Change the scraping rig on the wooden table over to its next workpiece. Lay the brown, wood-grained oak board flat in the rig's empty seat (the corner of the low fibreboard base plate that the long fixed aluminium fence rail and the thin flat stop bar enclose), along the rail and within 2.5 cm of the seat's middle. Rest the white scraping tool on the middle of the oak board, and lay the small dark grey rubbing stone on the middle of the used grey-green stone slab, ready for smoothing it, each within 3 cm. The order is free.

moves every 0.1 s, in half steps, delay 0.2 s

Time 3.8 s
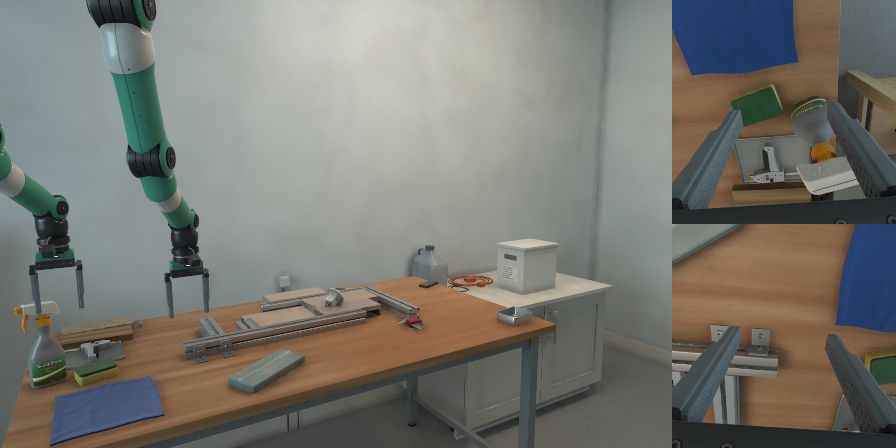C508 R400601551500600500412500453080e399497507 L328589526500600500412500453080e319485484

hold
B500497500
B502488500
B503476500
B505464500
B506454499
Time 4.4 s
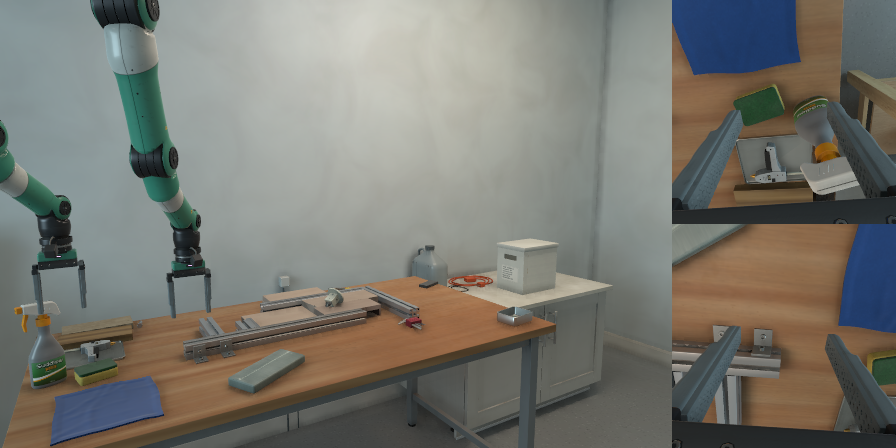C508 R402601552500600500412500453080e400497508 L330589528500600500412500453080e321485485

B508446499
B509440499
B509435500
B509433500
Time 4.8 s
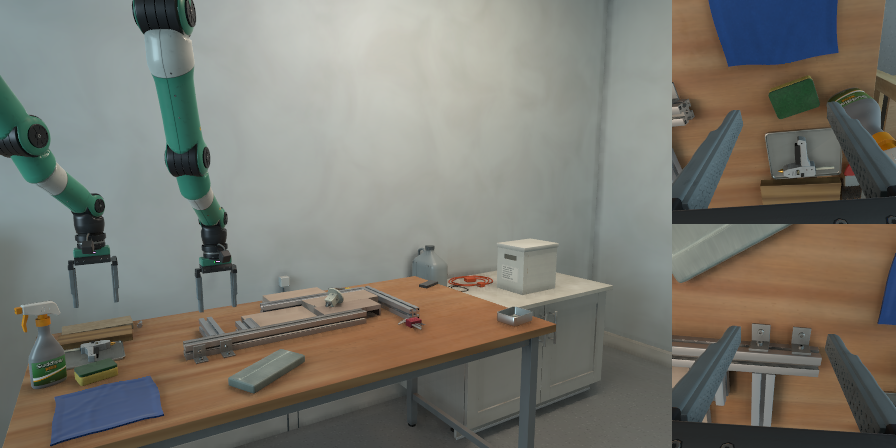C508 R419601564500600500412500453080e415497519 L347589540500600500412500453080e336485496

B509434499
B509437499
B508442499
B507449500
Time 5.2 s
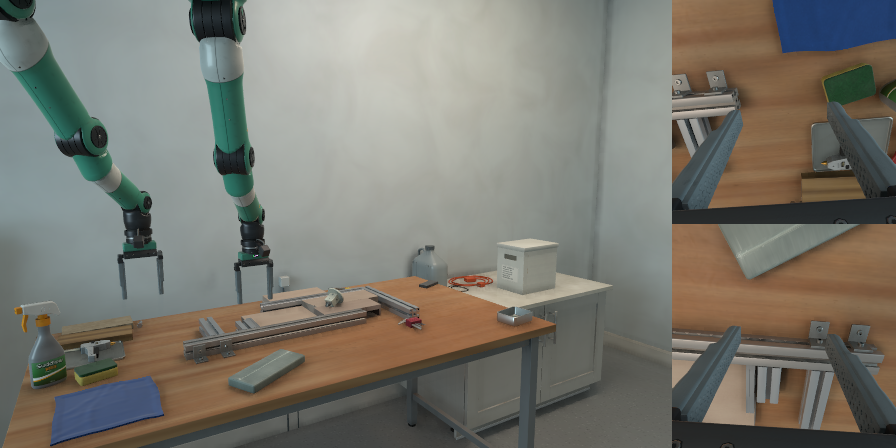C508 R442601581500600500411500454080e438497535 L371589557500600500411500454080e359485512

B506459500
B504469500
B503480500
hold
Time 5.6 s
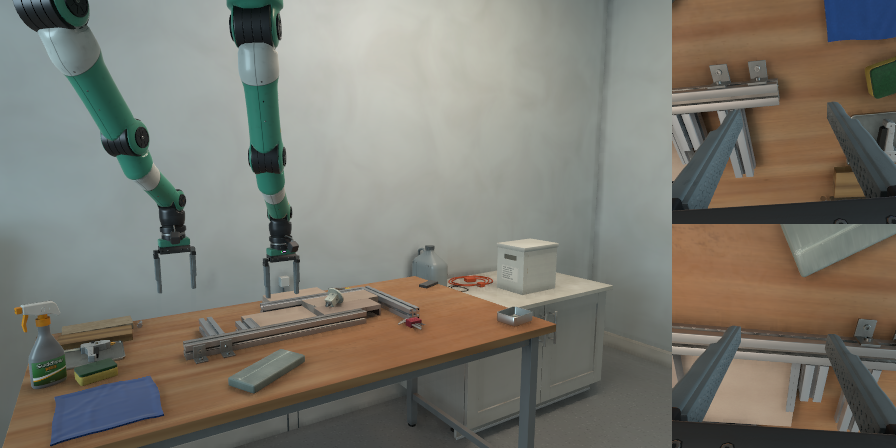C508 R459601593500600500411500454080e456497548 L388589569500600500411500454080e377485525

hold
hold
hold
hold
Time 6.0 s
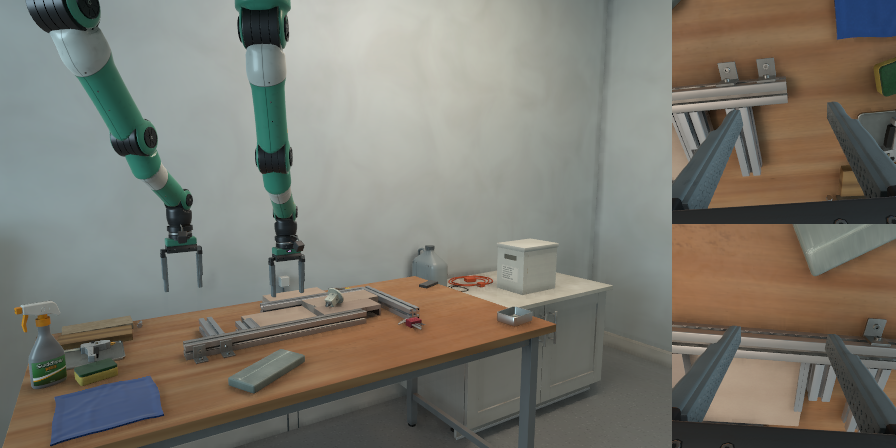C508 R461601594500600500411500454080e460497551 L390589570500600500411500454080e381485528

hold
R491494519506500500500 L490494517506498500500
R479486541511500499500 L478488536510496501500
R462474571520498499500 L459478563520492502500
R449464594524498500500 L446470583526490504500
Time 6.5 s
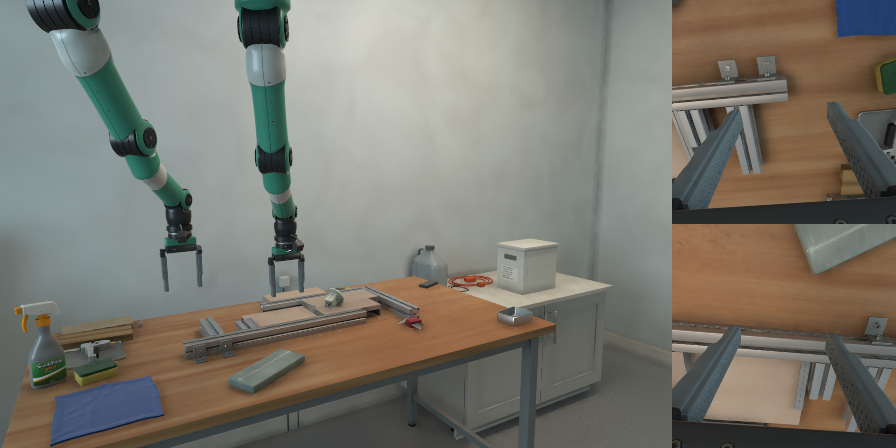C508 R461601596500600502411501454080e460497551 L389589572500600502412501453080e381485528

R436454604528498501500 L431464591529488504500
R426448605529498504500 L422458594529486504500
R415446596527498506500 L412454588527484506500
R409444588524498506500 L407452578524484509500
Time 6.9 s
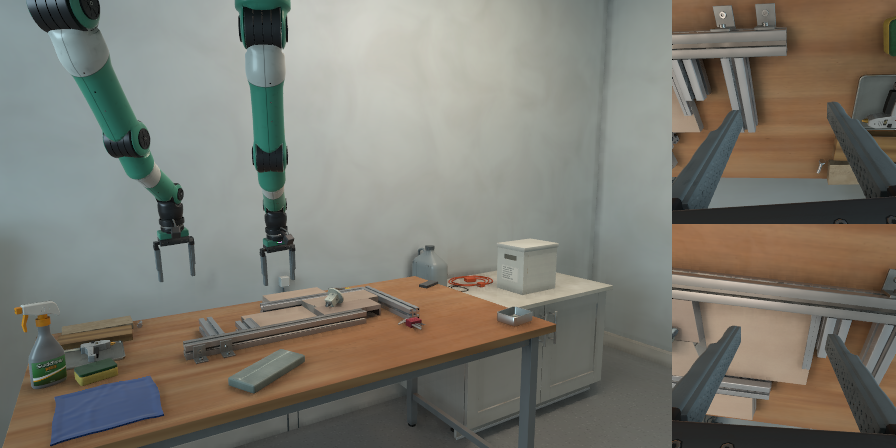C508 R452594612500599516412508453080e457496554 L380583586498599516415507448080e377485528

R402440578523498507500 L404450570523484510500
R397438571523498510500 L401448561522486512500
R391438560522498512500 L396446554522486512500
R389436553520498513500 L395446547520484513500
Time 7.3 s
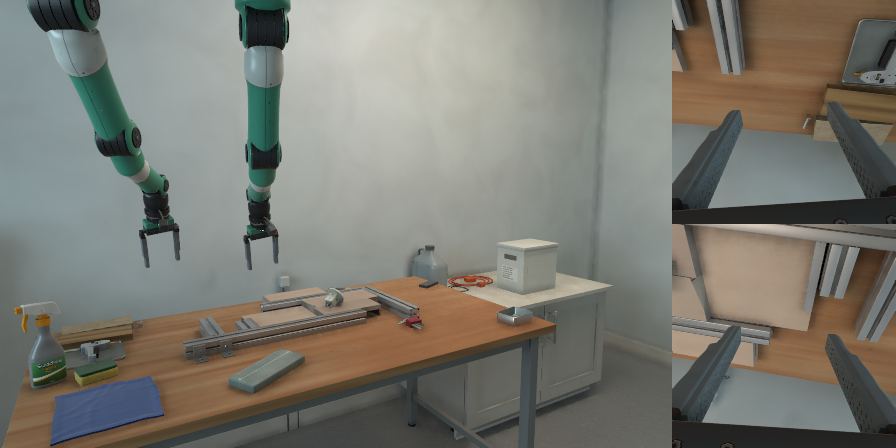C508 R438585626498596529412512454080e452494558 L366576599492596528419511442080e371485530

R386434545518498513500 L393444540519484512500
R386434537516496515500 L393444535519484512500
R382432528515496516500 L389442526518484513500
R382432520514496518500 L390444519516482515500
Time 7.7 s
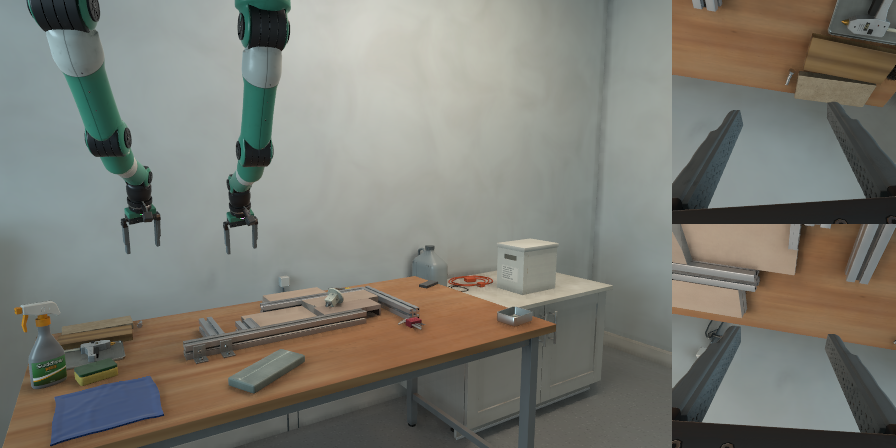C508 R416572637490590542412511455080e446492560 L345565609482590540424513436080e365484529

R380432513514498518500 L390442514513482515500
R379432506512496519500 L391442507513482515500
R380430499512496519500 L391440501513484515500
R382428493511496521500 L394442495512484514500
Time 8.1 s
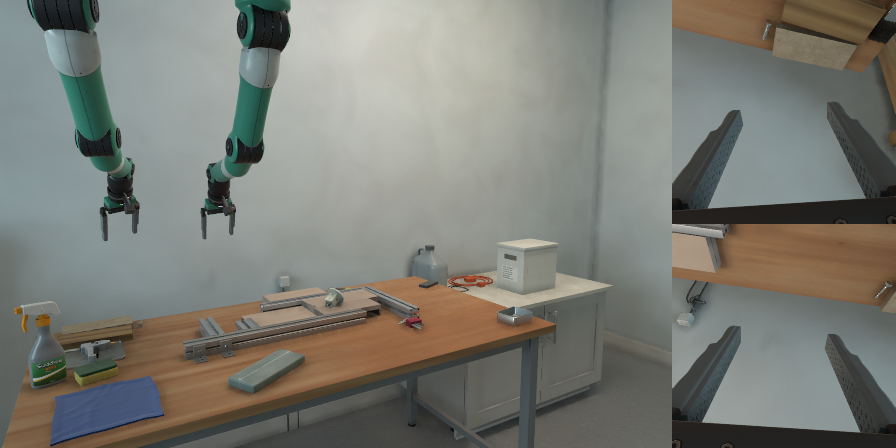C508 R398562641482585549412507454080e440490562 L328556612472585545430514430080e360484528

R382428487511496521500 L395442491512484514500
R383426483510494522500 L397442485511482515500
R386426477510494522500 L400442479511482515500
R388424471508494524500 L401440478511482515500
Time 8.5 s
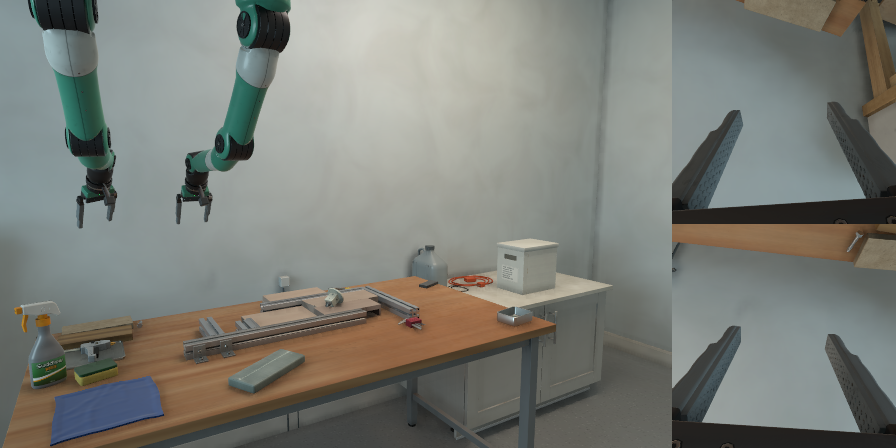C508 R374548640469578555412499452080e433488561 L307544612459577549436514424080e355484527

R389424467507494522500 L404440478511484515500
R396428465505494524500 L410442477511486515500
R416442470504496520500 L427452479508488512500
R439458477503496514500 L447464484505490510500
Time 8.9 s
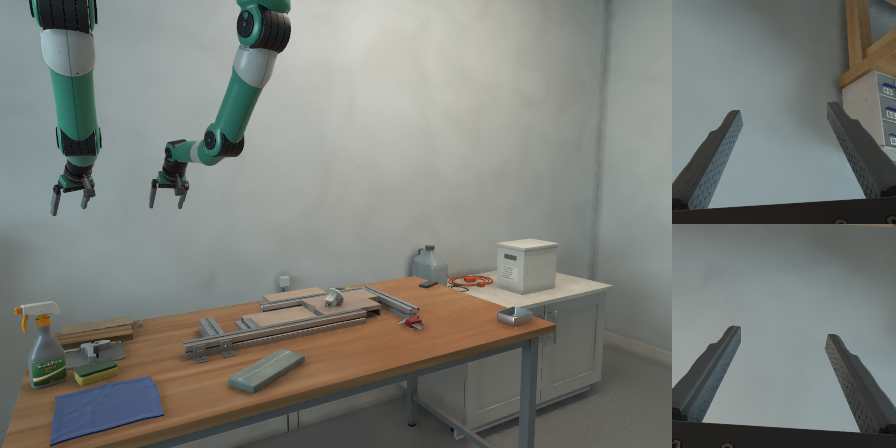C508 R354534635457570557415490449080e427486560 L289534608448570549443514419080e350484525

R465476487 L470480492503494506500
L487490496
hold
R501502499499500501500
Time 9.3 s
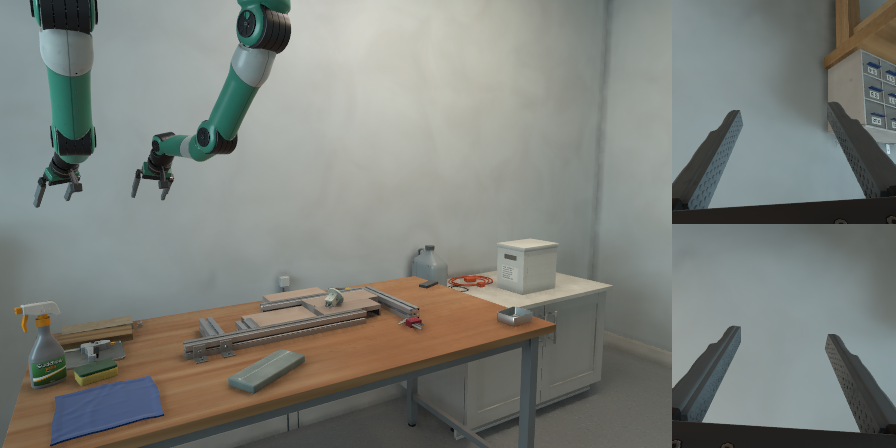C508 R344527632451565558417485447080e422484559 L280528606442566548447514416080e347484524

hold
hold
R500500500
R500502500 L500504500
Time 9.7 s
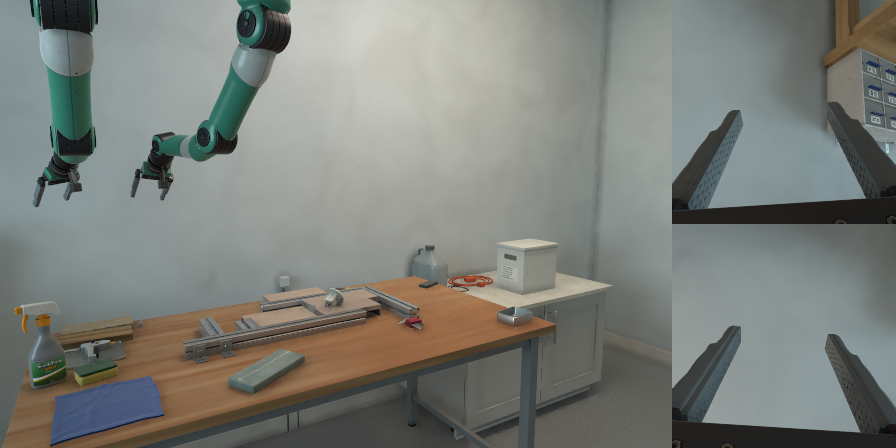C508 R344527631451565557417484447080e422484559 L280528606442566548447514416080e347484524

R500508500e500508500 L500510500e500510500
R500518500e500518500 L500518500e500518500
R500526500e500528500 L500526500e500528500
R500532500e500534500 L500532500e500536500
R500540500e500542500 L500540500e500542500
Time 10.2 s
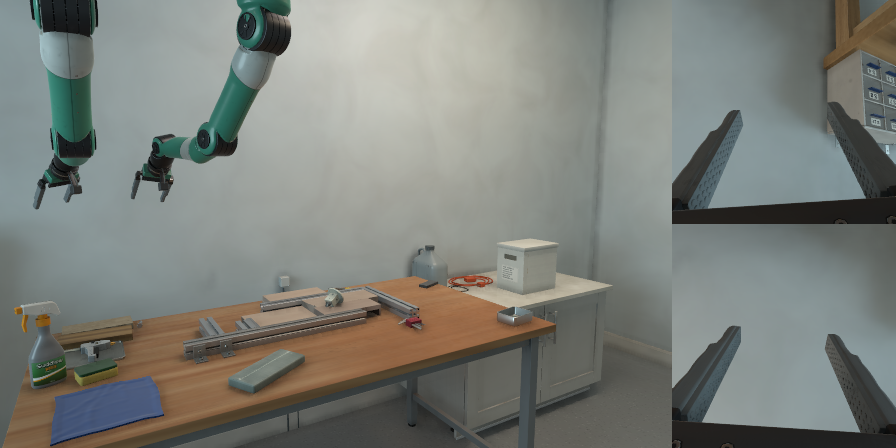C508 R344529631451565557417484447080e422485559 L280530606442566548447514416080e347485524

R500548500e500548500 L500548500e500548500
R500556500e500550500 L500556500e500552500
R500562500e500552500 L500562500e500552500
R500562500e500552500 L500562500e500552500
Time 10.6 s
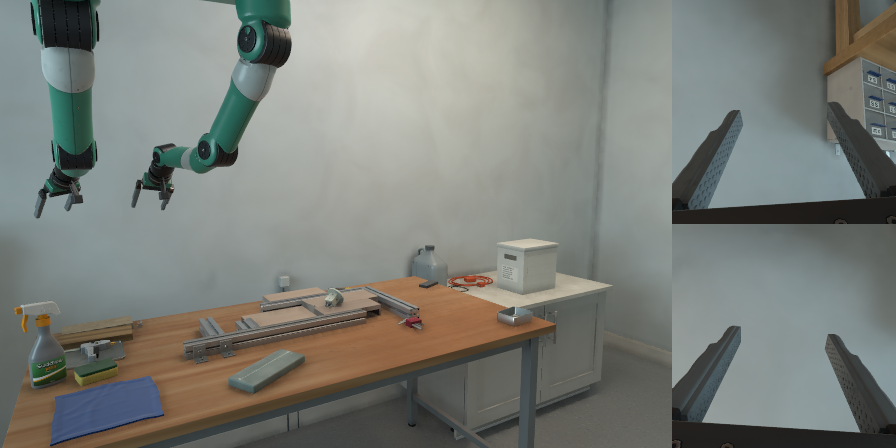C508 R344537631451565557417484447080e422492559 L280537606442566548447514416080e347492524

R500558500e500552500 L500558500e500552500
R500552500e500552500 L500552500e500552500
R500550500e500552500 L500550500e500552500
R500550500e500552500 L500550500e500552500
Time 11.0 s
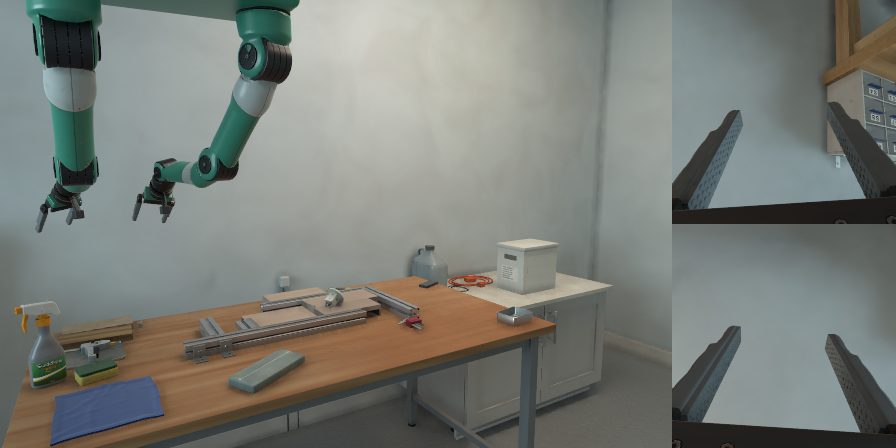C508 R344548631451565558417484447080e422501559 L280548606442566548447514416080e347501524

R500552500e500552500 L500552500e500552500
R500552500e500552500 L500552500e500552500
R500554500e500552500 L500554500e500552500
R500552500e500552500 L500552500e500552500
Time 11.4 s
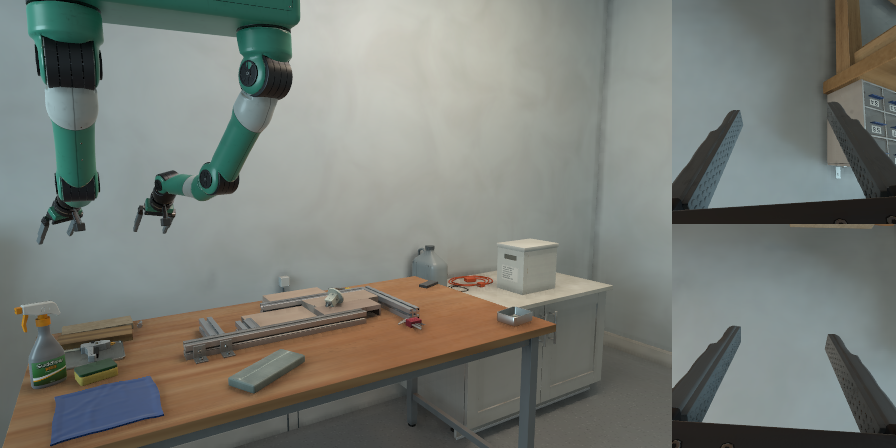C508 R344557631451565557417484447080e422510559 L280557606442566548447514416080e347510524

R500552500e500552500 L500552500e500552500
R500550500e500552500 L500550500e500552500
R500550500e500552500 L500550500e500552500
R500552500e500552500 L500552500e500552500
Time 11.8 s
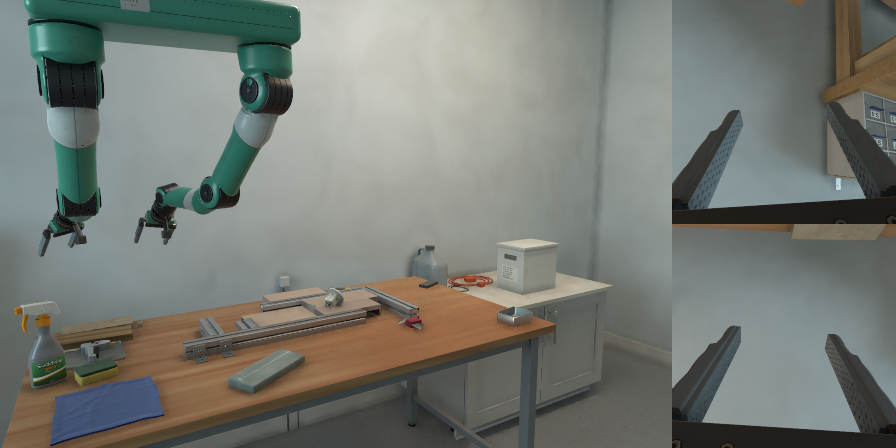C508 R344566631451565558417484447080e422520559 L280567606442566548447514416080e347520524

R500552500e500552500 L500552500e500552500
R500550500e500552500 L500550500e500552500
R500552500e500552500 L500552500e500552500
R500552500e500552500 L500552500e500552500
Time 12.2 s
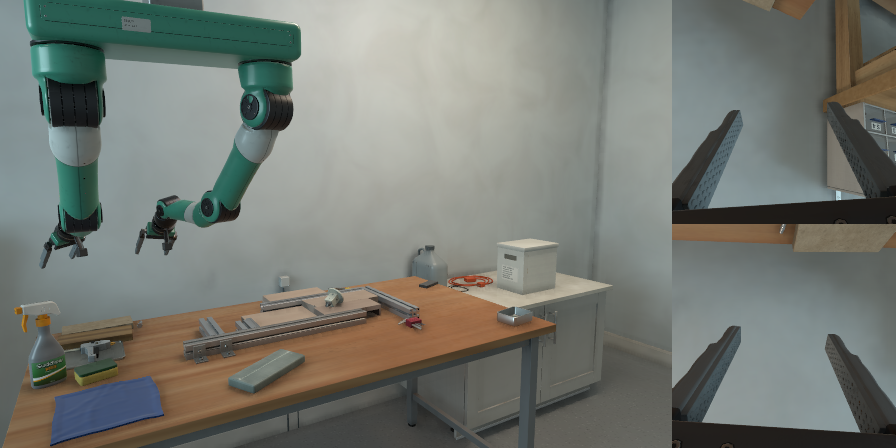C508 R344575631451565557417484447080e422529559 L280576606442566548447514416080e347529524

R500554500e500552500 L500554500e500552500
R500552500e500552500 L500552500e500552500
R500554500e500552500 L500552500e500552500
R500550500e500552500 L500550500e500552500
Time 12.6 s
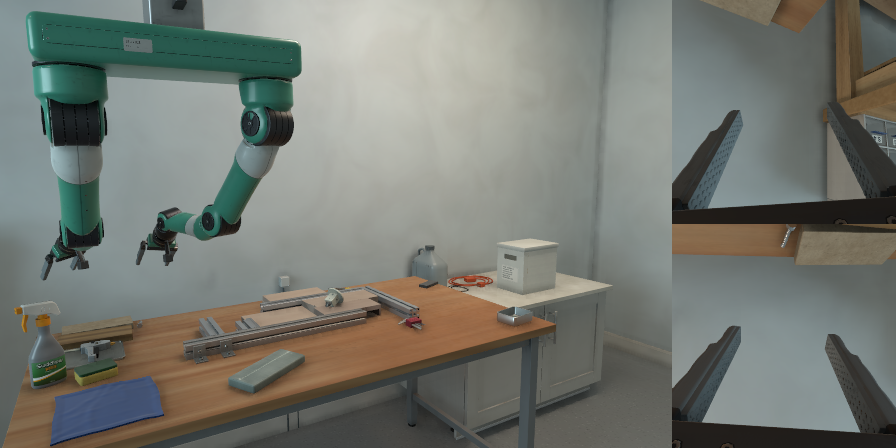C508 R344584631451565558417484447080e422538559 L280585606442566548447514416080e347538524

R500552500e500552500 L500552500e500552500
R500552500e500552500 L500552500e500552500
R500550500e500552500 L500550500e500552500
R500550500e500552500 L500550500e500552500
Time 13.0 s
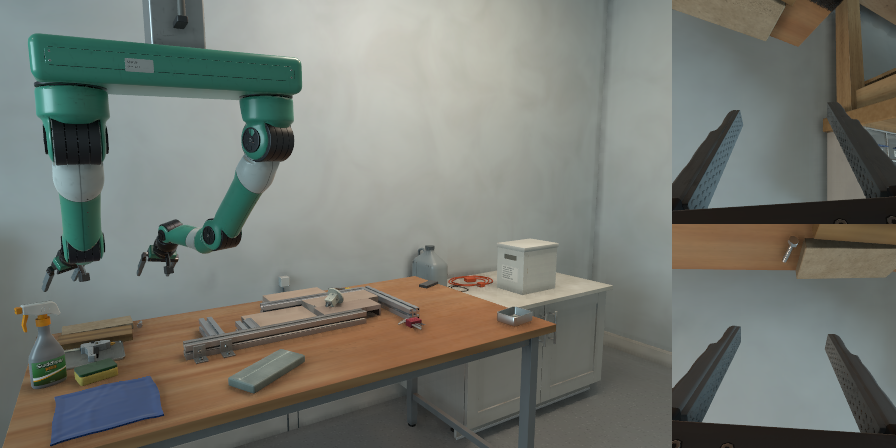C508 R344594631451565557417484447080e422547559 L280594606442566548447514416080e347547524

R500552500e500552500 L500552500e500552500
R500552500e500552500 L500552500e500552500
R500552500e500552500 L500552500e500552500
R500552500e500552500 L500552500e500552500
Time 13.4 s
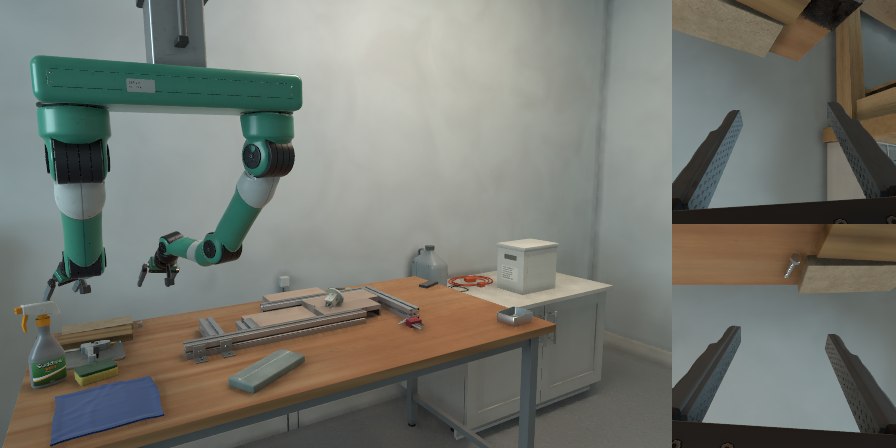C508 R344603631451565557417484447080e422556559 L280603606442566548447514416080e347557524

R500550500e500552500 L500550500e500552500
R500550500e500552500 L500550500e500552500
R500550500e500552500 L500552500e500552500
R500552500e500552500 L500552500e500552500
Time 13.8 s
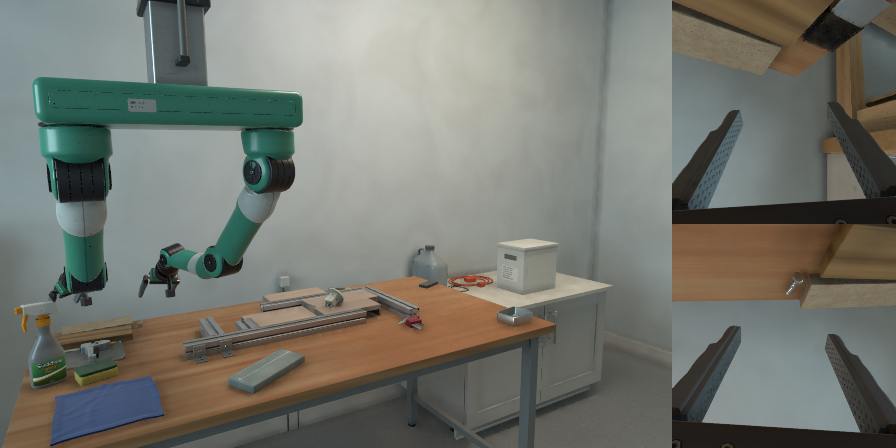C508 R344612631451565558417484447080e422566559 L280612606442566548447514416080e347566524

R500550500e500552500 L500550500e500552500
R500544500e500552500 L500544500e501552499
R500536500e500548500 L500538500e501550499
R499528499e500538500 L500528500e501538499
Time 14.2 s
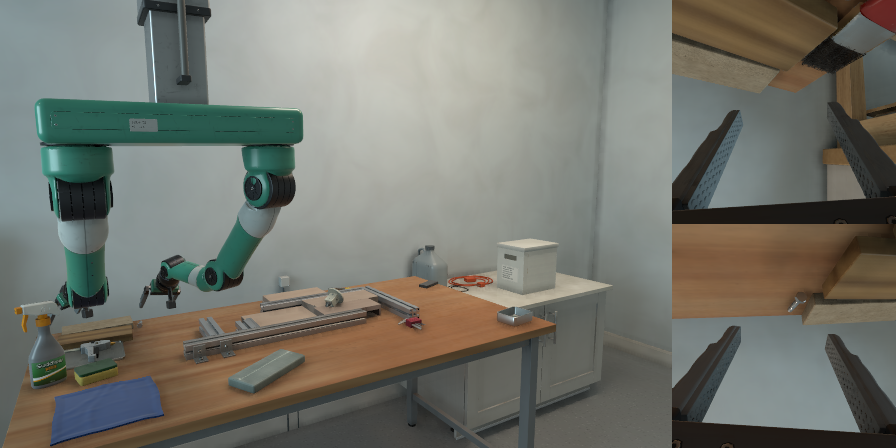C508 R344621631451565557417484447080e422575559 L280621606442566548447514416080e347575524

R500522500e500524500 L500520500e500524500
Re500512500 L500512500e500512500
R500506500
hold
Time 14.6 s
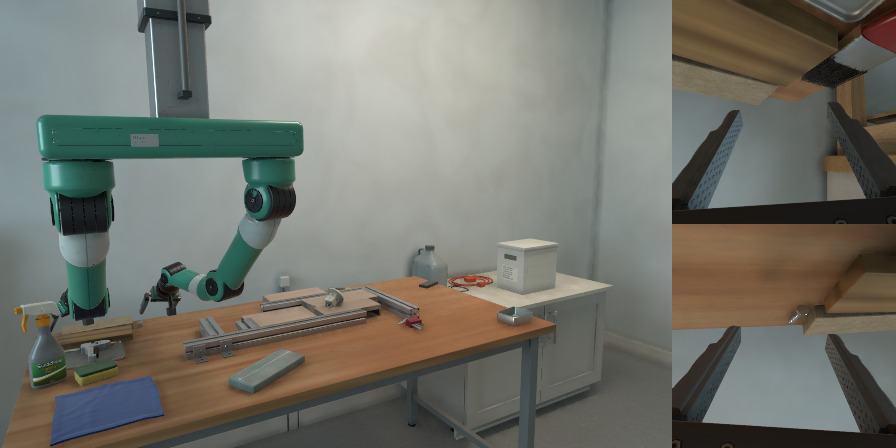C508 R344626631451565557417484447080e422582558 L280626605442566548447514416080e347582524

hold
R499508501499500499500 L495514514498502496500
R499514504497502497500 L490526526497504494500
R496518507496502496500 L487534532495504490500
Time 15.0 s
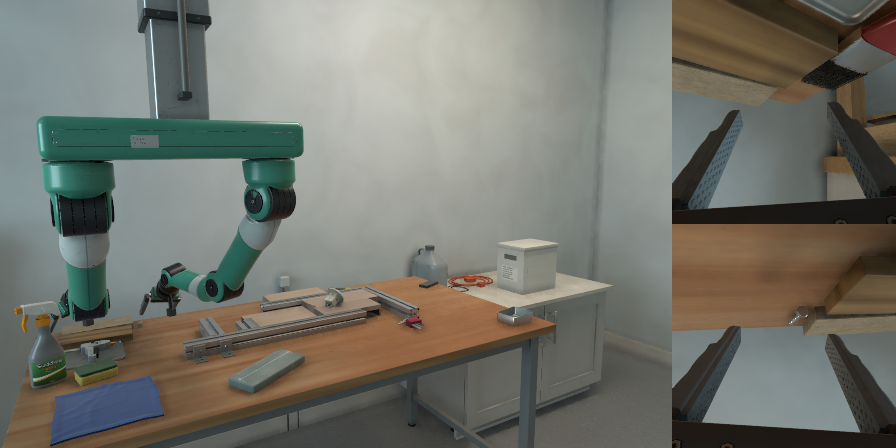C508 R344626631451565558417484447080e422583558 L280627605442566548447514416080e347583524

R496520507 L489536527495504490500
R495522509496500499500 L495538517495504490500
R495522509496500499500 L503534511497506492500
R496518507496500499500 L523524510497516494500
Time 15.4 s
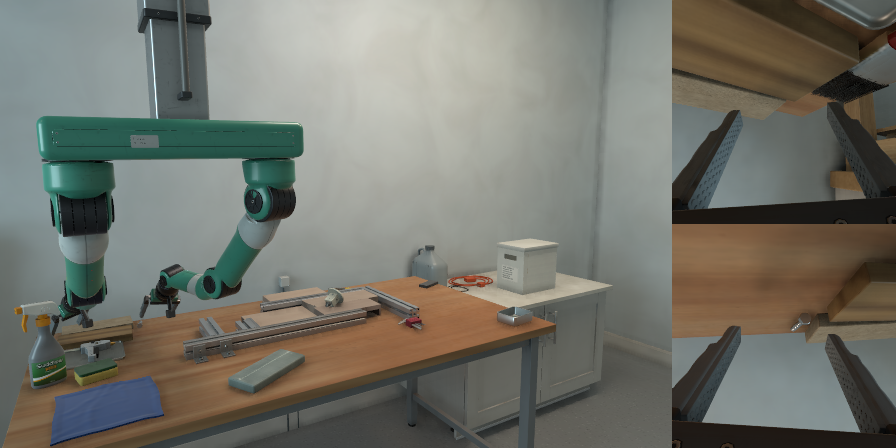C508 R343629632452567557416484448080e421581560 L278633611447570547446515417080e343576530

R496514504497498497500 L545512513498526496500
R497512503497498497500 L563506514500536497500
R499512501 L573504518501542499500
R500514503497500497500 L577504519501544499500
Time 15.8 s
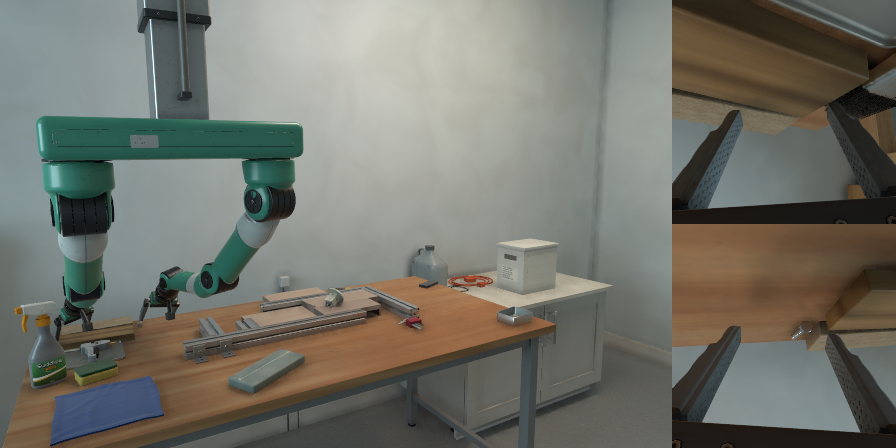C508 R342632634453569555416484448080e419578562 L282636613454572551438515423080e341573532

R499512501 L576502520503544500500
R496512502 L575500519503544500500
R496512502499500499500 L573500518503544500500
R497512503497500497500 L566500514501540499500
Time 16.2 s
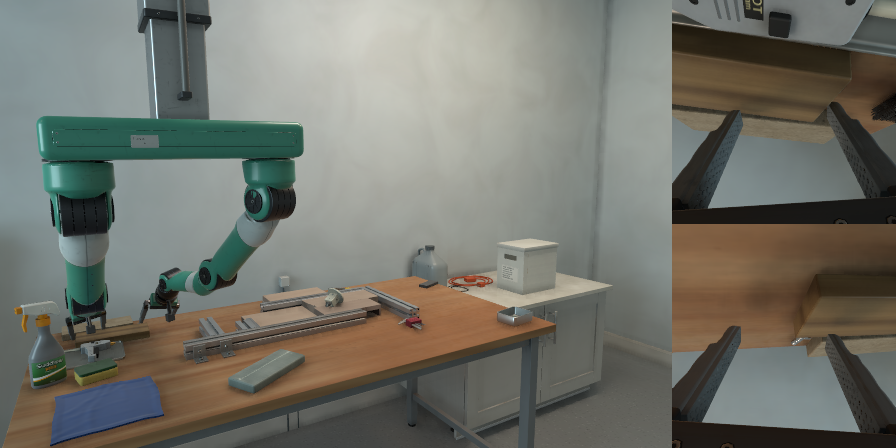C508 R342634634453570554416484448080e417576564 L295637616469572562420516442080e345580527

R497508503 L553500513501532499500
L531500507501520499500
R500502500 L516502504
hold
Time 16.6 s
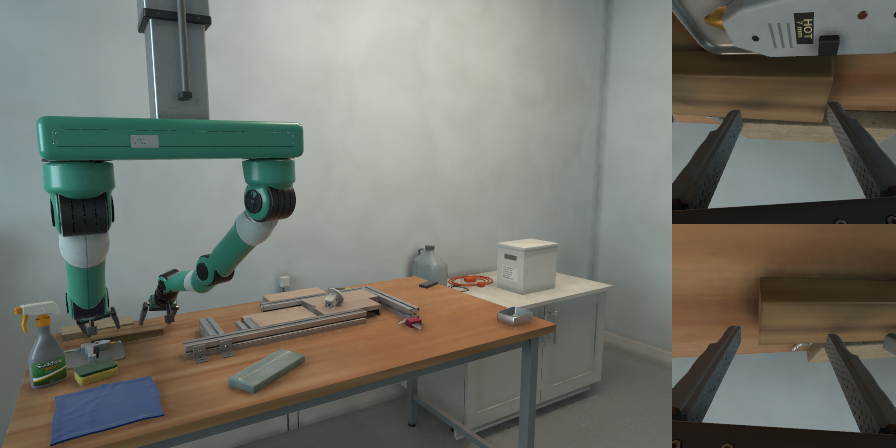C508 R341636634454572553416484448080e415573565 L306637618484572568409516462080e347582524

hold
hold
R495500493 L504500496
R491500486500498500500 L508498491
R486500482 L513498495500498500500
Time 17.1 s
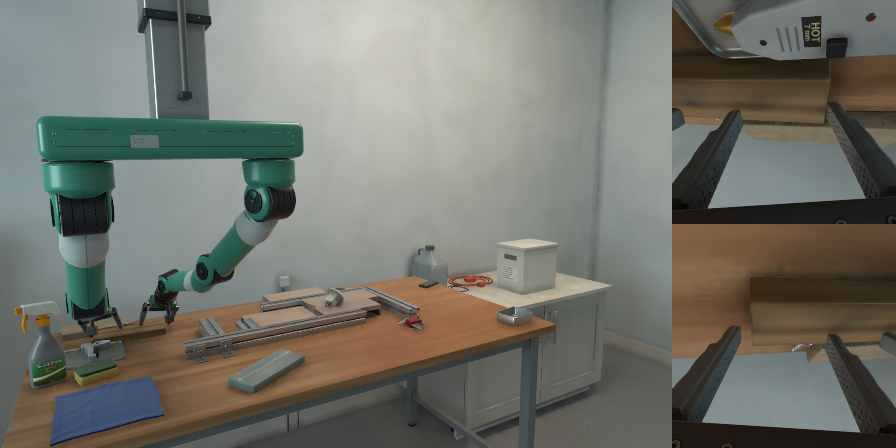C508 R341636634454572553416484448080e415573566 L307637618486571569408517464080e347582524

R484500485 L514500499
L512500505
hold
hold
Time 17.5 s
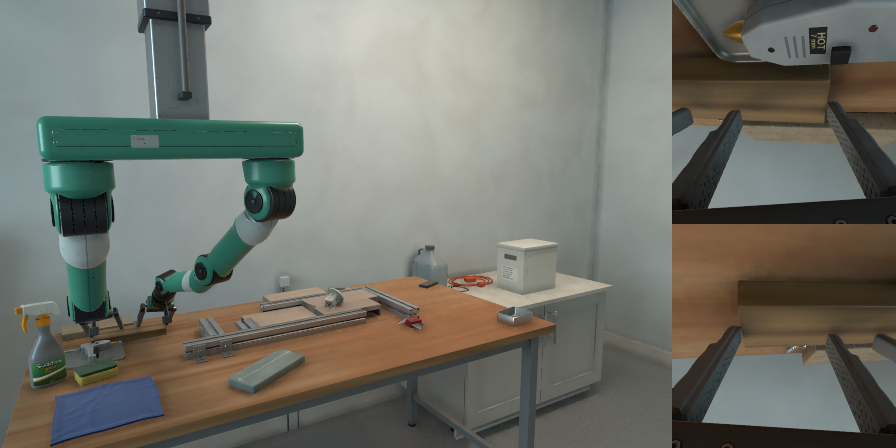C508 R340637633455572553416486448080e414573565 L308637617484572568409516463080e348584523

hold
R488494492 L512496505
R488484492e499486499 L512486505e499486501
R487468494e499470499 L512472505e499470501
R486450495e499454499 L510454507e499454501
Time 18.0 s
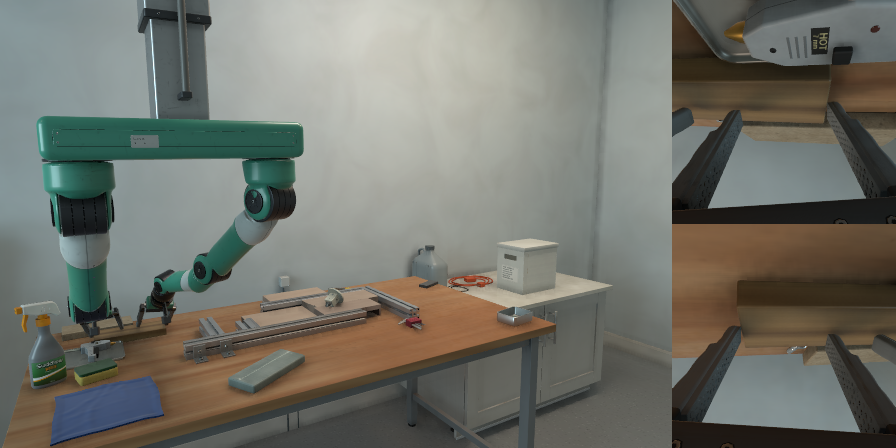C508 R340637632456572553415486448080e413572565 L308637617484572568409515462080e348584523

R486438495e503454497 L510442507e499450501
R487434494e504454496 L510436507e500448500
R487436494e503454497 L512438508e500448500
R487442494e500450500 L512446508e499448501
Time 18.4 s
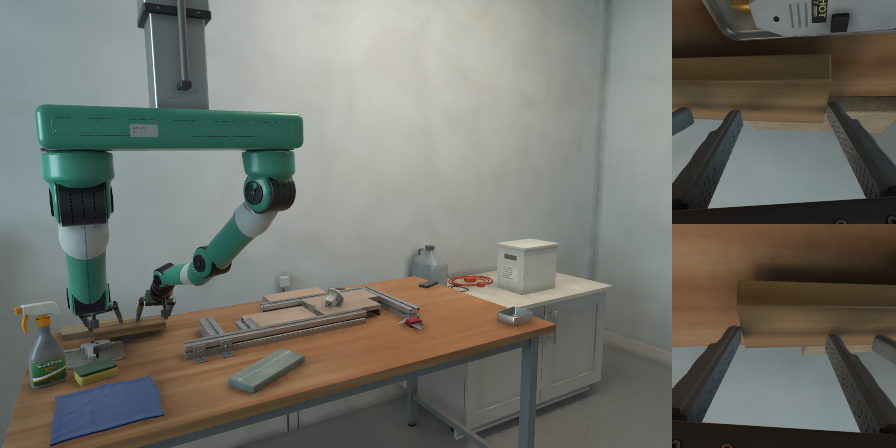C508 R340631632456572553415486448080e413566564 L308631617484572568409515462080e348578523

R487442496e500450500 L512448508e499448501
R487444496e500450500 L510448507e499448501
R486444495e500450500 L510448507e499450501
R486448495e497450500 L510450507e499450501
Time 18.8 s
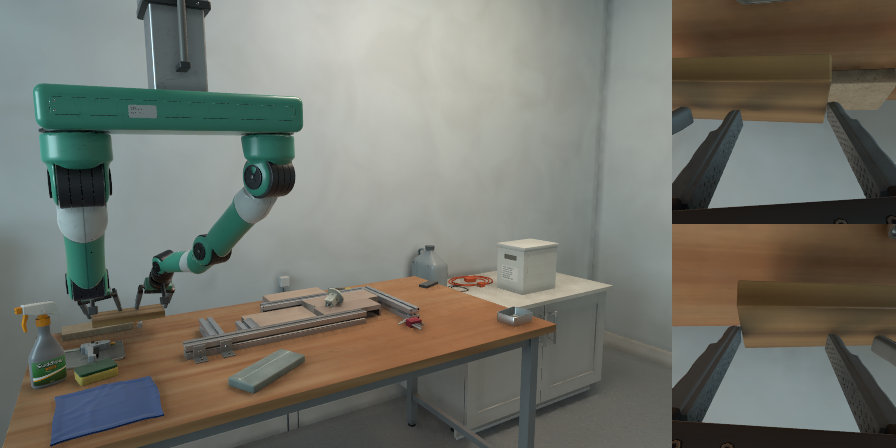C508 R340620632456572553415486448080e414558564 L308620617483572568409515462080e348569523

R487448494e500450500 L510452507e499450501
R488446495e500450500 L513450506e499450501
R488446495e500448500 L513450506e499448501
R487452496e496442502 L512456508e499446501
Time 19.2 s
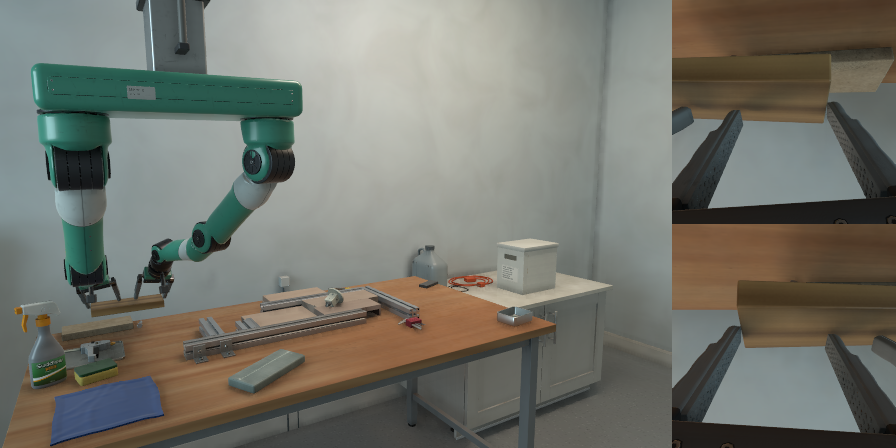C508 R340611632456572553415486448080e414549564 L308611617484572568409515462080e348560523

R486466495e493448505 L510470507e497456503
R486480495 L510484507
hold
hold
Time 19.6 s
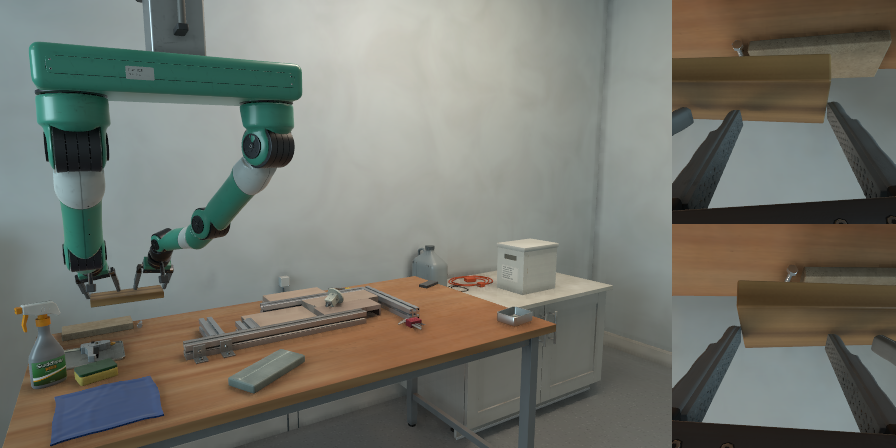C508 R340604632456572553415486448080e413539564 L308604617484572568409515462080e348551523

hold
hold
hold
B500494499
B500484497
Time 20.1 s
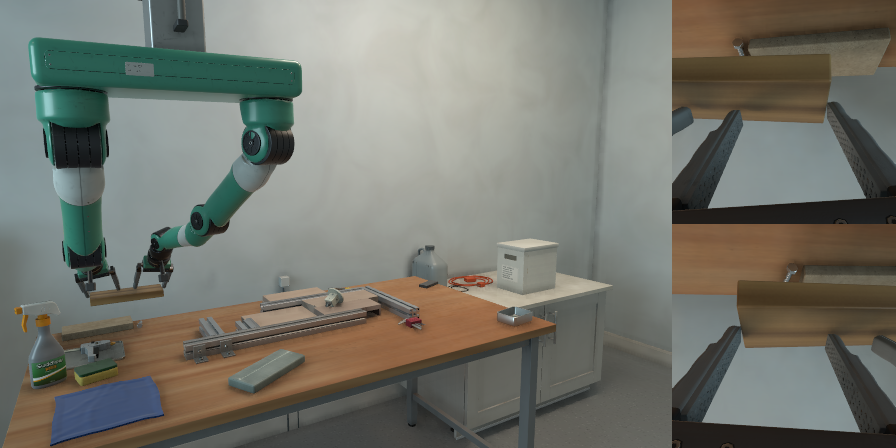C508 R340603632456572553415486448080e413538565 L308603617484572568409515462080e348550523

B500473495
B500464493
B500456492
B501449491
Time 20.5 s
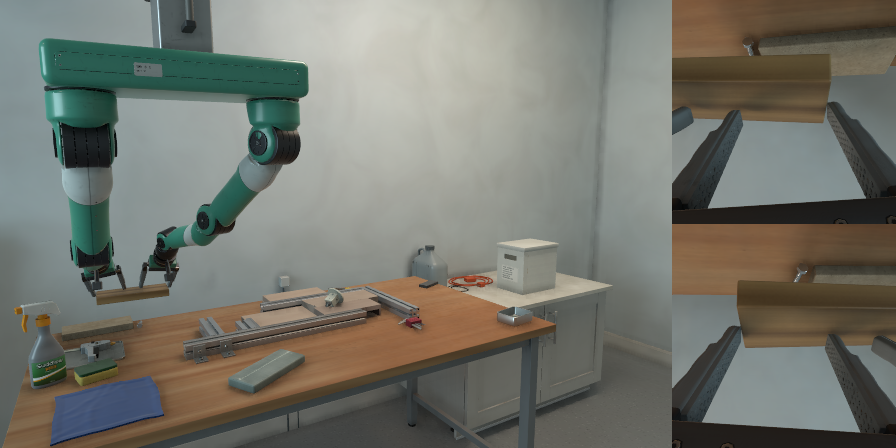C508 R346603635456572553415486449080e419538567 L314603620484572568408515463080e354550526

B502442490
B502437489
B502433488
B503431487
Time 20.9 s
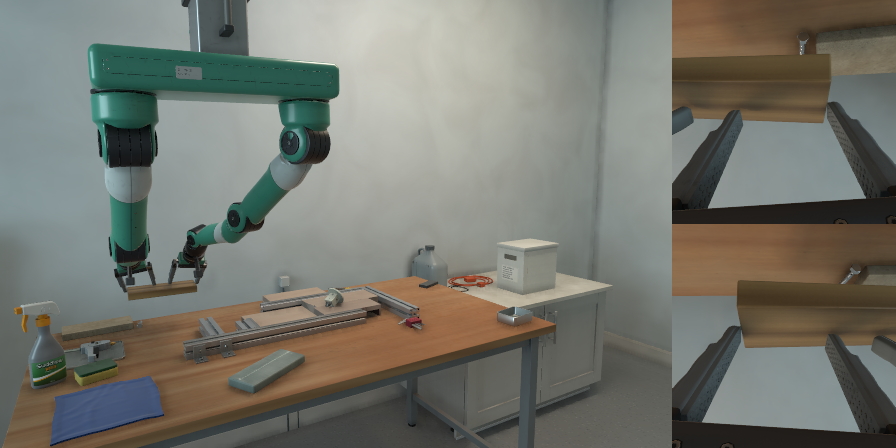C508 R368603647458572555414486451080e439538577 L336603633486572568407515465080e373550538

B504430487
B505430487
B504431487
B504434488
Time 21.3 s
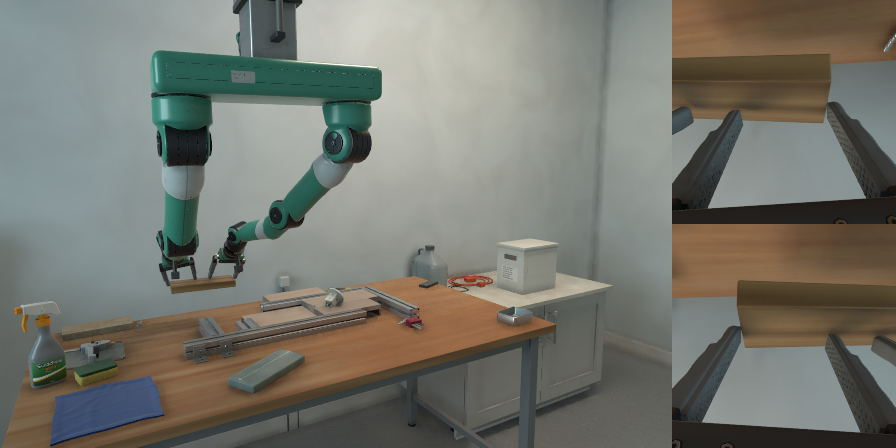C508 R399603663460572556412486455080e467538591 L366603650488572569406515469080e399550554

B504438489
B504443490
B503450491
B503458492
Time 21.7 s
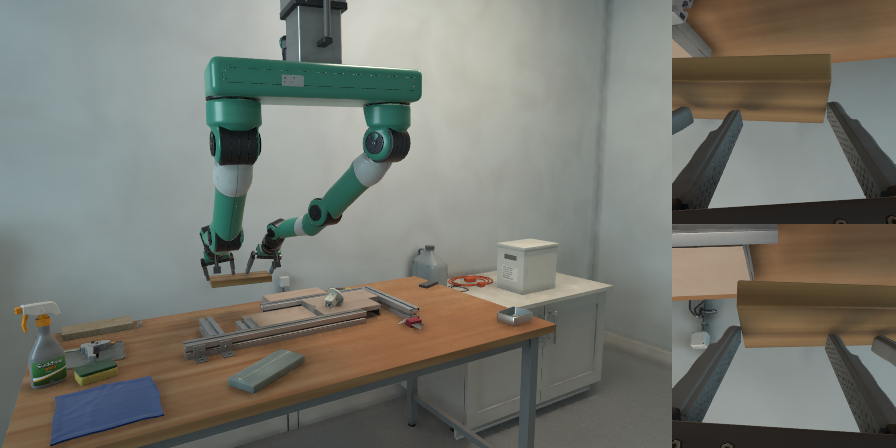C508 R429603678462572557410486458080e494538603 L396603667491572569405515472080e425550569

B502467494
B502475496
B501485497
hold
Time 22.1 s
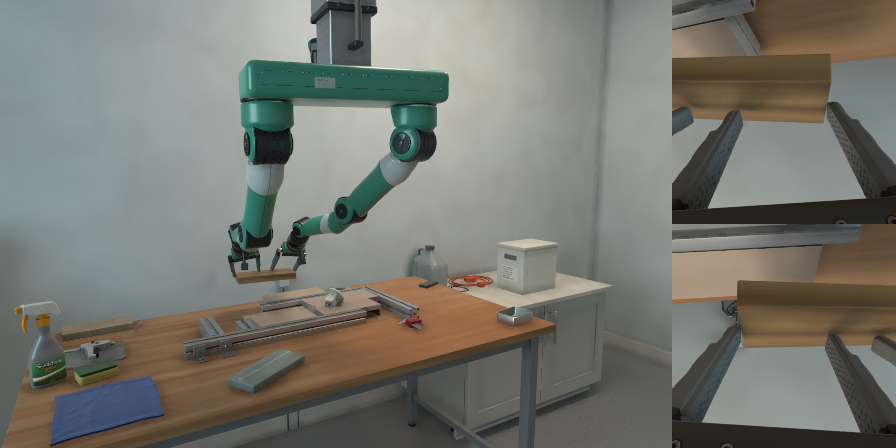C508 R449603688463572558409486460080e512538611 L416603677492572569405515474080e443550578

hold
hold
hold
hold
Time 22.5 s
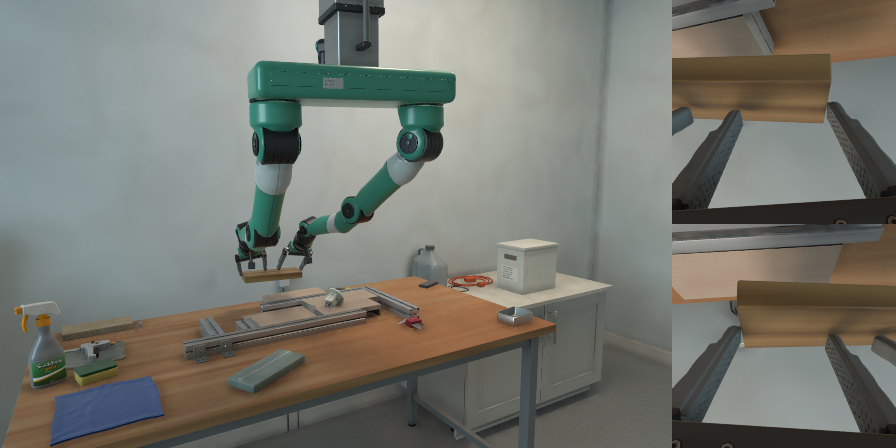C508 R453603690464572558409486460080e516538613 L420603679493572569404515475080e446550580

hold
R486494495 L513500504
R492500482500496506500 L519504488501502496500
R500506465500494506500 L528510469501500496500
R513516439500490506500 L541518440501496496500
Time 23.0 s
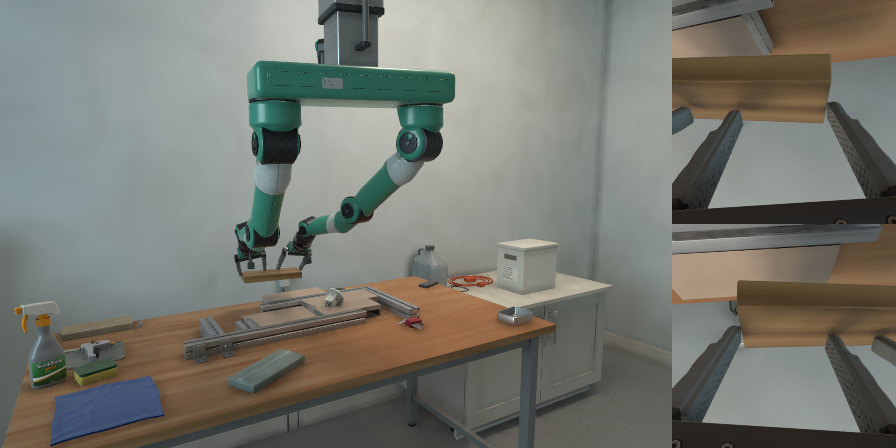C508 R453603689464572559409486460080e516538613 L419603679493572569404515475080e446550580

R522522420499488504500 L551526420501494496500
R527526408499486504500 L557530408501492496500
R528528404499486504500 L558530404504492496500
R527526405500484506500 L558530404504492496500
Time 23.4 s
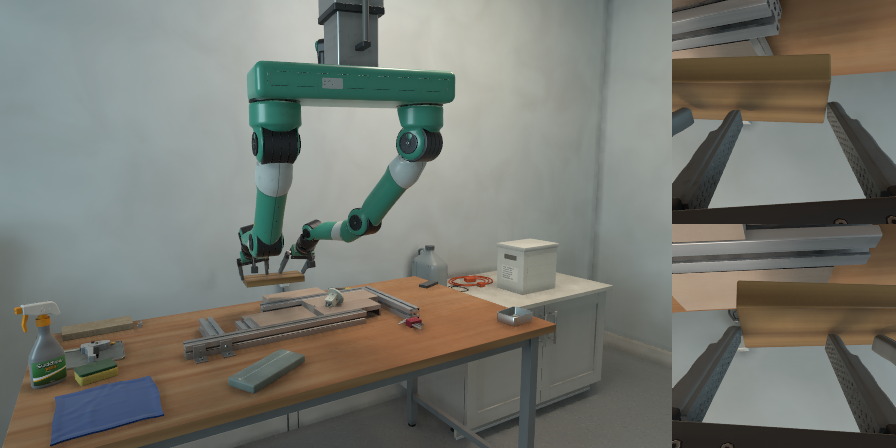C508 R456606681462572558410486458080e523549605 L423606669491572569405515472080e451557570

R527528405499484507500 L559530402503492494500
R527528405499484507500 L558530404501492496500
R525530410497486506500 L555530410501492496500
R522532420 L549534425503494497500
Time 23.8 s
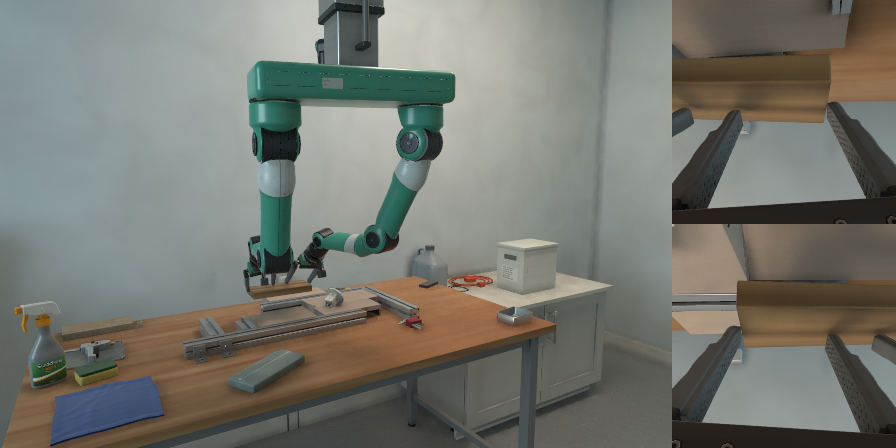C508 R463611665458572555414487451080e535559592 L431612651486572568407515465080e459564552

R517536434499492504500 L544538443
R510536450 L535538462504500496500
R505534464 L530536476
R497522476 L522524488
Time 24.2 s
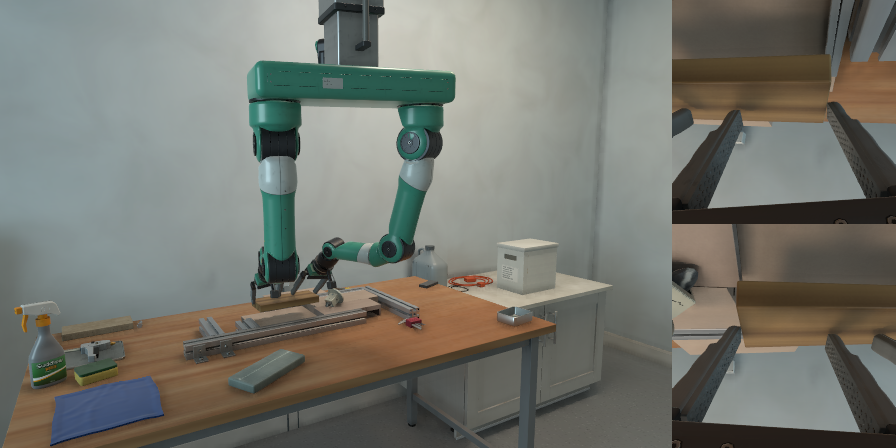C508 R470618652455573552416486447080e544563582 L438618636482572567409514460080e464565536

R492508488499496507500
hold
hold
hold
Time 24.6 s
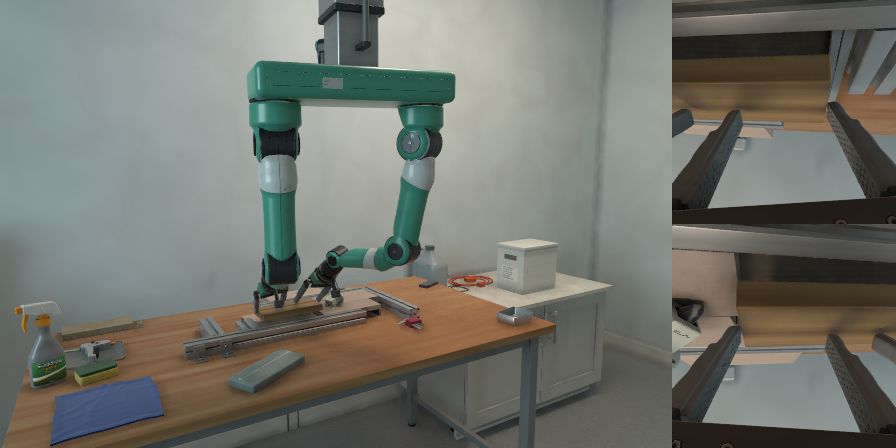C508 R472623648455572552417487447080e547564580 L441623631482572567410515460080e465565532

R487506494499498504500 L510508507503504497500
R488516489499500504500 L510516507503506497500
R491522489 L512522505
R492518490 L513520506
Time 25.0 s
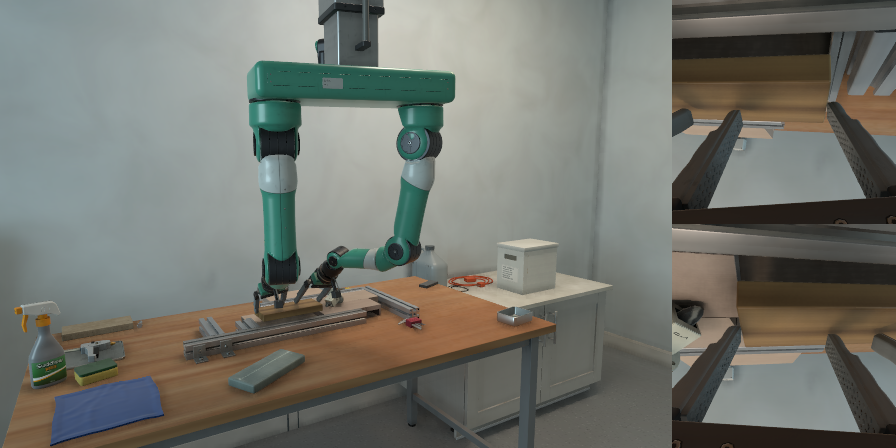C508 R472623647455572552417486446080e547564579 L441624631482572567410515460080e465565532

R493514493 L516518506504504496500
R488512495 L515516508
R487510496 L512516508
R487506496 L510516509
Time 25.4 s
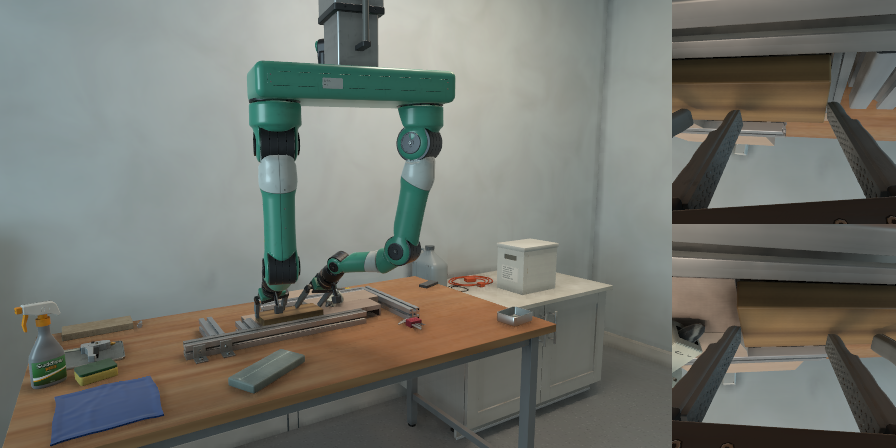C508 R473627646455572553416487447080e547564579 L442628631483572567409515461080e465565533

R487502496
hold
L510498509
hold
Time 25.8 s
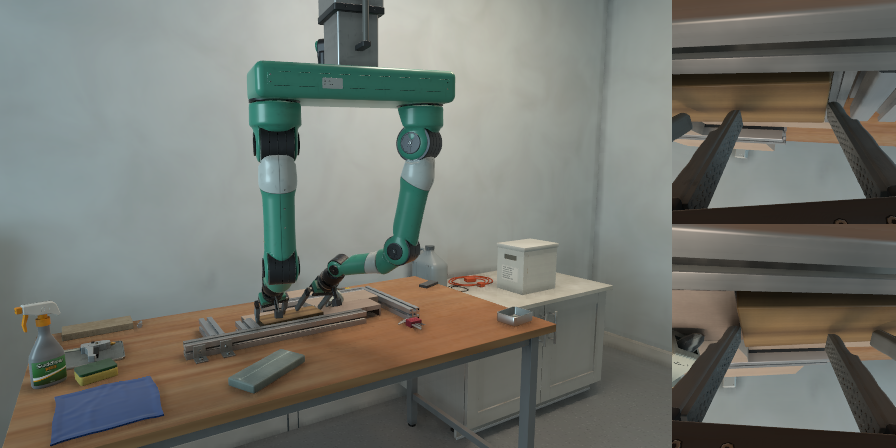C508 R473630646455572553416486447080e547564580 L442631631483572567409515461080e465565533

hold
R490498499500498503500 L509498508
R494498500501498501500 L507498507
R497500503504498498500 L503498506
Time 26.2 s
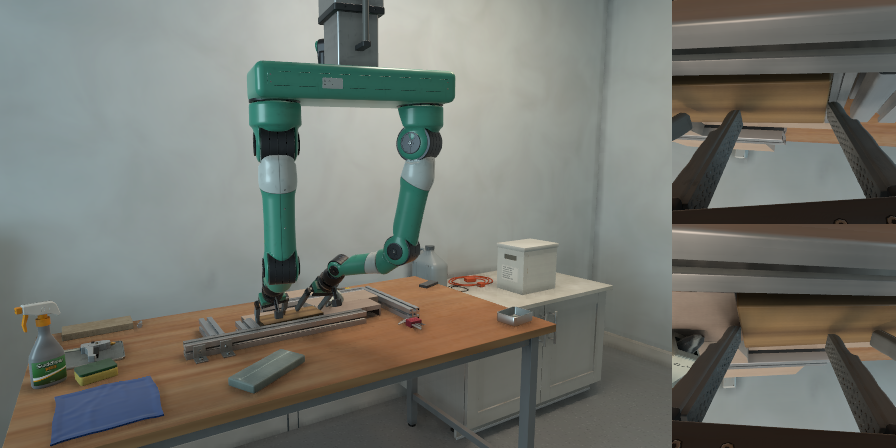C508 R473630646455572553416486447080e547564580 L442631631483572567409515461080e465565533

R500500503503498497500 L502498504
R502498504503498497500 L497496503
R504494501 L493494499
R508480497501500501500 L494480495503500500500
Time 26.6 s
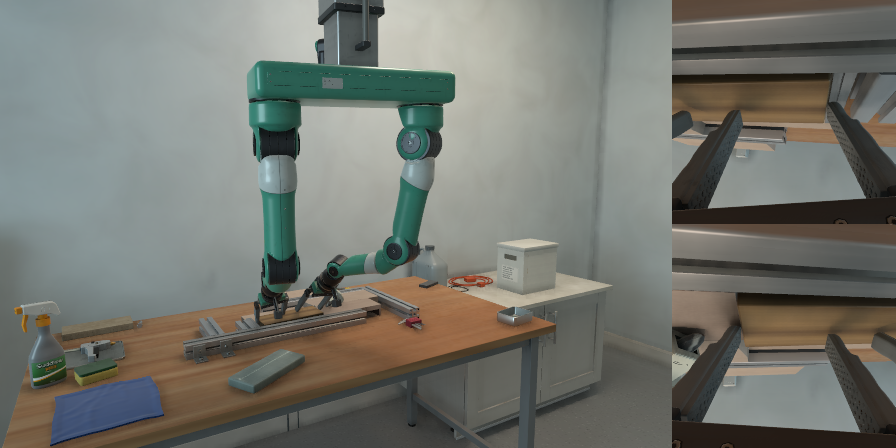C508 R473630647456572554416489447080e546564580 L442631631484572568409516462080e465565533

R511460488503500506500 L498466493
R520432483505502510500 L504450493506500503500
R536410484510502512500 L508444494506502503500
R562408500520504508500 L518444501507508504500
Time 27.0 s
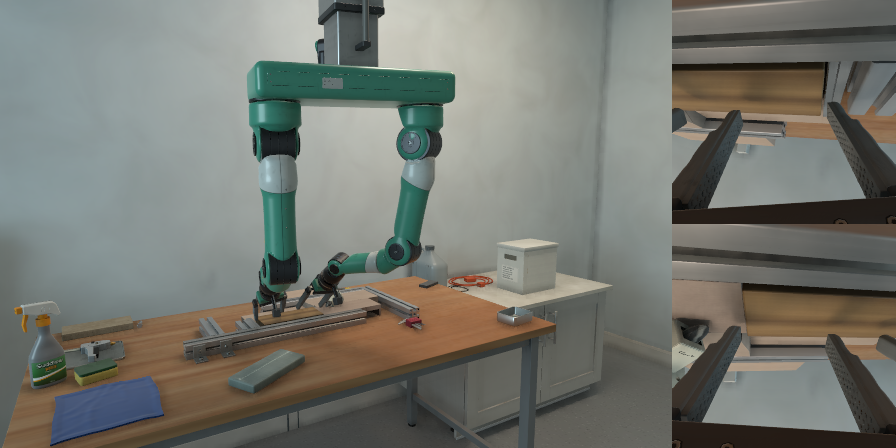C508 R474627646456571554416489447080e549564578 L441628630485571569409517463080e465565532

R589418521531506501500 L532452513509516505484
R604438546532510497500 L545466528509526505500
R609454564528514496500 L554478536509534505500
R606470580520518496500 L561488542509538505500
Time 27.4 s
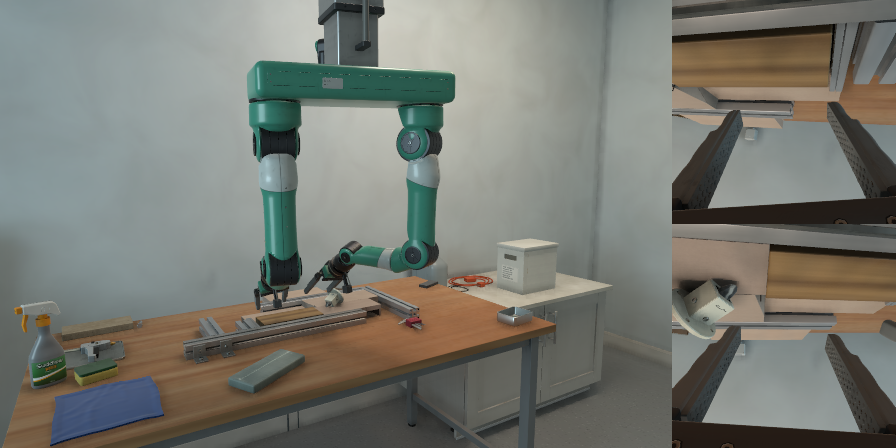C508 R484612645454564562416491447080e560565570 L444618630486568572407516467075e466565527

R602482587511520497500 L566496544507542507500
R598490594506522497500 L569498546507542507500
R597496599501524499500 L569500546507544507500
R594498599499524499500 L569500546509544505500
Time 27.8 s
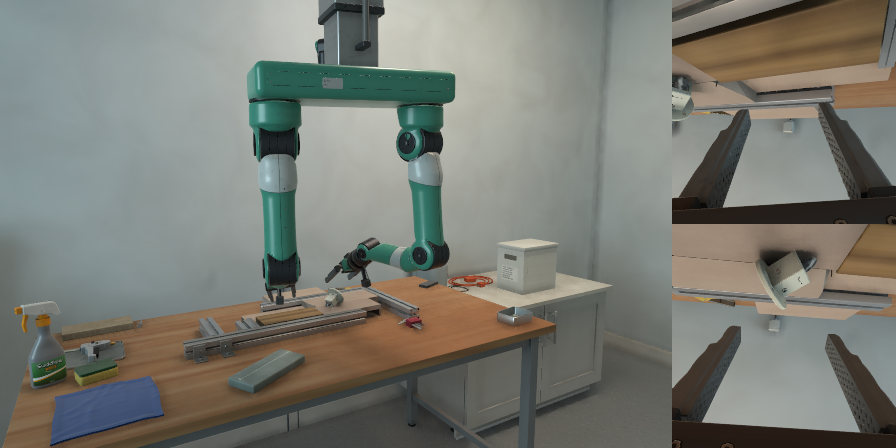C508 R502605657461556573411499454080e563565564 L454616637500564577402514489064e465565530

R589500592499522499500 L569500546507544504500
R573500574500518497500 L570500545506544505500
R555500555500514497500 L569498543506544505500
R531500531 L567500542507544507500
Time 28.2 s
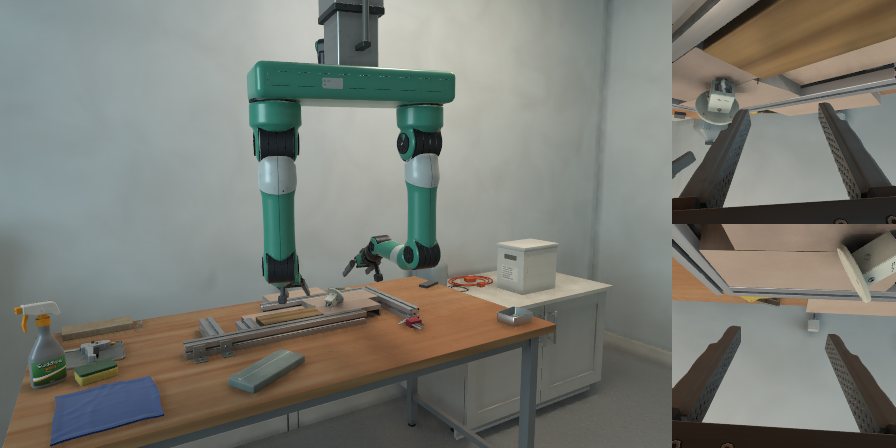C508 R516605672470556577407499464080e558565569 L465616644516561578401510513064e464565538

L567500542507542507500
L567500542507542507500
L564500539506542505500
L554498533504536504500
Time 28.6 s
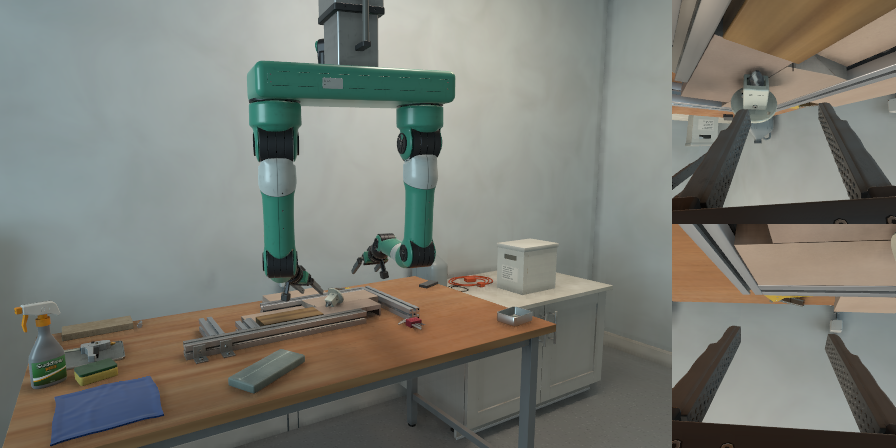C508 R525605681476557579404500471080e557565573 L479616653536558573409505541064e462564549

L541498524504528504500
L523500513
hold
L501500501500502500500
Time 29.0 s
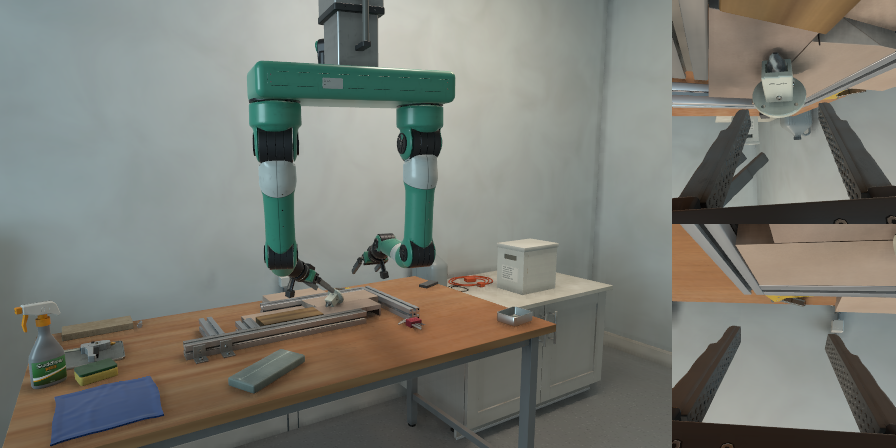C508 R526605681477556579404500472080e557565574 L489616659550557565421501561064e462562561

hold
L500500500
L501502501
L506514505499498501500
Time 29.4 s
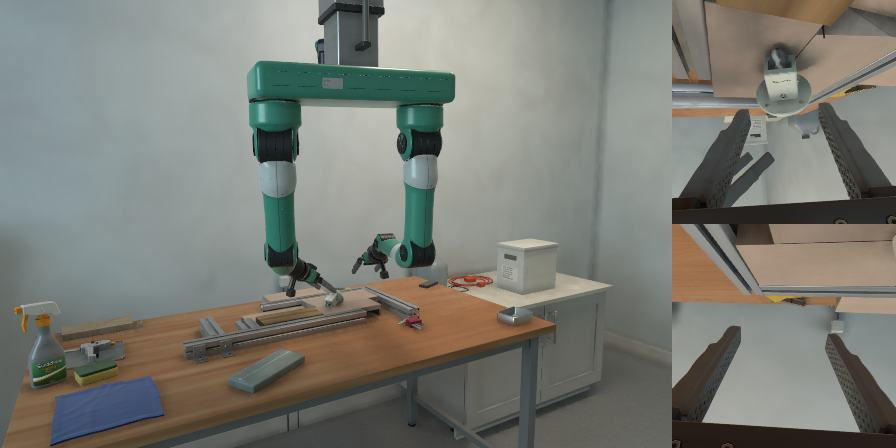C508 R526605681477557579404500472080e557565574 L490616659552557564423500563064e462561563

L512526511
L515536516497498503500
L517540520497498503500
L515540519496498502500
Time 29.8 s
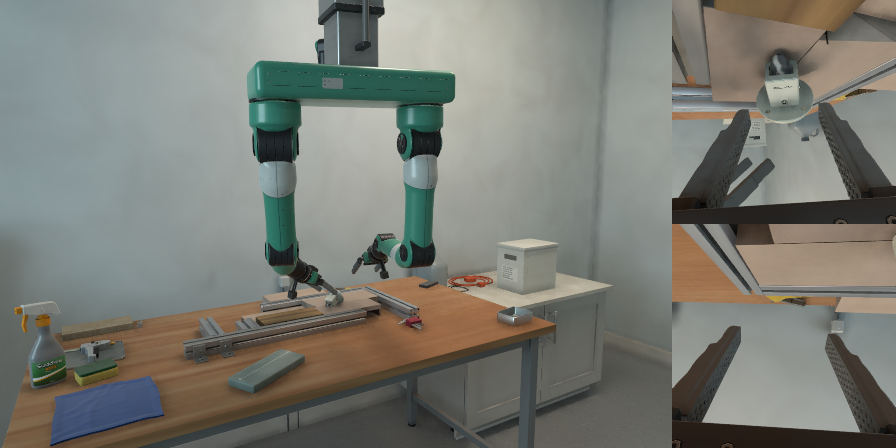C508 R526605681477557579404500472080e557565574 L491619661551558564422500563064e462561564

L515536519
L514532518497500503500
L511528515
L508520510
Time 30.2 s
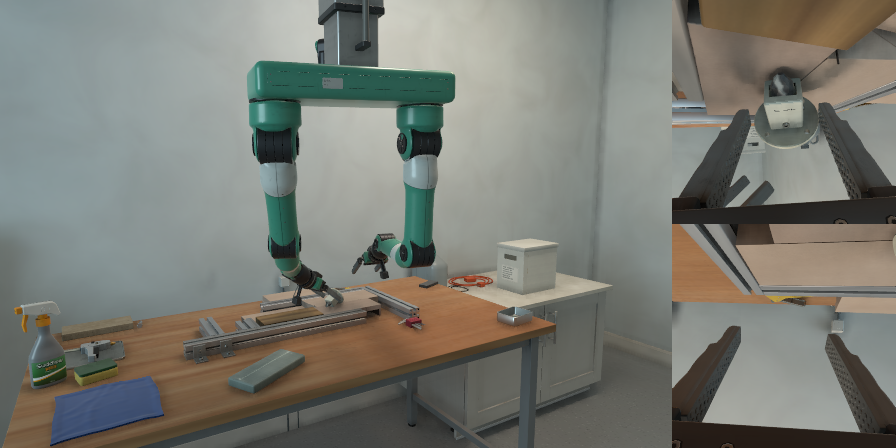C508 R526605681477557579404500472080e557565574 L494626664550559563422500562064e463557572

hold
hold
L500500500500500500492
hold
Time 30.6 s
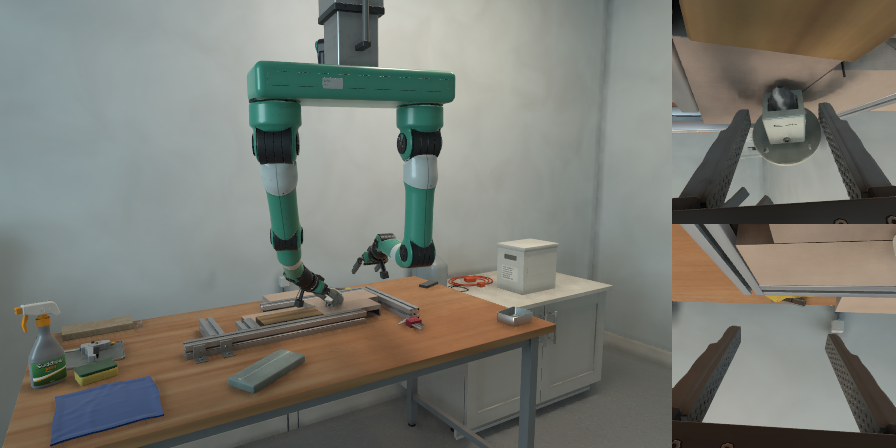C508 R526605681477557579404500472080e557565574 L496629666549560563422500562064e464553580

hold
L500500500499500499492
hold
L500500500500500500492
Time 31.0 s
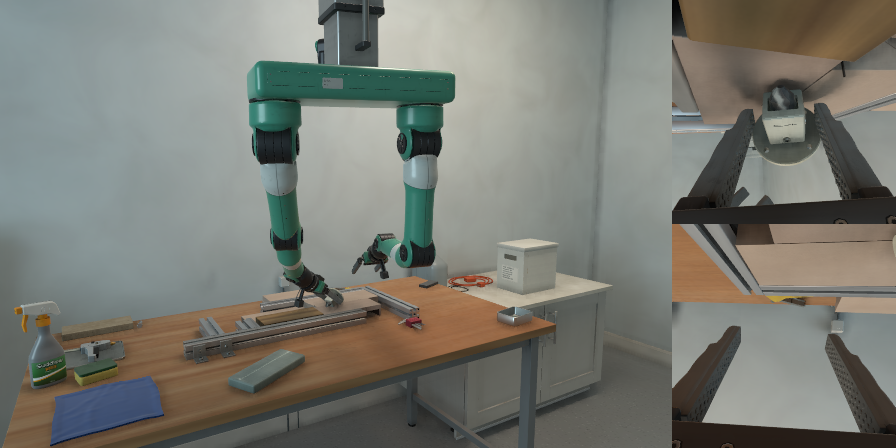C508 R526605681477557579404500472080e557565574 L496629666550560563422500562049e464553580

hold
L500500500499500501492
hold
hold
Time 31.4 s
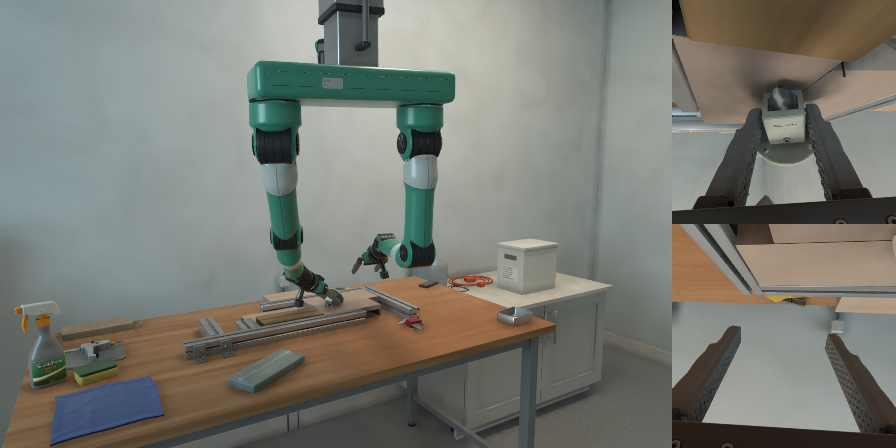C508 R526605681477557579404500472080e557565574 L496629666550560563422500562037e464553580

L500498500
L499486499501500499492
L499472499
L496464496
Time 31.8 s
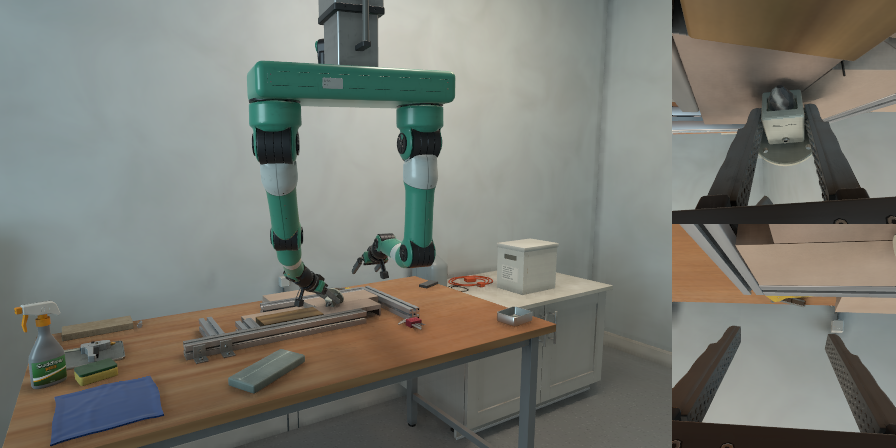C508 R526605681477557579404500472080e557565574 L496628666549561562422500562037e464553580

L497464494500498500500
L498474496
hold
hold
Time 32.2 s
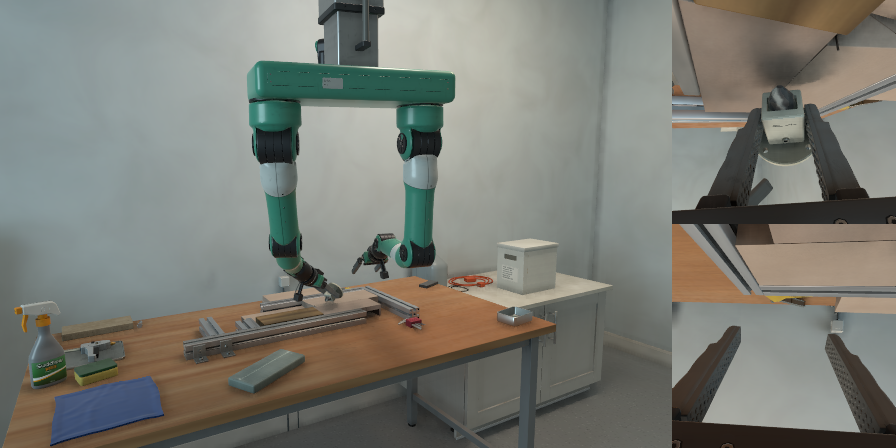C508 R525605681477557579404500471080e557565574 L495623665549561562421500562037e464557573

hold
hold
L483500490500494500500
L463498475500486500500
L433498452500476500500
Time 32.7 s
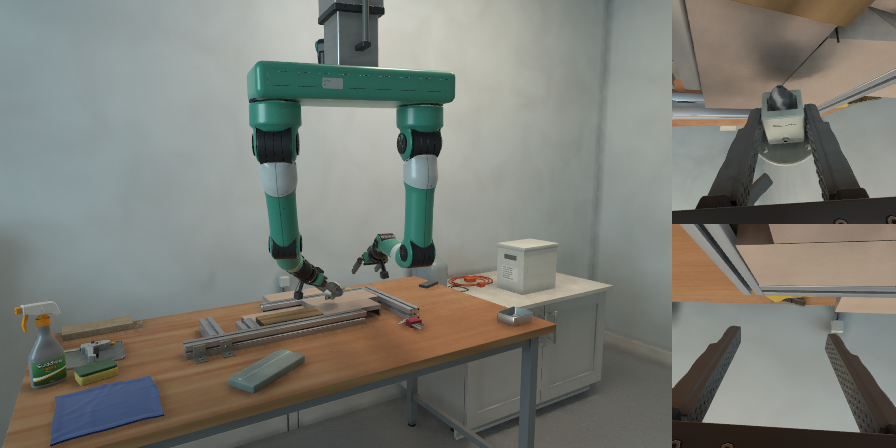C508 R526605681477557579404500472080e557565574 L495622665549560563421500561037e464557571

L412498436500466500500
L397496426500460500500
L393496422501456501500
L394496423503458500500
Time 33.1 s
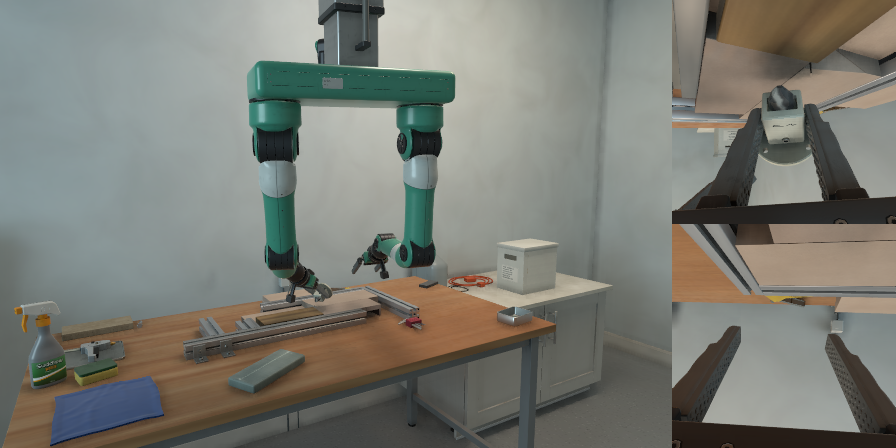C508 R525605681477557579404500471080e557565574 L483621657539561569413500549037e462562559

L402498430503460500500
L421504444500470500500
R501500501 L444512463500478500500
L468522479500486500500
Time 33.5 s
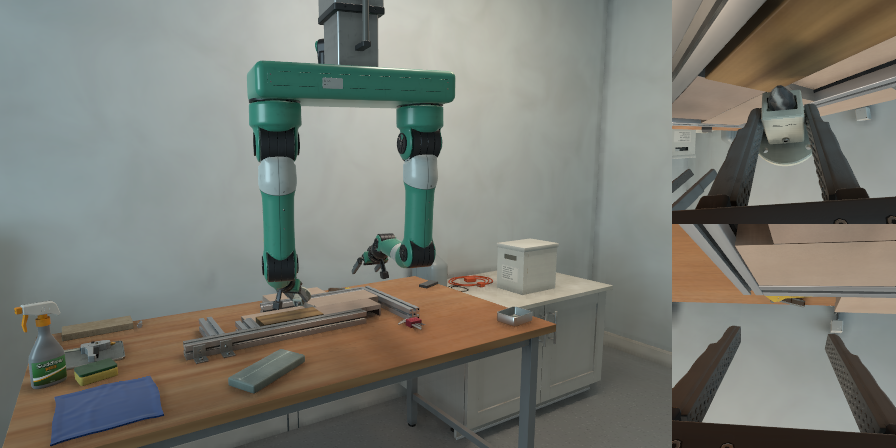C508 R525605681477557579404500471080e557565574 L465621643521560577403500526037e463565540

L481530488
L491534495
L496532499
L500522500
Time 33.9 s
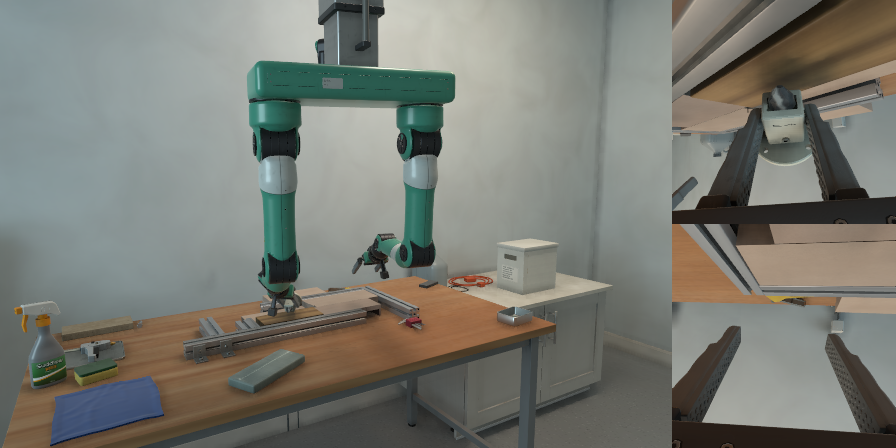C508 R526605681477557579404500471080e557565574 L459625639515560578402500518037e464565536

hold
hold
hold
L500502500500500500526
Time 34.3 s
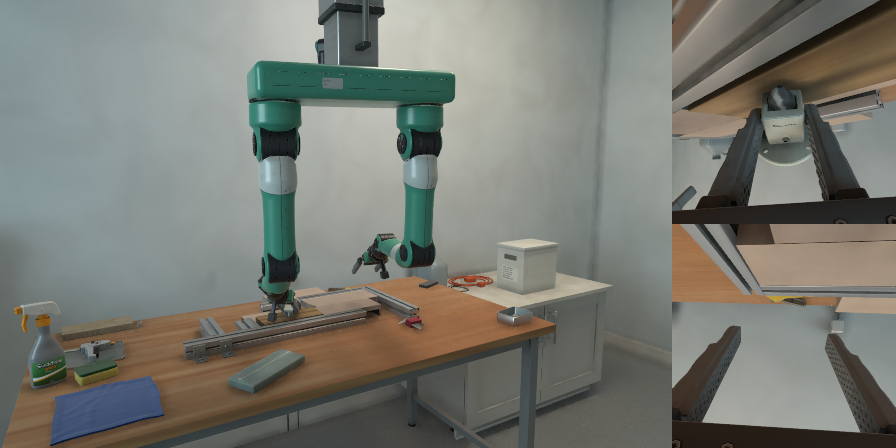C508 R526605681477557579404500472080e557565574 L459628639514560578402500518037e464565537

hold
hold
hold
hold
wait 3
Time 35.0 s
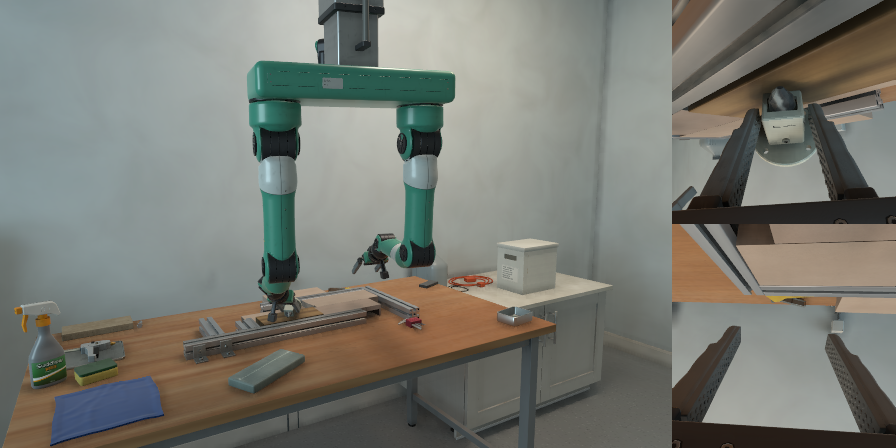C508 R526605681477557579404500472080e557565574 L459628639514560578402500518051e464565537

R503494497 L498490496
R507482495500502500500 L498472487
R517466491501504501500 L496446475503500500500
R525450485501506501500 L493420464
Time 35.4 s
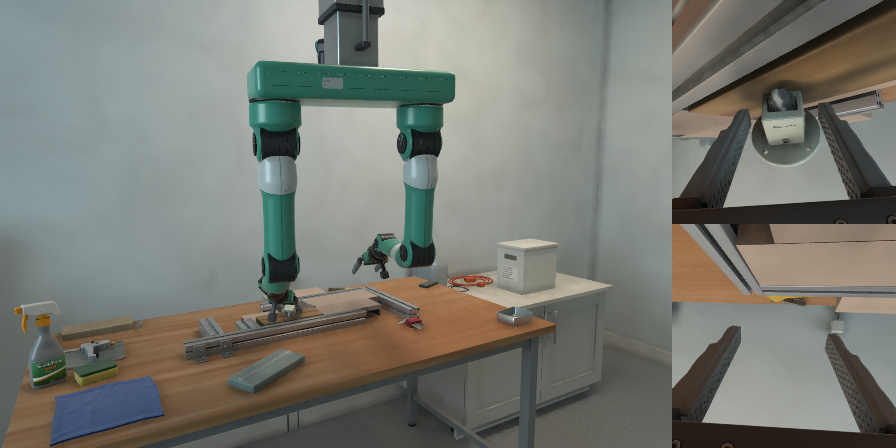C508 R526604681477557579404500472080e557565573 L459628639514560578402500518063e464565537

R528448485501506501500 L478404459506494500500
R523454486 L453402463506486500500
R517470491 L422416475506476500500
R507484495500502500500 L393440492506468500500
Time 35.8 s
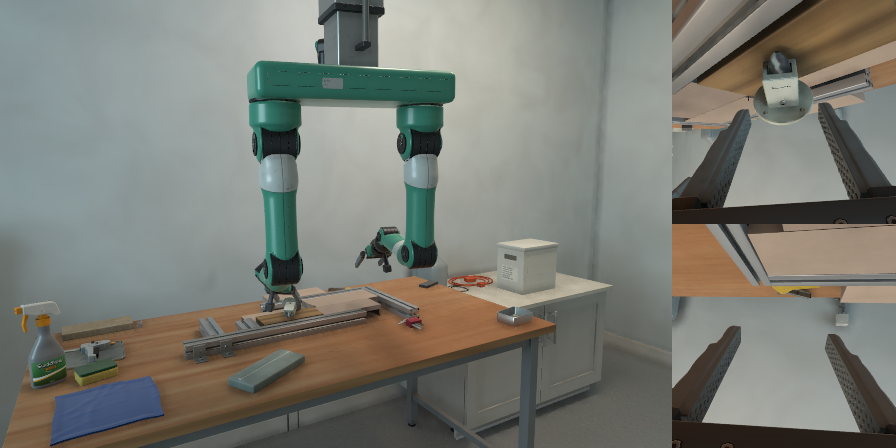C508 R529597679479556580403500474080e558565570 L457616634514559579401500517063e467565529

L374462502504460501500
L364474506504456501500
R500500500 L362476507504454501500
L360478508504454501500
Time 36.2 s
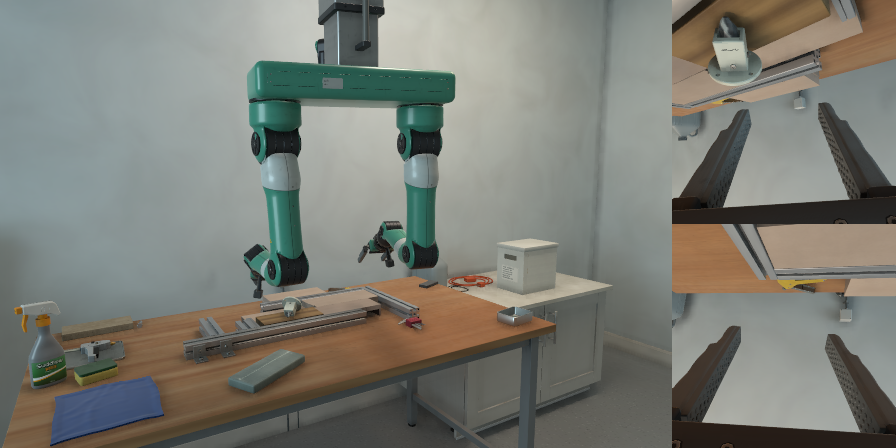C508 R531593677479556580403500475080e558565569 L441604631500557582400500500063e470564527

L360478508503454503500
L360478505501454501500
L361476504501454501500
L361478504501454501500
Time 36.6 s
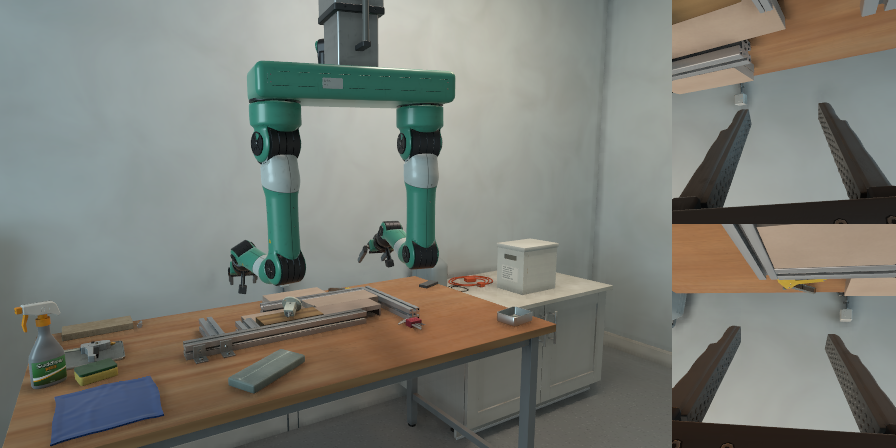C508 R531593677480556580403500476080e558565569 L417600633478555581404500473063e467565534

L364478504503454503500
L367478503503456503500
L383480501503462503500
L408484500501470501500
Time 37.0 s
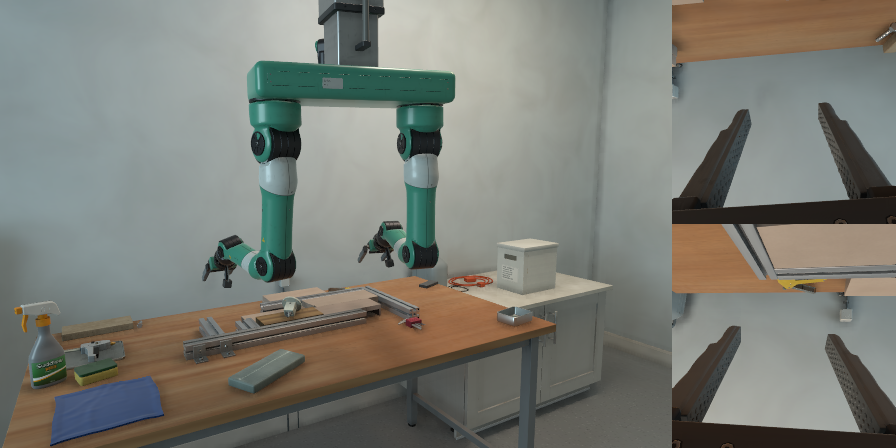C508 R531593677480556580403500476080e558565569 L393596634457554572414500449063e459565543

L441490500500480500500
L470494500500488500500
hold
hold
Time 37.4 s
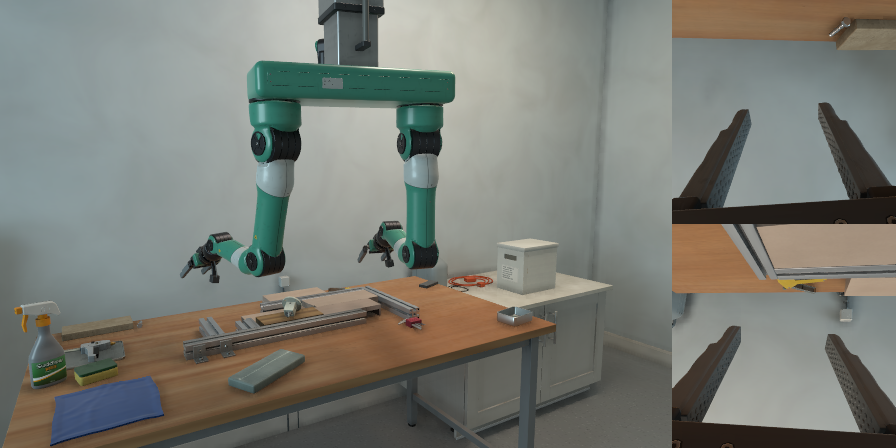C508 R531593677480556580403500476080e558565569 L376593634444552564425500434063e452563550

hold
hold
B502498495
B506493487
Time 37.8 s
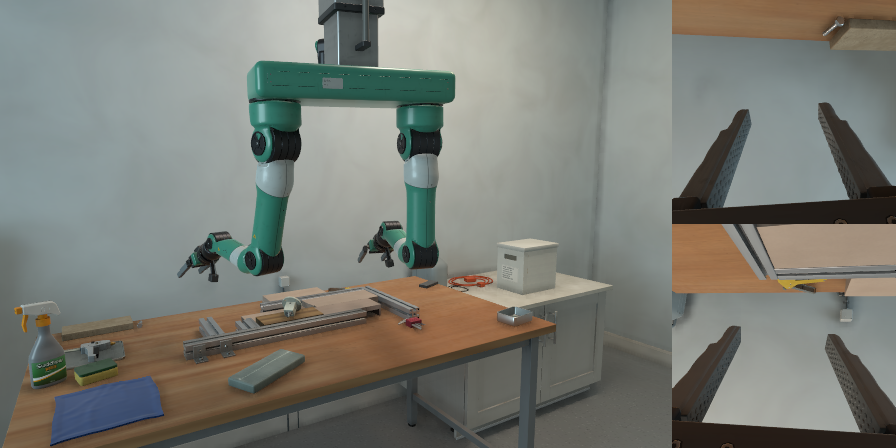C508 R531593677480556580403500476080e558565569 L374593634442552562427500432063e452563551

B508487477
B507480467
B505474458
B506468450
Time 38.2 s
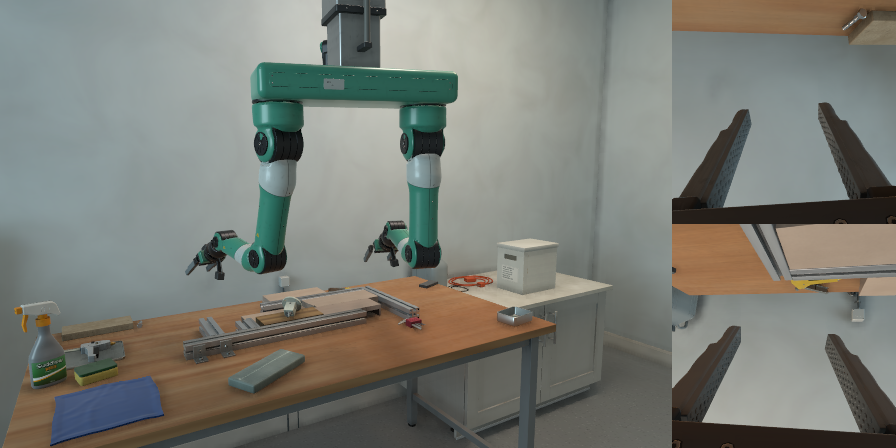C508 R539593680483556581402500480080e561565570 L380593644445552565424500435063e453563556

B508463443
B511459436
B515455430
B519452425
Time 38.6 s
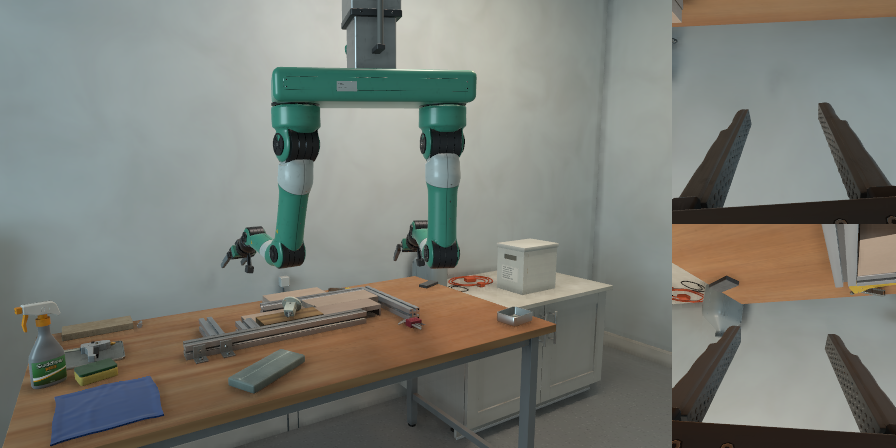C508 R566593681494556583400500493080e573565569 L403593666453552571416500445063e465563570

B522451421
B526450418
B530450417
B532451416
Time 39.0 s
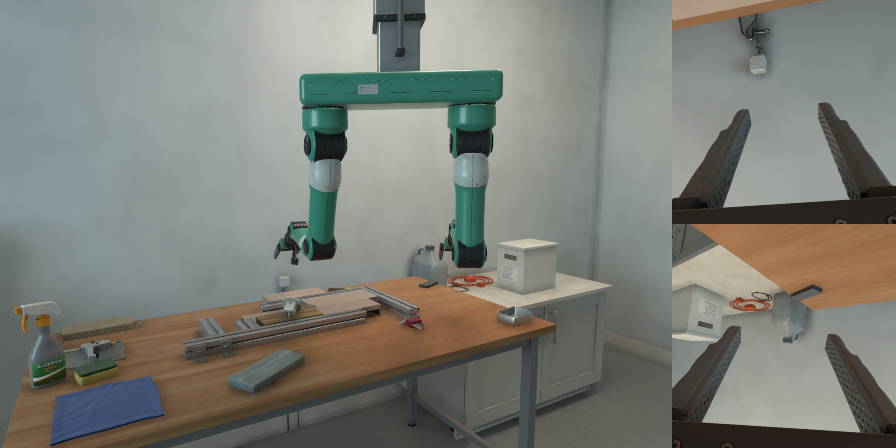C508 R615593678514556582402500518080e592565568 L454593704472552581405500468063e487563593

B532452417
B532453419
B531455423
B529457427
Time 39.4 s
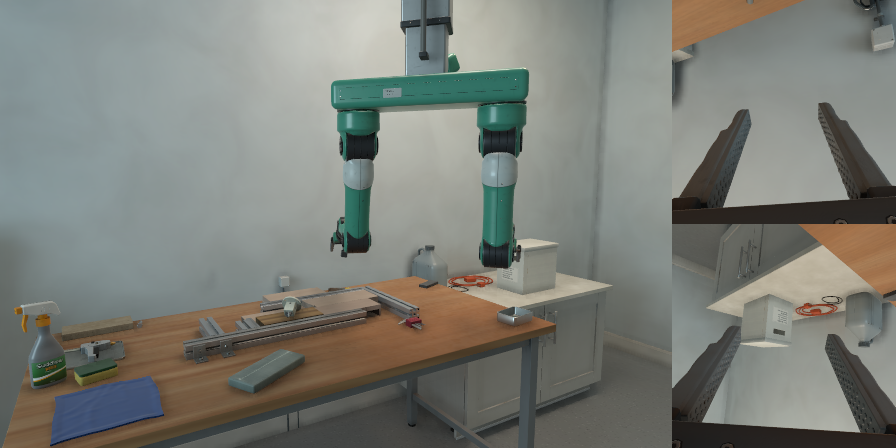C508 R660593669534556576409500541080e611565567 L510593733493552585400500492063e515563617

B527461432
B525464437
B522469445
B519473453
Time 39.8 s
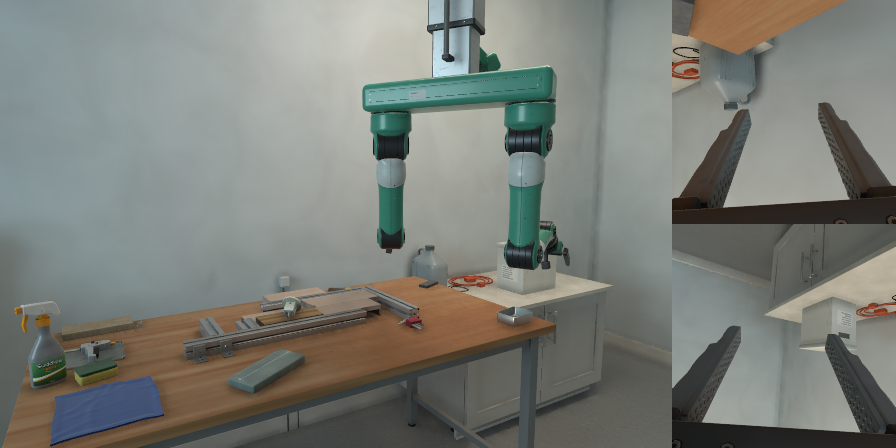C508 R697593652549556567420500559080e628565564 L564593747511552584401500513063e545563633

B516478461
B513483470
B509489480
B504495490
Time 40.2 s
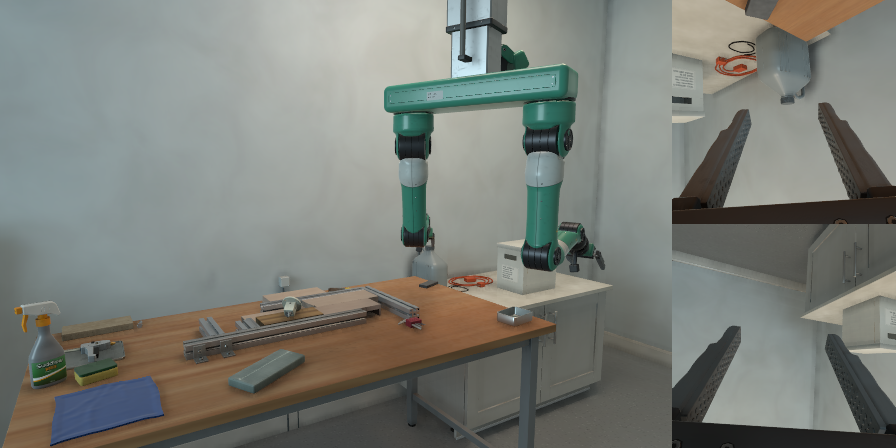C508 R715593640557556560427500569080e638565559 L595593749521552582403500525063e566563640

hold
hold
hold
hold
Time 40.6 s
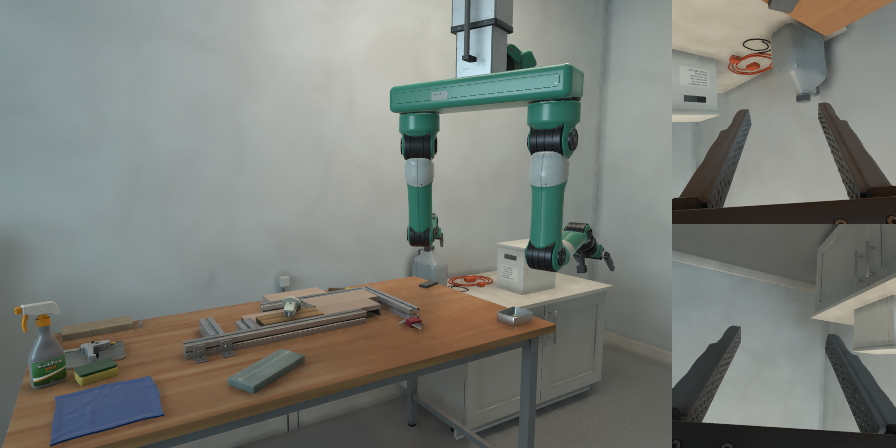C508 R721593635559556558430500572080e641565557 L604593749524552582404500529063e572563641

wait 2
R500506500 L500506500
R500518500e500518500 L500518500e500518500
R500536500e500536500 L500536500e500536500
R500552500e500550500 L500554500e500550500
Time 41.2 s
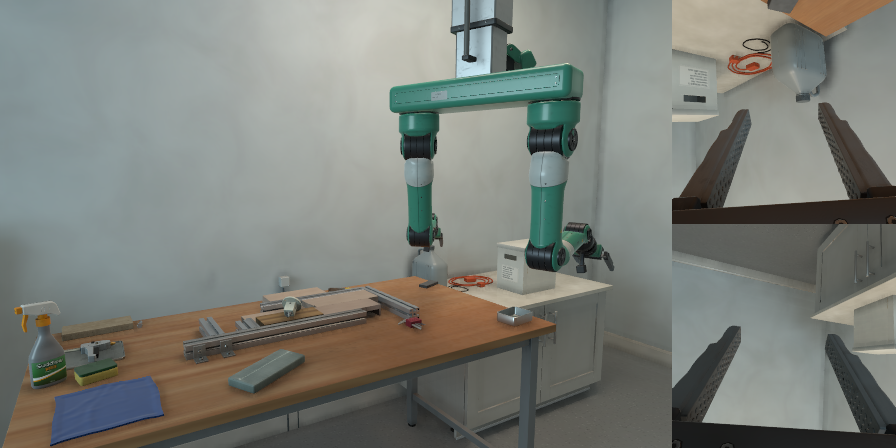C508 R721593635559556558430500572080e640565558 L604593750525552582404500529063e571563641

R500560500e500552500 L500560500e500552500
R500560500e499552499 L500560500e500552500
R500556500e500552500 L500554500e500552500
R500550500e500552500 L500550500e500552500
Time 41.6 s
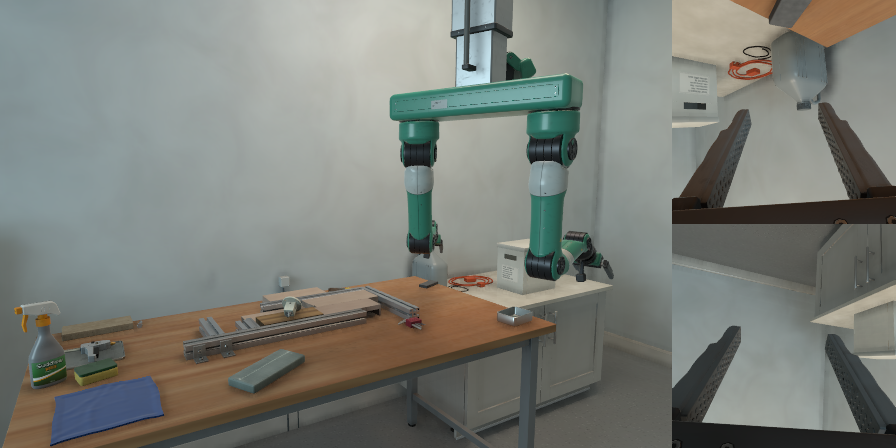C508 R721601635559556558430500572080e640572557 L604601750525552582404500529063e571570641

R500540500e501552501 L500540500e500552500
R500524500e501538501 L500524500e500538500
L500510500
hold
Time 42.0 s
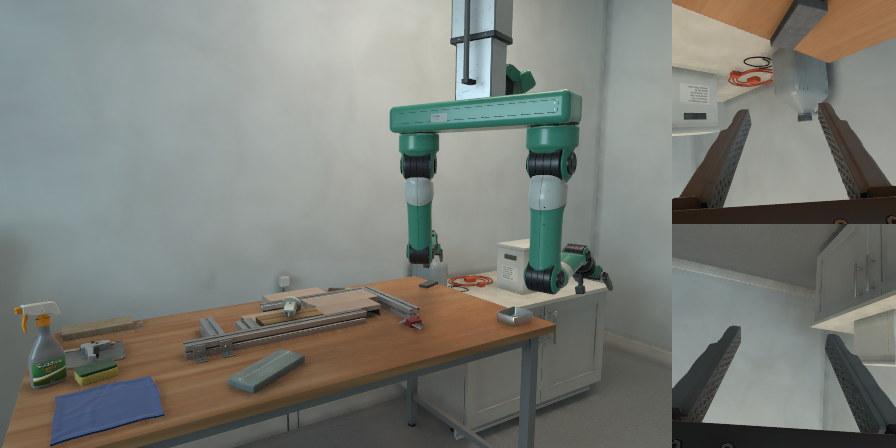C508 R721611635559556558430500572080e640582557 L604610750525552582404500529063e571580641

hold
hold
hold
L500514506497504503492
L501528511493510505500
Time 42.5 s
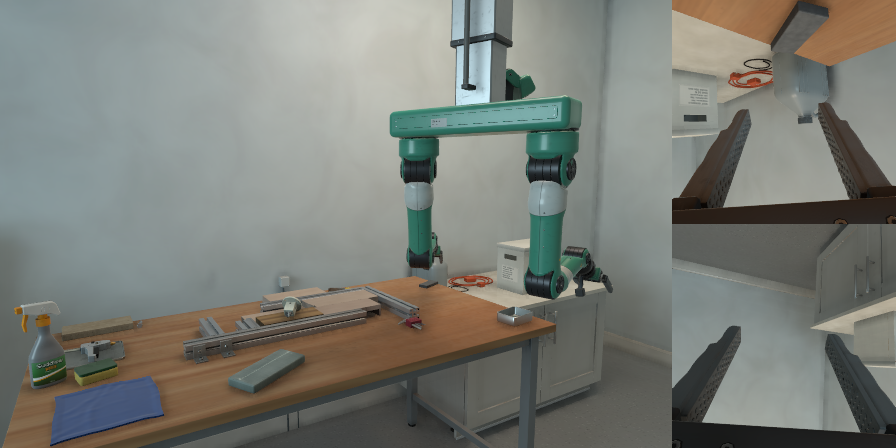C508 R721612635559556558430500572080e641584558 L604612750525552582404500529063e572582641

L498548520486520509500
L497562527482528511500
L493568531482536511500
L492562533483540506500
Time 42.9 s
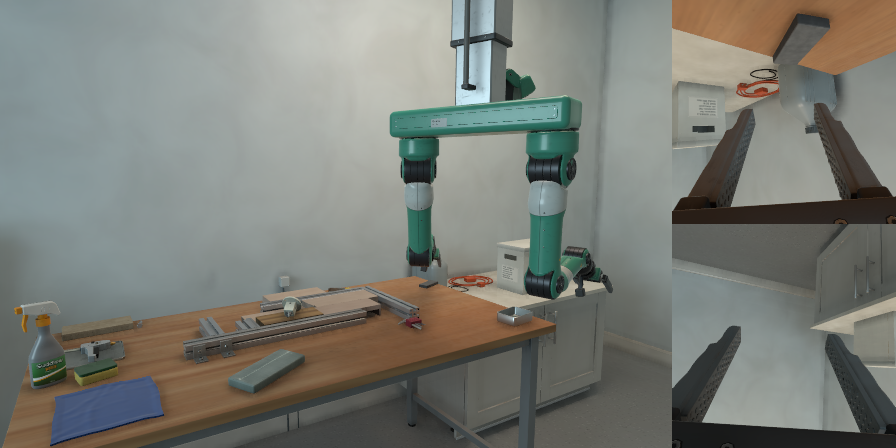C508 R721612635559556558430500572080e641584558 L604617752528557577407498536055e572581644

L485546535489540503500
L480528533496540499500
L479512529501532496500
L483502522503524494500
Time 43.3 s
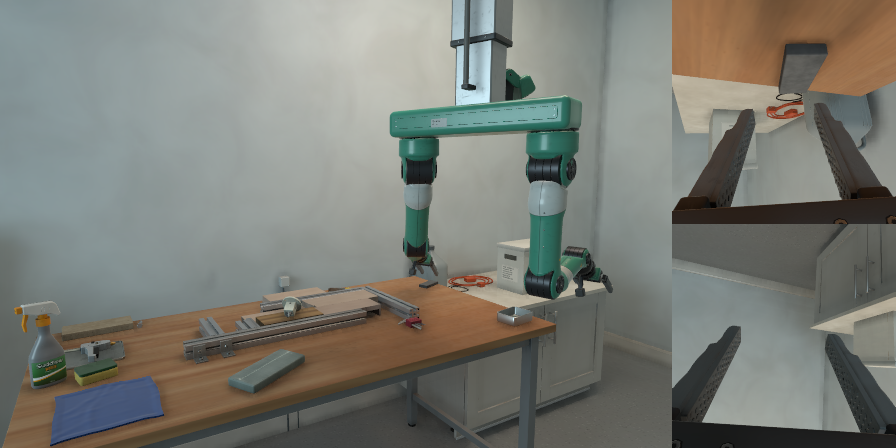C508 R721612635559556558430500572080e640584558 L603628758543565563418499557055e570576658

L488500513
hold
hold
hold
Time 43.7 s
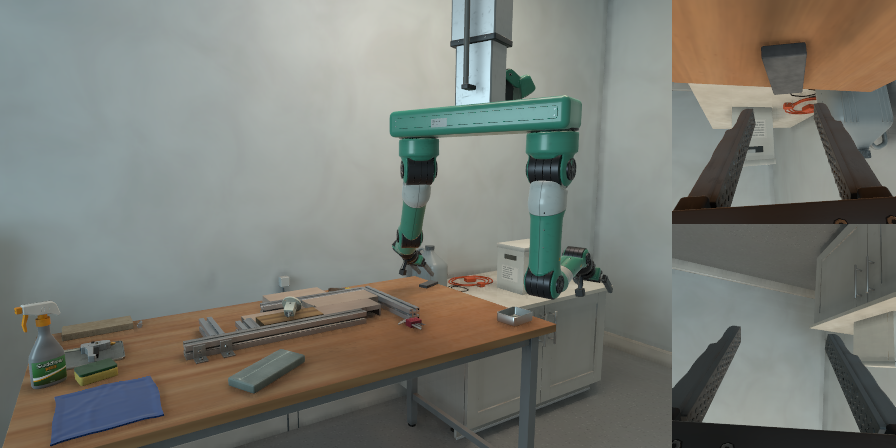C508 R721612635559556558430500572080e640584558 L600628762553563557426500567055e566569669

L501500499
L503500497 B500502500
L505500491 B501504500
L508500485 B503507500
L510500480 B504510500
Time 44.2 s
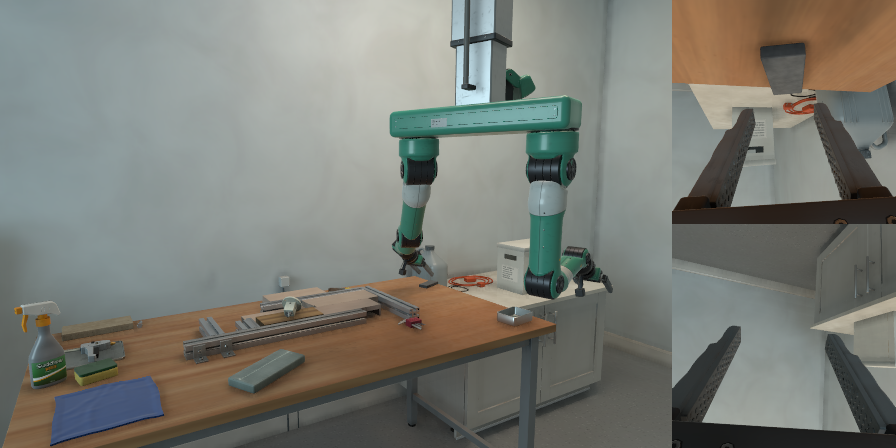C508 R721612635559556558430500572080e640584558 L600629762553563557426500568055e566569669

L514500475 B505512500
L514500472 B505513500
L516500471 B506513500
L517500469 B506513500
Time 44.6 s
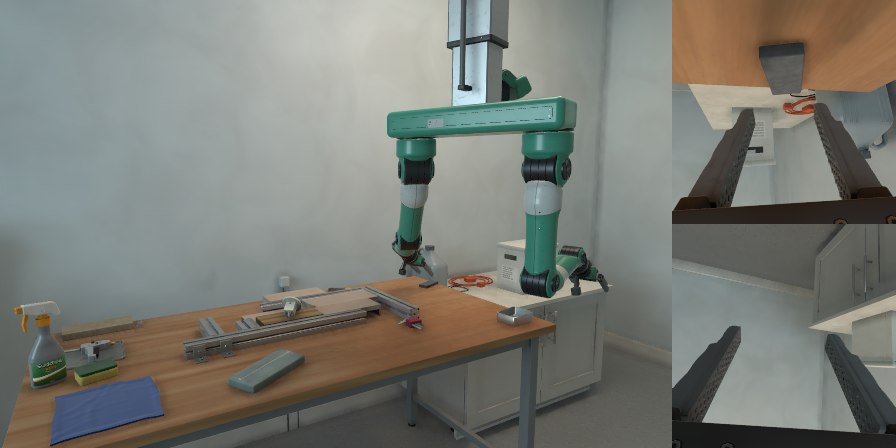C508 R719612638559556558430500572080e638584561 L600628762553563557426500568055e565572669

L517500472 B505512500
L514500475 B504511500
L512502478 B503509500
L508500485 B502506500
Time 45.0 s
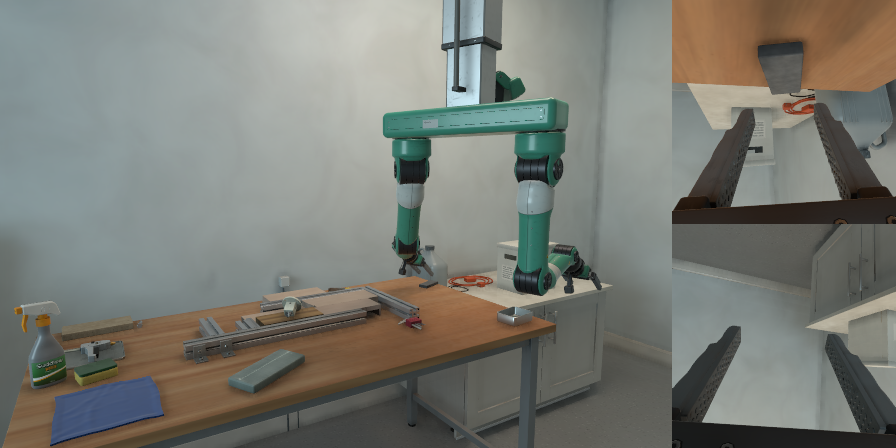C508 R716612644559556558430500572080e636584567 L600628762552563557426500567055e563576668

hold
hold
hold
hold
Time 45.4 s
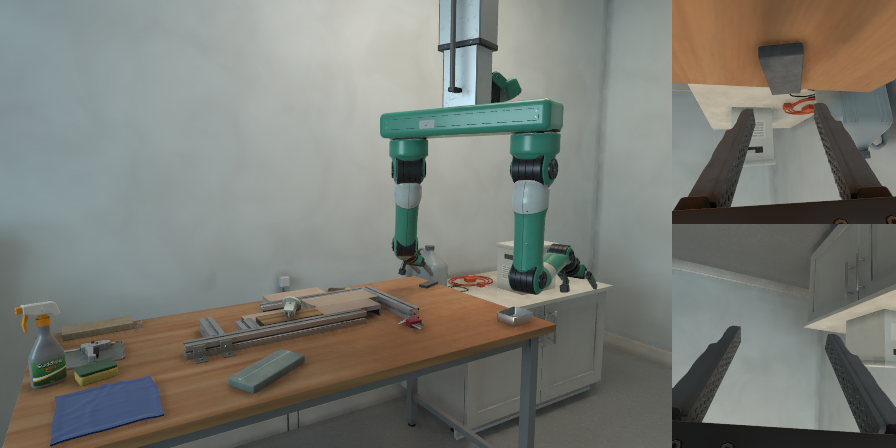C508 R714612647559556558430500572080e634584569 L600628762553563557426500567055e562577667

L500502503
L506512508
L514524518499500501500
L518536527
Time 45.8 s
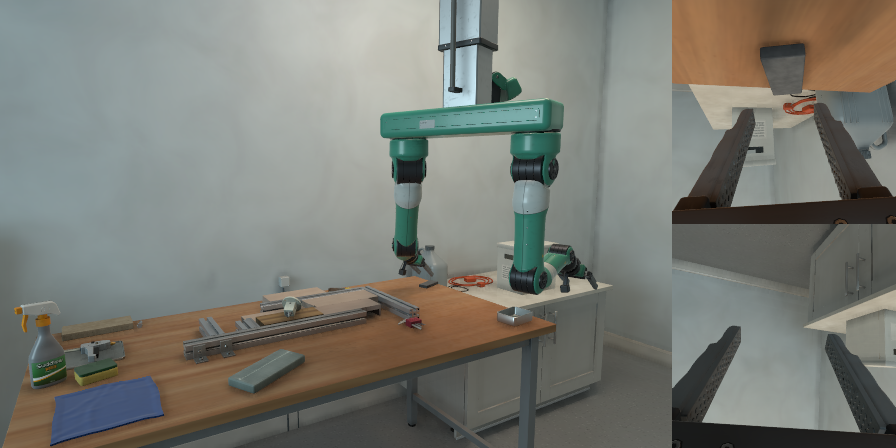C508 R714612647559556558430500572080e634584569 L600629762553563557426500568055e562577667

L518540530497500503500
L515540525
L514538518
L510534512
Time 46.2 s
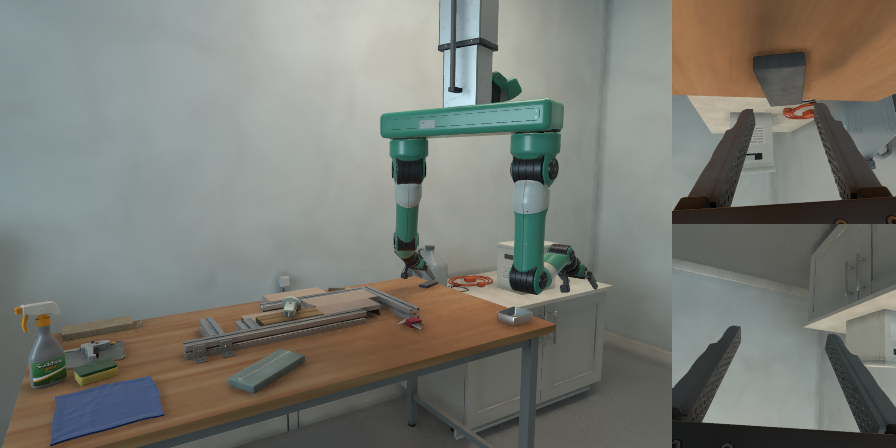C508 R715612647559556558430500572080e634584569 L603634766552564557426500568055e564573674

L506530508497498503500
L503520506
hold
hold
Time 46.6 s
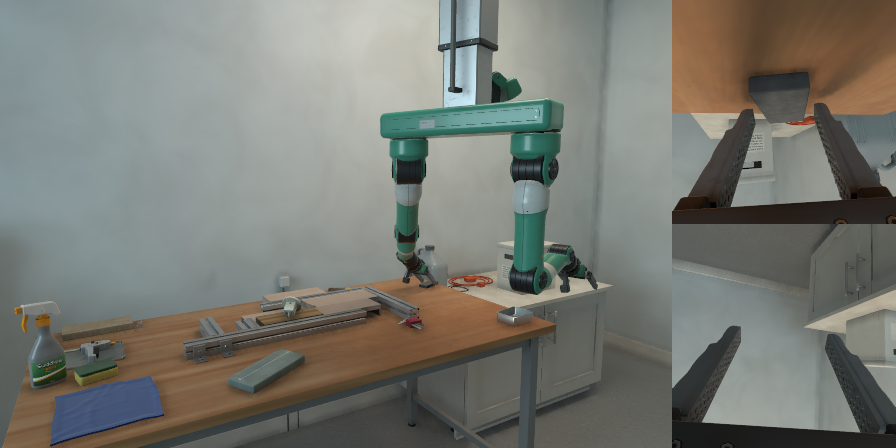C508 R714612647559556558430500572080e634584569 L605641769551565556426500567055e566567683

L500502500500500500460
L500500500500500500460
L500500500500500500460
L500500500500500500460
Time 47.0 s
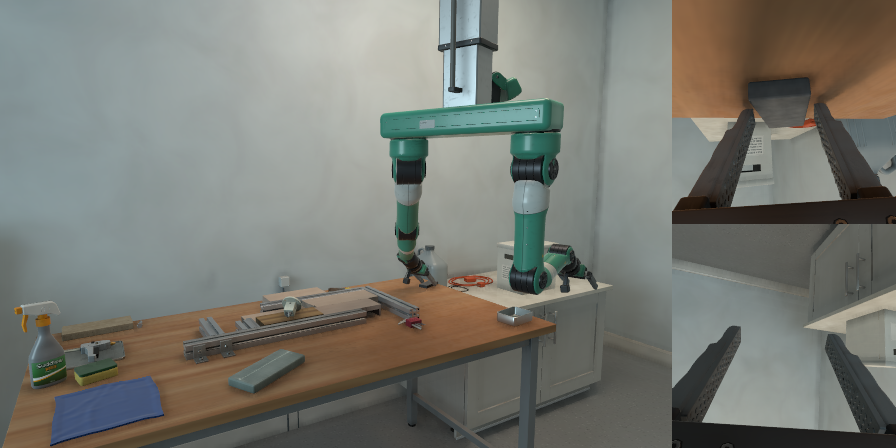C508 R714612647559556558430500572080e634584569 L605641769551565556426500567055e566565685

L500500500500500500490
L500500500500500500490
L500496500500500500490
L500480500
L499456499501502499500
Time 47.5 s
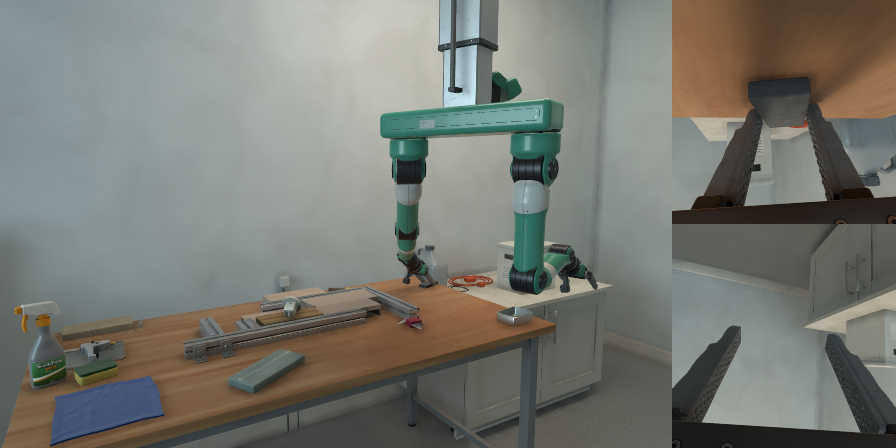C508 R715612647559556558430500572080e634584569 L605641769551565556426500567041e566565685

L496426496505500494500
L491404489510500492500
L490408488511500491500
L492426490510500492500
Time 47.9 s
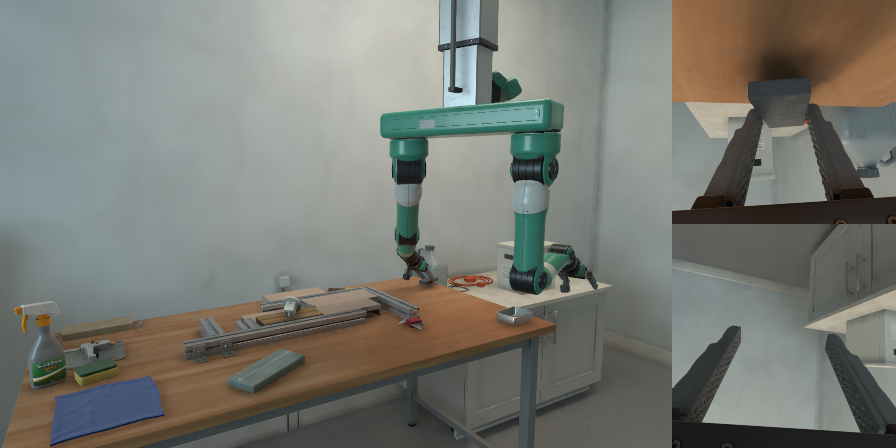C508 R715612647559556558430500572080e634584569 L605635769552565556426500567041e565570679

L496458496
L500480500
hold
hold
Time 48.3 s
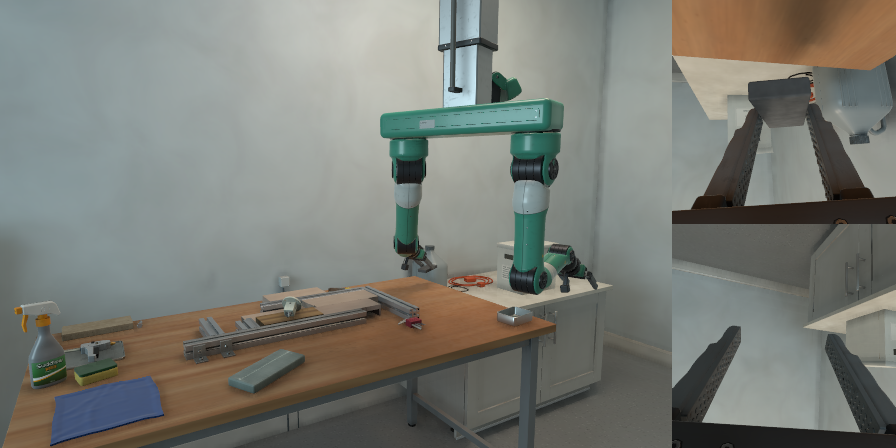C508 R714612647559556558430500572080e634584569 L603622767554560560426500567041e563576670

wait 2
B499500500
B496499501
B491499501
B485499502
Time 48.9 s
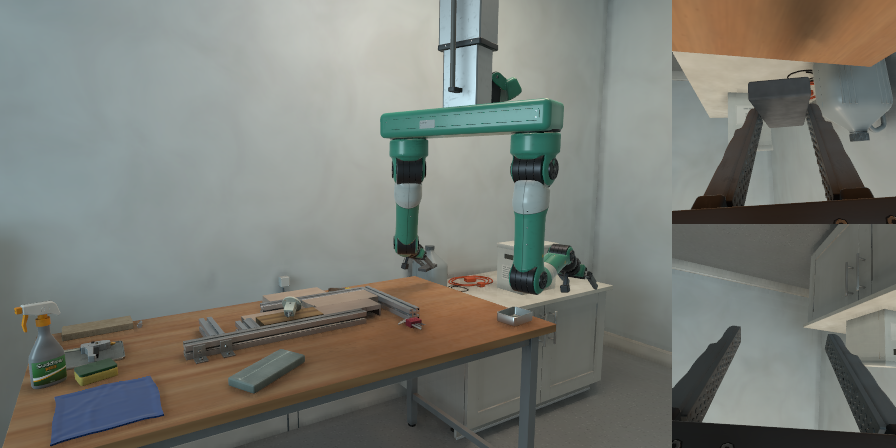C508 R714612647559556558430500572080e634584569 L603621767554559560426500567041e563576670

B480498503
B475497504
B470497504
B466496504
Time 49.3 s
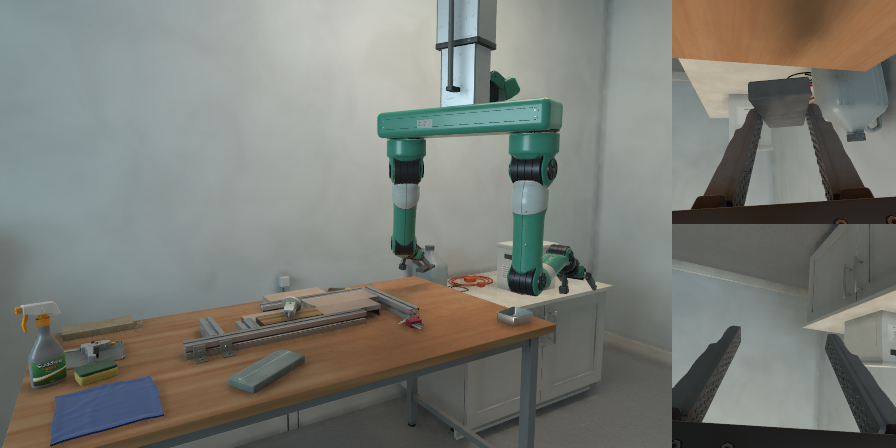C508 R711612643559556558430500571080e631584564 L599621762554559560426500567041e560576665

B461496505
B457495506
B453495507
B449494507
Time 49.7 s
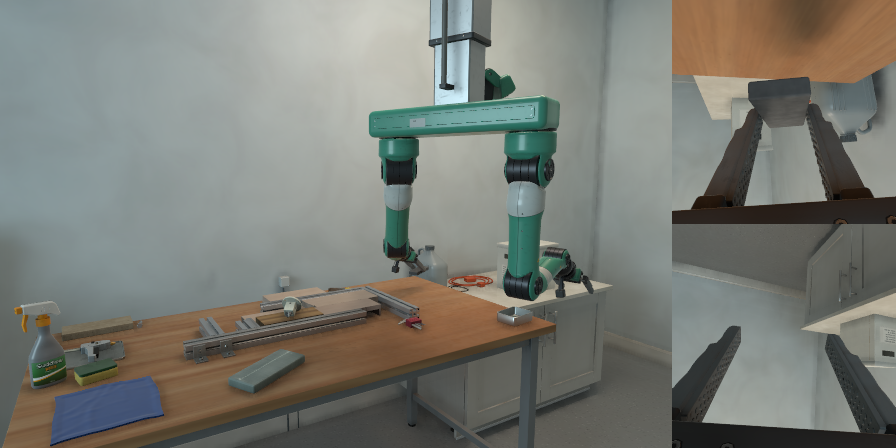C508 R703612632558556559429500570080e624584553 L589621750553559561425500566041e551576653

B445494507
B442493508
B439493509
B436493509
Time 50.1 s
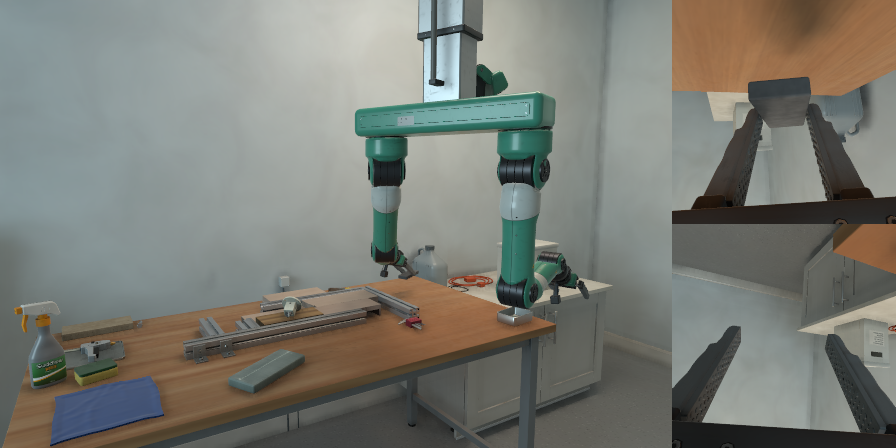C508 R690612617557556560427500569080e613584536 L574621732552559562423500564041e538576634

B433493509
B431492509
B429491510
B427491510
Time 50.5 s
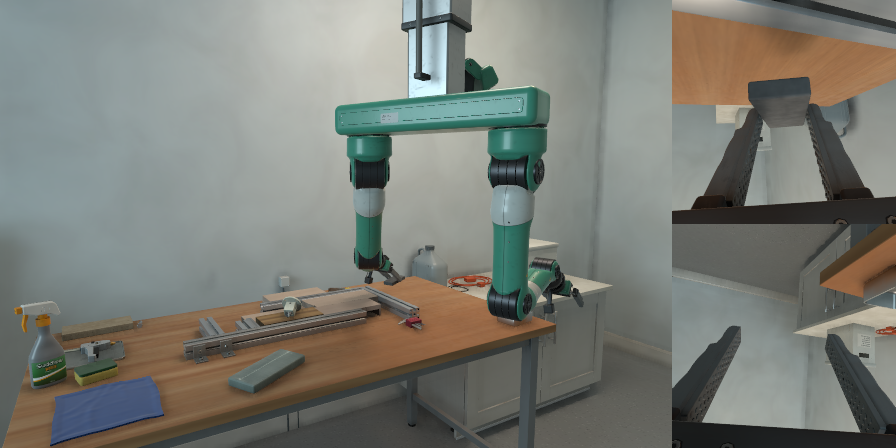C508 R677612599556556561426500567080e600584513 L558621712550559563422500562041e522576610

B426492510
B425492510
B424491511
B423491511
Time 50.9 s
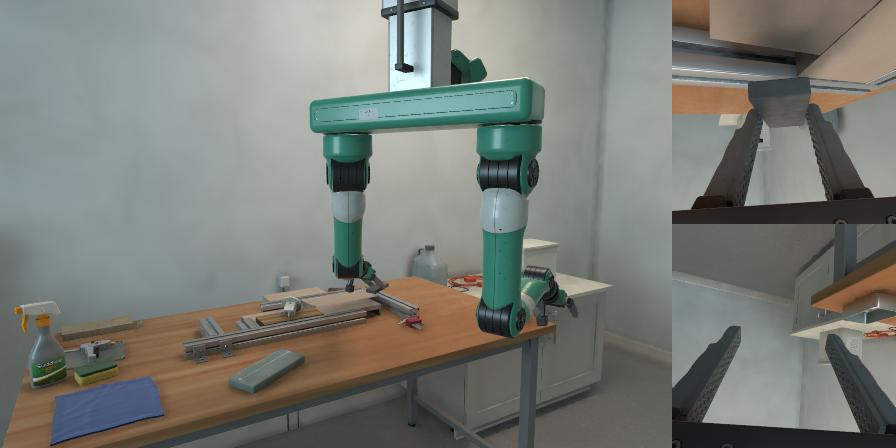C508 R661612575554556563424500565080e586584488 L539621685548559564420500560041e505576581

B423491511
B424491510
B425491510
B426492510
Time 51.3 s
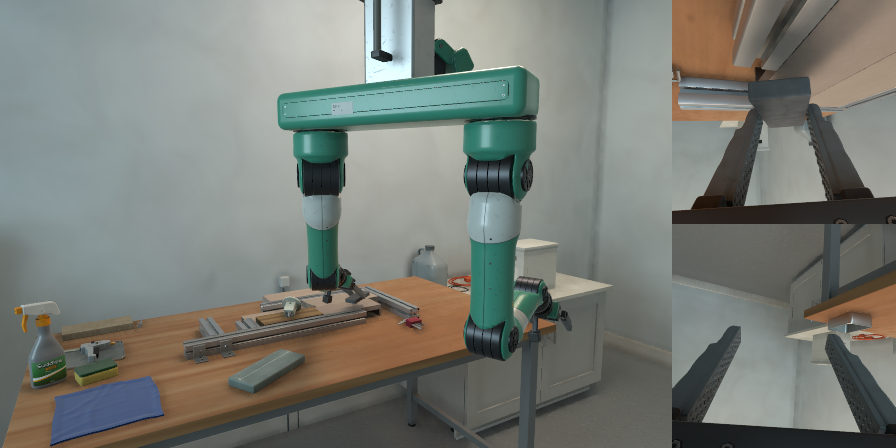C508 R641612547552556565422500562080e571584460 L516621652546559566418500557041e488576551

B427492510
B429492510
B431492510
B433492509
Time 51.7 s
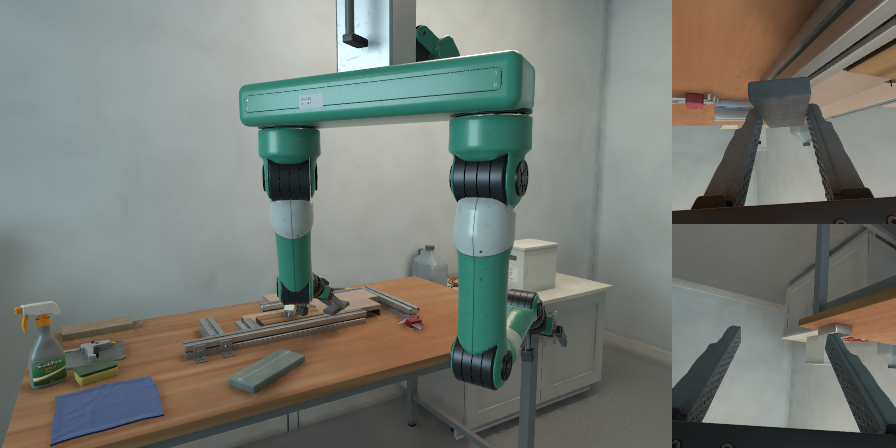C508 R625612522550556566420500560080e558584432 L497621623544559567416500555041e473576521

B435492509
B438493509
B442494508
B445494507
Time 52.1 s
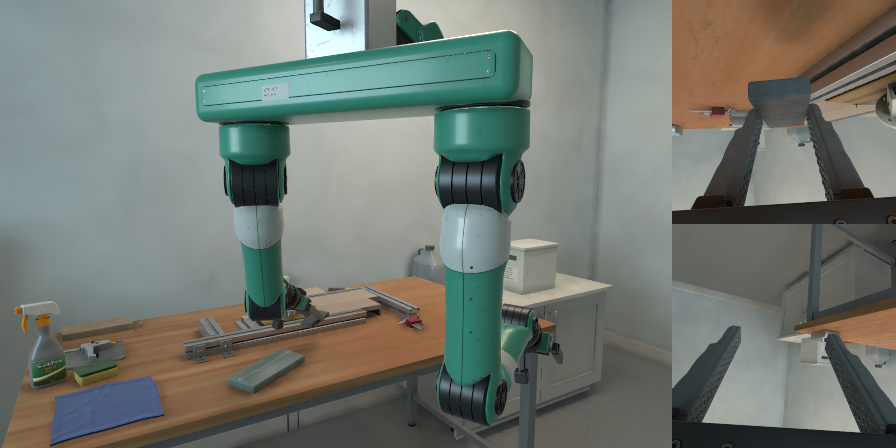C508 R612612498548556568418500558080e547584407 L481621596542559569415500552041e459576494

B449494507
B453494507
B457495506
B461496505
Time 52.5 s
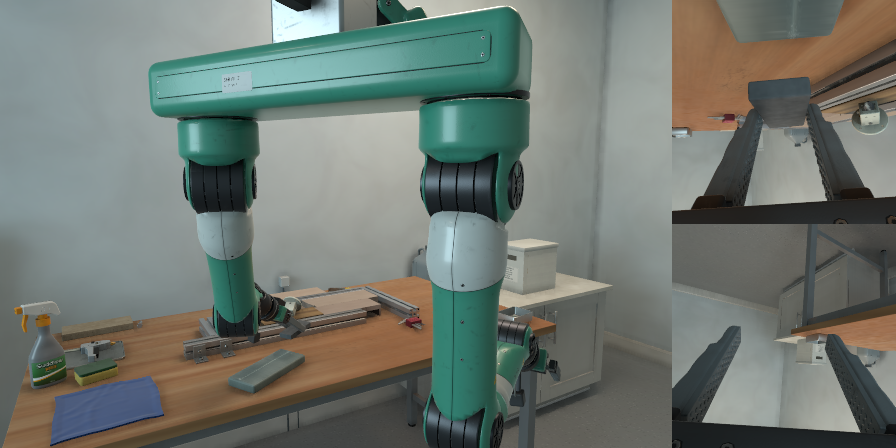C508 R601612479546556569417500556080e539584386 L468621573541559570414500551041e449576471

B466497505
B470497504
B475497503
B480498503
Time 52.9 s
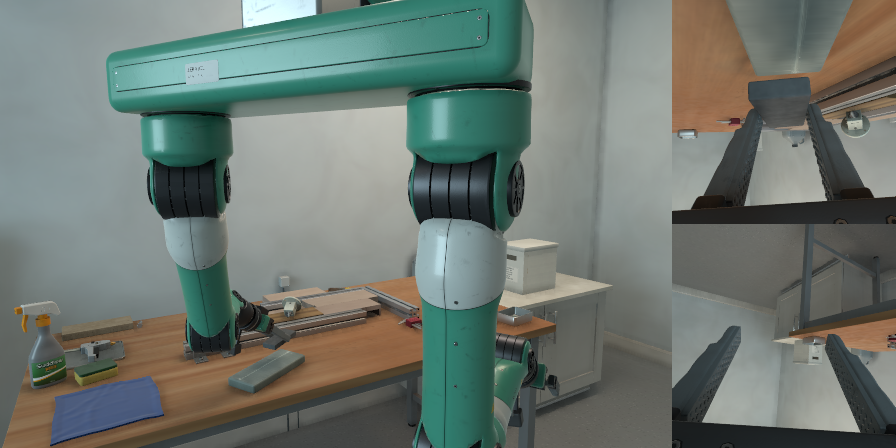C508 R594612464545556570416500554080e533584371 L459621557539559570413500549041e441576454

B485498502
B490499501
hold
hold
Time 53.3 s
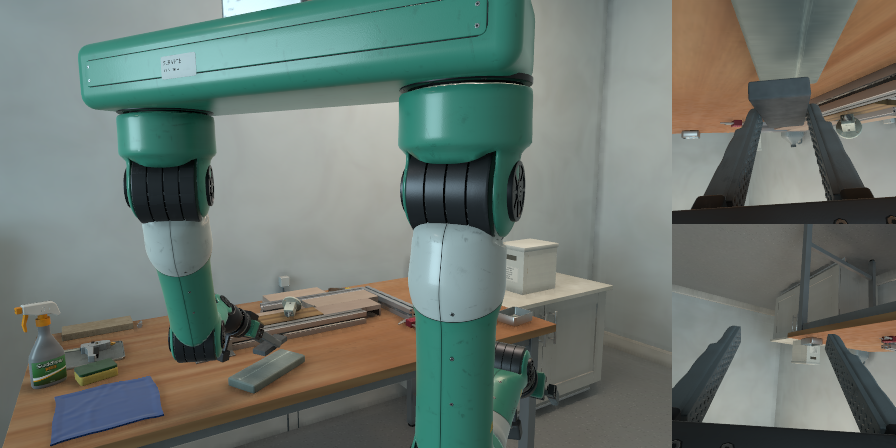C508 R590612457544556570416500554080e530584363 L454621548539559571412500548041e438576445

hold
hold
hold
hold
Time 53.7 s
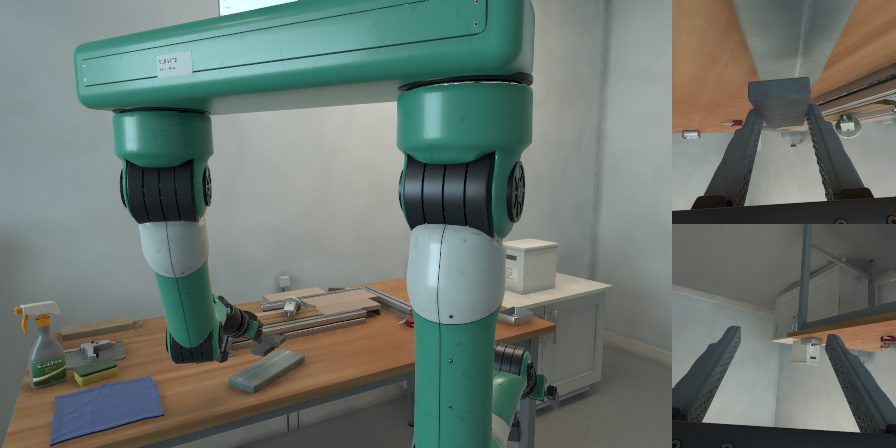C508 R590612456544556570416500554080e530584362 L454621548539559571412500548041e437576444

L497500506501494499500
L495502512504488498500
L491506519500480500500
L490512523494474503500
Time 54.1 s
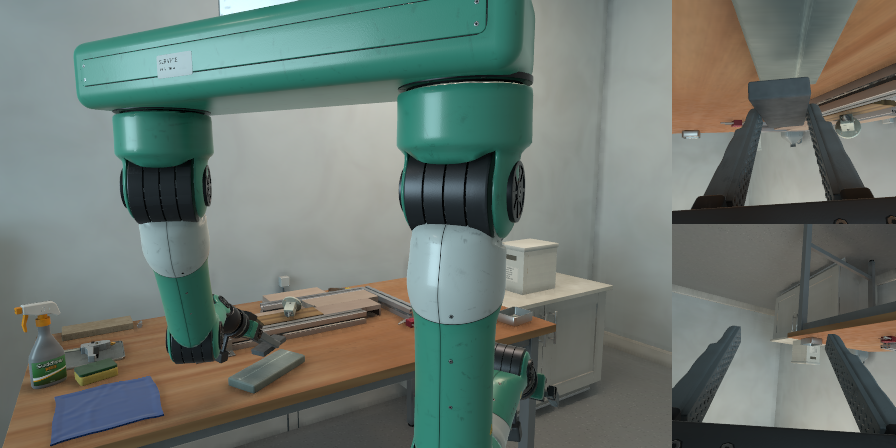C508 R590612456544556570416500554080e530584362 L454621548538559571412500548041e437576444

L490530520487478505500
L495550512487486505500
L496558502490494505500
L499552499494498503500
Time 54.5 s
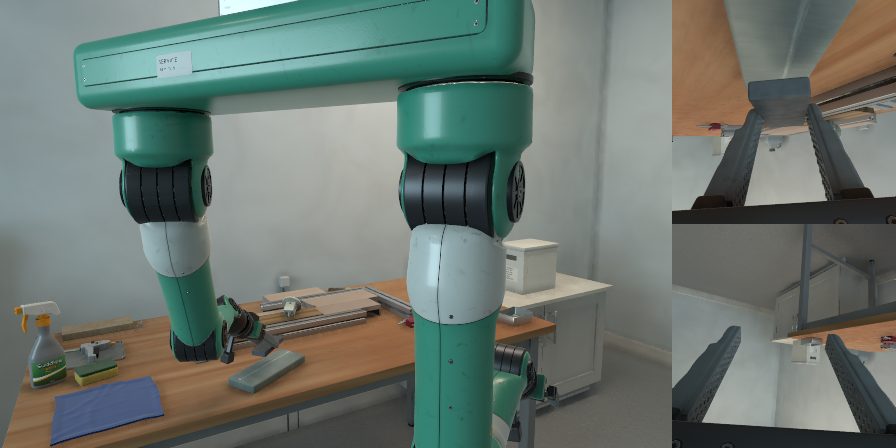C508 R590612456544556570416500554080e530584362 L452624551528561574407500536041e439575446

L499542499
L500532500
L499520499
hold
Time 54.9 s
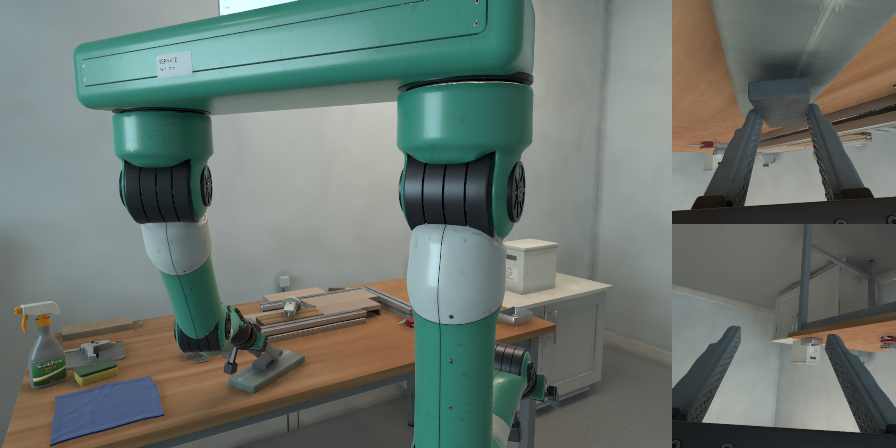C508 R590612456544556570416500554080e530584362 L452633552525565572406500533041e439573450

hold
hold
L500502500500500500523
hold
hold
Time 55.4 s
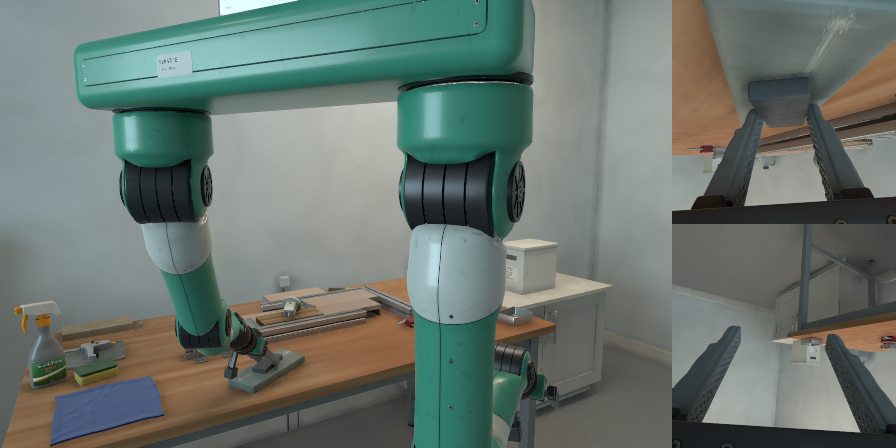C508 R590612456544556570416500554080e530584362 L452635552525565572406500533041e439572451

hold
hold
hold
L499488499
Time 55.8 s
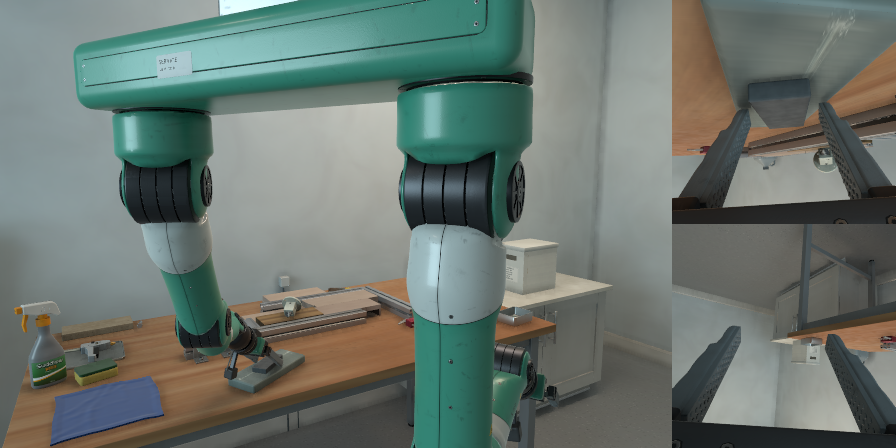C508 R590612456544556570416500554080e530584362 L452636552525565572406500533064e439572451

L497470492501500499500
L492442482507500498500
L489414468515500495500
L487394458524500492500
L485384454528500490500
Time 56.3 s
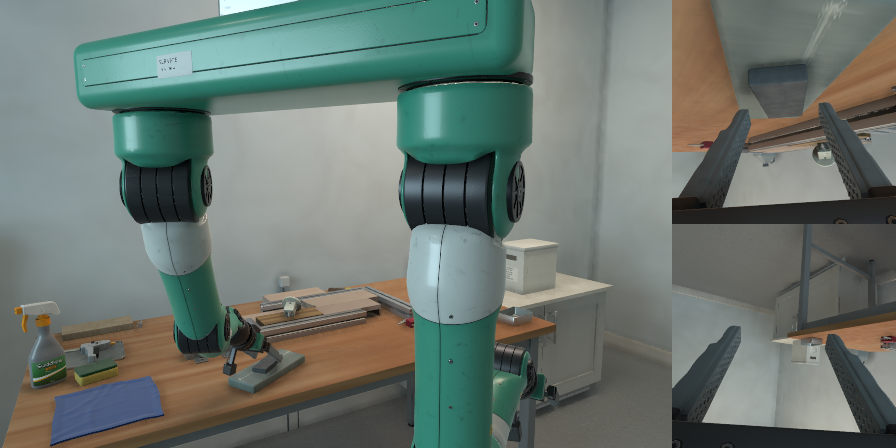C508 R590612456544556570416500554080e530584362 L451631550525564572406500533064e439574447

L487394458528500490500
L490414466522500493500
L495444479515502495500
L498470490
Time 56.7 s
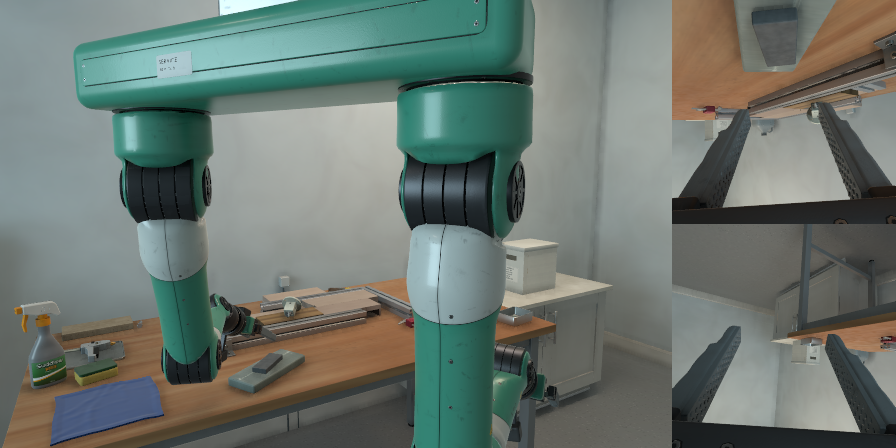C508 R590612456544556570416500554080e530584362 L448612543528552581405500533064e439580433

hold
L500498500501500499500
hold
hold
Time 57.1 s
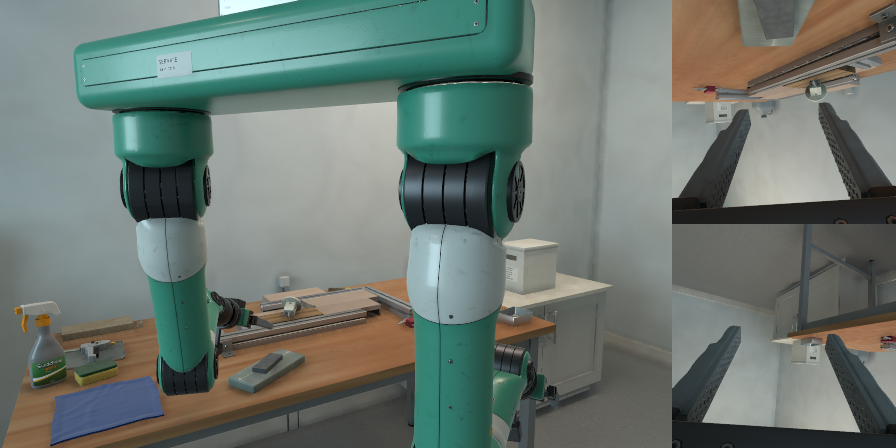C508 R590612456544556570416500554080e530584362 L448605540529546584406500533064e439582428

hold
hold
hold
hold
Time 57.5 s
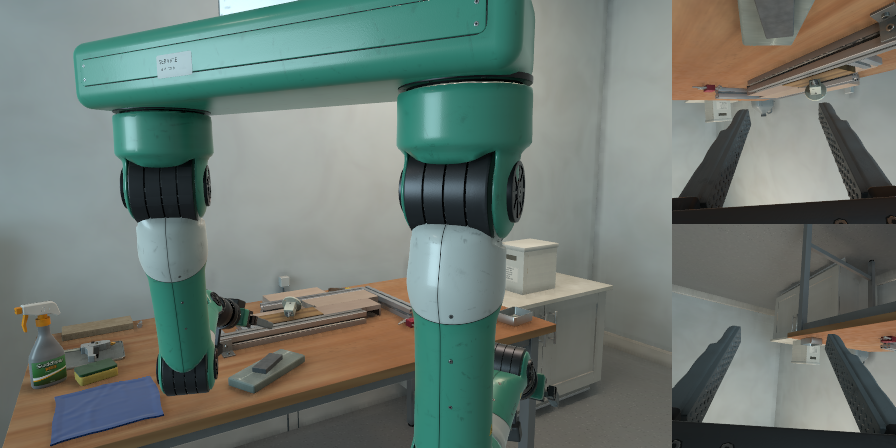C508 R590612456544556570416500554080e530584362 L448605540529546584406500533064e439582428

hold
hold
hold
hold
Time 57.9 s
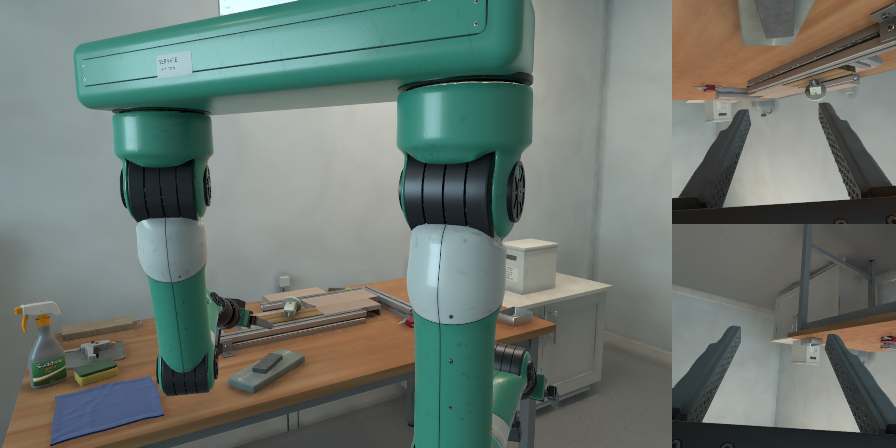C508 R590612456544556570416500554080e530584362 L448605540530546584406500533064e439582428

hold
hold
hold
hold
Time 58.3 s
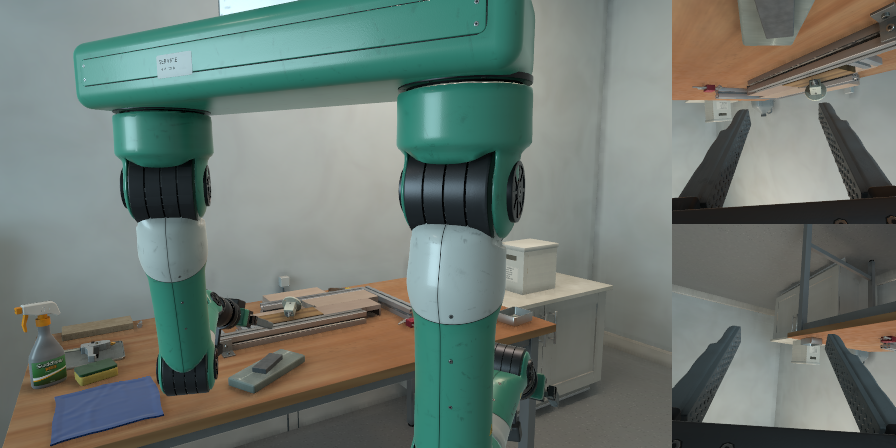C508 R590612456544556570416500554080e530584362 L448605540530546584406500533064e439582428

done
